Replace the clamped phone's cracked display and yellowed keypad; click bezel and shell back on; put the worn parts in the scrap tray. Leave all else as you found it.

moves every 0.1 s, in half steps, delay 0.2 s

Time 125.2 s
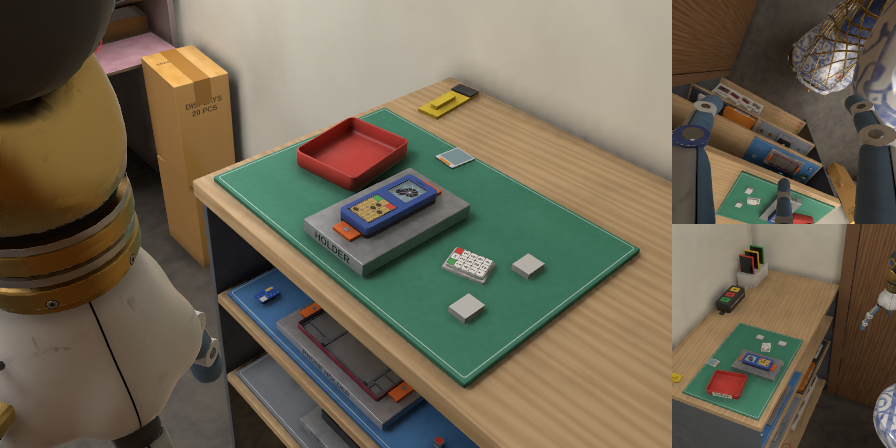C539 R476577295501600500434500575142t500418647i571541647m429541647e404475299

hold
B503500500
B510500500
B520500500
B529500500
B537500500
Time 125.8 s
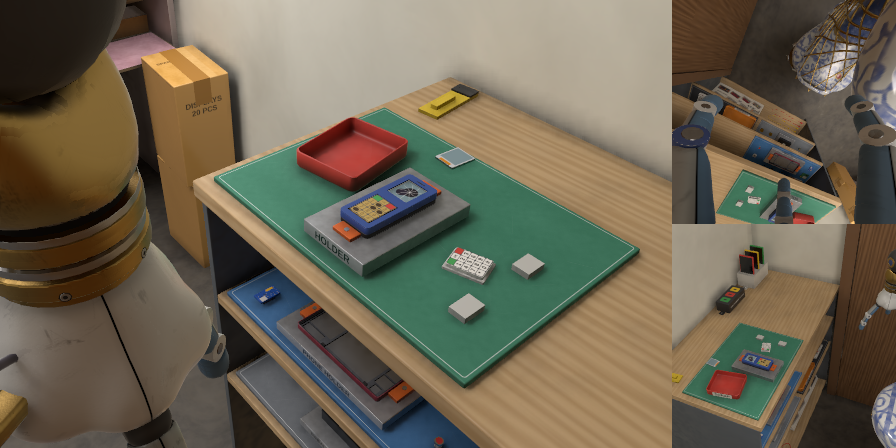C539 R478576297501600500434500575142t500418647i571541647m429541647e405475300

B542500500
B545500500
B545500500
B542500500
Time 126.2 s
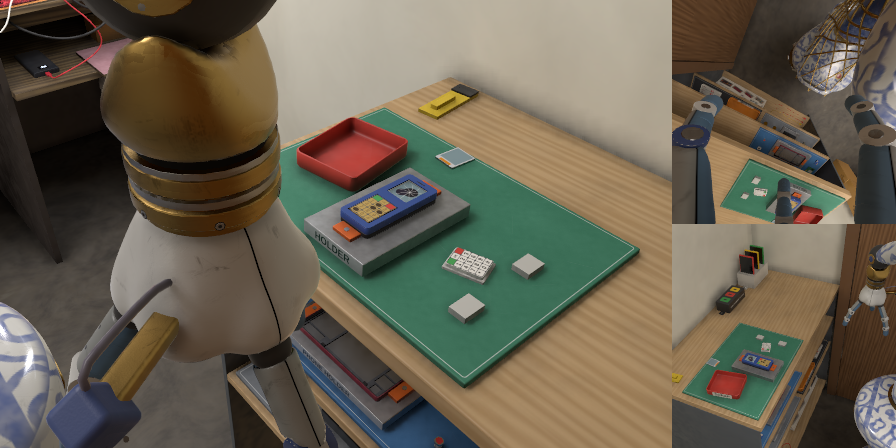C539 R490577307501600500434500575142t500418647i571541647m429541647e416475310

B537500500
B529500500
B520500500
B510500500
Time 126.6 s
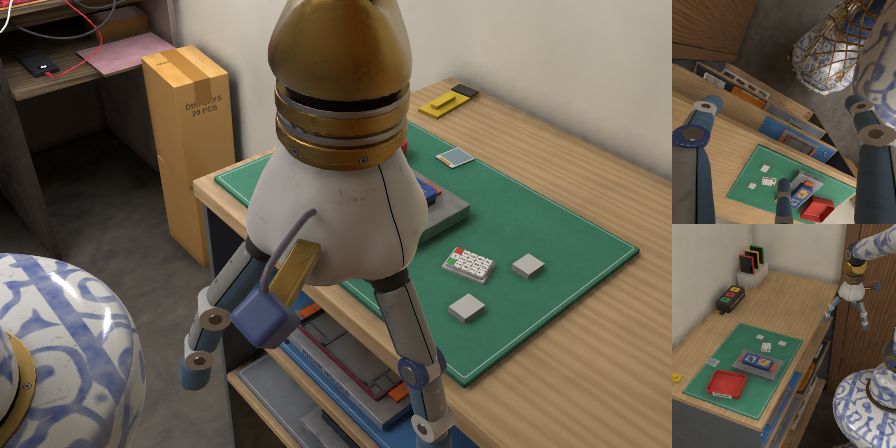C539 R503577318501600500434500575142t500418647i571541647m429541647e430475321

hold
hold
hold
hold
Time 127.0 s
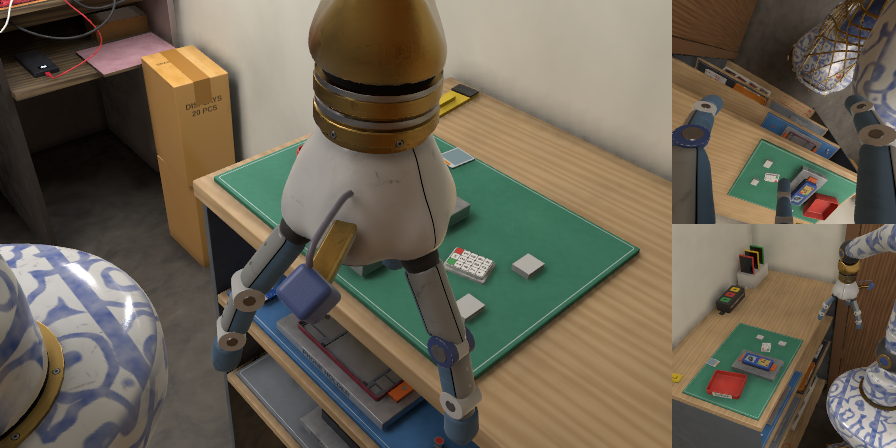C539 R505577321501600500434500575142t500418647i571541647m429541647e434475325

hold
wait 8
R504502514500502500500t500501500i499500500m501500500
R509506532500504500500t500507500i494497500m506497500
R513510552500506500500t500512500i490494500m510494500
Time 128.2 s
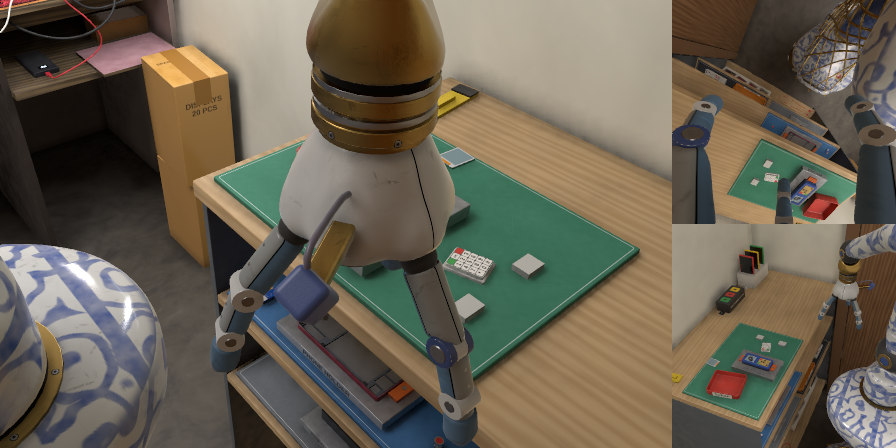C539 R505577321501600500434500575142t500418647i571541647m429541647e434475325

R515510561500506500500t500511500i490494500m509494500
R516512570500508500500t500509499i491495499m509495499
R519512572500510500500t500506500i491495500m509495500
R518514574500512500500t500505500i491494500m509495500
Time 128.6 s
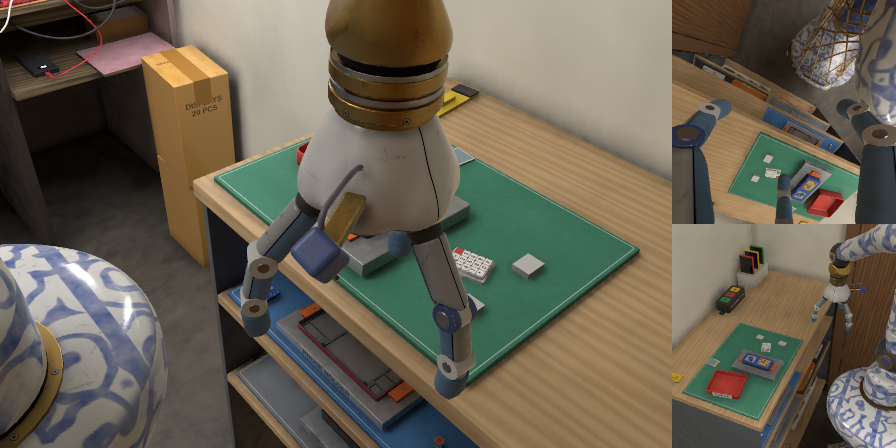C539 R508578330501600500437501578126t500429647i561536647m439536647e437475326

R518514574501512498500t500505500i490494500m510494500
R518514574501514498500t500507500i490494500m510494500
R519512572503514500500t500508500i490494500m510494500
R519512572502516501500t500508500i490494499m510494499
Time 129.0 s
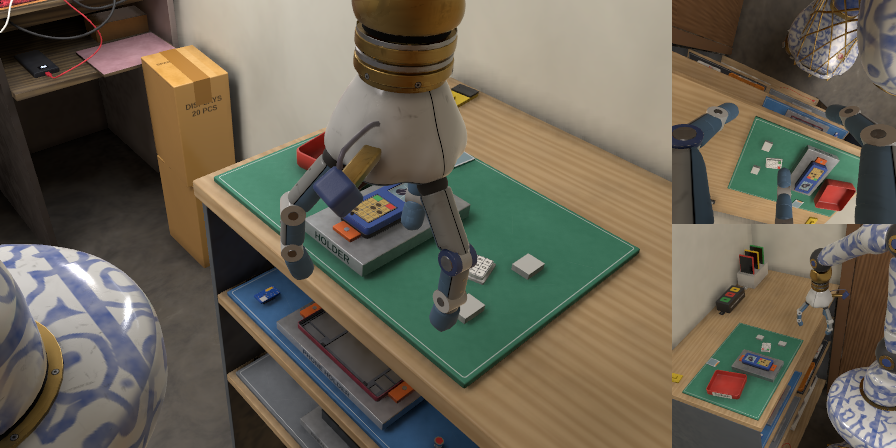C539 R511581346501600499444501583105t500436647i551529647m449530647e444476330

R519512572500516500500t500508500i490494495m510494496
R519514572501516498500t500508500m509495494
R519514572501516498500t500508500i495497495m505497496
R518512571501518498500t500510497m502499497
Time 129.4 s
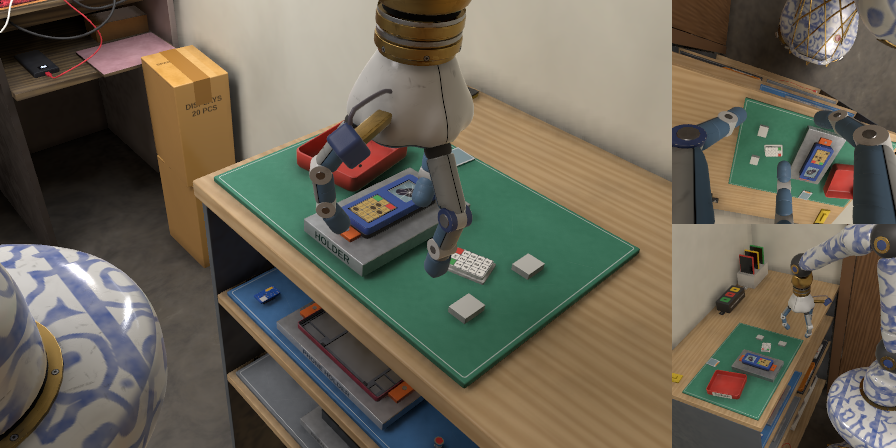C539 R515584361500600499453501588079t500446647i538522645m461522646e451478336

R519512572500516500500t500507497i499500500m500500499
R519512572500516500500t500511499i487493495m513492495
R519514572501514498500t500502498i500500499m500500499
R518514574501514498500t500505499i496498499m504498499
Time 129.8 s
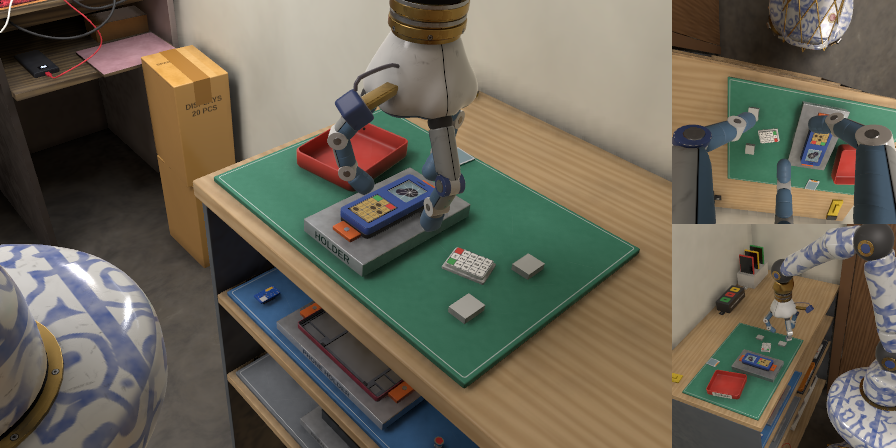C539 R519587376500600499464501593064t500457645i534519641m467519641e458481344

R518514574503512500500t500515494i487492494m513493494
R518514574503512500500t500500497i504502501m496502501
R519514572501510498500m493504502
R517518568500508500500
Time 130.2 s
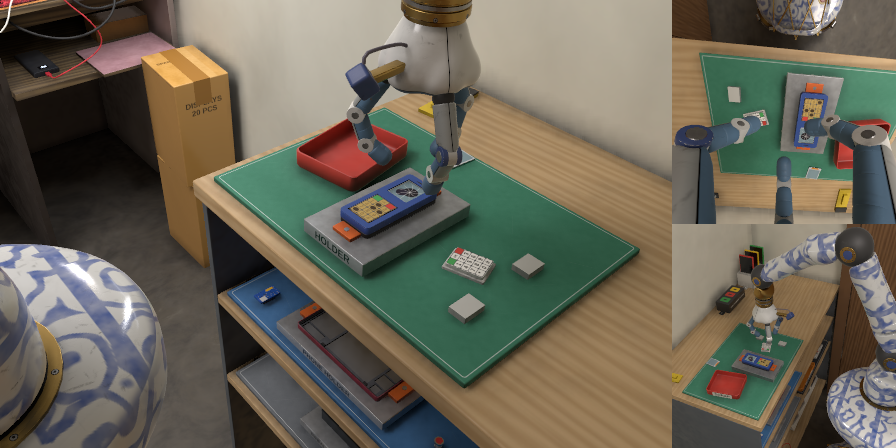C539 R522590392500600500474500597048t500465643i526515639m473515638e465486352

R515526561500508500500
R510534540
R506540521501502498500
R502536507
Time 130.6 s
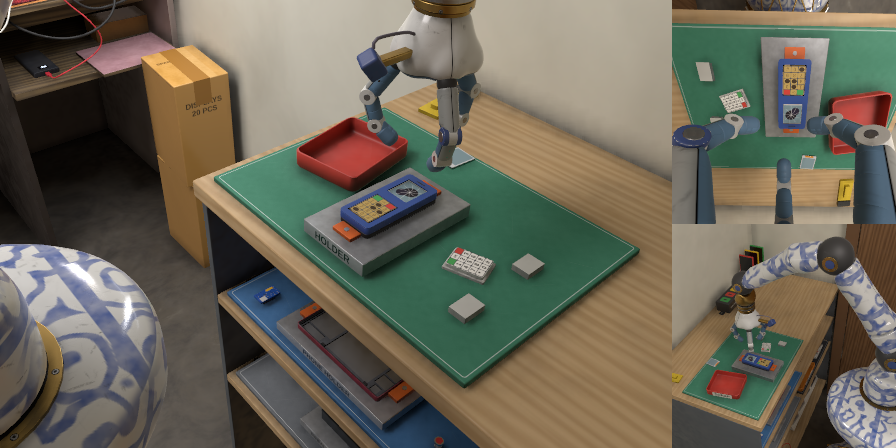C539 R526594406499600499481501598060t500461641i532519640m467519640e470493362

R500526503
R500512500
hold
hold
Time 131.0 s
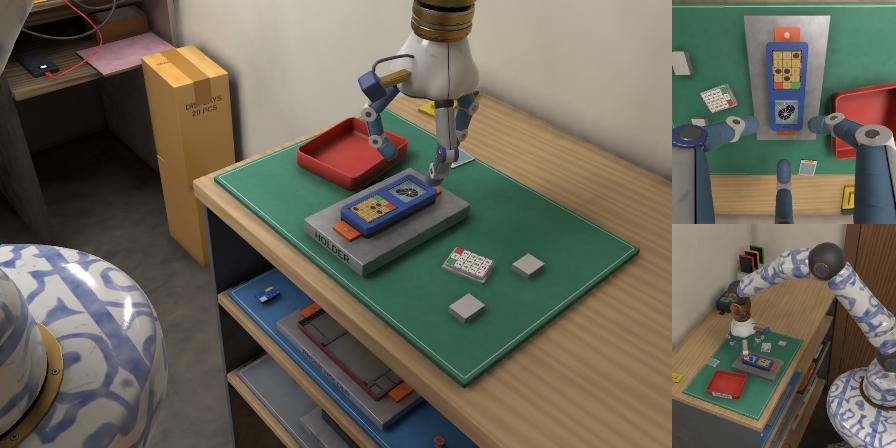C539 R527601409500600500482500598060t500461641i533519640m467519640e473496365

R498500499
hold
R500502500
R497516500
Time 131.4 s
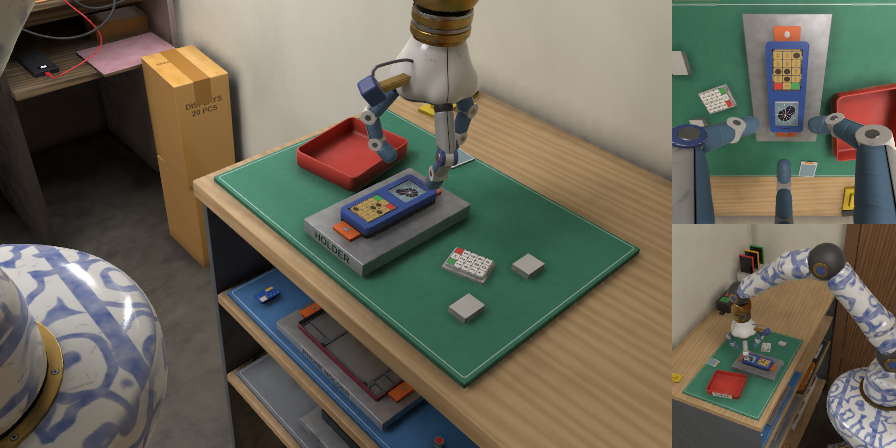C539 R527601409500600500482500598061t500461640i533519640m467519640e473496365

R495530503
R495536503
R497534500
R498528499
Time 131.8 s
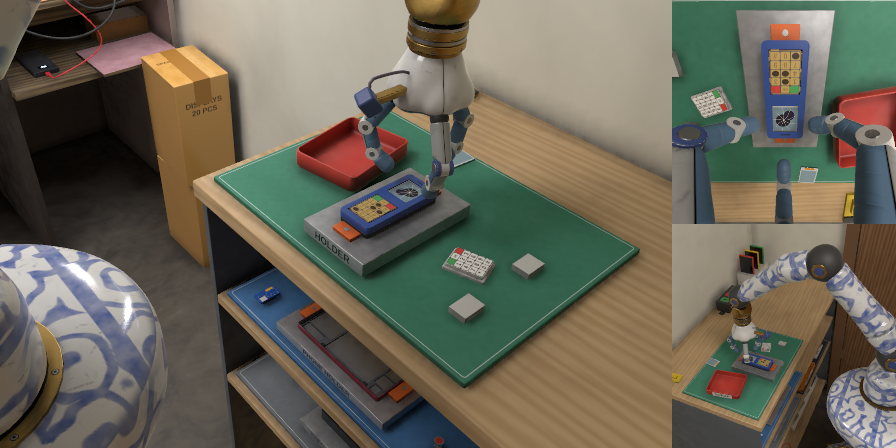C539 R526606409500600500482500598061t500461640i533519640m467519640e474498366

R500520500
R500514500
R500508500
R500506500
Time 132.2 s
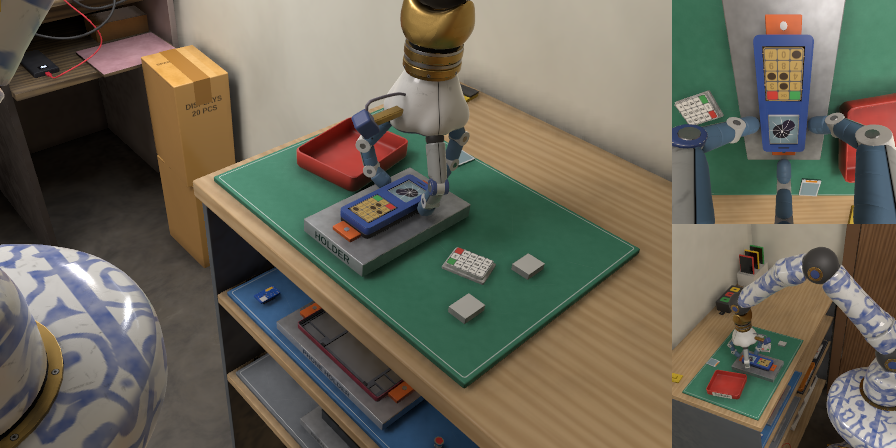C539 R526611409500600500482500598061t500461640i533519640m467519640e476500367

hold
hold
Rt500502498i498499497m502499497
R498502499t500507493i493496492m507496492
Rt500511494i496498499m504498499
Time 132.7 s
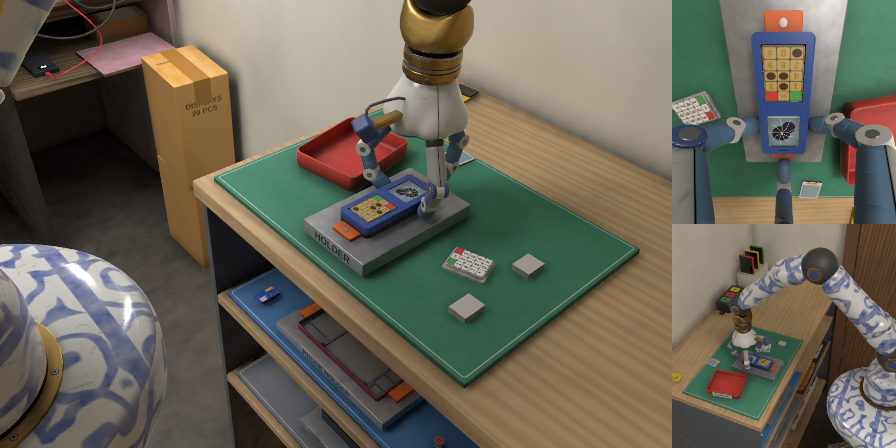C539 R526612410500600500482500598060t500461640i533519640m467519640e476500368

Rt500509497i489494497m511494497
Rt500514496i483490494m516491495
Rt500515495i480487490m519488492
Rt500515493i481488489m519489490
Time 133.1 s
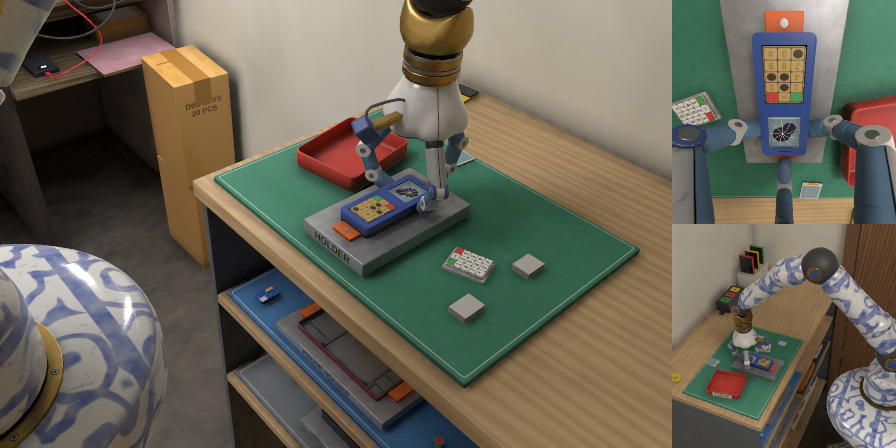C539 R526612409500600500482500598050t500466637i529517637m472517637e476500368

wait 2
R498496499i482488490
R498492499
R498488499
R498486499
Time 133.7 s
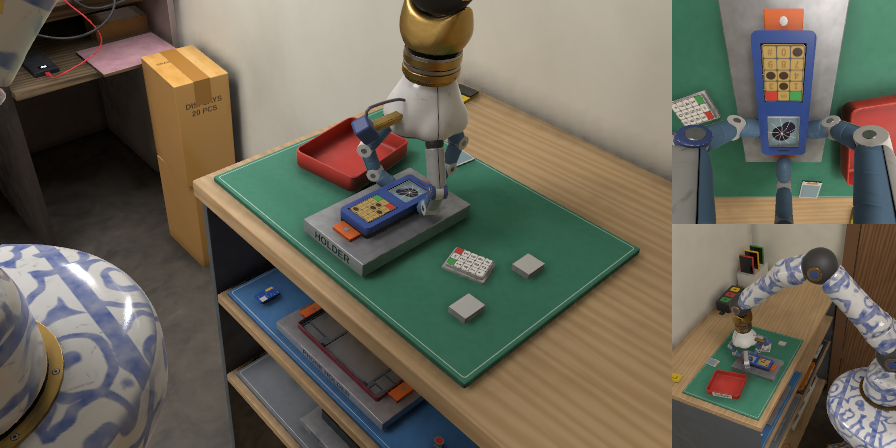C539 R526612410500600500482500598049t500467637i527517637m472516636e476500368

R498484499
R500488500500500500500i484486491m505497499
R500490500
R500488500i484485490m504498500
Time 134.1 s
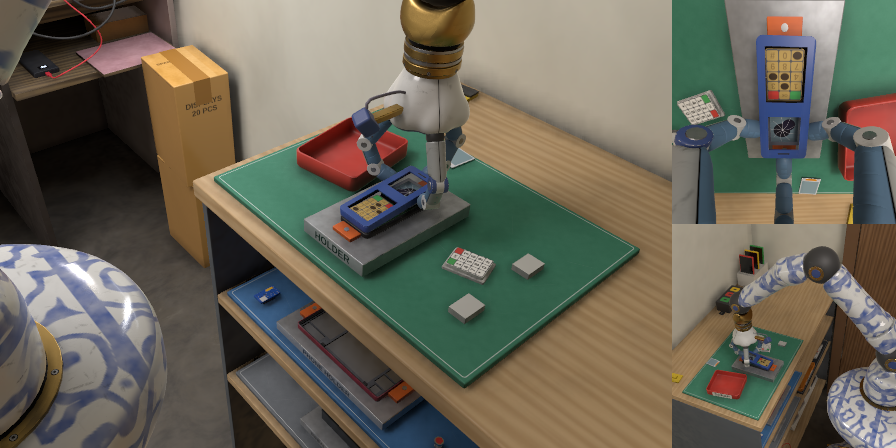C539 R526610409500600500481500598039t500467637i526518636m484509631e475499367

R502486501
R500486500t500514495i486483491m506497497
hold
R500496500
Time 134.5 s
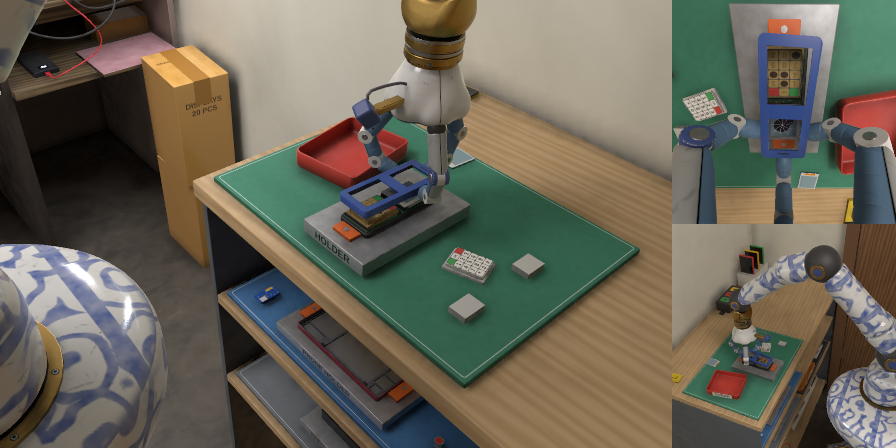C539 R526607409500600500481500598040t500468636i525519636m482510633e475498366

Ri486482491m506498497
hold
R504500501
R526500504499498502500
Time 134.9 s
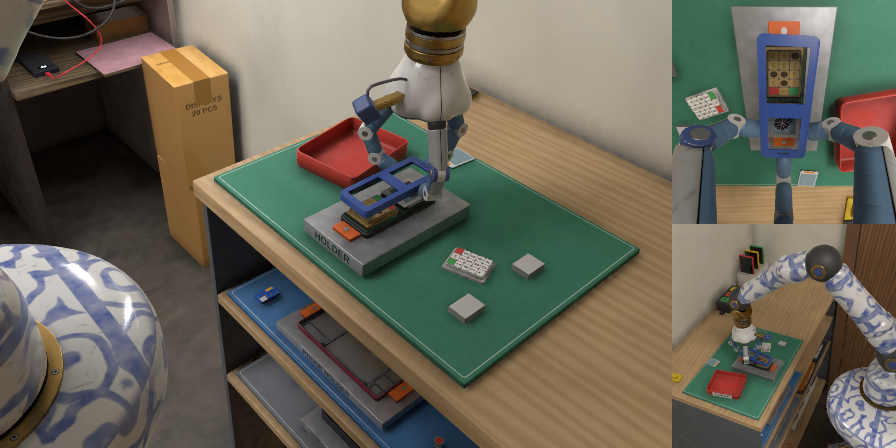C539 R526607409500600500481500598040t500467637i526518636m483510632e474498366

R552498508499494502500i486482490
R577500512497486503500
R595500516497482503500
R605500517499480504500
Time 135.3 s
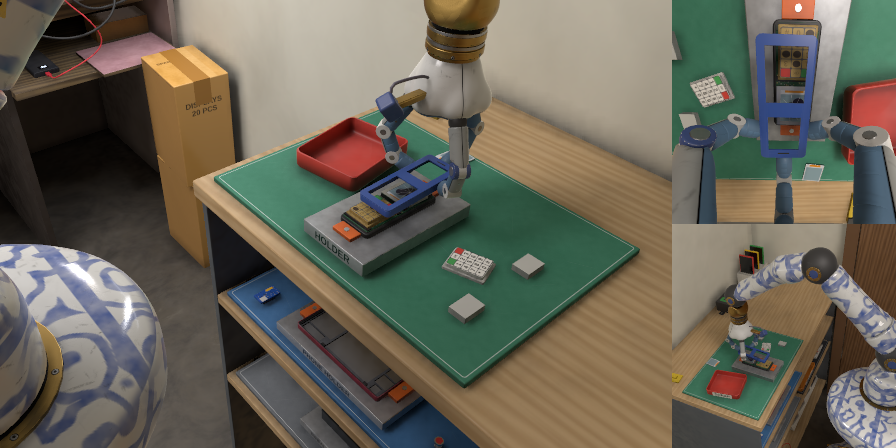C539 R533606411499600499478501598040t500467637i527517637m483510632e477501367

R602502517499478504500
R589520514497482503500i485481489m504499498
R569540512499488502500
R539550507
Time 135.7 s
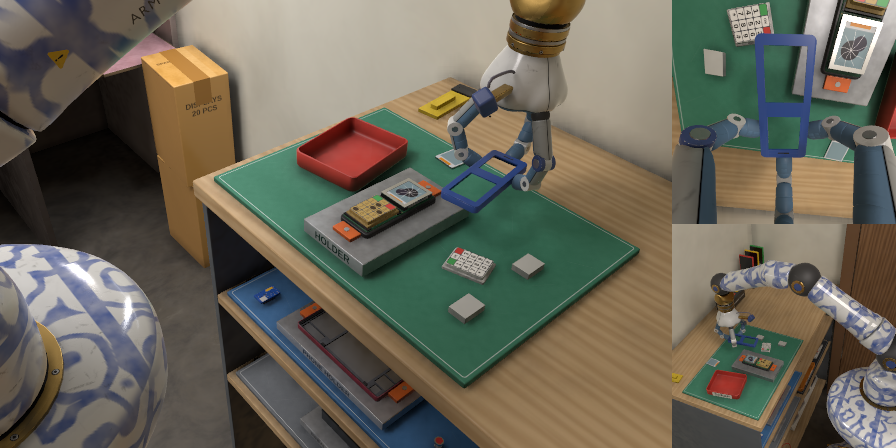C539 R553607414496600497464502593040t500467637i527517637m484510632e491518370

R514548502501498498500
R503534500
R500520500
R502510501t500515493i486481489m503500499
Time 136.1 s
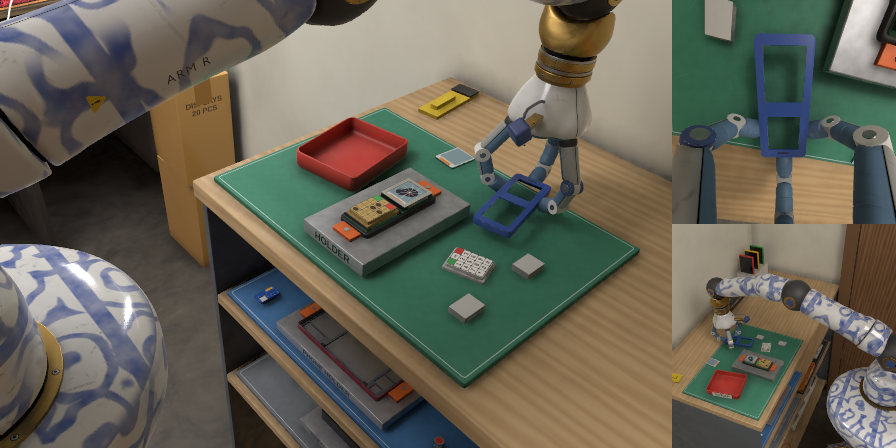C539 R560616415495600496460502592040t500467637i527516637m484510632e498536372

R499506502
hold
hold
Rt500514495
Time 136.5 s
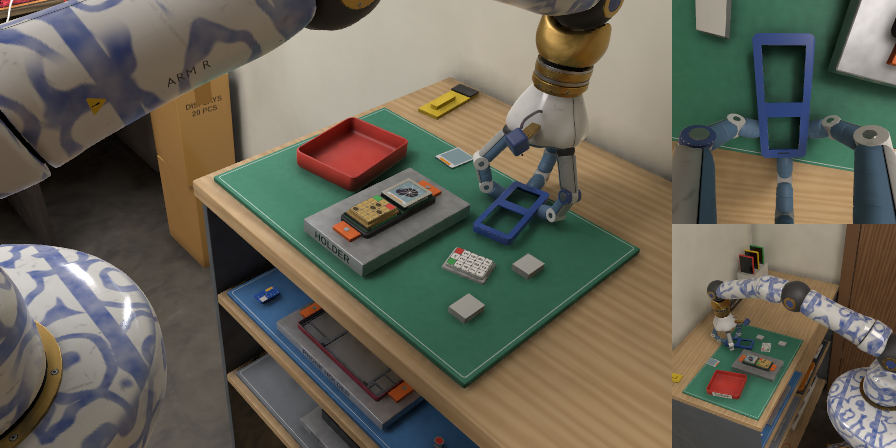C539 R561618415496600496461502592040t500467636i528516637m484510632e498537373

hold
Rt500512495i487489493m501499500
Rt500504499i496495498m501500500
R499502502t500499501i500500501m499500500
R499500502t500498502i501500502m499501499
R500498500i501500503m498501499
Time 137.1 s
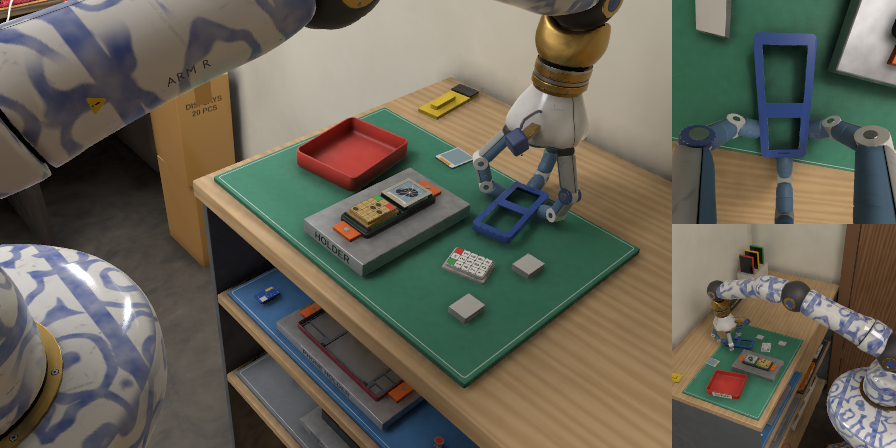C539 R561618415496600496461502592041t500467636i528517637m483510632e498537373

R500496500t500497503i502500504m498502500
R500496500t500495505i506502508m494504500
Rt500493504i509503509m489506504
Rt500495501i512505508m487507507
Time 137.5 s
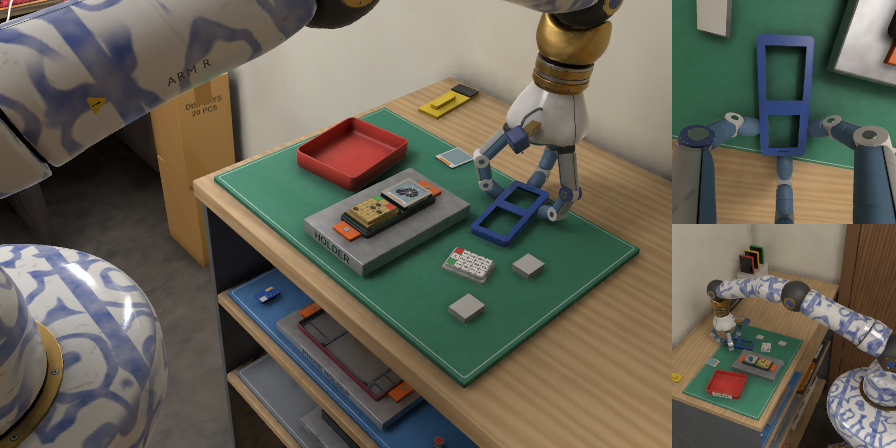C539 R561617415496600496461502592045t500464639i529518640m481512632e498536373

Rt500499499i514506506m490505507
Rt500503498i517507505
R497508500t500506497i510504500m502498496
R497502500t500508492i502499491m504497494
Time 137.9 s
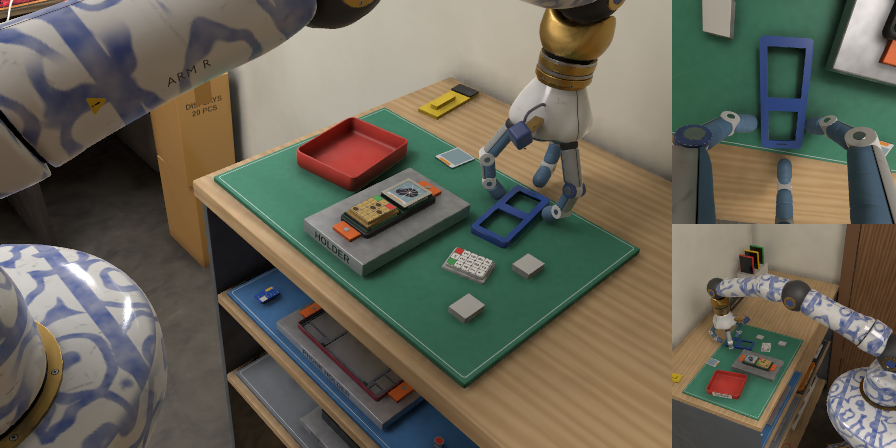C539 R561616415495600497461501592058t500459641i529518645m469519639e498536372

R494490500t500508494i501499497m503498499
R493464499t500515492i483489495m515491496
R484448497500502497500t500522487i468481486m528484485
R451454492501508498500t500493504i504502498m498501498
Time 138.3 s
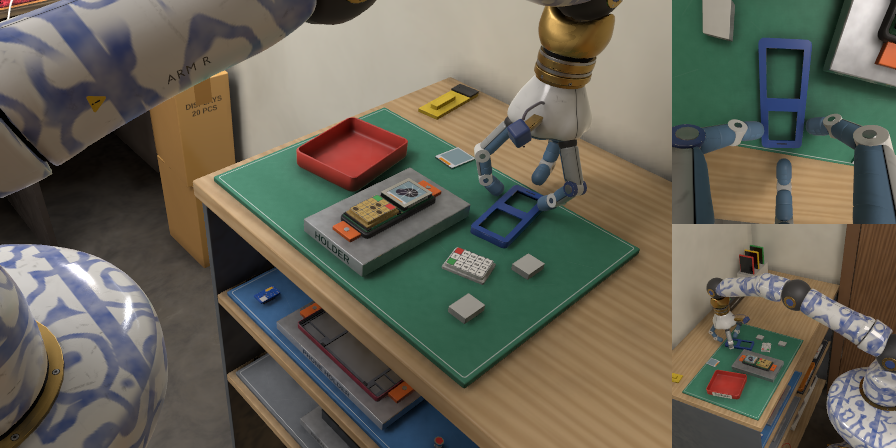C539 R560615415495600496461501592050t500469634i530518641m472516635e498535372

R415472484503514497500t500489503i511507495
R394488476501520496500t500491506i513508498m487507505e427382486
R389498475501522496500t500496501i507504497m491505502e425402488
R398502477503520497500t500498500e434424487
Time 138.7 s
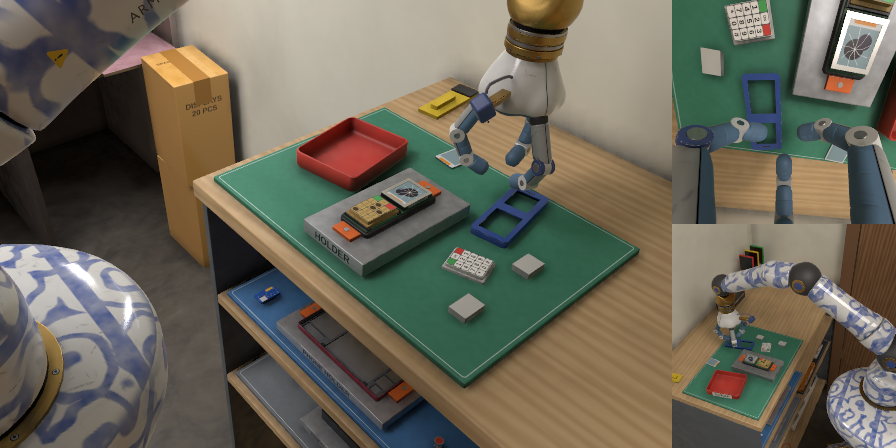C539 R548607413498600498467501594040t500470634i524514636m477513632e491518370

R409502479501514498500t500497499
R429500483500510500500
R450500491
R474500496
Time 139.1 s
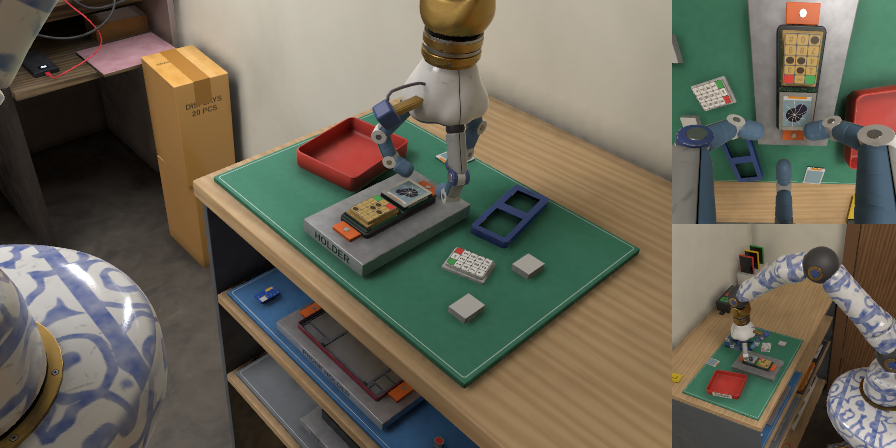C539 R528607409501600500479500598048t500468633i528516633m472516633e476500367

R491502498
hold
hold
R500508500500502500500
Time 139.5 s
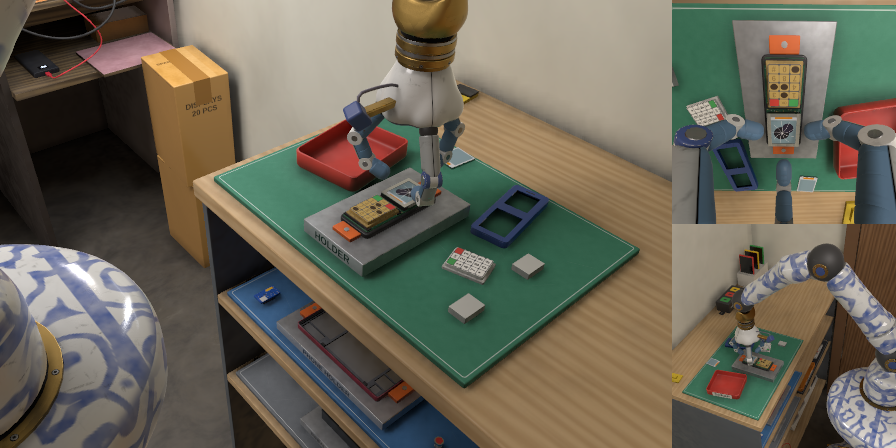C539 R523607408500600500481500598049t500468633i528516633m472516633e473497366

R500516500
R500518500
R501516498
R501512498
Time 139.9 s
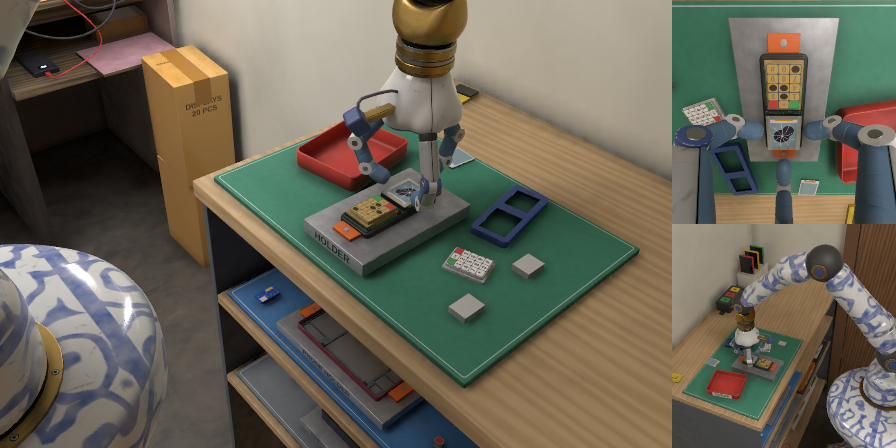C539 R524610408500600500482500598049t500468633i528516633m472516633e473498366

R500508500
hold
hold
hold
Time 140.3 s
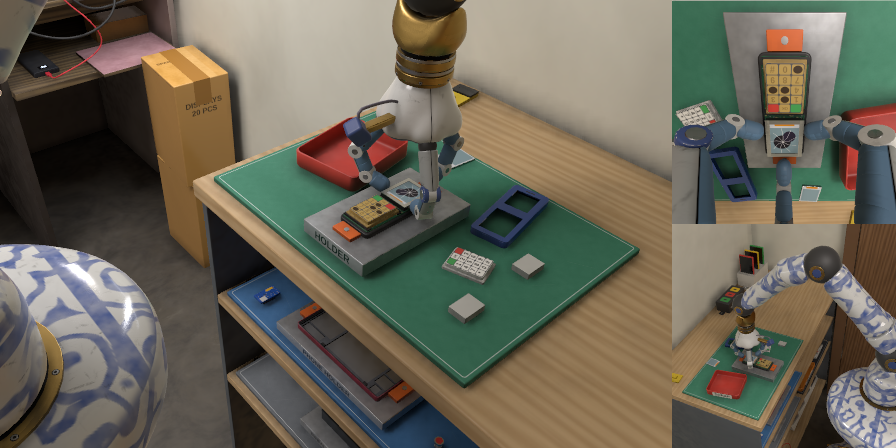C539 R524612408500600500482500598049t500468633i528516633m472516633e474499367

Rt500505499i496498499m505497499
Rt500511499i491495499m510495499
Rt500501499i498499499m502499499
Rt500501498i496497497m503499497
R500500500m500500498
R500494500t500506498i494495497m505497498
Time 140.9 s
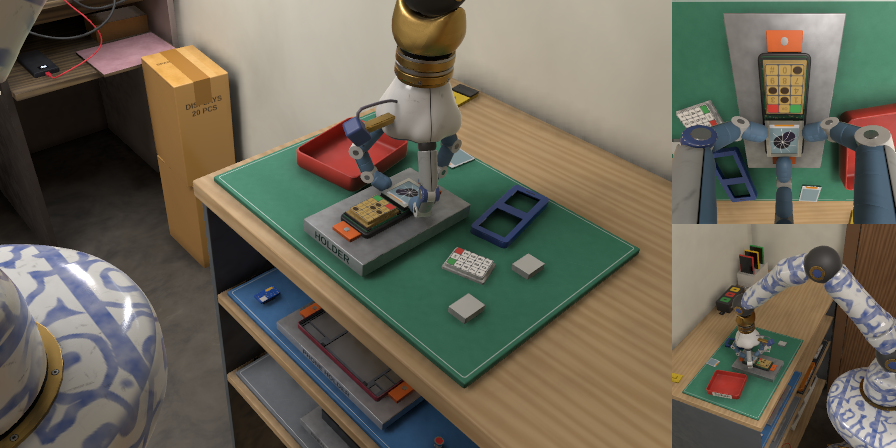C539 R524612407500600500482500598039t500472633i525515634m478513632e474499367

R500490500t500507499i495496499
R500484500
R500486500i495495498m502499500
R500488500
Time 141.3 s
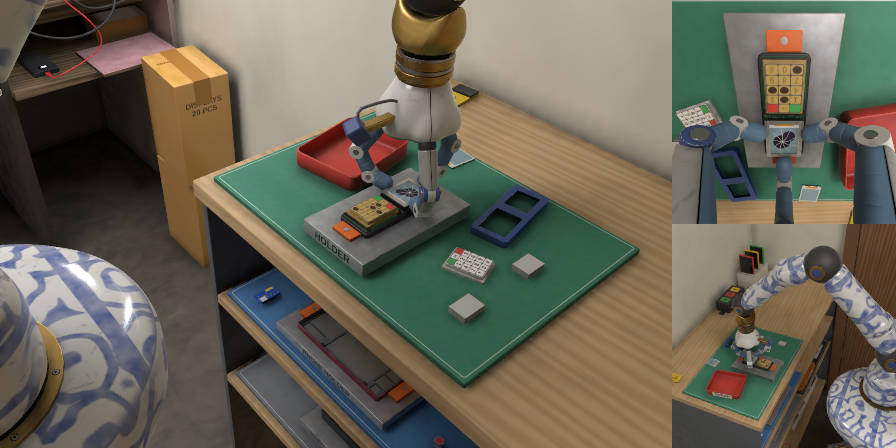C539 R524611408500600500482500598037t500472633i524515632m480512630e474498367

R500488500
R500488500
R500492500
hold
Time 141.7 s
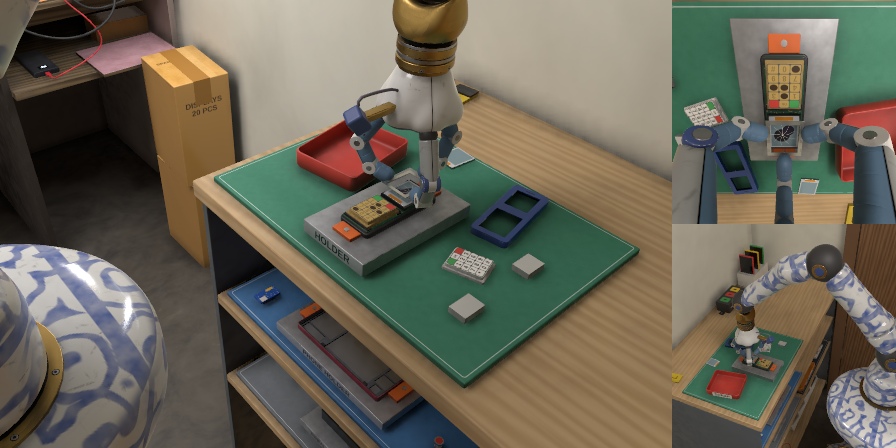C539 R524608408500600500482500598036t500473633i523515633m480512631e473497366

hold
hold
R479494500500502500500i496493498
R452490500500504500500
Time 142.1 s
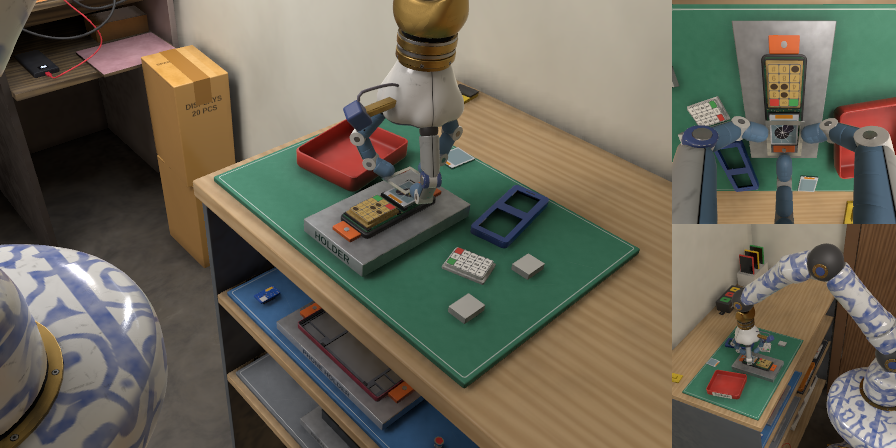C539 R524607408500600500482500598036t500473633i523515633m480512631e473497366

R424492502500510500500
R405496502500514500500
R394498503500516500500
R394502503500516500500
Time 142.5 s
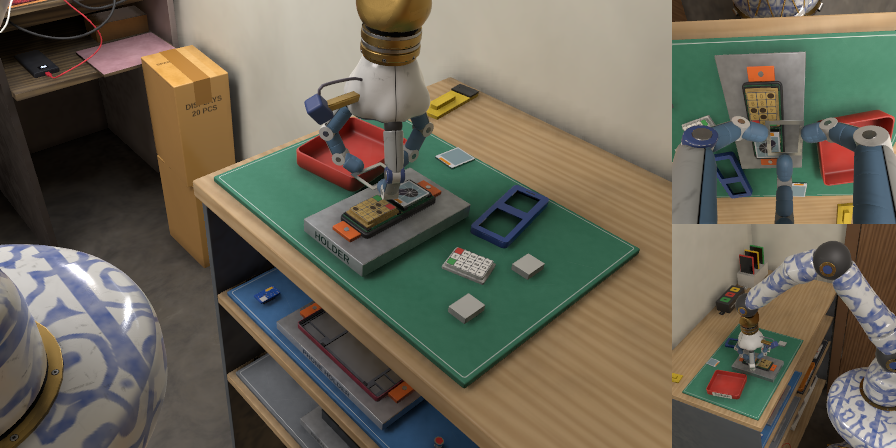C539 R512606408500600500487500599036t500473633i524515633m481512631e467493365

R411522502499512502500
R435544502499508502500
R465552501
R487548499
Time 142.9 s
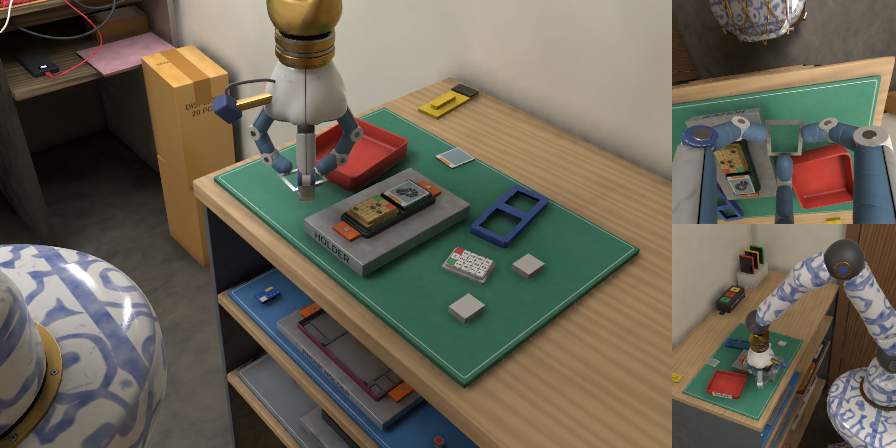C539 R492609408501600500496500600036t500473633i524515633m481512631e457488364

R498534499
R500520500
R500510500
R500506500
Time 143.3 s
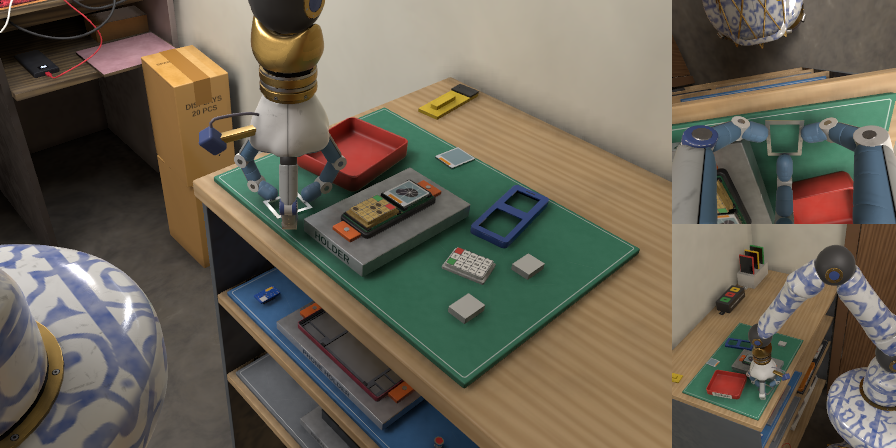C539 R489618408500600500497500600036t500473633i524515633m481512631e458491368

hold
R500500500
hold
hold
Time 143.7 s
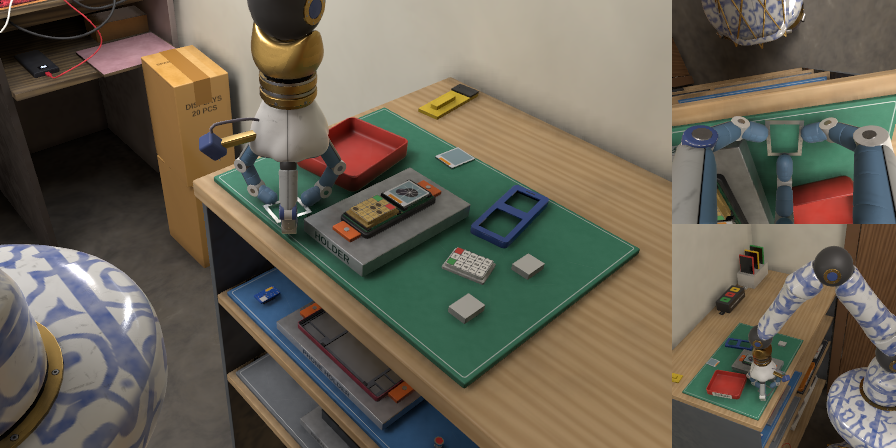C539 R489619408500600500497500600036t500473633i524515633m481512631e459492369

Rt500503499i498497499
Rt500501500i499500500m500499500
Rt500499500i501500500m499501500
Rt500498500i502501500m498501500
Rt500497500i503501500m497502500
Rt500497500i503501500m497502500
Rt500497500i504502501m497502500
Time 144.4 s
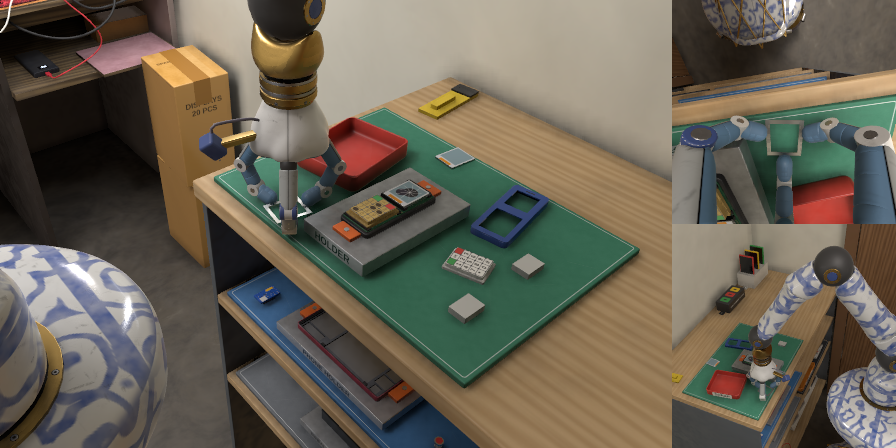C539 R489619408500600500497500600038t500471634i525516633m480512631e459492369

Ri504502501
hold
Ri503502501
hold
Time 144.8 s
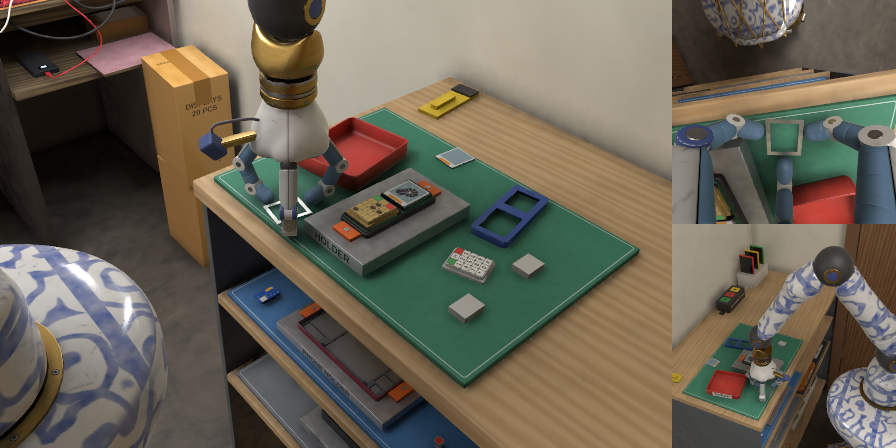C539 R489619408500600500497500600046t500467634i528517633m476515631e459492369

hold
R500492500
R500482500
R503462500t500500499i499499499m498501500
R508448499t500501499i498498499m497501501
R543450500500496500500
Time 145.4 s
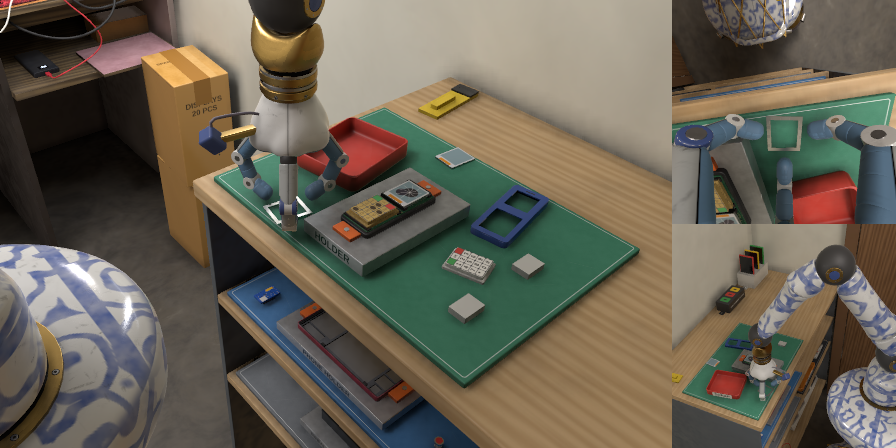C539 R489616408500600500497500600048t500467634i530518634m476515631e458491368

R578462502500490500500i498498499
R602482502502486501500
R606496500500484500500m499500501
R602502499500486500500
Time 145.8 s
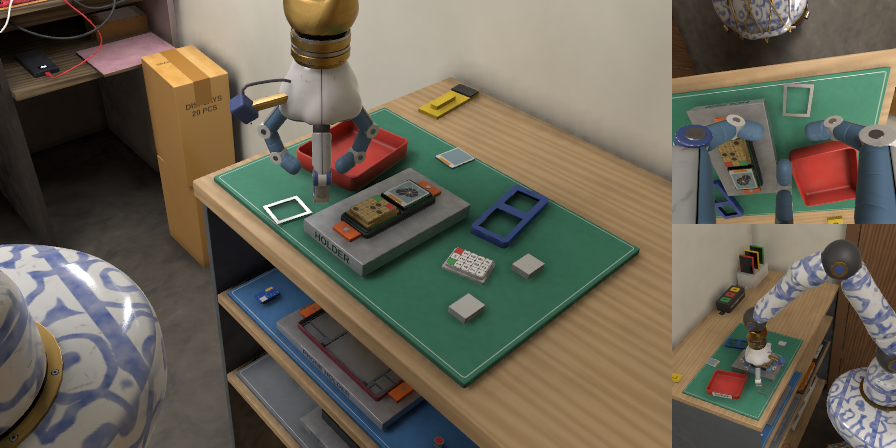C539 R500607409500600500493500600047t500468633i528516633m473515632e459489364

R591502500500488500500
R569502500500492500500
R548500500
R524500500501498498500
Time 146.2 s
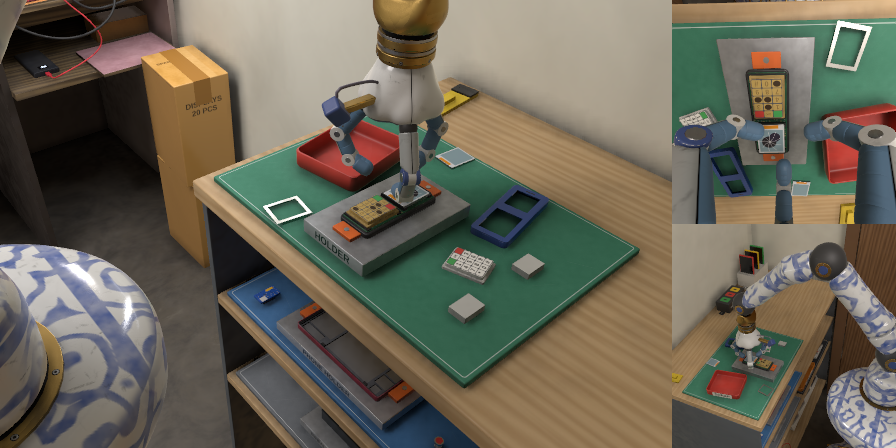C539 R520607408499600500483500598047t500468633i527516633m473516633e471495365

hold
hold
hold
R500508500
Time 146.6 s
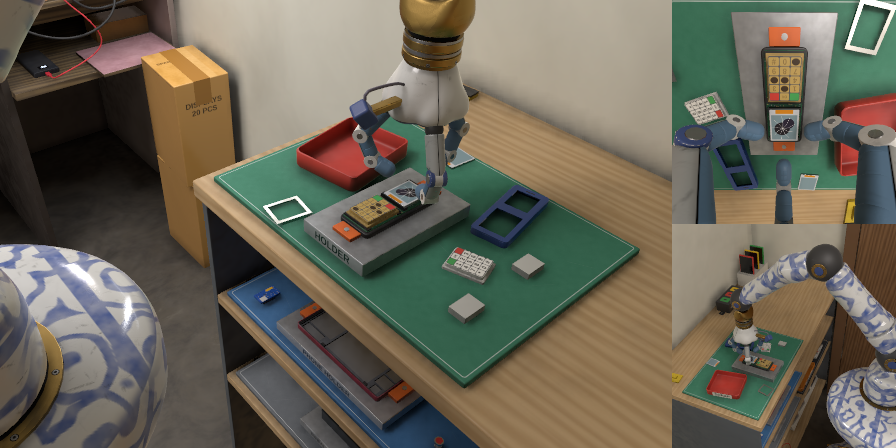C539 R525607409499600500481500598047t500468633i527516633m473516633e474498365

R500516500
R500518500
R500514500
R498510499
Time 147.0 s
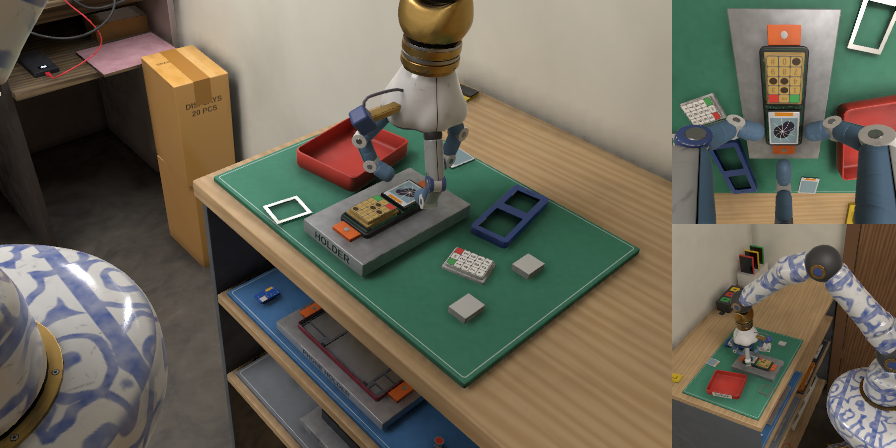C539 R525610409500600500481500598047t500468633i527516633m473516633e475498366

R498508499
hold
hold
R500500500
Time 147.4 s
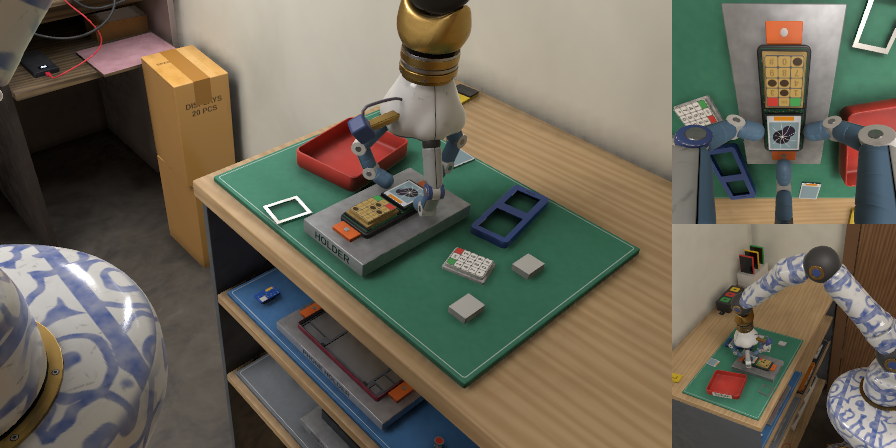C539 R525612408500600500481500598047t500468633i527516633m473516633e476499366

hold
Rt500502500i498499500m503499500
Rt500507500i496497500m505498500
Rt500509500m505498500
Ri496498500m504497500
Rt500500499i496498500m504497500
Rt500500499i498499499m501499499
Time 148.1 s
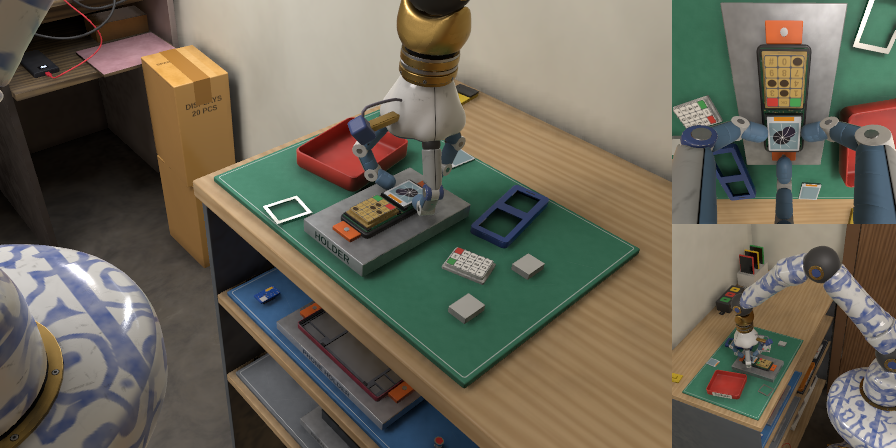C539 R525612409500600500481500598038t500474633i524514633m476514633e476500366

Rt500503497i496497497m503498497
Rt500503498i498498498m501499498
Rt500503499
R500494500
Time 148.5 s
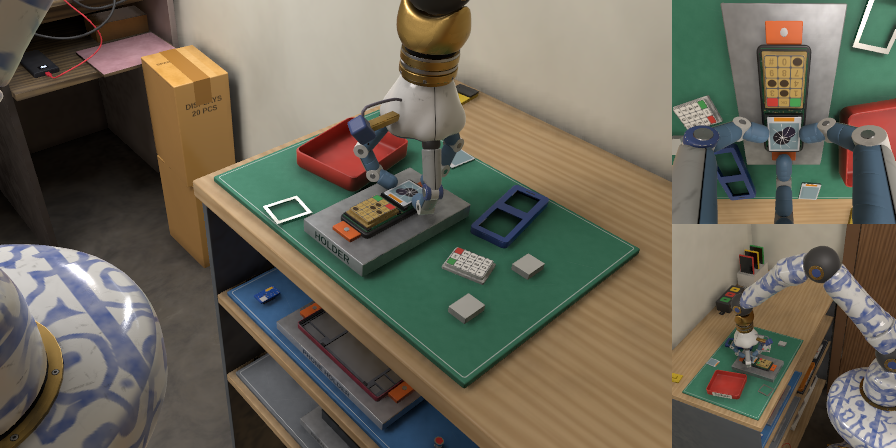C539 R525612409500600500481500598035t500474633i523513632m479512632e476499366

R500488500
R500484500
R499482504
R489482519500490500500
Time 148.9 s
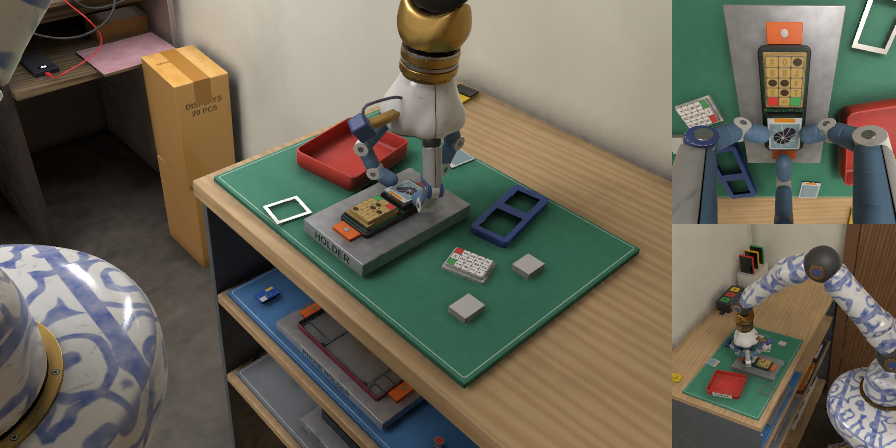C539 R525611408500600500481500598034t500475632i523514632m480511631e475499366

R476484537500480500500e481496515
R463490558500464500500
R454496571500450500500
R450500576500442500500
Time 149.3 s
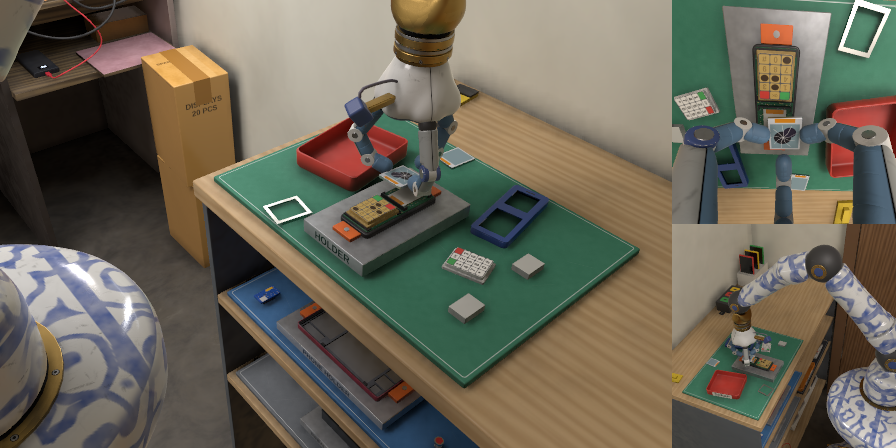C539 R522607412500600500475500597034t500475632i523514632m480511631e473498367

R450500576500442500500
R452500573500448500500
R458502567500456500500i498496499m501500500
R470516546502470501500
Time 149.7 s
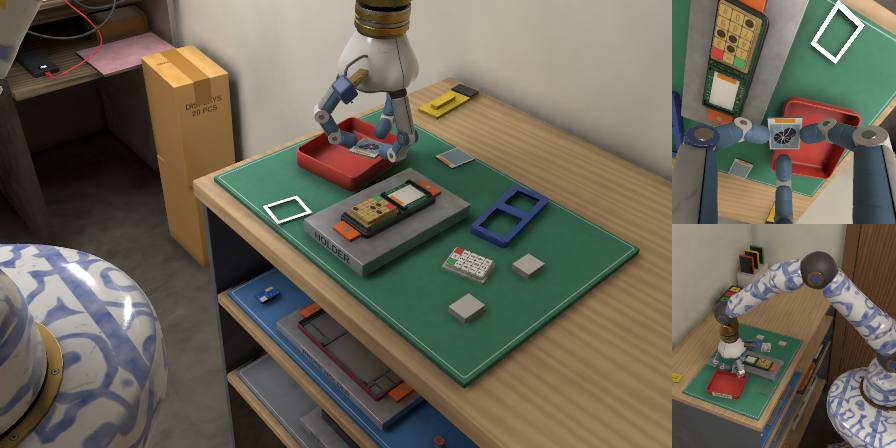C539 R512607427500600500440500580034t500475632i523514632m480511631e471500373

R483526525502482501500
R496520507m500500501
R499508502501498498500
hold
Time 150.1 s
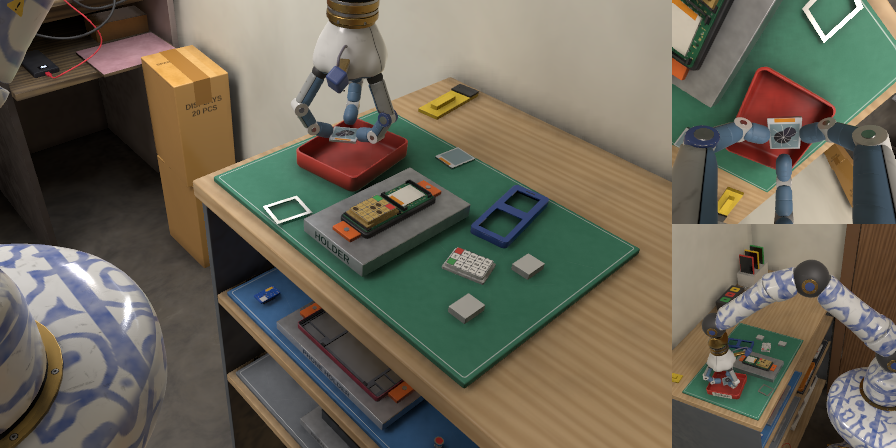C539 R505610437499600500423500564033t500475633i523513633m481511631e471505378

hold
R500510500
R498520499
R498524499
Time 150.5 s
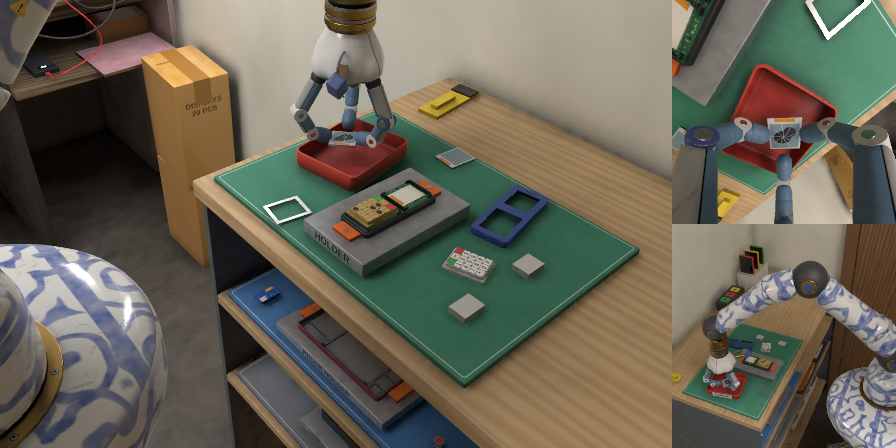C539 R505611438500600500422500563034t500475633i523513633m481511632e471505378

R500522500
R500516500
R500510500
R500504500
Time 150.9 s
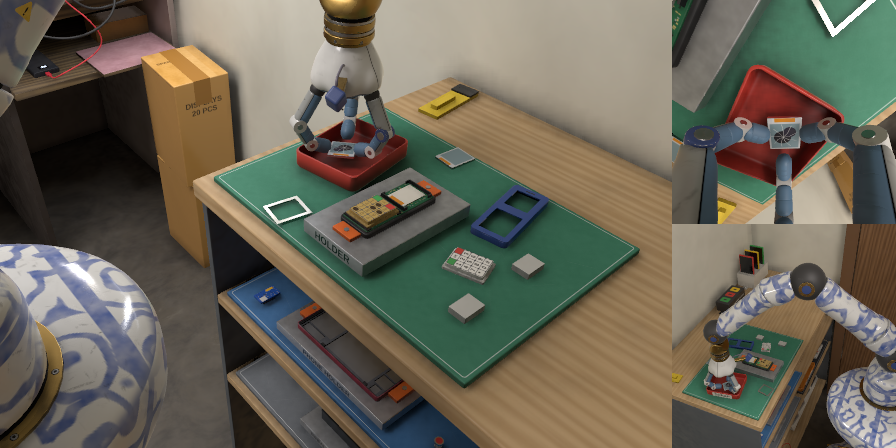C539 R505615438500600500422500563034t500475633i523513633m481511632e471507379

hold
hold
hold
R501500498t500501500i499498499
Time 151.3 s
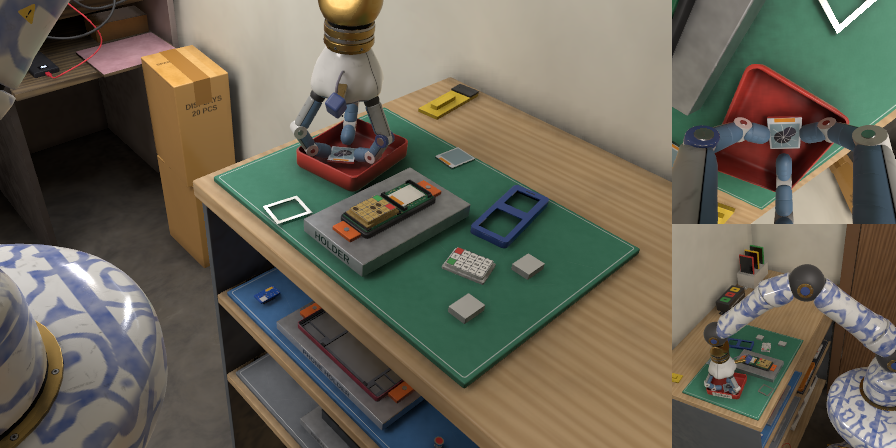C539 R505617438500600500422500563034t500475633i523513633m481511632e472507380

R501502498t500501500i499500500
Rt500499500i501501500m499501500
R500498500t500498500i502501500m498501500
R500494500t500497500i503501500m497502500
R500490500t500497500m496502500
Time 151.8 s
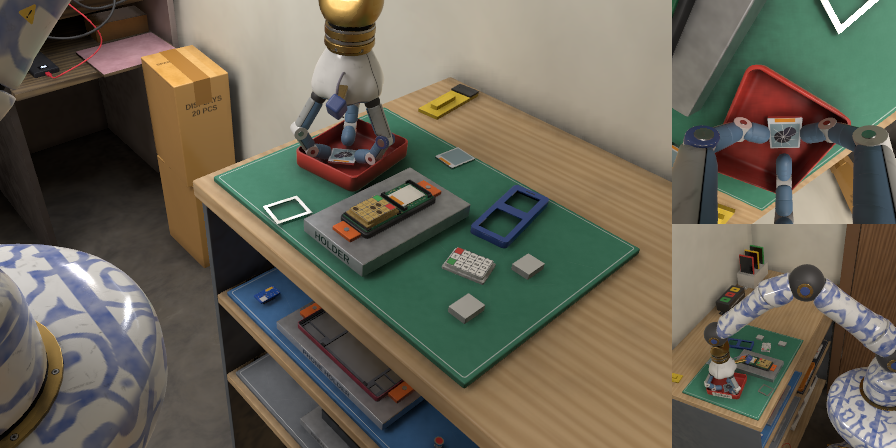C539 R505617438500600500422500563035t500474633i524514633m480511632e472508380

R500484500i501500500m496502501
R500478500
R500474500i499500500
R500474500
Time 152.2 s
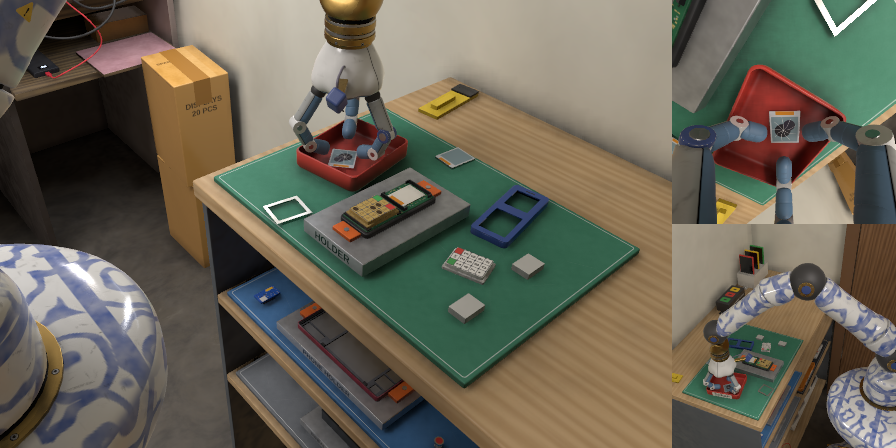C539 R505615438500600500422500563041t500471633i526515633m476514632e472507379

R500482500
hold
hold
hold
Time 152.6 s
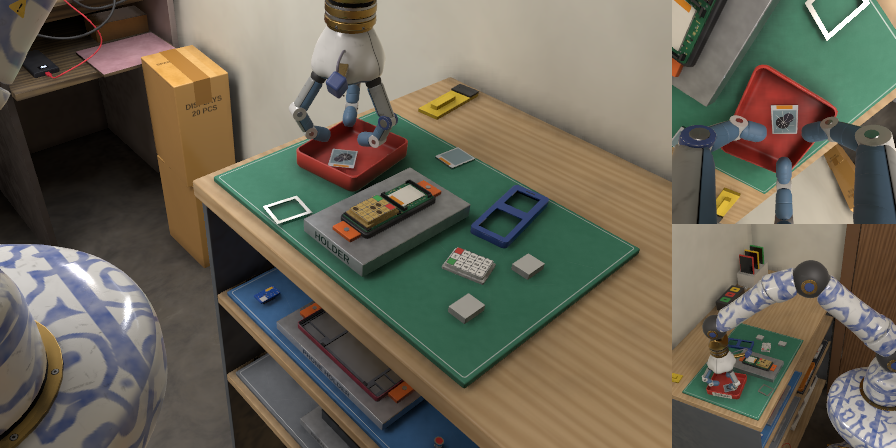C539 R505610438500600500422500563042t500471633i525515633m475514632e471505378

R502490470t500497500i503501500m497502500
R507480437500498500500
R514470408500488500500
R516468394499476502500
R517468390499466502500
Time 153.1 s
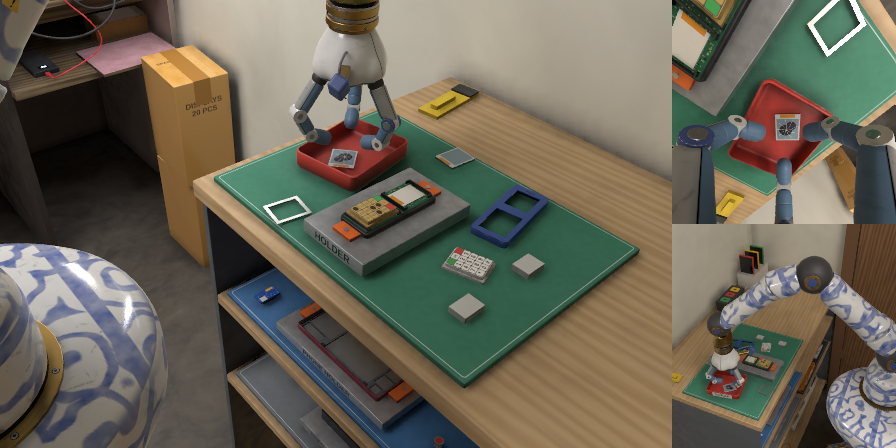C539 R506608432500600500422500563046t500469633i527515633m474515633e470501374

R515470391499462502500
R516484400499466502500
R513502413499474502500
R508524446499486502500
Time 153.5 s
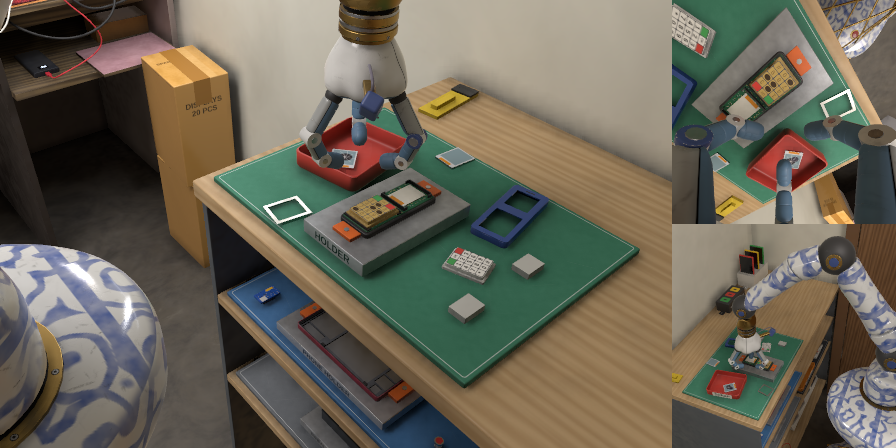C539 R510602410500600501410500544048t500468633i528516633m472516633e469491358

R503534479
R501526496
R500510500
hold
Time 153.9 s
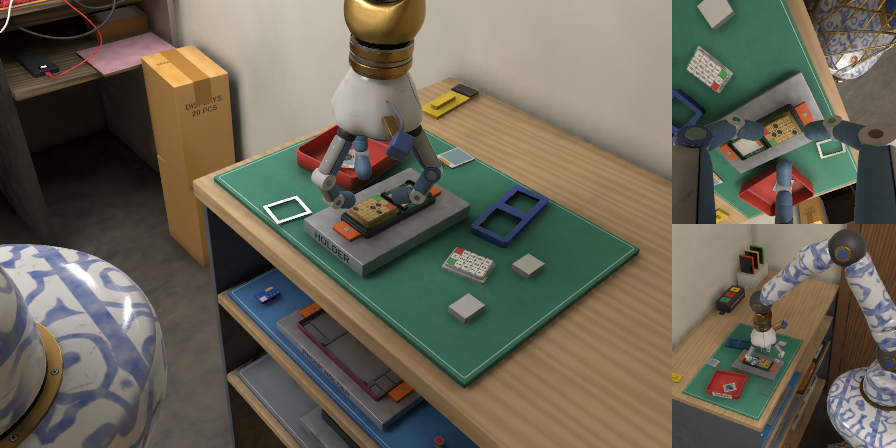C539 R511606397499600500406499533048t500468633i528516633m472516633e471489352

hold
R500508500
R501516498
R501518498
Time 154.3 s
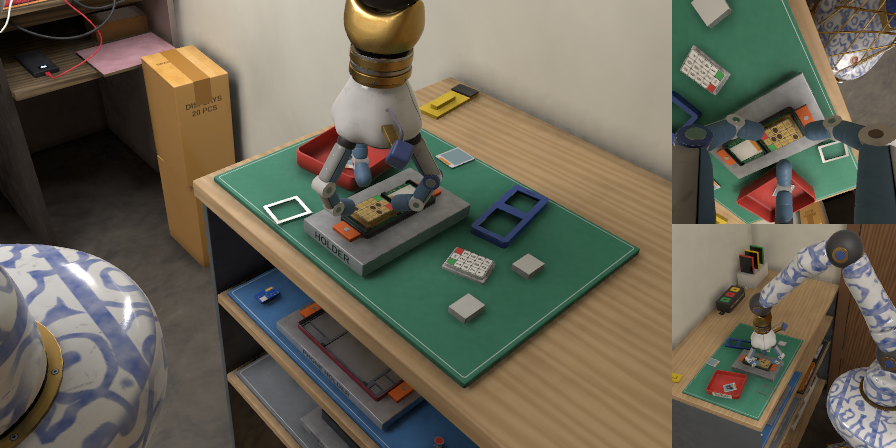C539 R511607397499600500406500533048t500468633i528516633m472516633e471490353

R500516500
R500512500
R500508500
hold
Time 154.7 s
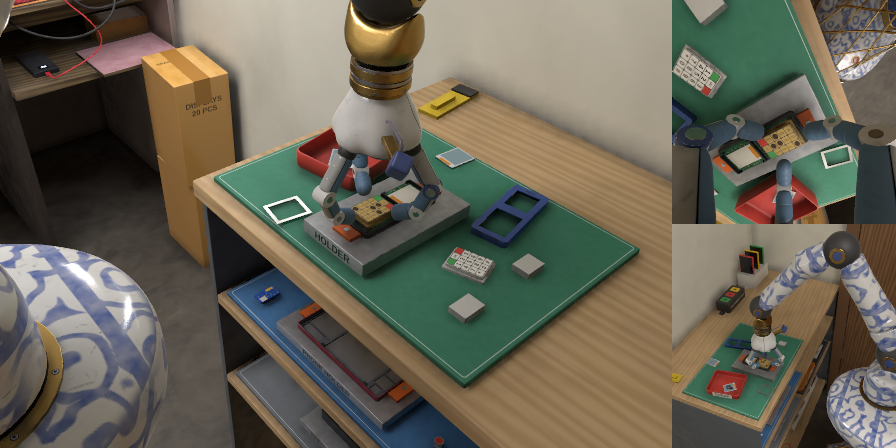C539 R512610397499600500406499534048t500468633i528516633m472516633e473491354

hold
hold
Rt500505500i496498500m504498500
hold
Ri495498500m504498500
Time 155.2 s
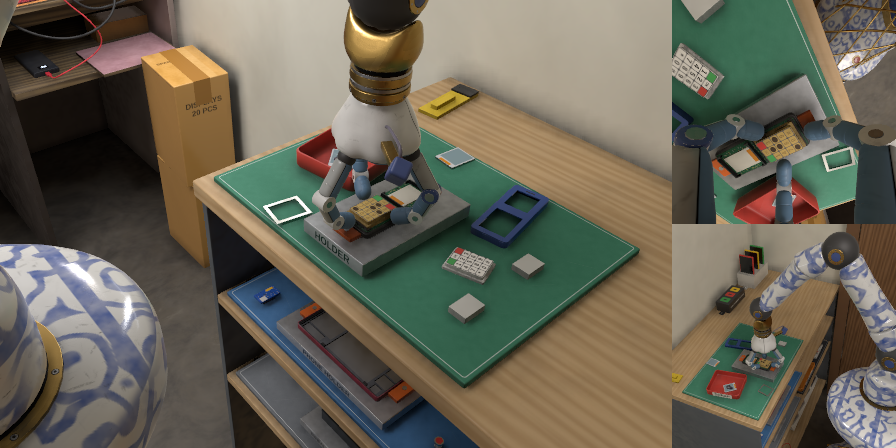C539 R512611397499600500406500533048t500468633i528516633m472516633e473491355

Rt500506500i495498500m504497500
R500500500t500501500i495497500m500499500
Rt500502499i499499499m502498499
Rt500504497i497498498m505496497
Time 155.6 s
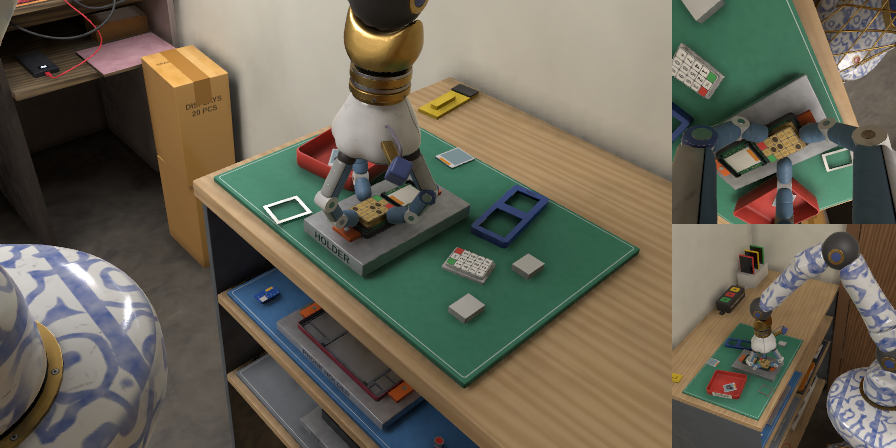C539 R512611397500600500406500534038t500473634i522513633m476515633e473491354

Ri498499498
R500498500t500505497m506496497
R500492500t500505498
R500486500
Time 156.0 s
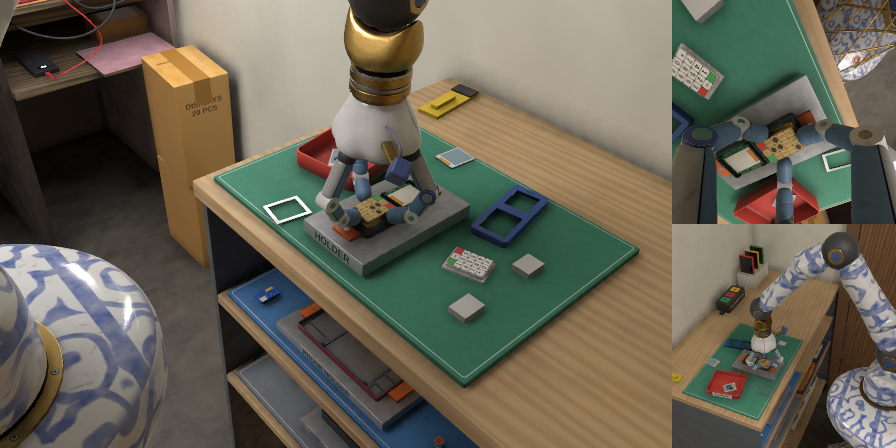C539 R512611397500600500406500534037t500473633i521512632m476515633e473491354

R500482500i498498499m505495497
R499482513500502500500
R495484536500506500500
R489488565500514500500
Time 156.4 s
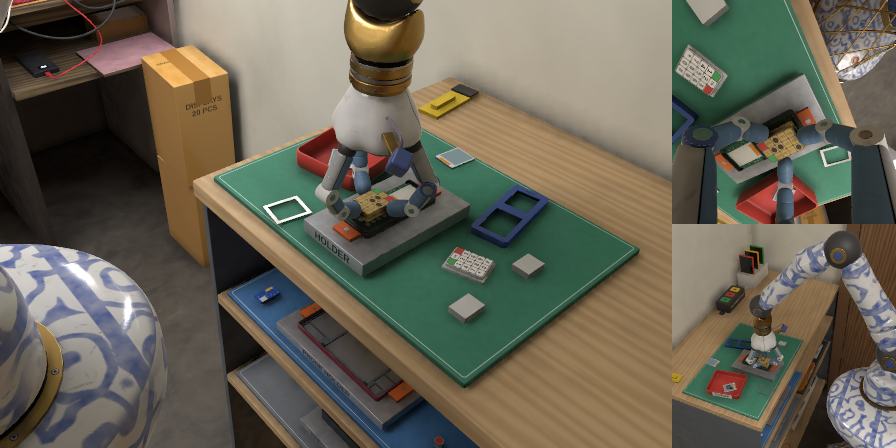C539 R512609397500600500406500534037t500473633i521512632m476515633e472490354

R485494590500520500500
R484498606500526500500e493530566
R483502610501530498500
R483502607501528498500
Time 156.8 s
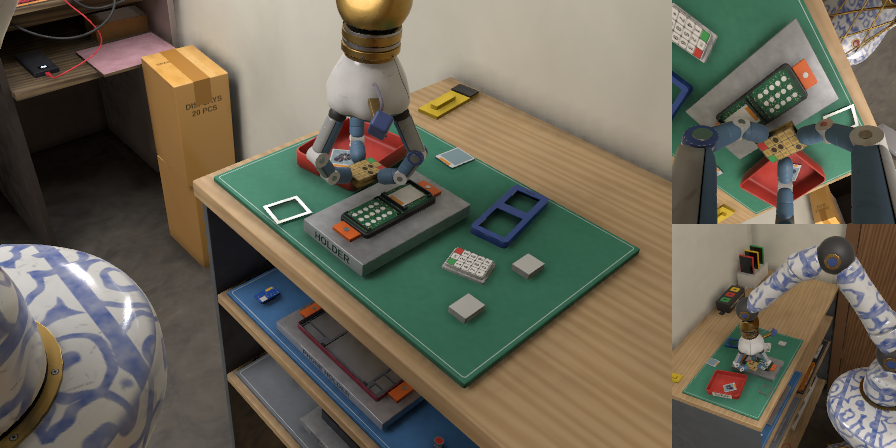C539 R509606412499600500410499544037t500473633i521512632m476515633e471492359

R485500599501524498500
R490508579500518500500
R493522544501510498500
R498526517501504498500
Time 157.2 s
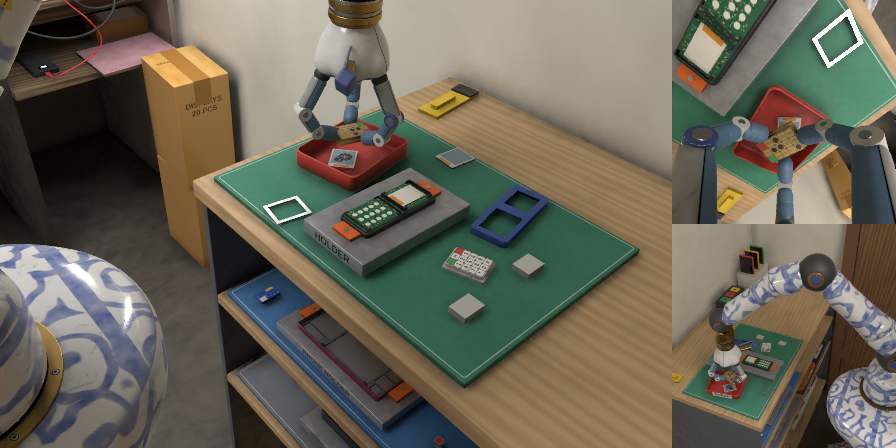C539 R506607434500600500420500560037t500473633i521512632m476515633e470500373

hold
hold
R500500500
R500500500
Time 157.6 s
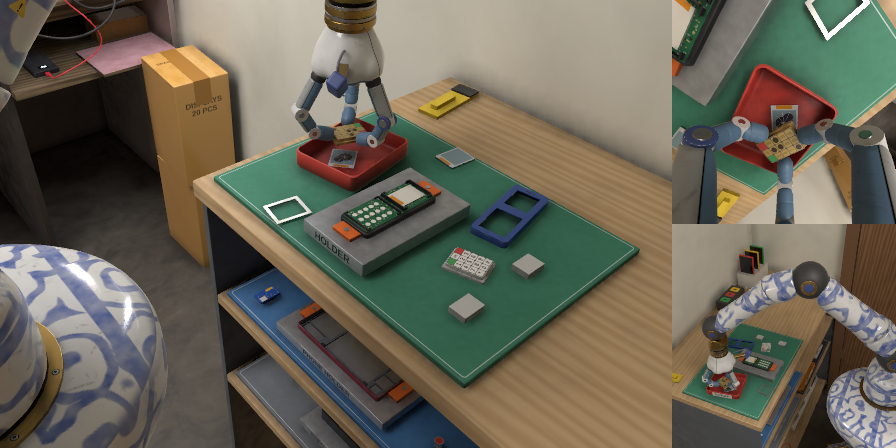C539 R505611438500600500422500563037t500473633i521512632m476515633e470505378

R500504500
R500514500i497499499m505494497
R500520500
R500522500
R500518500
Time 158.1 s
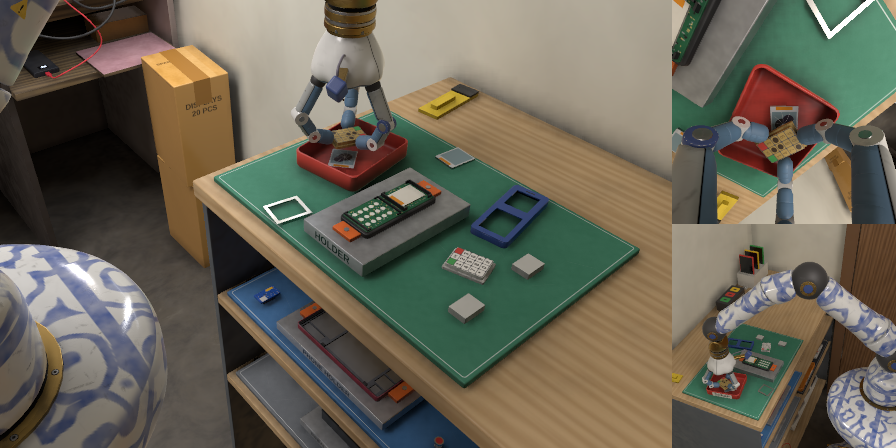C539 R505613438500600500422500563037t500473633i521512632m476515633e471505379

R500514500
R500508500
hold
hold
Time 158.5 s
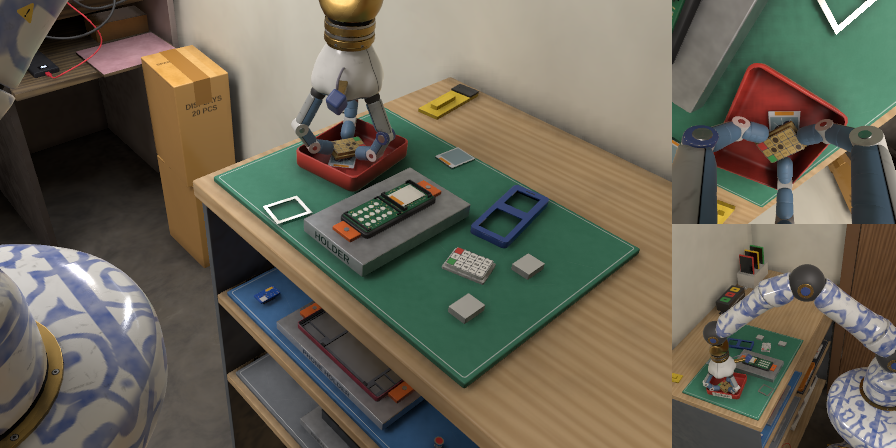C539 R505616438500600500422500563037t500473633i520512632m476515633e471507380

hold
R500500500t500502499i499500499m503497498
Rt500500499i499500500m501500500
Rt500499500i501501500m499501500
R500498500t500498500i502501500m498501500
R500494500t500497500i503501500m497501500
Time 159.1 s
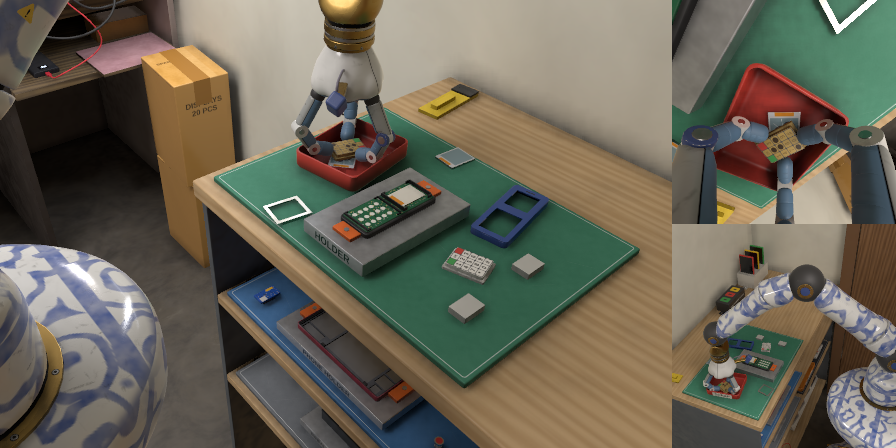C539 R505616438500600500422500563037t500473633i520512632m476515633e471507380

R500490500i504502500m498500500
R501484498i504502501
R501478498
R500474500
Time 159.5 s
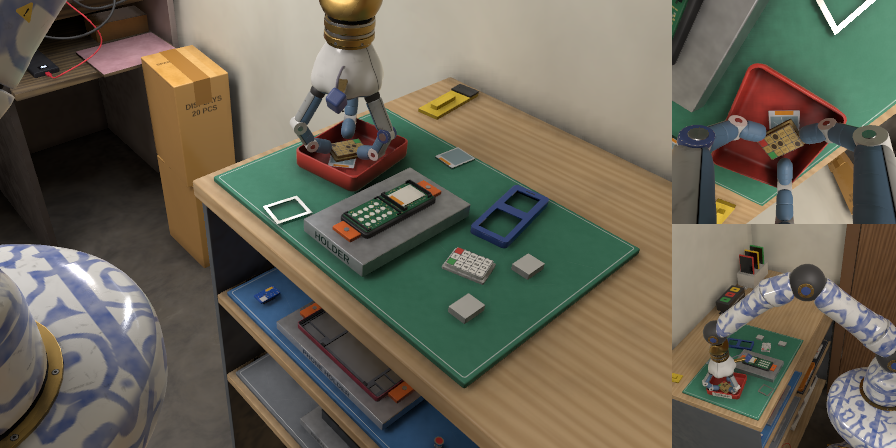C539 R505615438500600500422500563043t500470633i523514632m474516633e471507380

R500474500m500499499
R500484500
hold
hold
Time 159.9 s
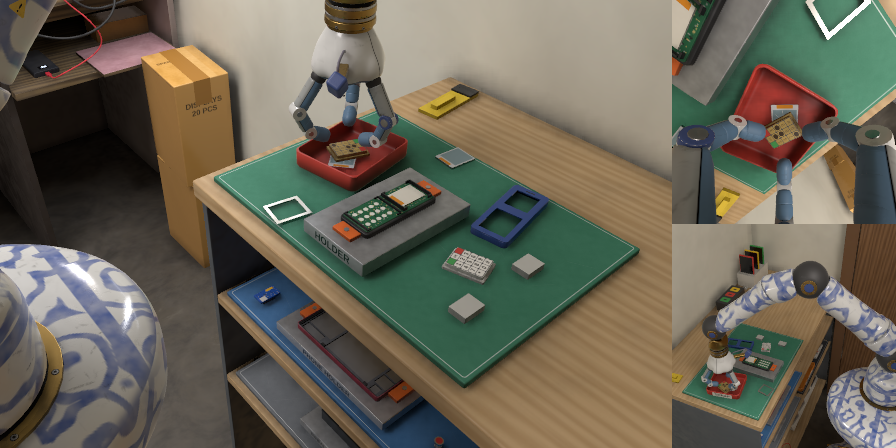C539 R505610438500600500422500563044t500470633i525515633m474515633e470505378

R518486500500498500500t500499500i502501500m499501500
R543476500500494500500
R574482501500486500500
R597494502500480500500
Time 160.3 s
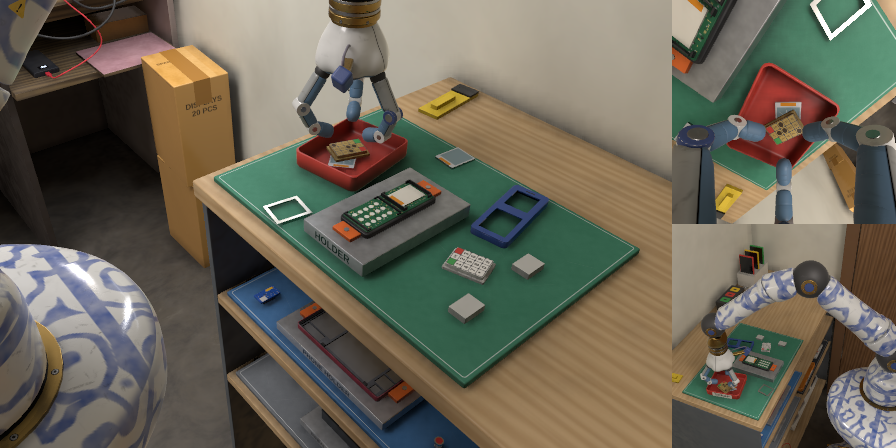C539 R508608438500600500421500562045t500469633i526516633m473515632e471505378

R609500503500476500500
R609504500500476500500
R596514499500480500500
R579526500501486498500
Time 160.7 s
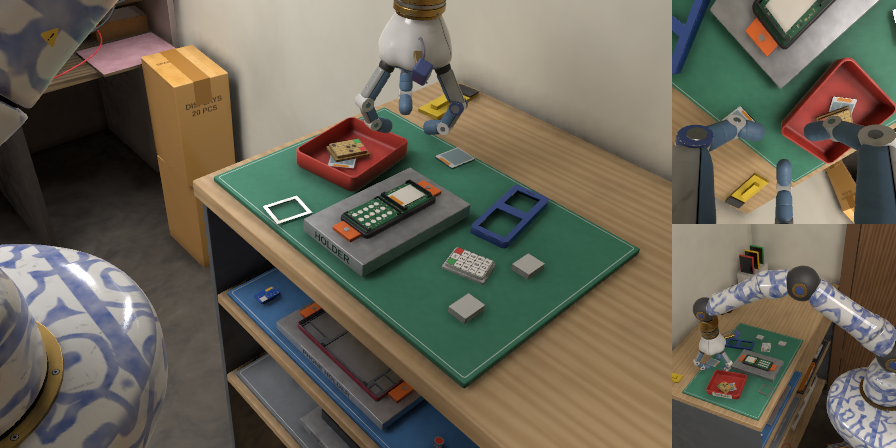C539 R528606438500600500413500550047t500469633i527516633m473516632e480513378

R548536502501492498500
R520538502
R502524501
hold
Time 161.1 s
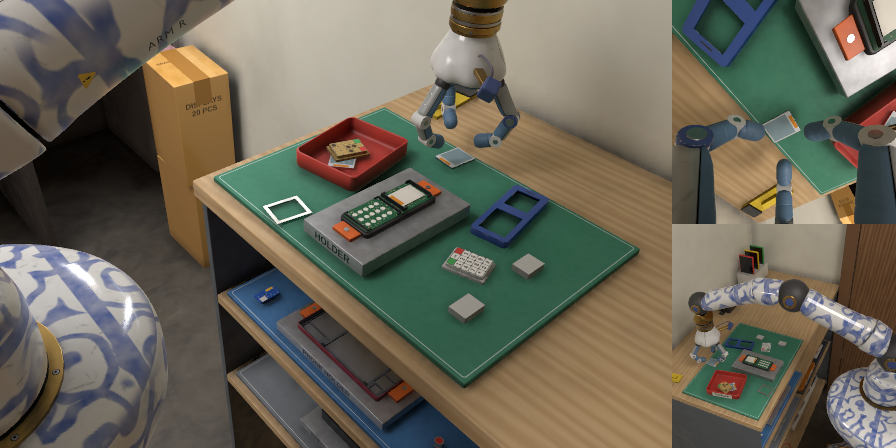C539 R542612438499600500409500542047t500469633i527516633m473516632e489528380

hold
R500500500
hold
R500506497
R501514496
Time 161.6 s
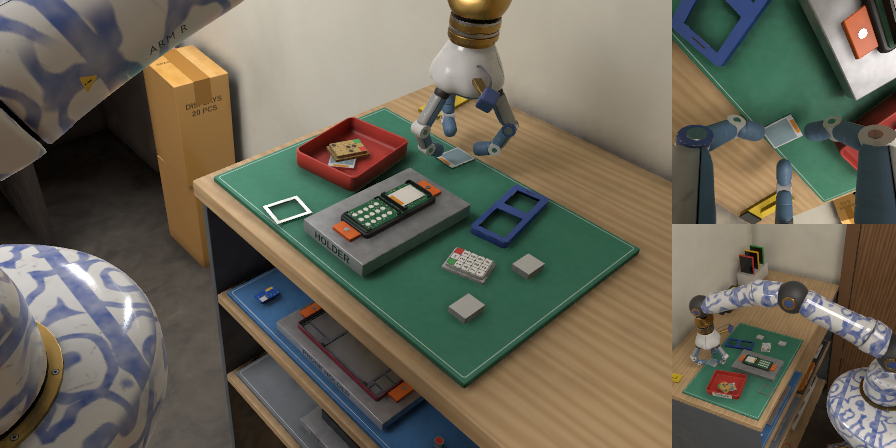C539 R542614438500600500409500542047t500469633i527516633m473516632e490530380

R501516496
R501514498
R500512500
R500508500
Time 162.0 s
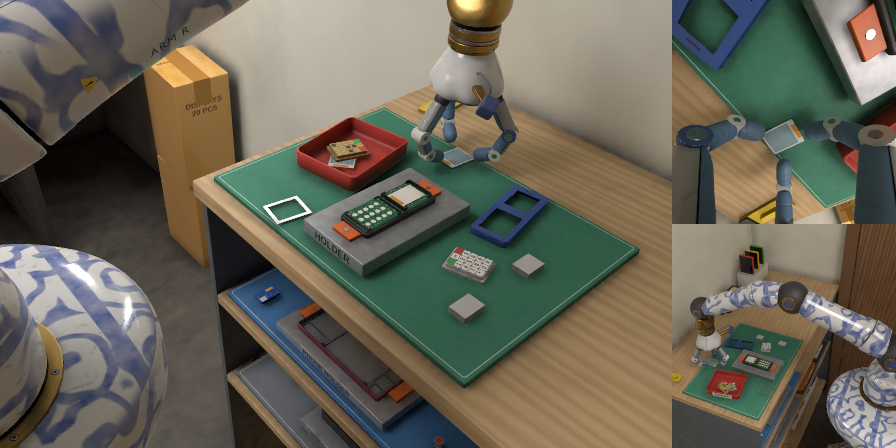C539 R542617438500600500409500542047t500469633i527516633m473516632e490530380

hold
R498500499
hold
hold
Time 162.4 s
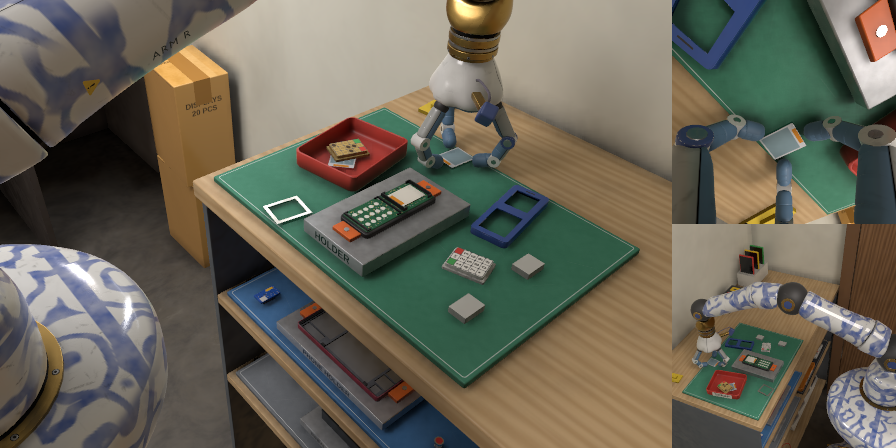C539 R542618438500600500409500542047t500469633i527516633m473516632e490531380

Rt500502500i498498500m502499500
Rt500504500i496497500m504498500
Ri496497500
Rt500504500i495498500m504498500
Rt500505500i495498500m504497500
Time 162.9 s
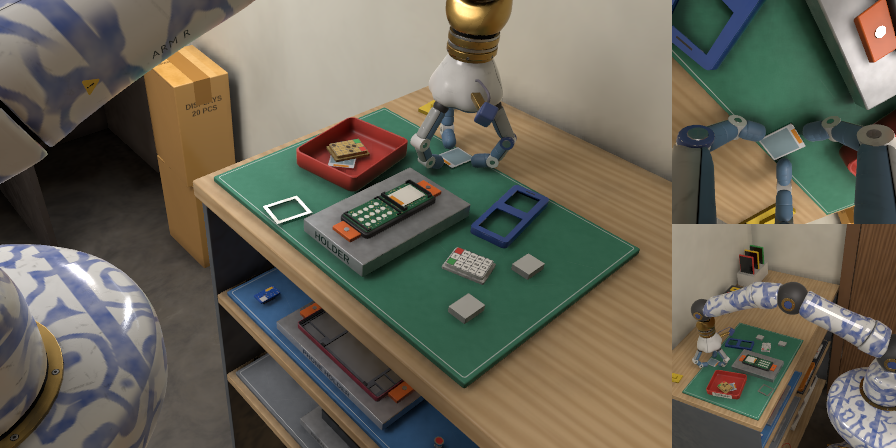C539 R542619438500600500409500542043t500470633i526515633m474515632e490531380

Rt500501499i498499499m501499499
Rt500503498i497498498m504497498
Rm505496497
Rt500504498i497498498
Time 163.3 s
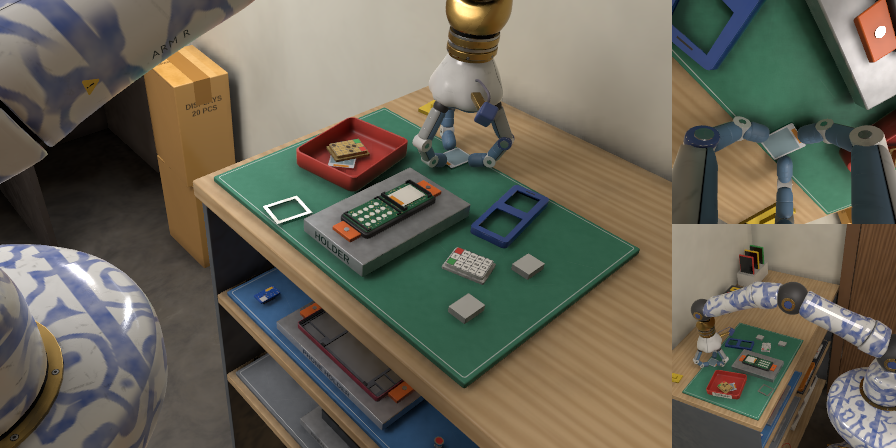C539 R542618438500600500409500542036t500474633i521512633m477514633e490531380

R500494500
R500490500i498499499m504496498
R500486500t500503499i499499499m503496498
R500486500
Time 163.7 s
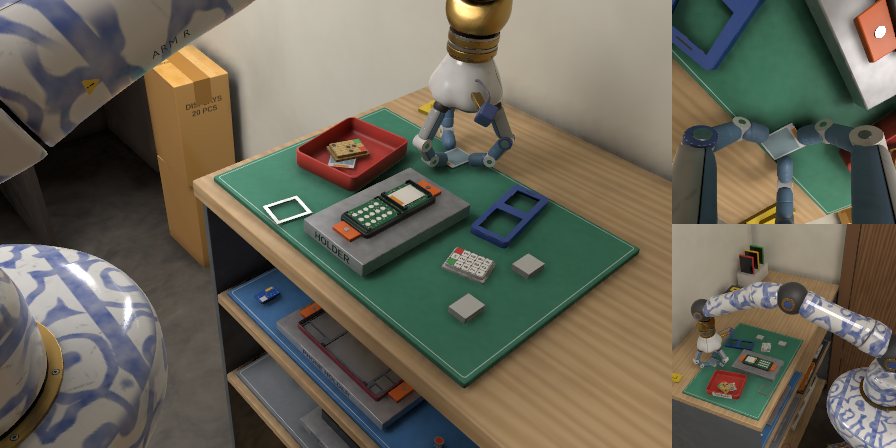C539 R542618438500600500409500542035t500474633i520512632m477514633e490531380

R500490500
hold
R500498500
hold
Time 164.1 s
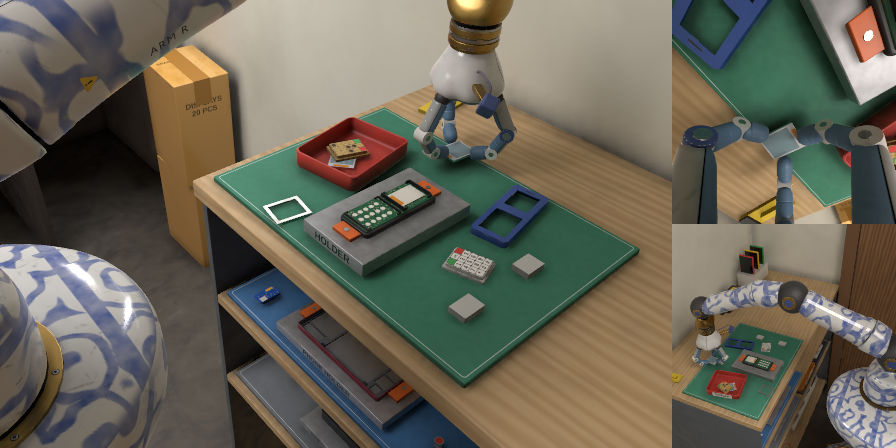C539 R542616438500600500409500542035t500473633i520512631m477514633e490530380

R500494500
R497472497
R492450488
R474452456500498500500
R452470424500494500500
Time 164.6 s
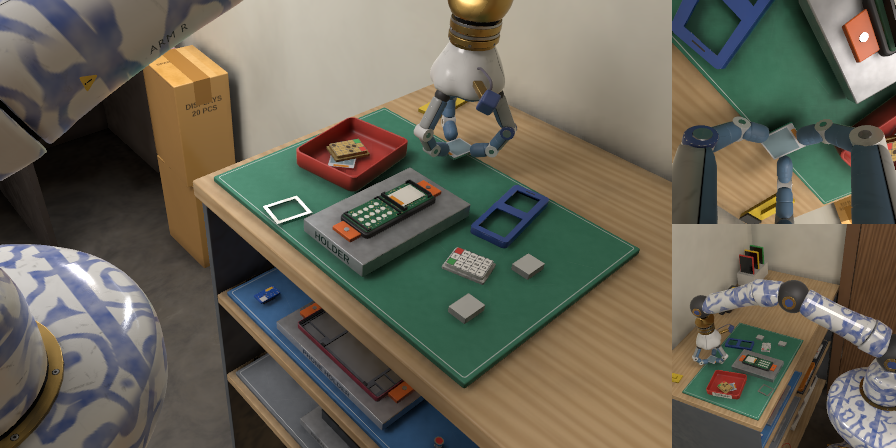C539 R542614438500600500409500542035t500473633i520512631m477514633e489528379

R441486403500492500500
R438494401500490503500t500504498i498500500m504496497
R441498409500492503500m505495497
R449500421499494502500
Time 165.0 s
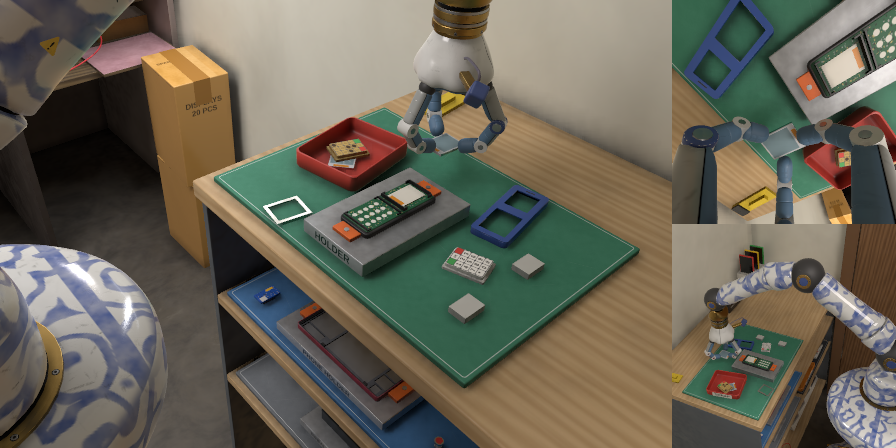C539 R534607424501600500408501538035t500473633i520512631m477514633e484509369

R465510443i498499499
R481520467499496502500
R493516486499498502500
hold
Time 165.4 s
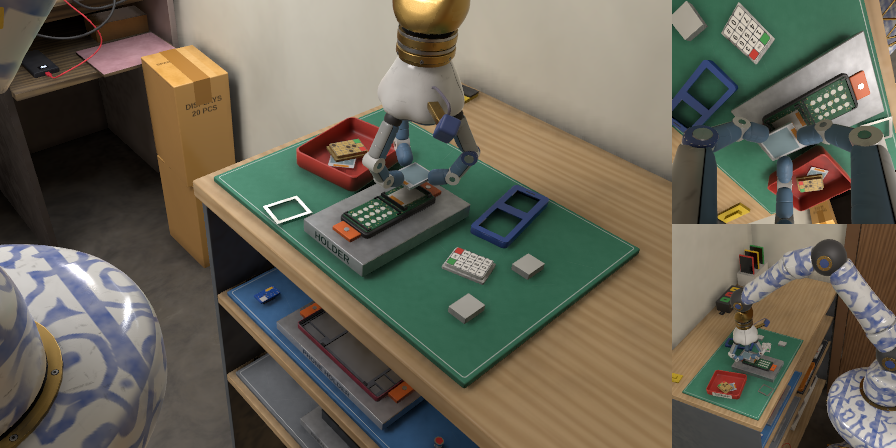C539 R523607408501600501406500534035t500473633i520512632m477514633e479497359

R499500502499500502500m504496497
Rt500503498i499500500m503496498
R500500500
hold
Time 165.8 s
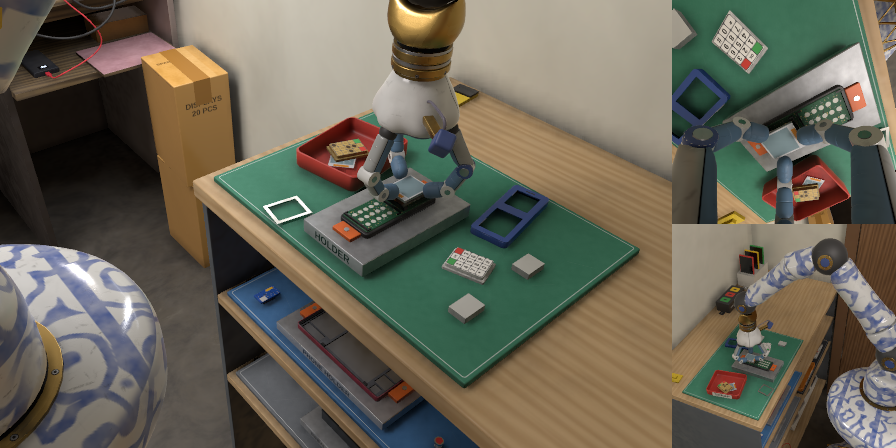C539 R522609407500600500406500533035t500473633i520512632m477514633e479497359

R498502499
R498506499
R500508500
R500506500
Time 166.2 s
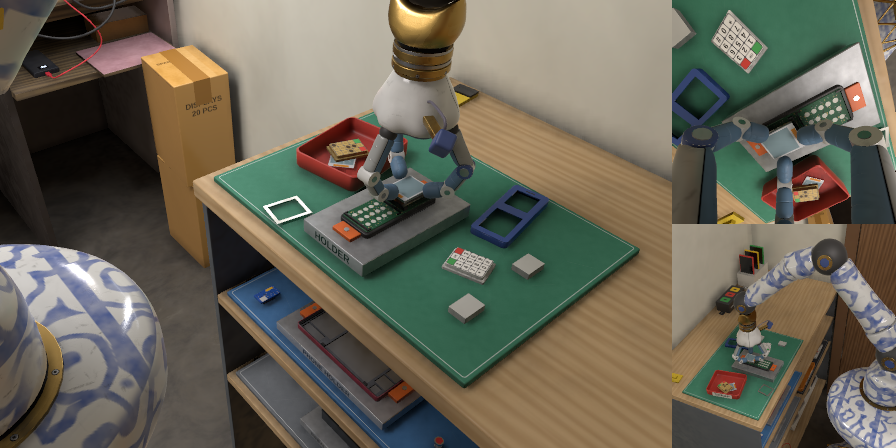C539 R522610406500600500406500533035t500473633i520512632m477514633e479497359

R500504500
R500504500i499499500
hold
Ri500499500m504495498
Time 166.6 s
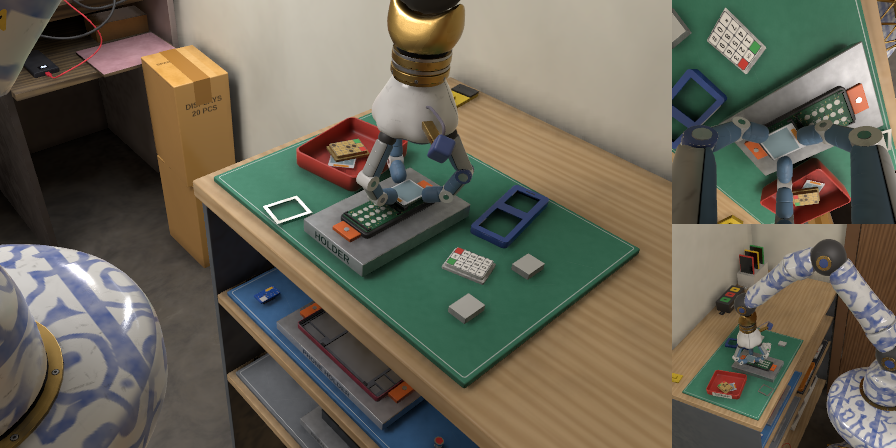C539 R522611406500600500406500533035t500473633i520512632m477514632e480498359

Rt500504498m504495497
Rt500505498i499498499m505495497
Rt500504499i499499500m503496498
Rt500501499m501499499
Rt500499500i501500500m499500500
Rt500498500i501501500m499501500
Rt500497500i502501500m498501500
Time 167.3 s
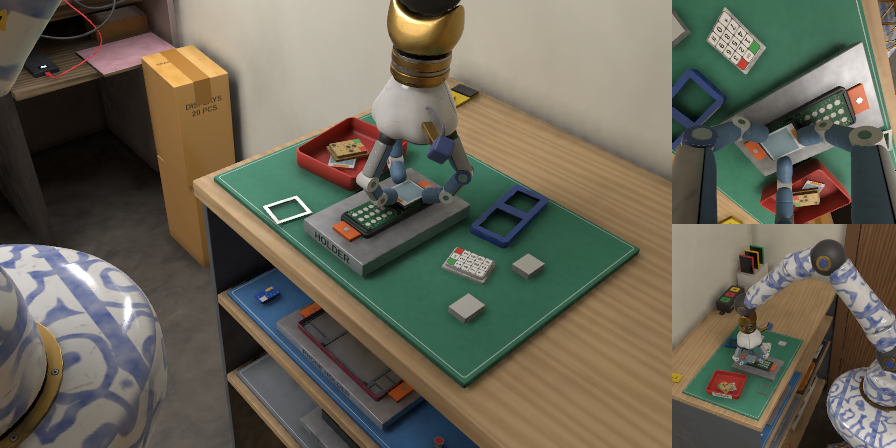C539 R522611406500600500406500533036t500473633i520512631m477514632e480498359

Rt500497500i503502501m497502500
Rt500496500i507504501m496502501
Ri508504502m497501500
Ri509505502
Ri504502501
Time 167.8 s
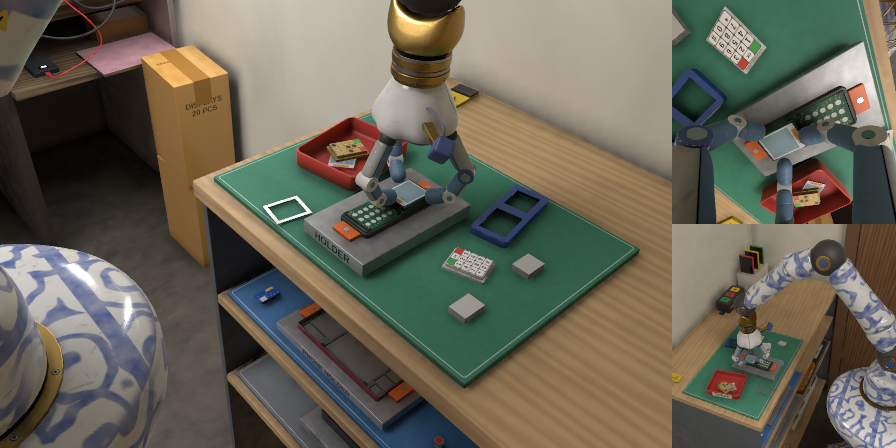C539 R522611406500600500406500533043t500469633i523514631m474516633e480498359

Ri501500500
Ri499499500
hold
R500498500
R500492500
R503484497500502500500
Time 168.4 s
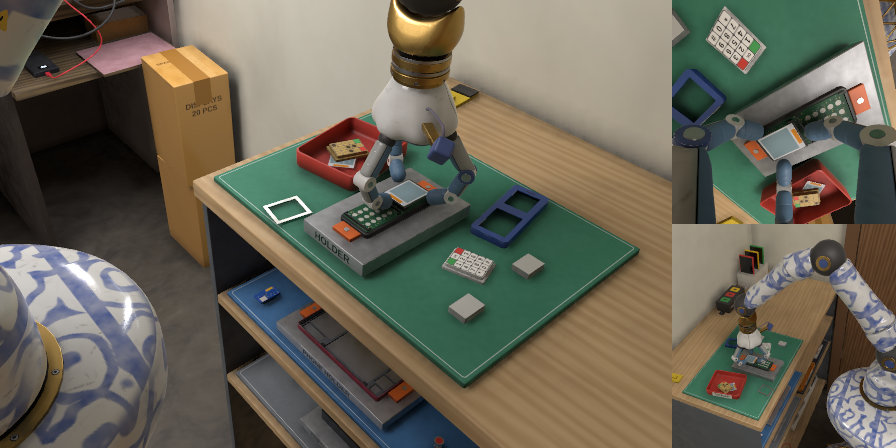C539 R522611406500600500406500533049t500468633i528516632m472516633e480498359

R513478482500506500500
R527476463500510500500e496488483
R547484437500516500500
R559496421500522500500
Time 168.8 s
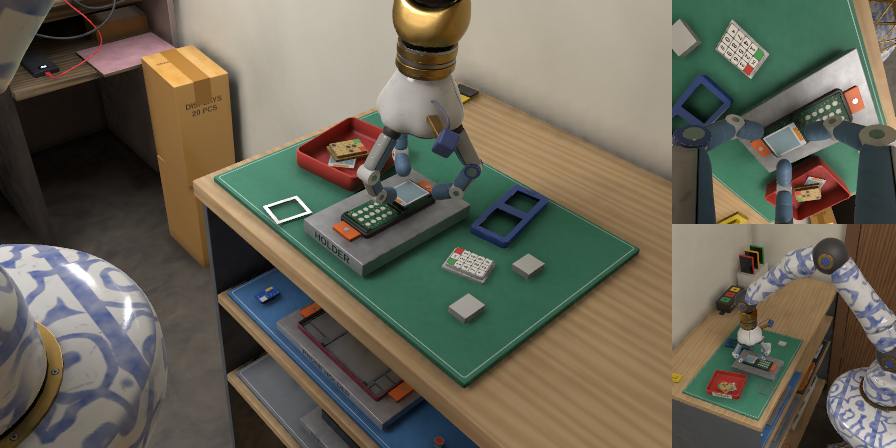C539 R524608404500600500407500536048t500467633i528516632m472516633e479497358

R562510416500522500500
R555518428500520500500t500501500
R534530455
R514536481498506499500
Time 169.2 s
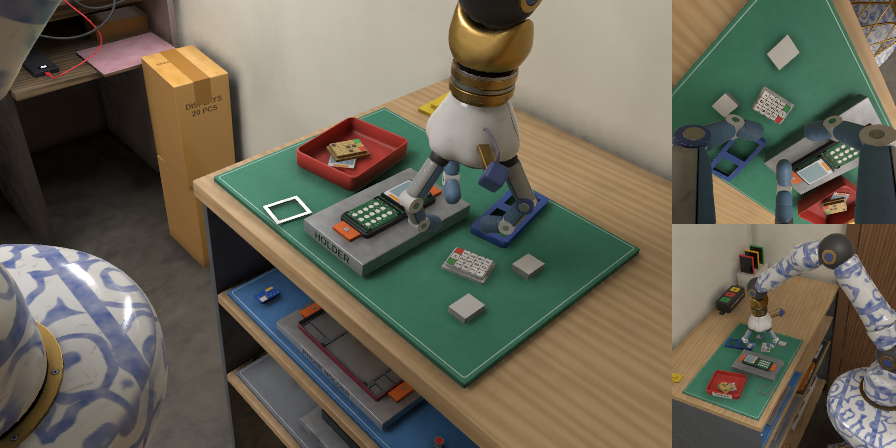C539 R536608389500600500413499549048t500467633i528516632m472516633e482496352

R501526496
hold
hold
hold
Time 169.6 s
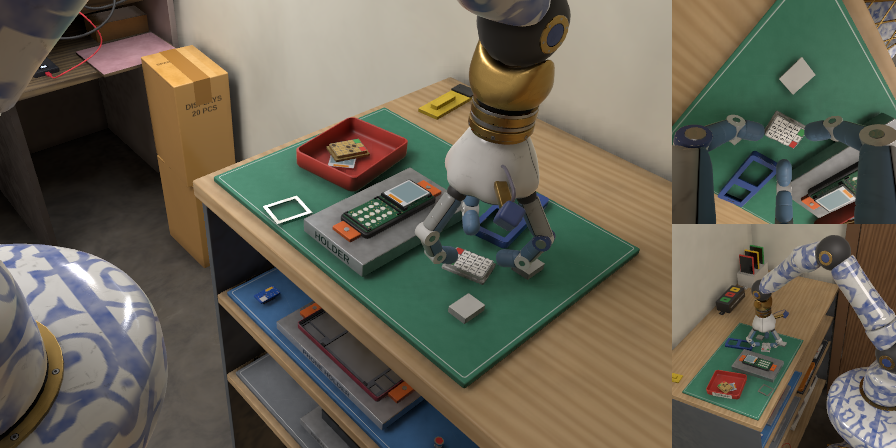C539 R539614384500600500415500553048t500468633i528516632m472516633e486500351

R500508500
R498516499
R500518497
R500514500
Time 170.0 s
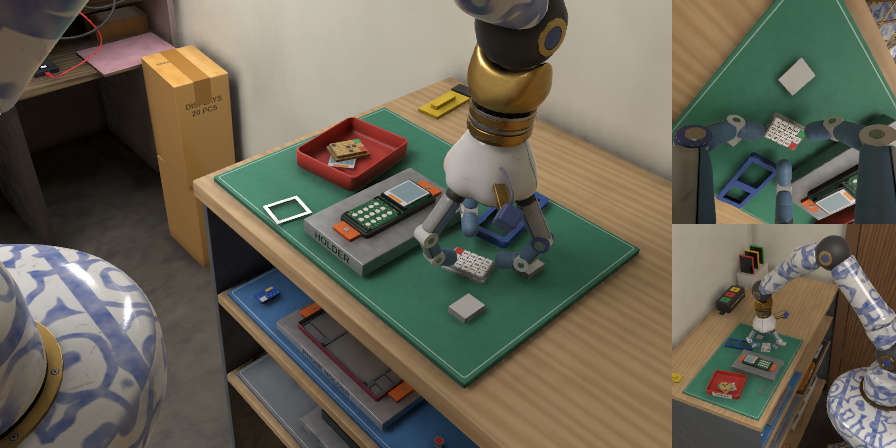C539 R539615384500600500415500552048t500468633i528516632m472516633e486500351

R500510500
R500508500
hold
hold
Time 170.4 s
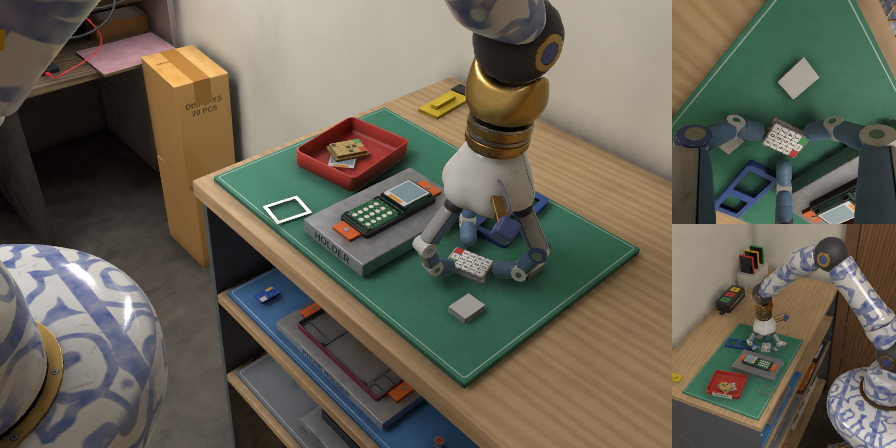C539 R539618384500600500415500552048t500468633i528516632m472516633e487501351

hold
Rt500504500i495497500m504498500
Rt500509500
Rm504498500
Ri496498500m504497500
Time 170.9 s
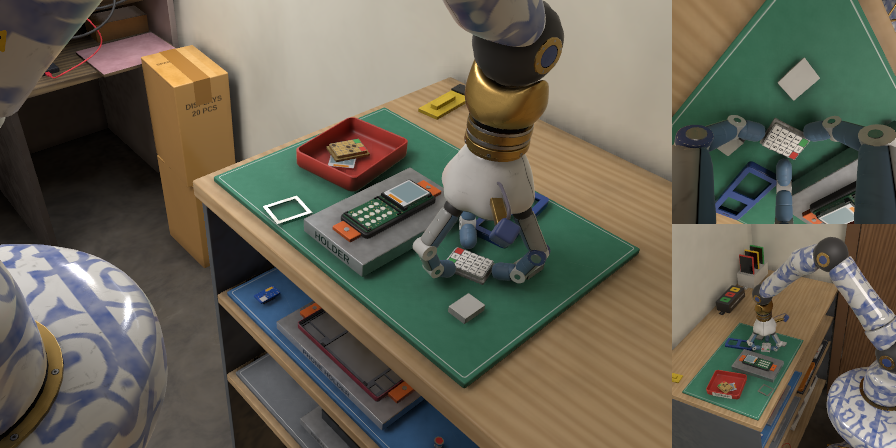C539 R539618384500600500415500552044t500470633i526515632m474515633e488501351

Ri496498500m504497500
Rt500499500i500499500m501500500
Rt500501498i497498498m503499498
Rt500502498i496498497m504498497
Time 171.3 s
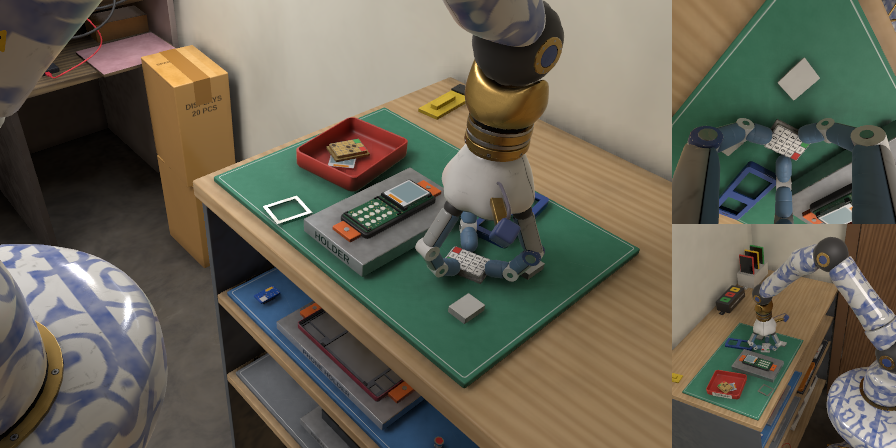C539 R539618384500600500415500552033t500477633i522513633m477512633e488501351

R500498500
R500492500i495498498m505498498
R500488500
R498484499
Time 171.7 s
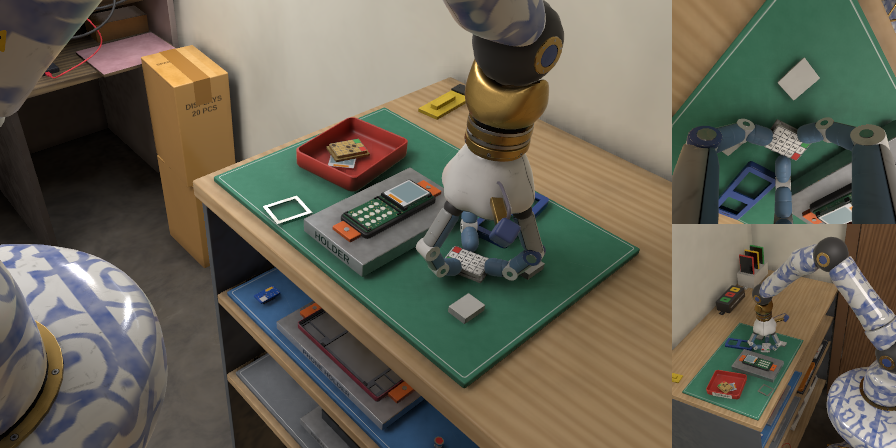C539 R539618384500600500415500552032t500478631i522512632m477512632e488501351

R498486499
hold
hold
hold
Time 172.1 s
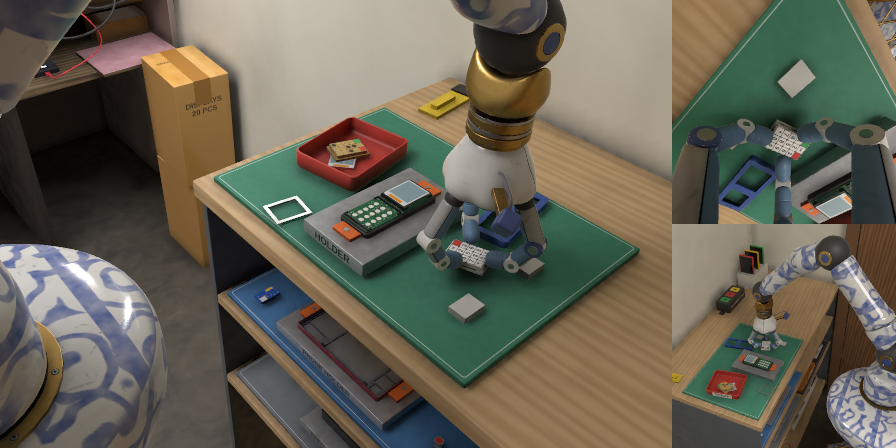C539 R539615384500600500415500552032t500478631i522511632m478511632e486500351

R497476503500508500500
R490454505500518500500
R474456512500540500500
R462472520500564500500
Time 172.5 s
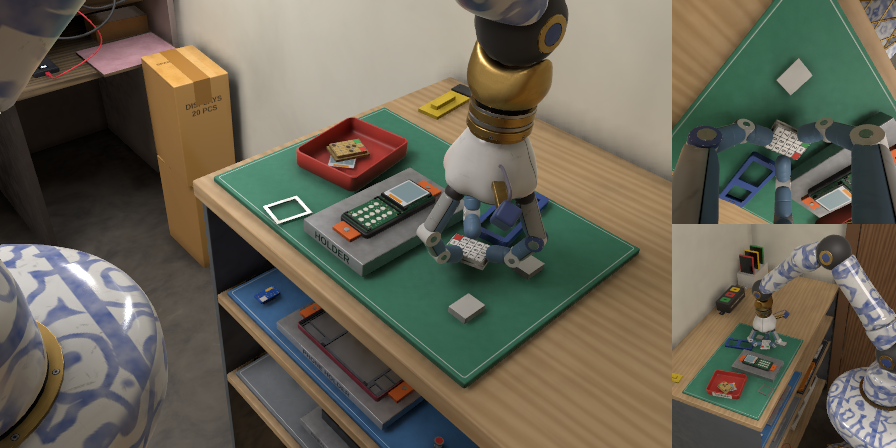C539 R539612385500600500417500556032t500478631i522511632m478511632e485499351

R457486521500578500500
R459494520500582500500
R463500518500584500500
R466500518499584502500
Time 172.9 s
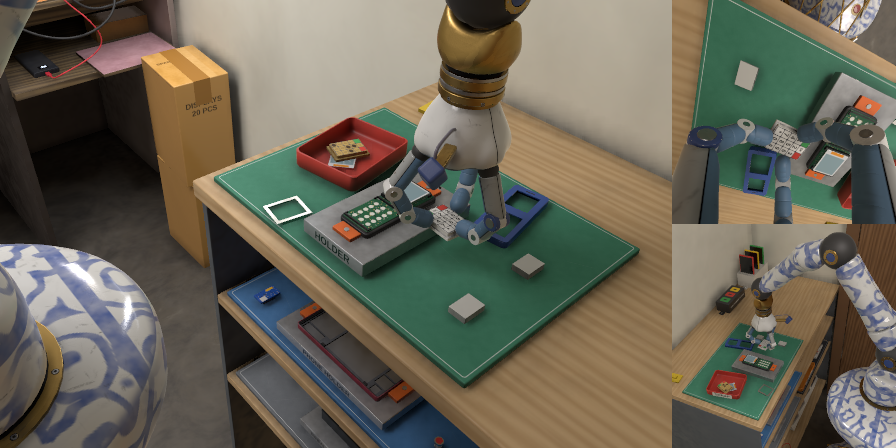C539 R531607388500600500450500587032t500478631i522511632m478511632e478494353

R467500516499584502500
R466500515499586502500
R464500517498586499500
R463498518498582499500e462492528
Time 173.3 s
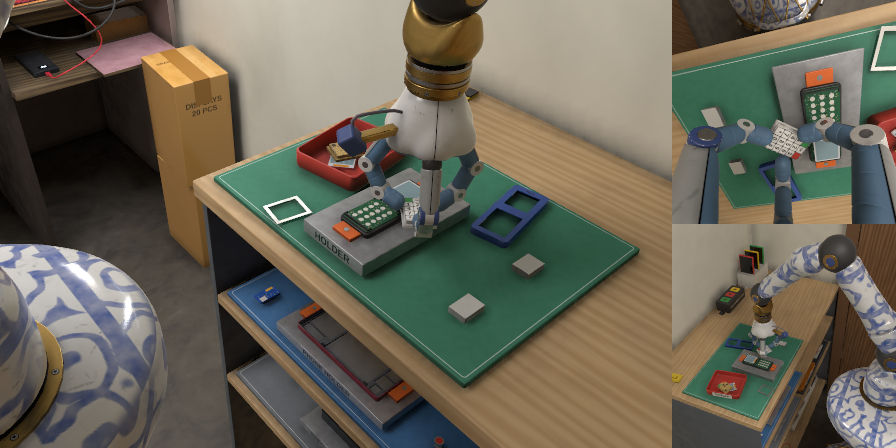C539 R523607392500600500509500600032t500478631i522511632m478511632e472492358

R459498520500574500500
R459500520500566500500
R470508513500550500500t500501500
R482512508500534500500
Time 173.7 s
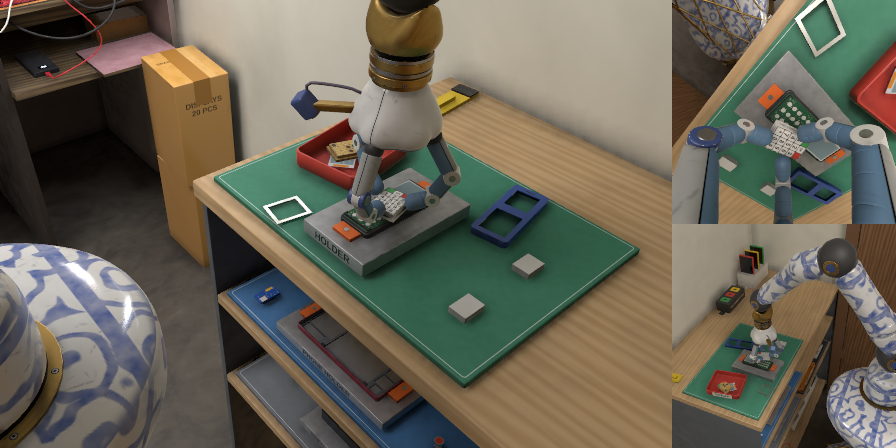C539 R515607396500600500561500579032t500478631i522511632m478511632e464490363

R493510505500516500500
hold
hold
R500500500500500500500
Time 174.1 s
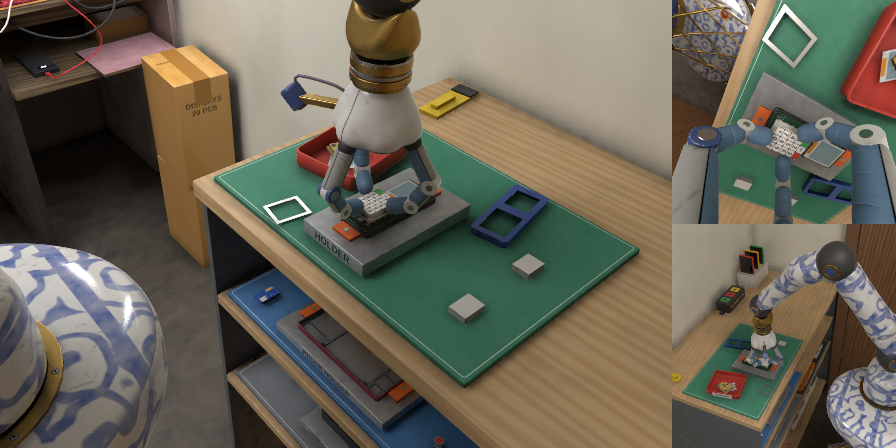C539 R512608397500600500577500564032t500478632i522511632m478511632e461490365

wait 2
R500502500
R499506502
R499508502
R499508502500502500500
R500506500
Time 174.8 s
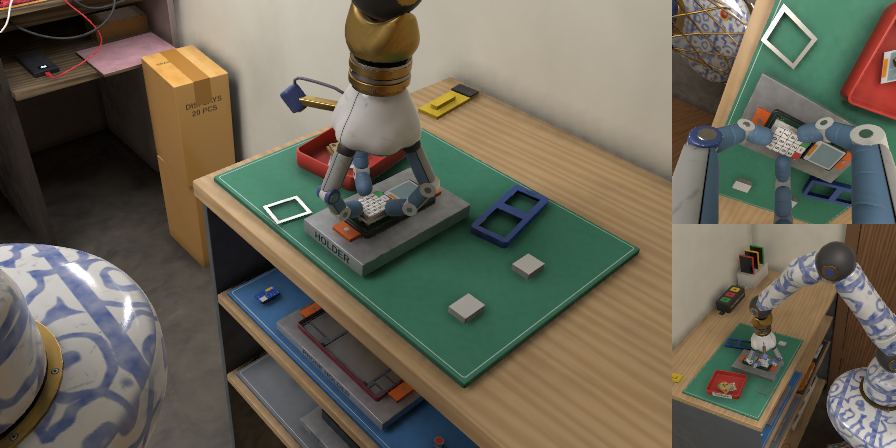C539 R512609398500600500577500564032t500478632i522511632m478511632e462491366

R500504500
hold
Ri495499498
hold
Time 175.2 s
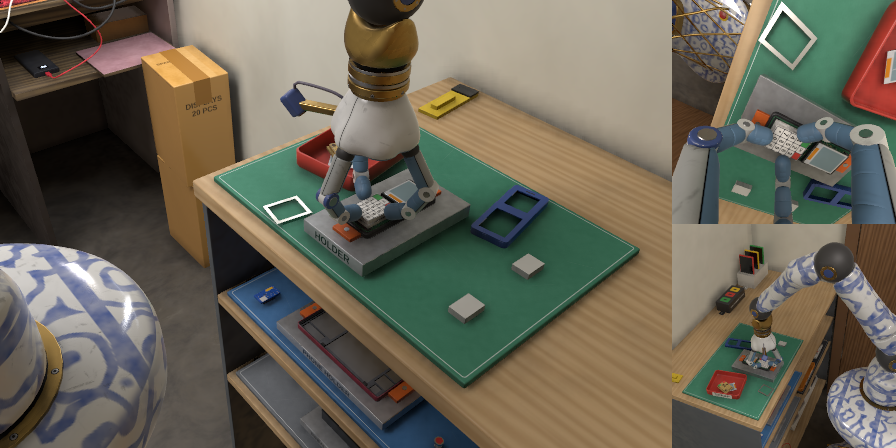C539 R512611398500600500577500564032t500478632i522511632m477511632e462491367

hold
Ri497500499m502499499
Rt500499500i499500500m501500500
Ri501501500m499501500
Rt500498500i502501500m498501500
Rt500497500i503502500m497502500
Rt500492500i506504501m495504501
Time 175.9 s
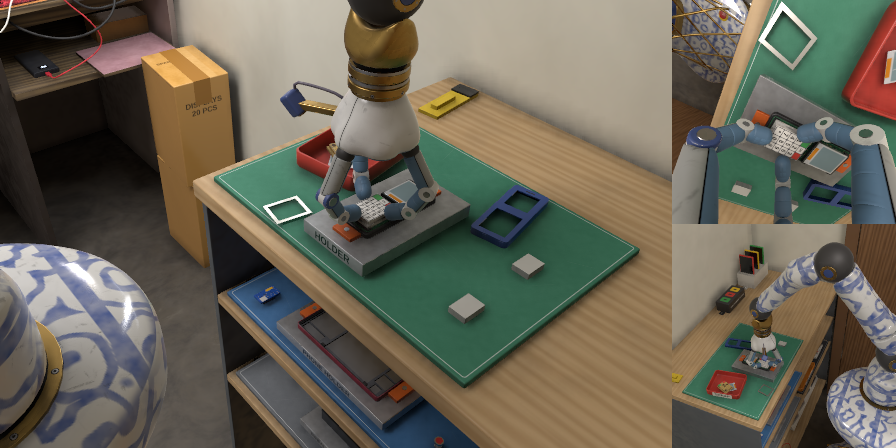C539 R512611398500600500577500564033t500477632i522511632m477512632e462491367

Ri504503500m496503500
Rt500494501i503503500
hold
Rm500501500
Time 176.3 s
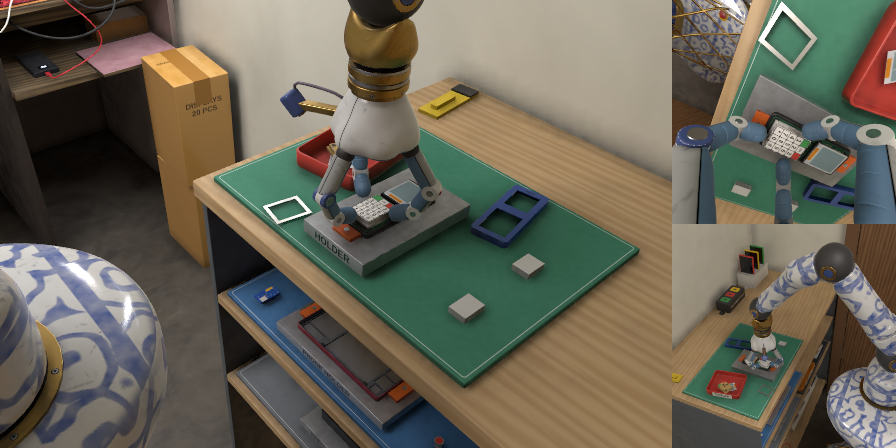C539 R512611398500600500577500564045t500470632i527515633m473515633e462491367

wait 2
R498492499
R497484500500496500500
R485480505500484500500
R468480515500470500500
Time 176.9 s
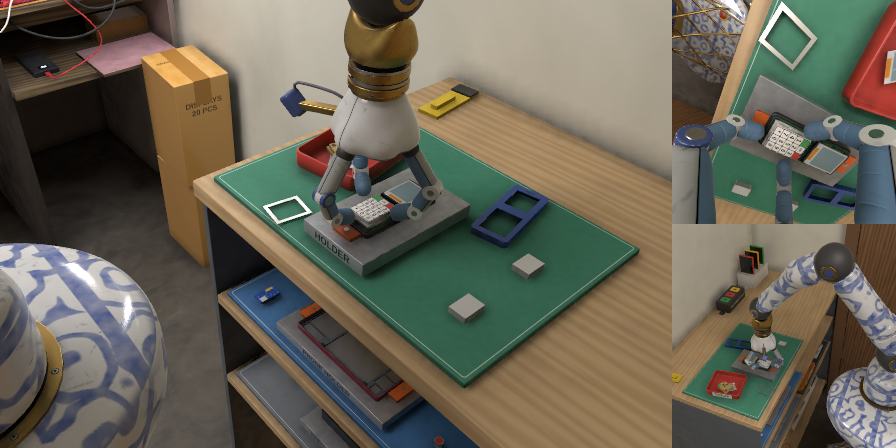C539 R511610398500600500577500564048t500468633i528516632m472516633e462491366

R452488522500450500500
R442494527500434500500
R441500528500426500500
R441502528499424502500
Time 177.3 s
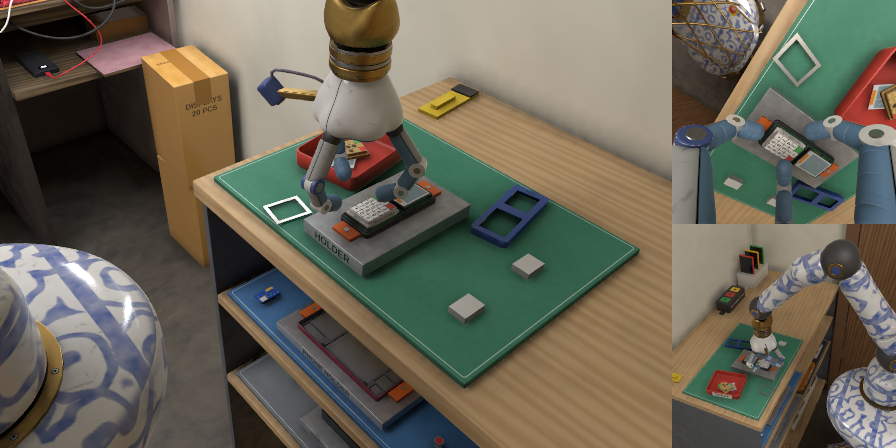C539 R505607400500600500562500578048t500468633i528516632m472516633e458488364

R442512527500432503500
R446524525502444501500
R466534515500466500500
R486536507500486500500
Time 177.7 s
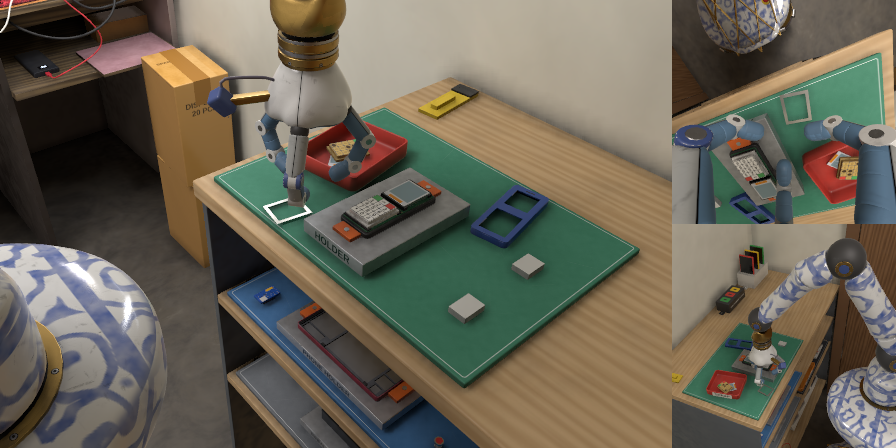C539 R493607406500600500514500599048t500468633i528516632m472516633e455487363

R497526500
hold
hold
hold
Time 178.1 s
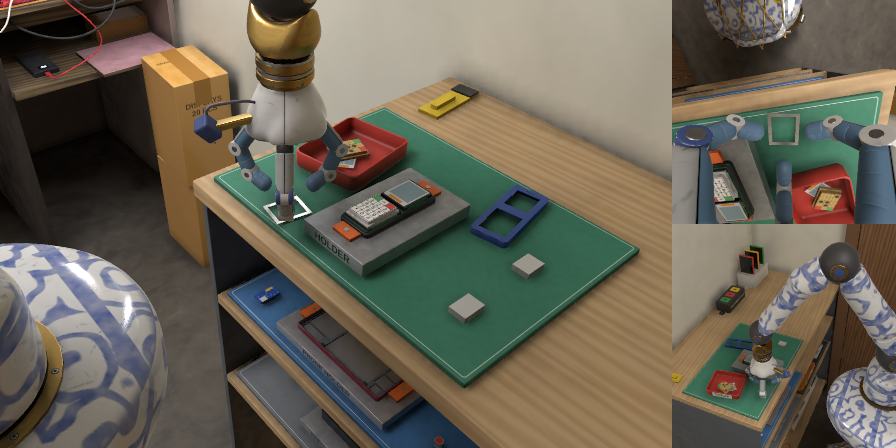C539 R488614408500600500498500600048t500468633i528516632m472516633e457489366

R501508498
R501516498
R500518500
R500514500
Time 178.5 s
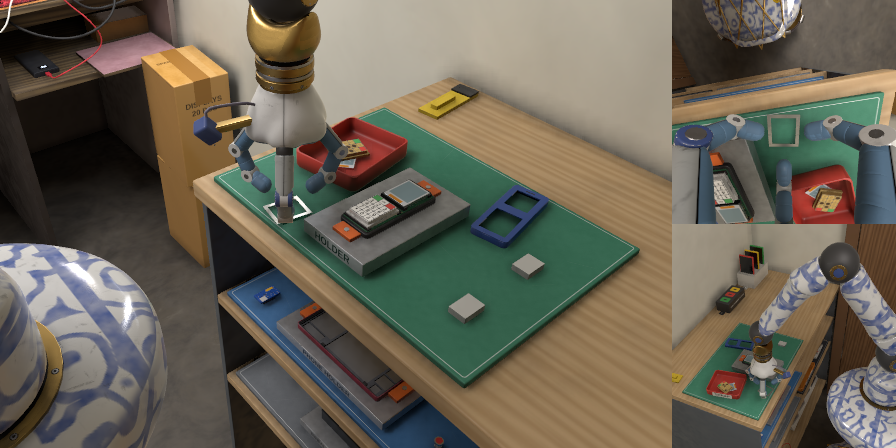C539 R488615408500600500499500600048t500468633i528516632m472516633e457489367

R500510500
R500508500
hold
R500502500
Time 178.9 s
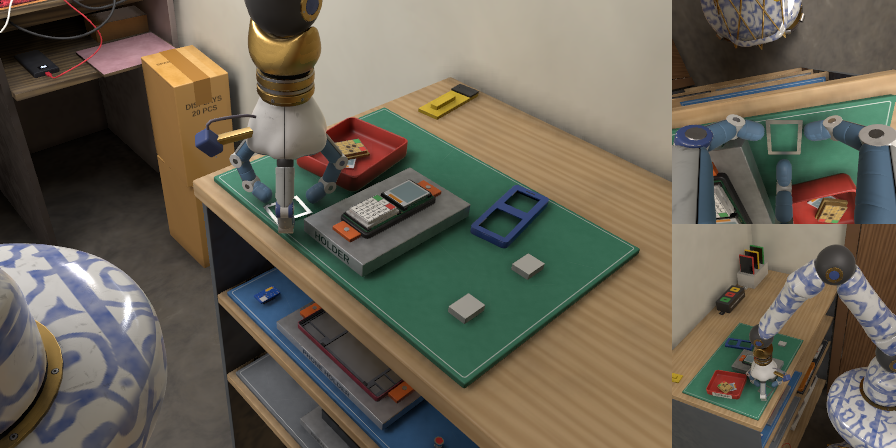C539 R488618408500600500499500600048t500468633i528516632m472516633e458491369

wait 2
Rt500502500i497499500m502499500
Rt500504500i496498500m504497500
Ri496498500
Ri496498500m504498500
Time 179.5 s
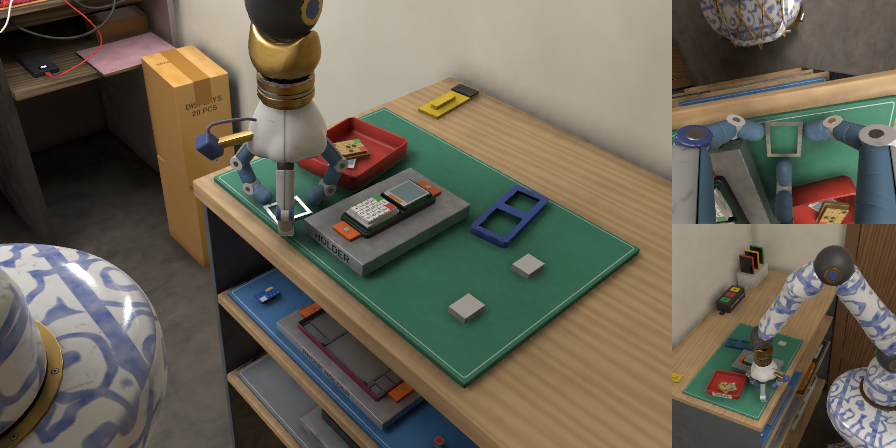C539 R488619408500600500499500600047t500468633i528516632m473516633e459491369

Rt500503500i499499500m501500500
Rt500505498i496497498m503499498
R500498500t500506498i496496497m503498498
R500496500i495496497
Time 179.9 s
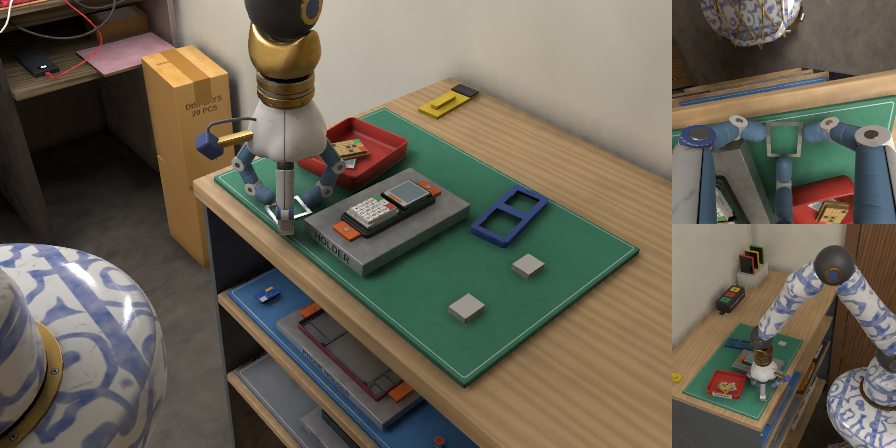C539 R488619408500600500499500600041t500471633i525515633m477513633e459491369

R500490500i495495497
R500486500i496495497
R500484500
hold
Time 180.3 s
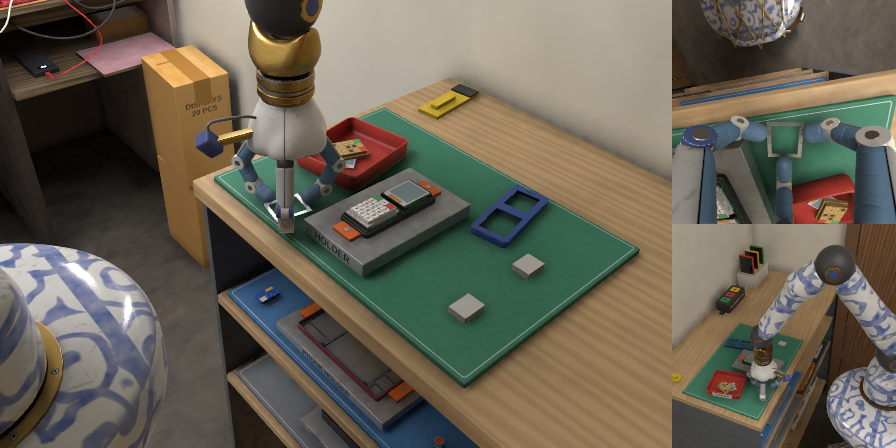C539 R488618408500600500499500600040t500472633i525516633m478513632e458491368

R500496500
hold
hold
R503474500500498500500
R513450501
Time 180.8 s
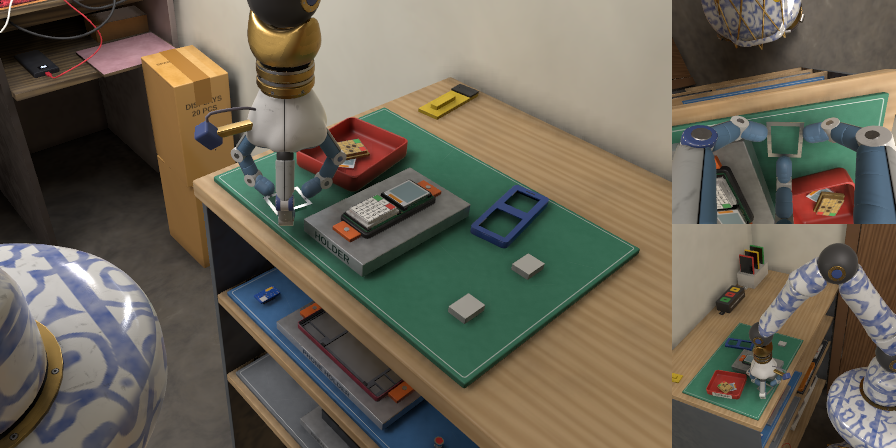C539 R488616408500600500499500600040t500472634i525516633m478513632e457490367

R547450498500494500500
R582468497499488502500t500505497i496494497m502500499
R603486497499484502500
R606496497500482500500
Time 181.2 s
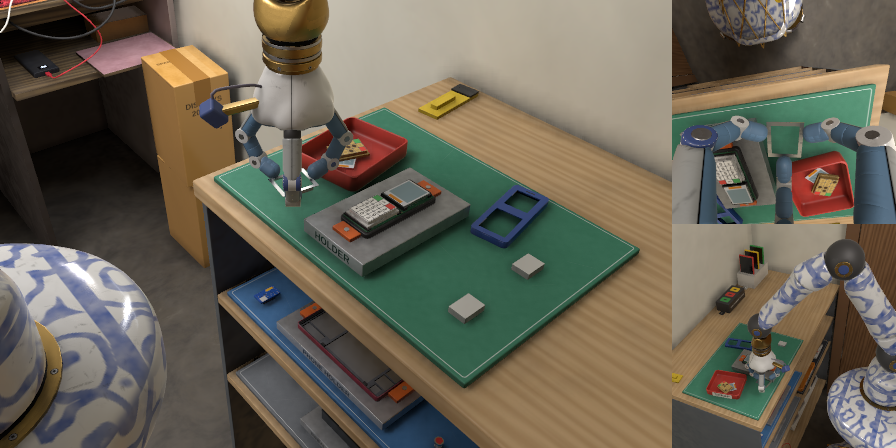C539 R492608408501600500497500600040t500472634i525516633m478513632e457487363

R600500498501484498500e549532511
R589502498501488498500
R562510499500492500500
R537516498500494500500
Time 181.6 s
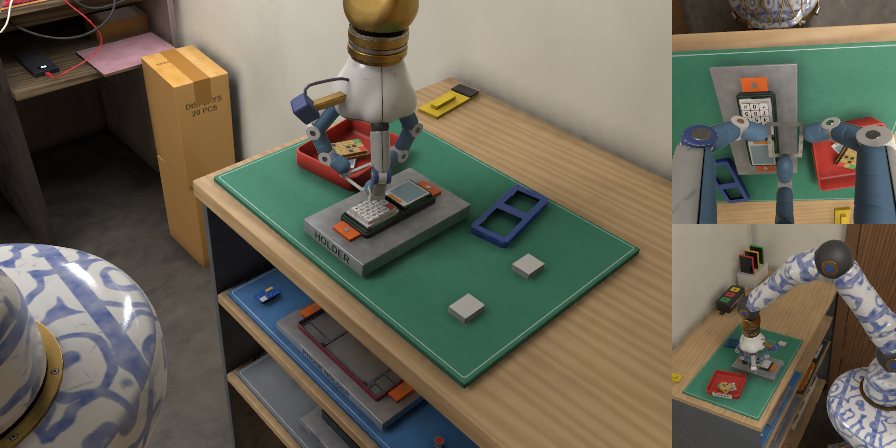C539 R514606407500600500485500599040t500472633i525516633m478514631e468493364

R514512499
hold
R500500500
hold
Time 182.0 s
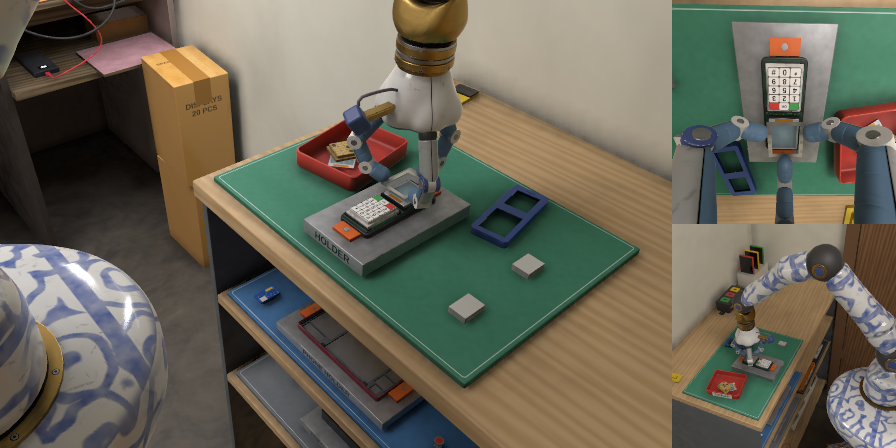C539 R523609407499600500480500598040t500472633i525516633m478514631e473497366

hold
R500504497501502498500
R500508497501504498500
R501508498500504500500
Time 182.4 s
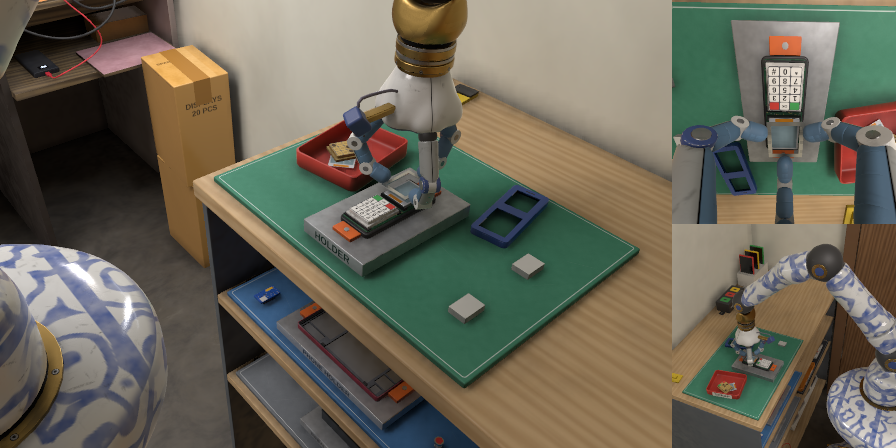C539 R523609407500600500480500598040t500472633i525516633m478514631e473497366

R500506500
R500504500
R500504500m502498499
R500502500m501499500
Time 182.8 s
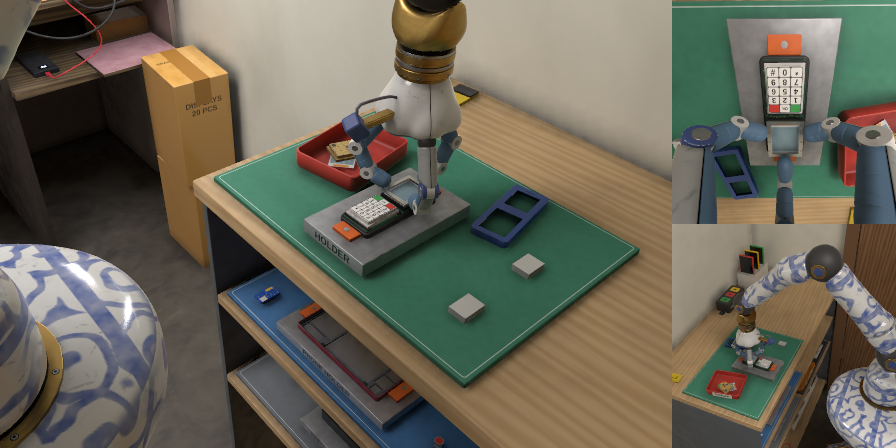C539 R523610407500600500482500598040t500472633i525516633m479513631e474498366

hold
hold
Rt500504498i497495498
R500502500t500501500i499498500m500500499
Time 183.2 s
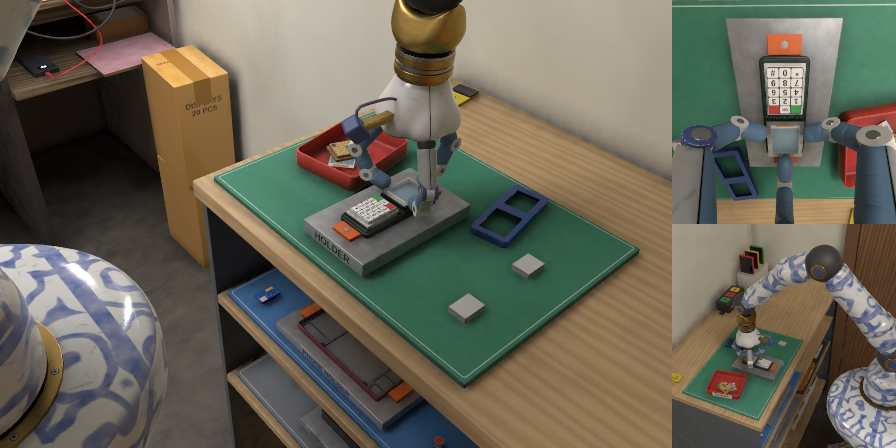C539 R523611407500600500482500598039t500472633i525516633m479513631e474498366

Rt500499500i501500500m499500500
R500500500t500498500i501501500m499501500
R500496500t500497500i502501500m498501500
R500492500t500497500i503502502m496502500
R500492500t500497501i503501502m495503502
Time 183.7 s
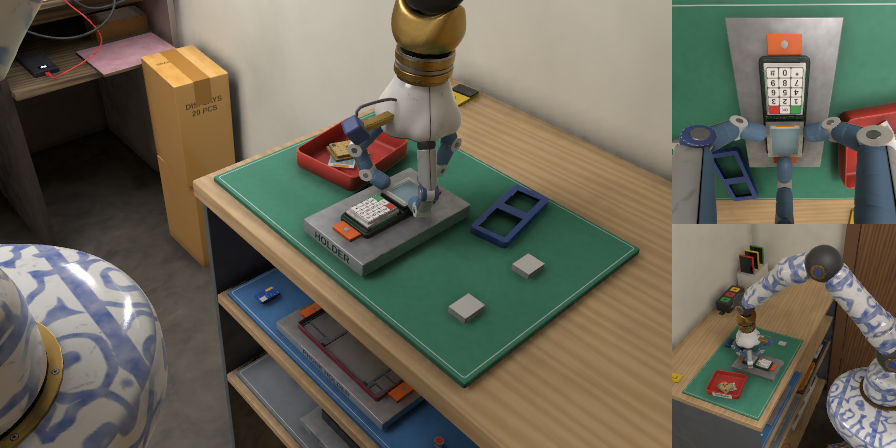C539 R523611407500600500482500598041t500470633i526516633m478513631e474498366

R500490500i501500501m495502503
R500490500
R500490500
hold
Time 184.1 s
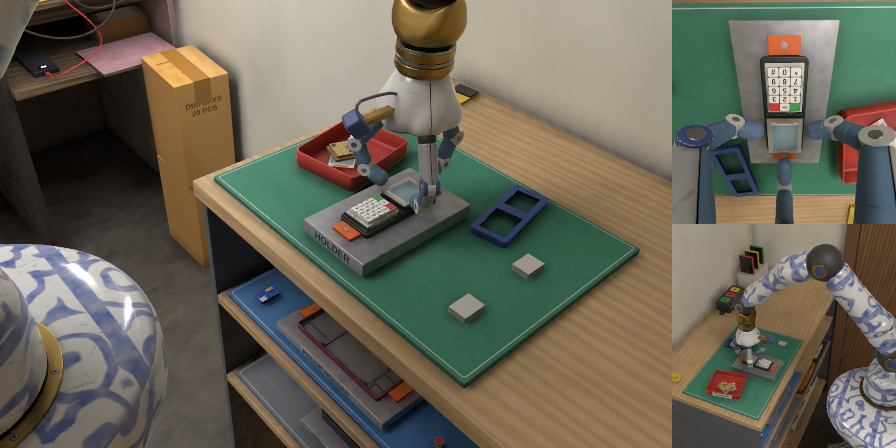C539 R523609407500600500482500598049t500467634i529517634m473516633e473497366

hold
hold
R498502499t500505499i496497499m503498499
R497504500
R497504500500498500500
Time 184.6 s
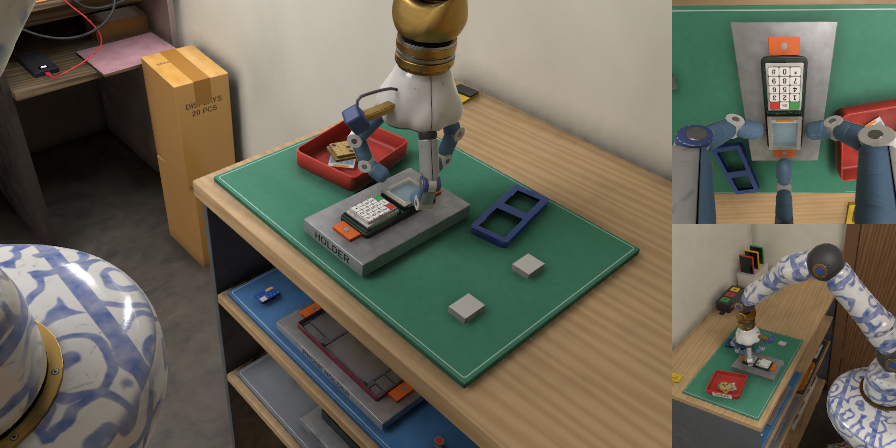C539 R523608407500600500482500598049t500467634i528517634m472516634e473497365

R497504500i497498499m504498499
Ri496497499m505497499
Rt500503499
Rt500505498i496498498m503498498
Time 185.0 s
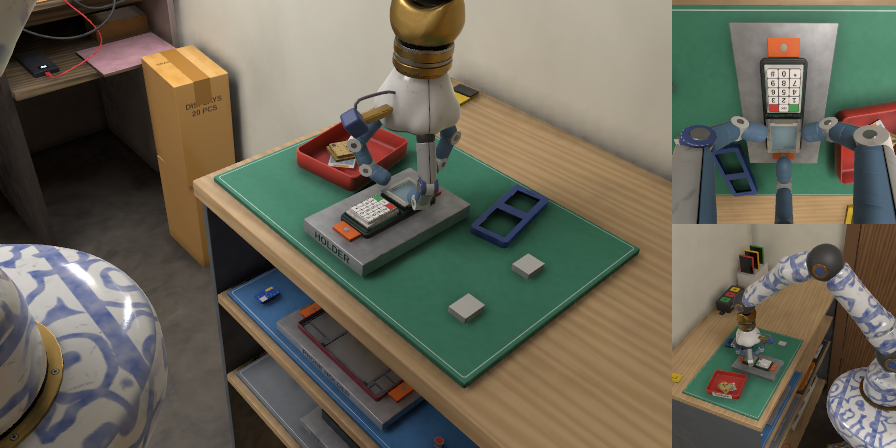C539 R523609407500600500481500598040t500472633i524514633m476514633e473497366

Rt500512495i488493492m511494493
Rt500500499i498499499m502499500
Rt500505498i491495496m509495496
R500500500t500496503i506503504m495503504
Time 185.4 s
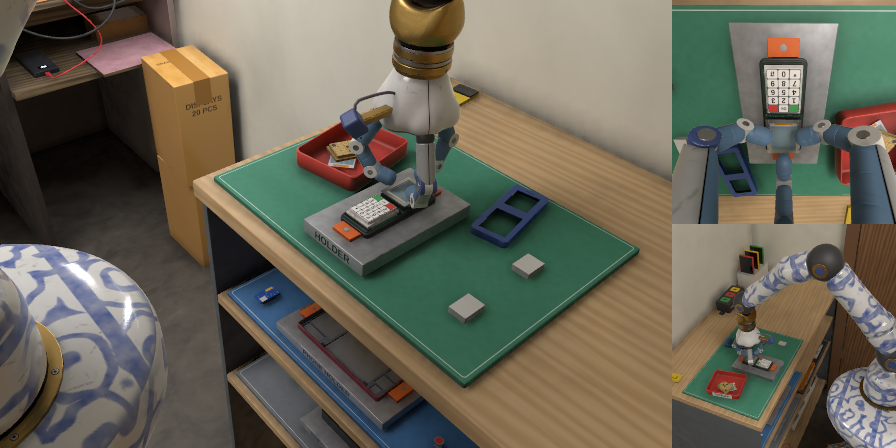C539 R523609407500600500481500598022t500480630i516509629m484509629e473497366

R500506500m495503503
R500512500
R500516500
R500516500
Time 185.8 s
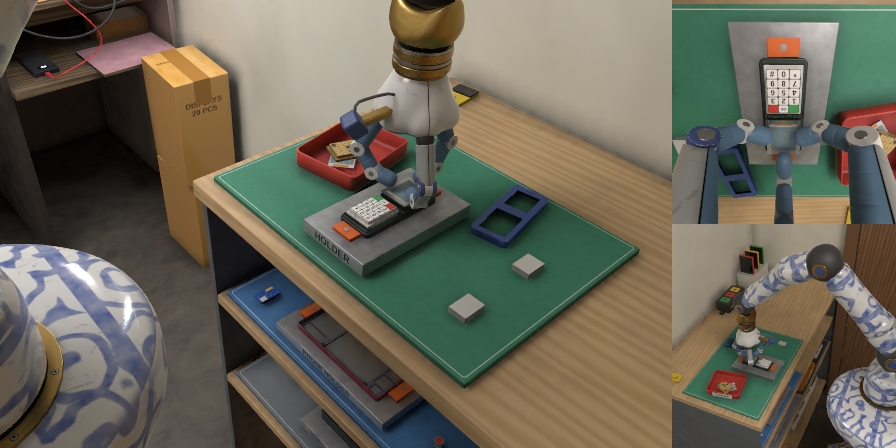C539 R523610407500600500481500598028t500477632i519511632m481511632e473497366

R500520500t500499501i501501501m498501501
R500524500i501501502
Rm497501502
R500520500t500498503i501501503m497501503
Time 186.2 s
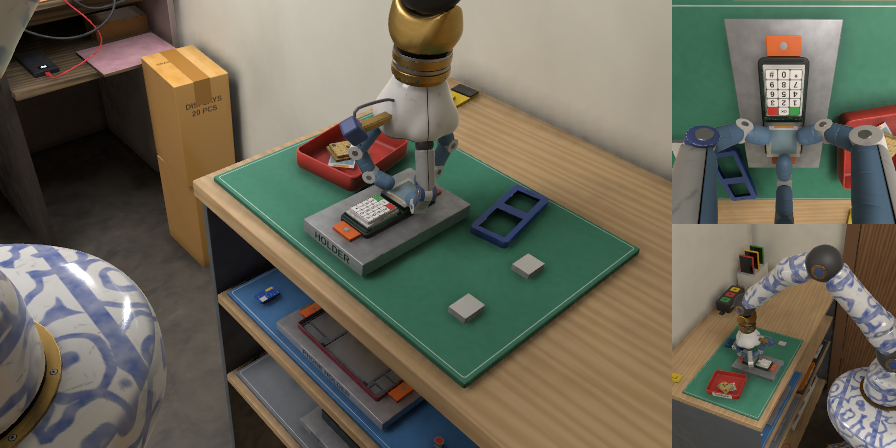C539 R523611407501600501481500598030t500477631i520511631m481512631e474498366

R500510500t500501501i498499501m501499501
R500500500t500505499i493496498m507496498
R500490500t500509497i488493494m512493494
R500482500i490495495m510494495
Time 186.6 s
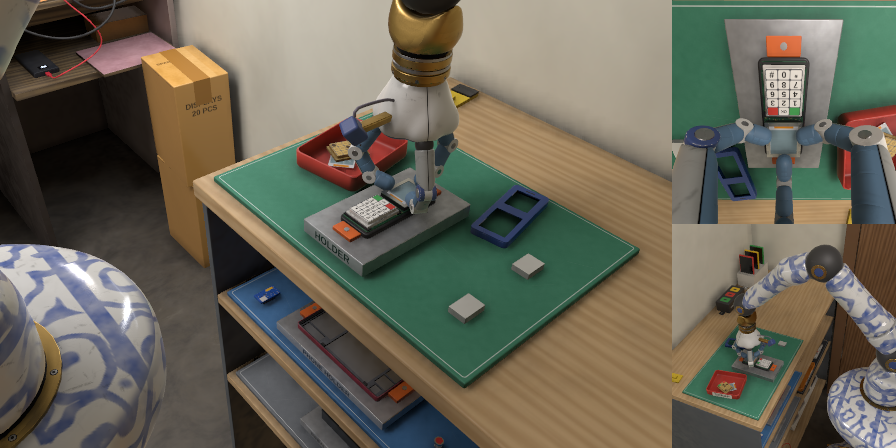C539 R523611407500600500481500598029t500477631i520511631m481511631e474498366

R500484500t500495503i506504504m493504504
Ri510506506
hold
Rm496502502
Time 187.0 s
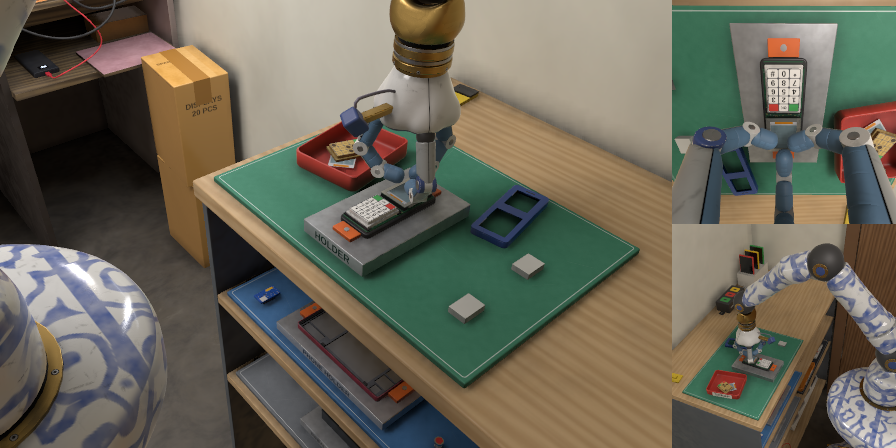C539 R523609407500600500481500598018t500481630i514508629m486508629e473497365

R503498500t500499500m498501500
R520492502500498500500t500494500i506503500m494503500
R541488504500496500500t500490503i510506504m490506504
R571490509500492500500t500489505i510506505m490506505
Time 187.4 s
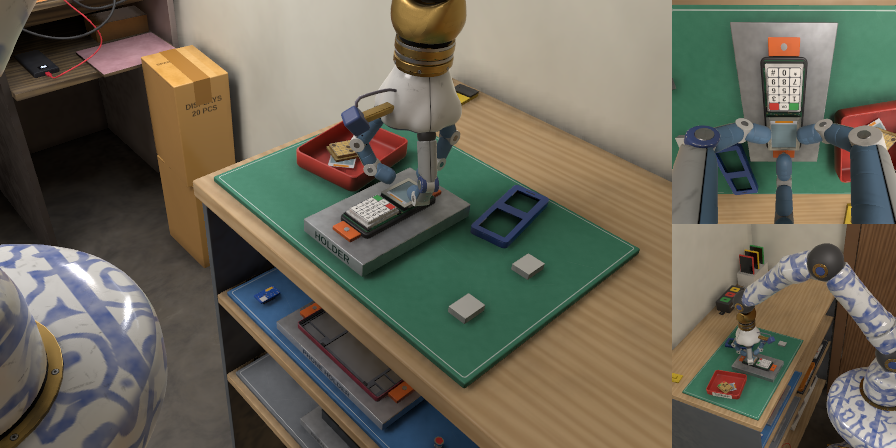C539 R523608407500600500481500598032t500476633i520512632m479512633e473497365

R596496512500486500500t500492505
R607502514500484500500
R606504513500484500500
R594508511501486498500
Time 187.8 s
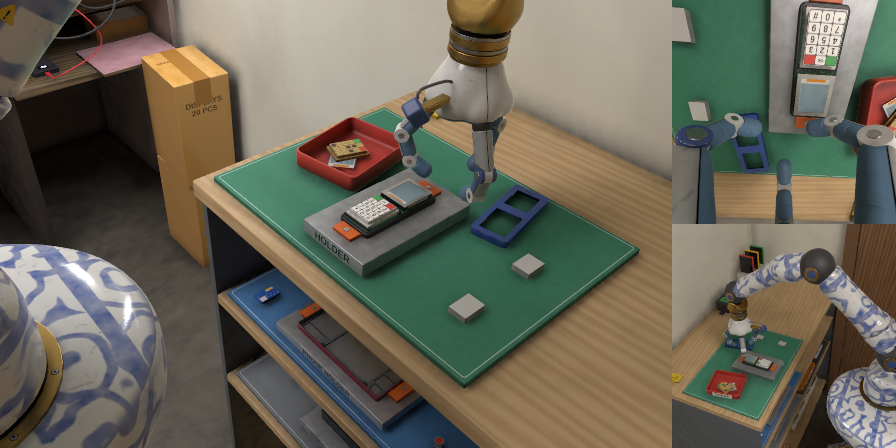C539 R539606409499600500474500597055t500464638i531518637m469518637e480503366

R579516510501490498500
R547526507
R521532503500498497500
R504522501
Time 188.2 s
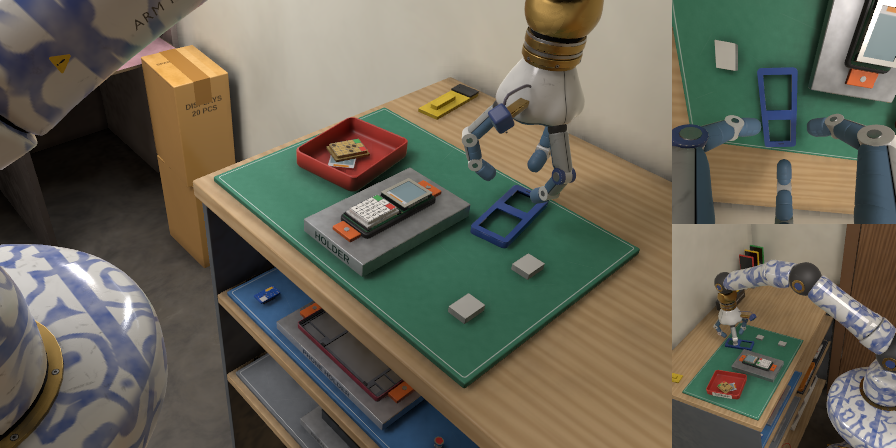C539 R557609412499600500466500594056t500463638i531518637m469518637e493519368

hold
hold
hold
hold
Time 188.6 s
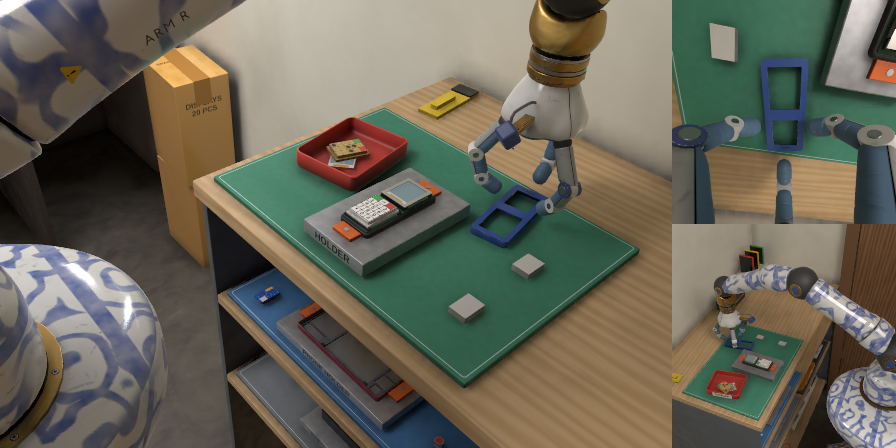C539 R559613412500600500465500594057t500463638i531518637m469518637e495524369

R497508500500498500500
R497516500
R499518502502498501500
R499516502
R500512500
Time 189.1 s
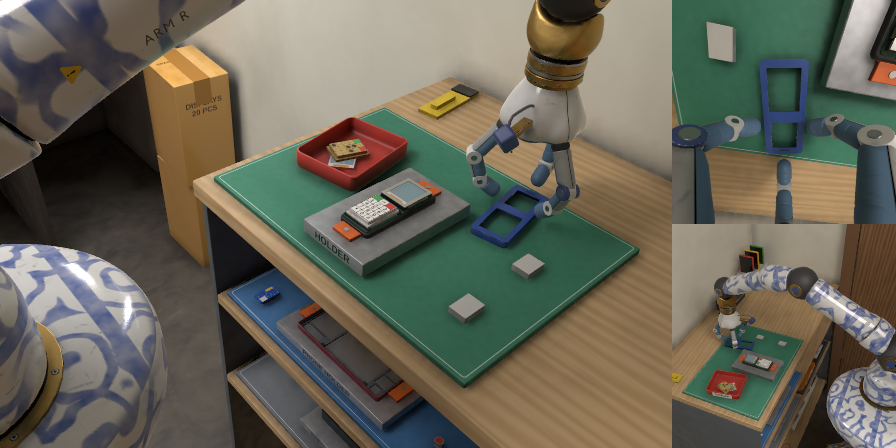C539 R558614412500600500465500594057t500463638i531518637m469518637e495524369

R500508500
hold
hold
hold
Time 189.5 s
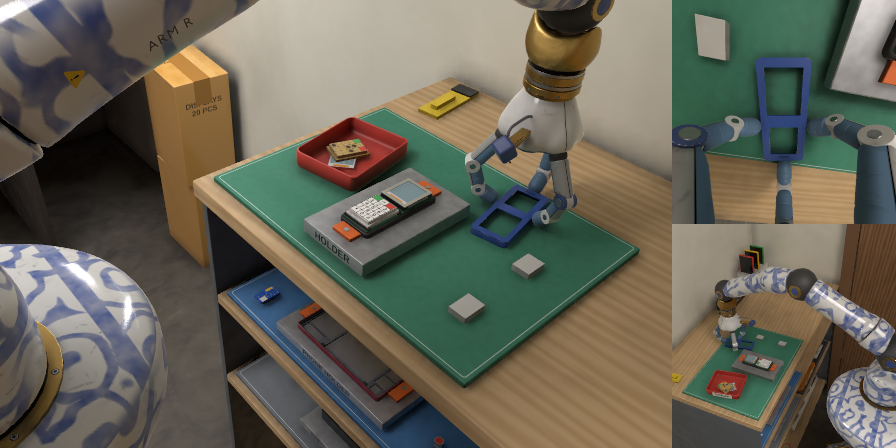C539 R558617412500600500464500593057t500463638i531518637m469518637e495525369

Rt500504495i496497495m504497495
Rt500505494
Rm504497496
Rt500501502i499499501m501499501
Ri497498501m502499502
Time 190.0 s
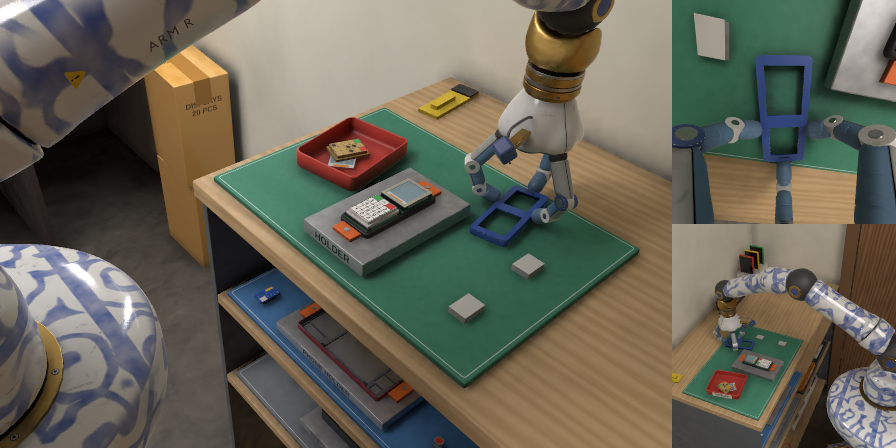C539 R558617412500600500464500593051t500466634i529517634m471517634e496525369

Rt500501502i496497499m503498500
R500498500t500503499i497498499
R500494500t500504498
R498488499m502499499
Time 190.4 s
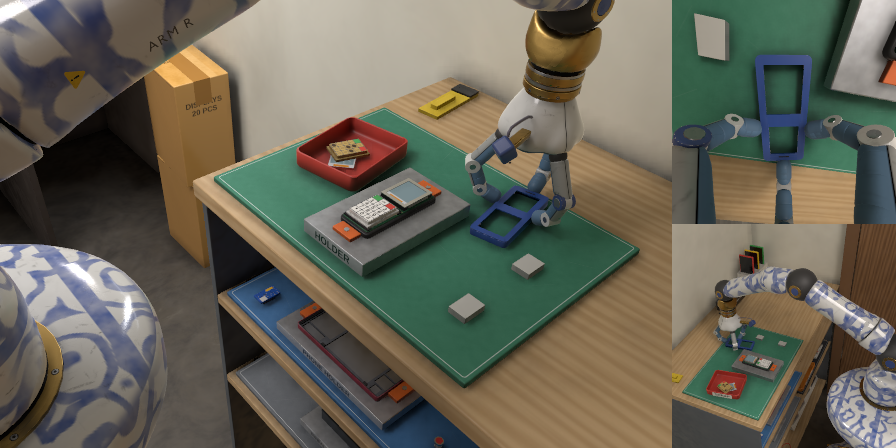C539 R558617412500600500464499593051t500465637i528517635m472516635e495525369

R498482499
R500482500i497496499
R502482501
R500488500
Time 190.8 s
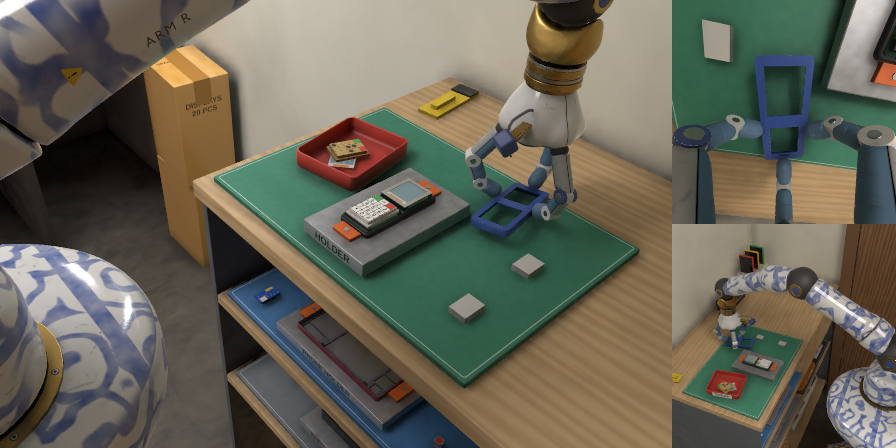C539 R558614412500600500464500593049t500466636i528517635m473516634e495524369

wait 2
R500500500
hold
R497486500
R490462499i498496498m501500500
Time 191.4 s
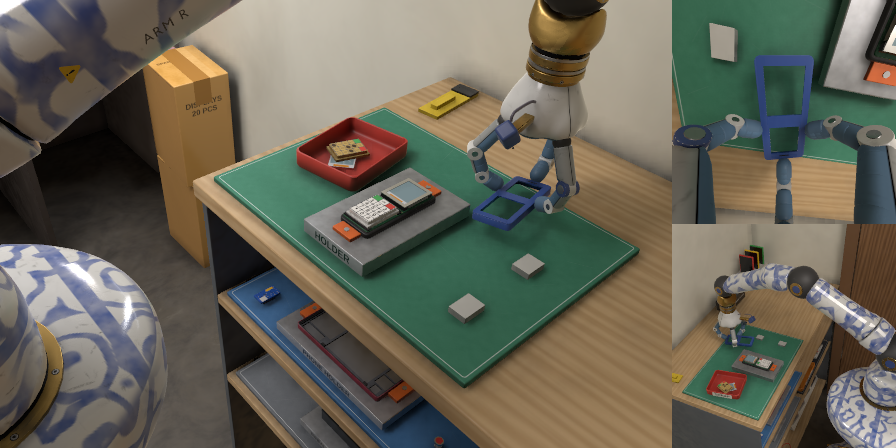C539 R558612412500600500464500593049t500466636i528517635m473516634e495523369

R467452495503504500500
R431464490506510500500
R403482487509514502500
R391492485510518504500
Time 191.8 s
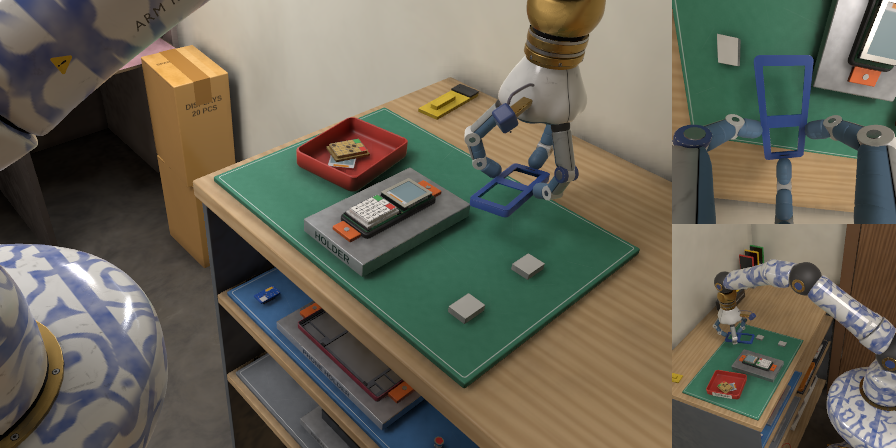C539 R555607412500600501465499594049t500466636i529517635m473516634e492517368

R397498484510518504500e440430477
R404500485507516504500
R424504489506510502500
R453512493503506503500
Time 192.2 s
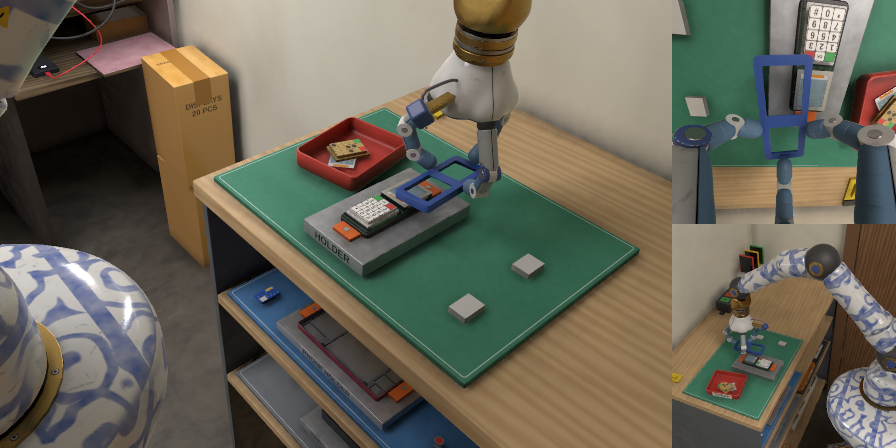C539 R535604409500600508476492597049t500466636i529517635m473516634e479500362

R477514496m501499499
R491508498500502503500
R497502500
R500500500
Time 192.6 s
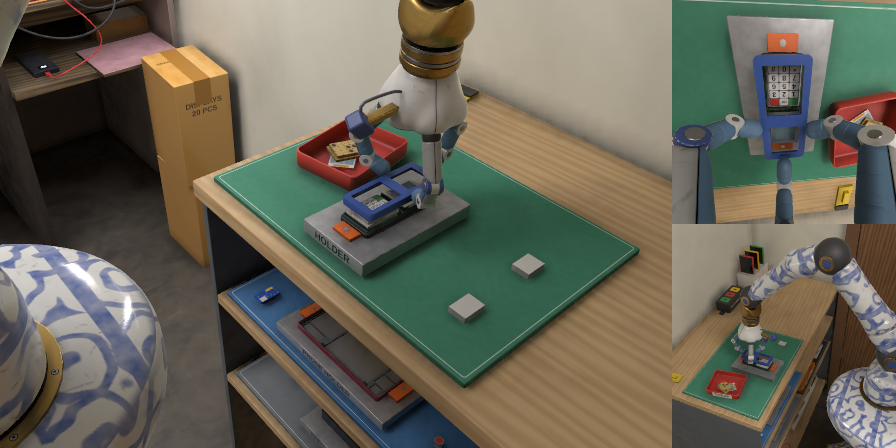C539 R523606407499599511482489598049t500466636i529517635m473516634e474494360

hold
R501502498
R501506498500502500500
R500510500
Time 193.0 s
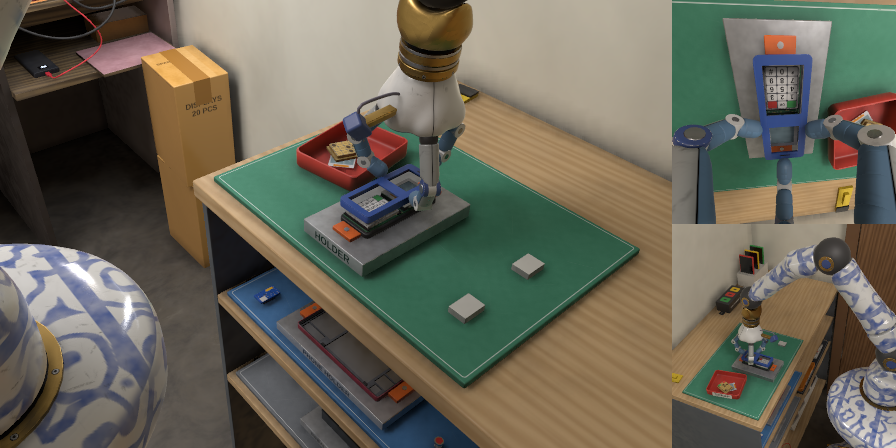C539 R523607407498599511482488598049t500466636i529517635m474516634e474494360

R500512500
R500510500501500498500
R500508500
R500504500
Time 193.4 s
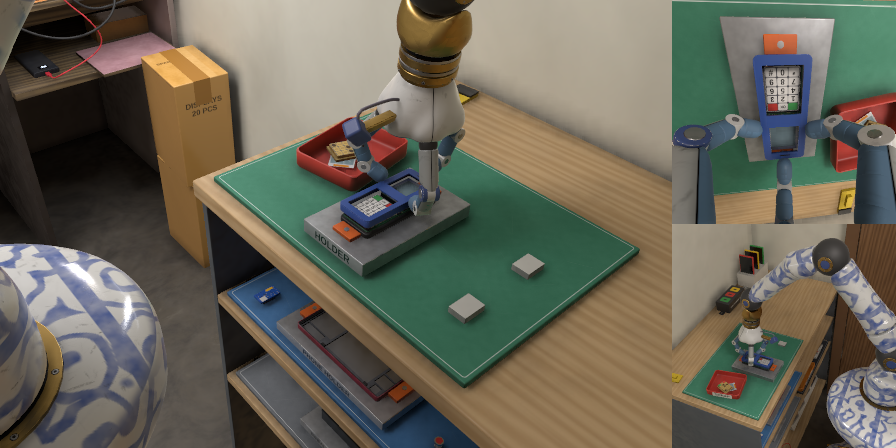C539 R523609407498599511483488598049t500466636i529517635m474516634e475495360

R500504500
hold
hold
hold
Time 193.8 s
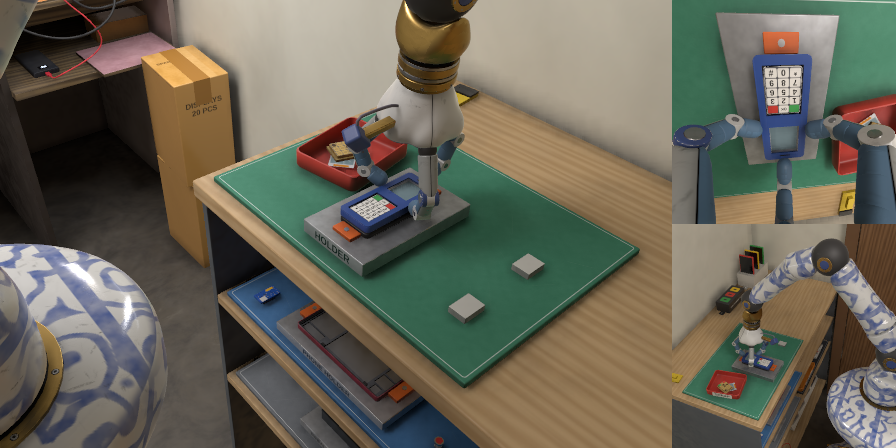C539 R523610407499599512483488598049t500466636i529517635m474516634e475495361

Rt500501500i499498500
R500498500t500501500i499500500m500500501
R500496500t500499501i501501501m499501501
R500496500t500499501i502501502m498501502
R500494500t500497503i503501503m497501503
R500492500t500496504i503502504m497502504
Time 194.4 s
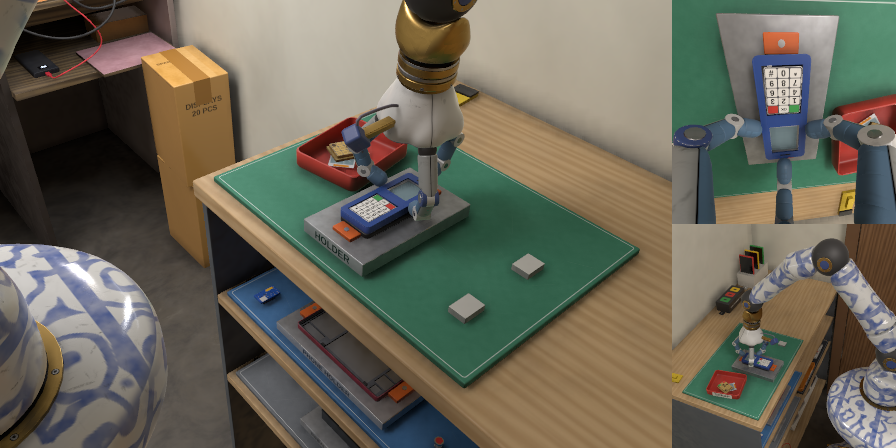C539 R523610407499599512483488598051t500465637i529517635m473516635e475495360

R500486500t500493508i507504510m492505511
R498482499t500493508i507504509m491505510
R491480498497500500500t500495505i505503506
R480480496493500499500
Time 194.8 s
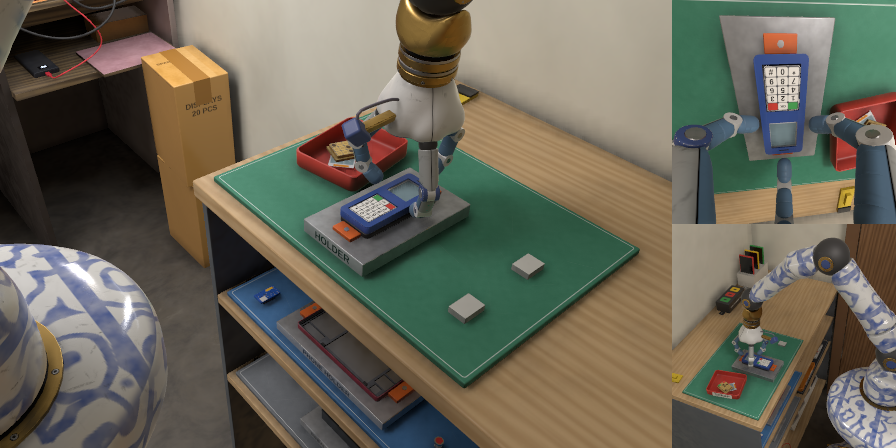C539 R523608407499599512483488598065t500459643i536521643m466520643e474495360

R464486492487498499500m499500500
R455494490483498498500t500499500
R458500490486498498500
R467502492492498501500
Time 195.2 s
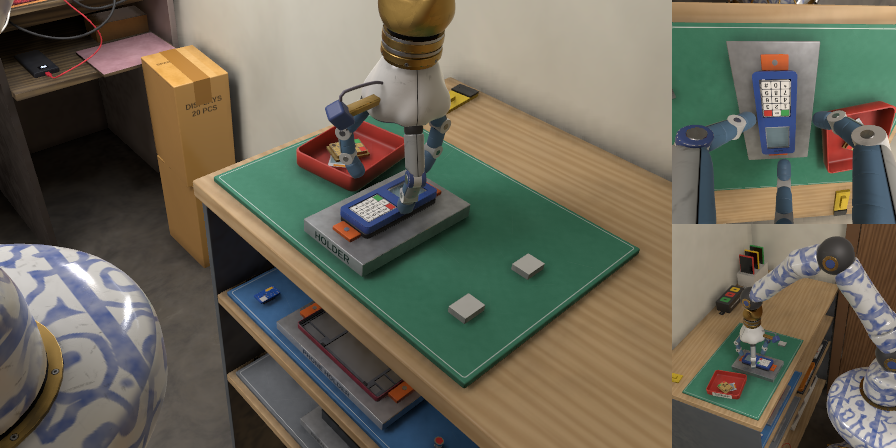C539 R518604406499600506482494598073t500456646i539522647m462522647e470492360

R481500494
hold
R500500500
hold
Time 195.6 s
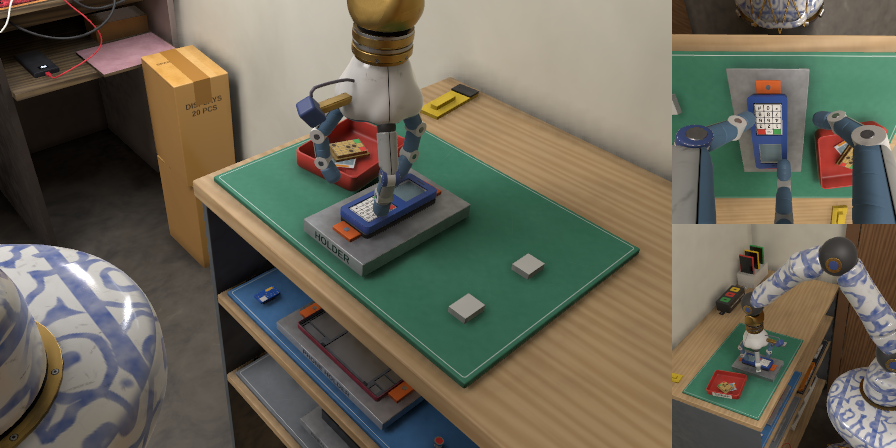C539 R512604404500600501481499598073t500455647i539522647m461522647e466490361

hold
R500504500
R500508500
R500510500
R500508500
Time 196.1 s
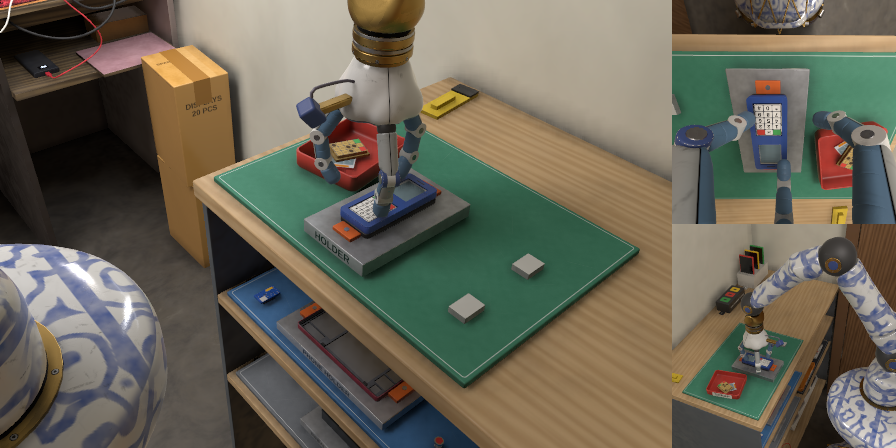C539 R512605404500600500481499598073t500455647i539522647m461522647e466491361

R500504500498502499500
R500506500498504499500
R500512500500504500500m499501500
R500518500m499501501
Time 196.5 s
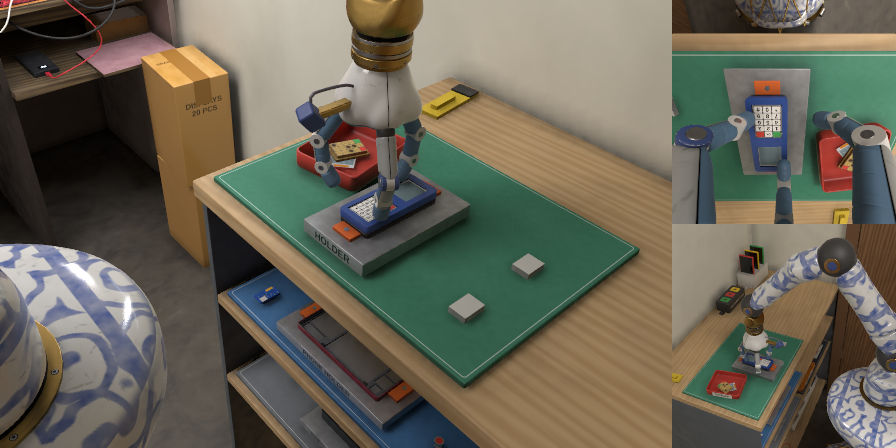C539 R512606404500600500482500598073t500455646i539522647m462522646e466491362

R500524500
R500530500m498500502
hold
hold
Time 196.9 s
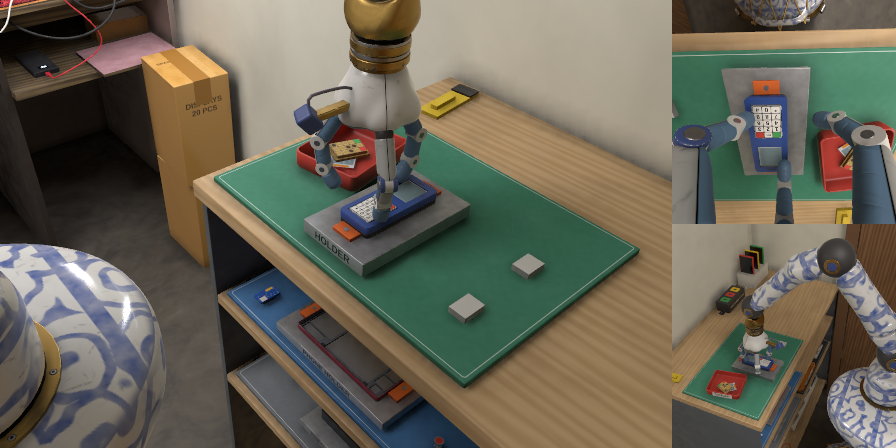C539 R512607404502600500484500599073t500455646i539522647m462522645e466491363

R499516502t500501501
R500504500m497500503
R498494499500498506500t500501502
R498486499499496504500t500501501m496501502
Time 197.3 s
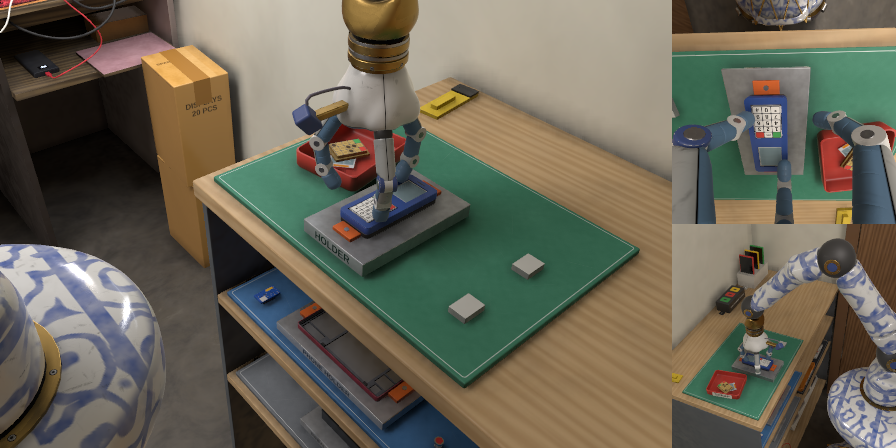C539 R512607405502600500484500599073t500454646i539522647m462522646e466491363

R500488500500496503500
Rt500500499m501500499
hold
hold
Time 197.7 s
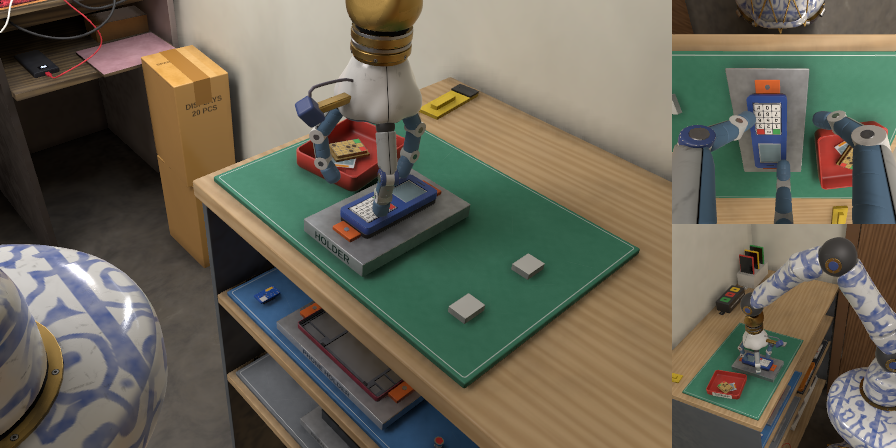C539 R512605404500600500481500598075t500456647i539522647m459523648e466490362

R498474499t500497500i502501500m499501499
R494446495t500492500i507504500m493504500
R482424481t500486500i512507500m489507500
R465420467t500484500i514508500m486508500
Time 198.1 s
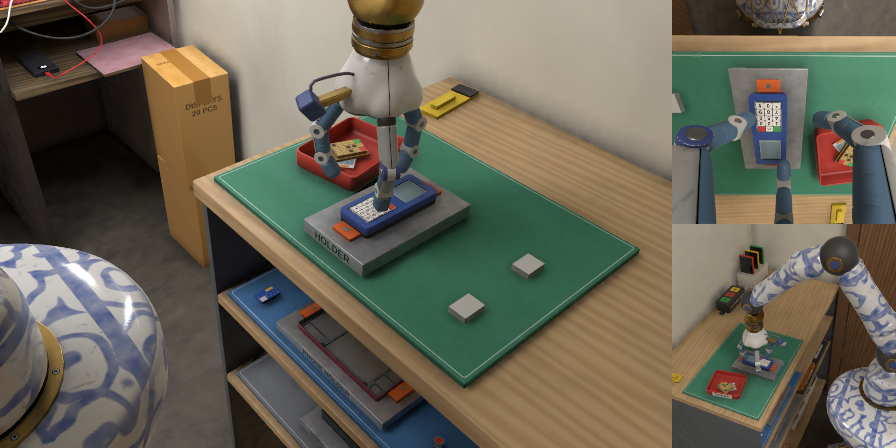C539 R512601404500600500481500598076t500454647i540523647m460523647e465490361

R449426452t500489500
R437440442
R438450440
R444458446
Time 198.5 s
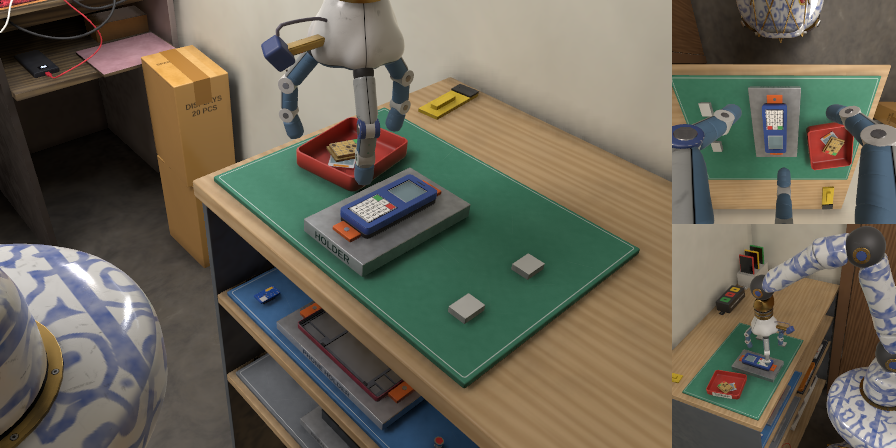C539 R504586397501600501481499598107t500438647i553531647m447531647e455482350

R458468460
R470480474
R483490486
hold
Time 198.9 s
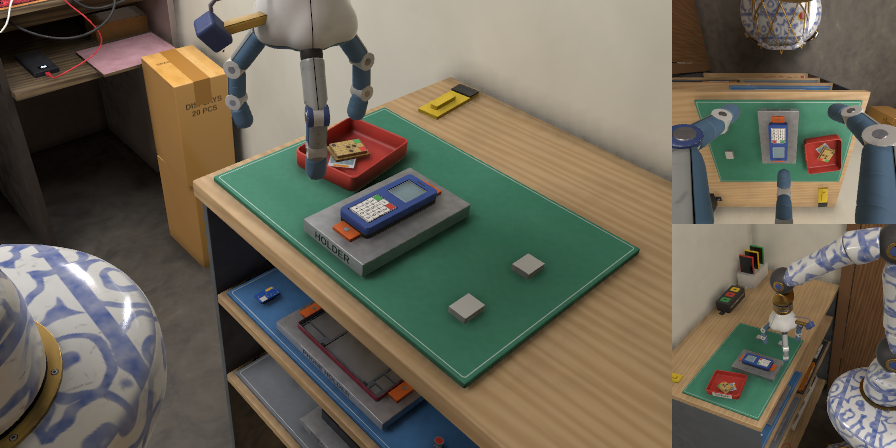C539 R494578387501600501481499598109t500437647i554531647m446531647e442476338

hold
hold
hold
hold
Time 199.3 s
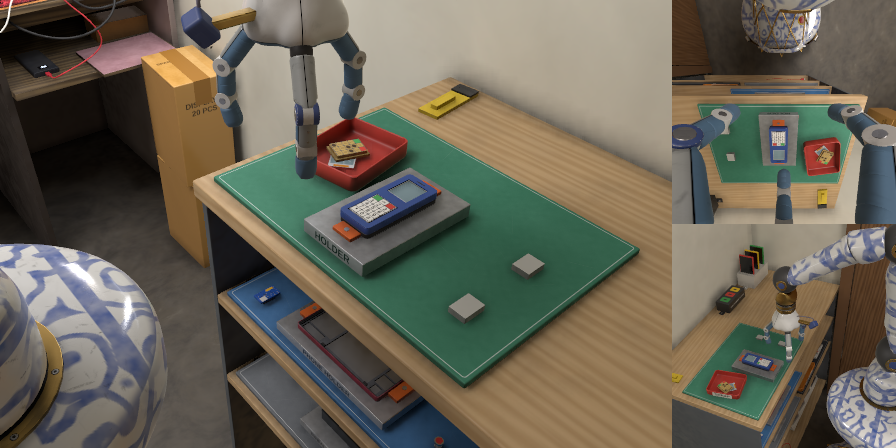C539 R492577385500600500481500598109t500437647i554531647m446531647e440475336

hold
hold
hold
hold
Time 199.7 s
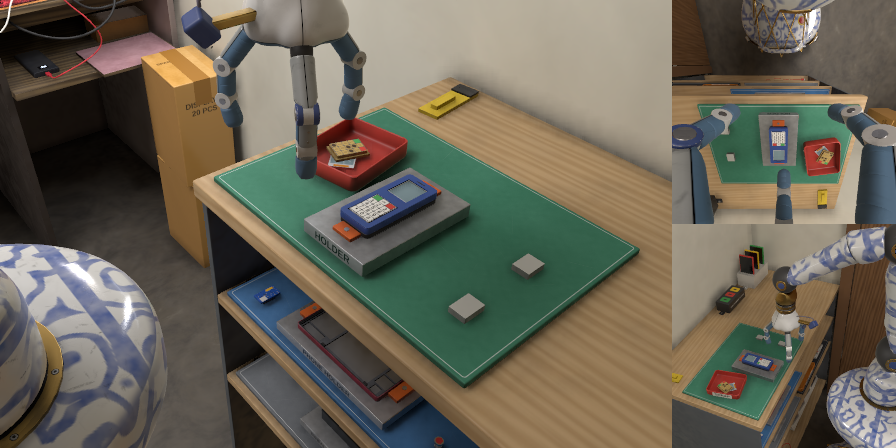C539 R492577385500600500481500598109t500437647i554531647m446531647e440476336

hold
hold
hold
hold
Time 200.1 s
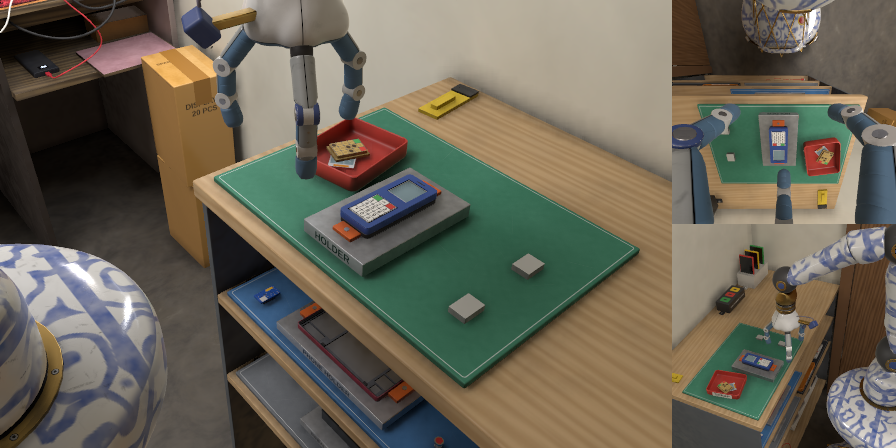C539 R492577385500600500481500598109t500437647i554531647m446531647e440476336

done
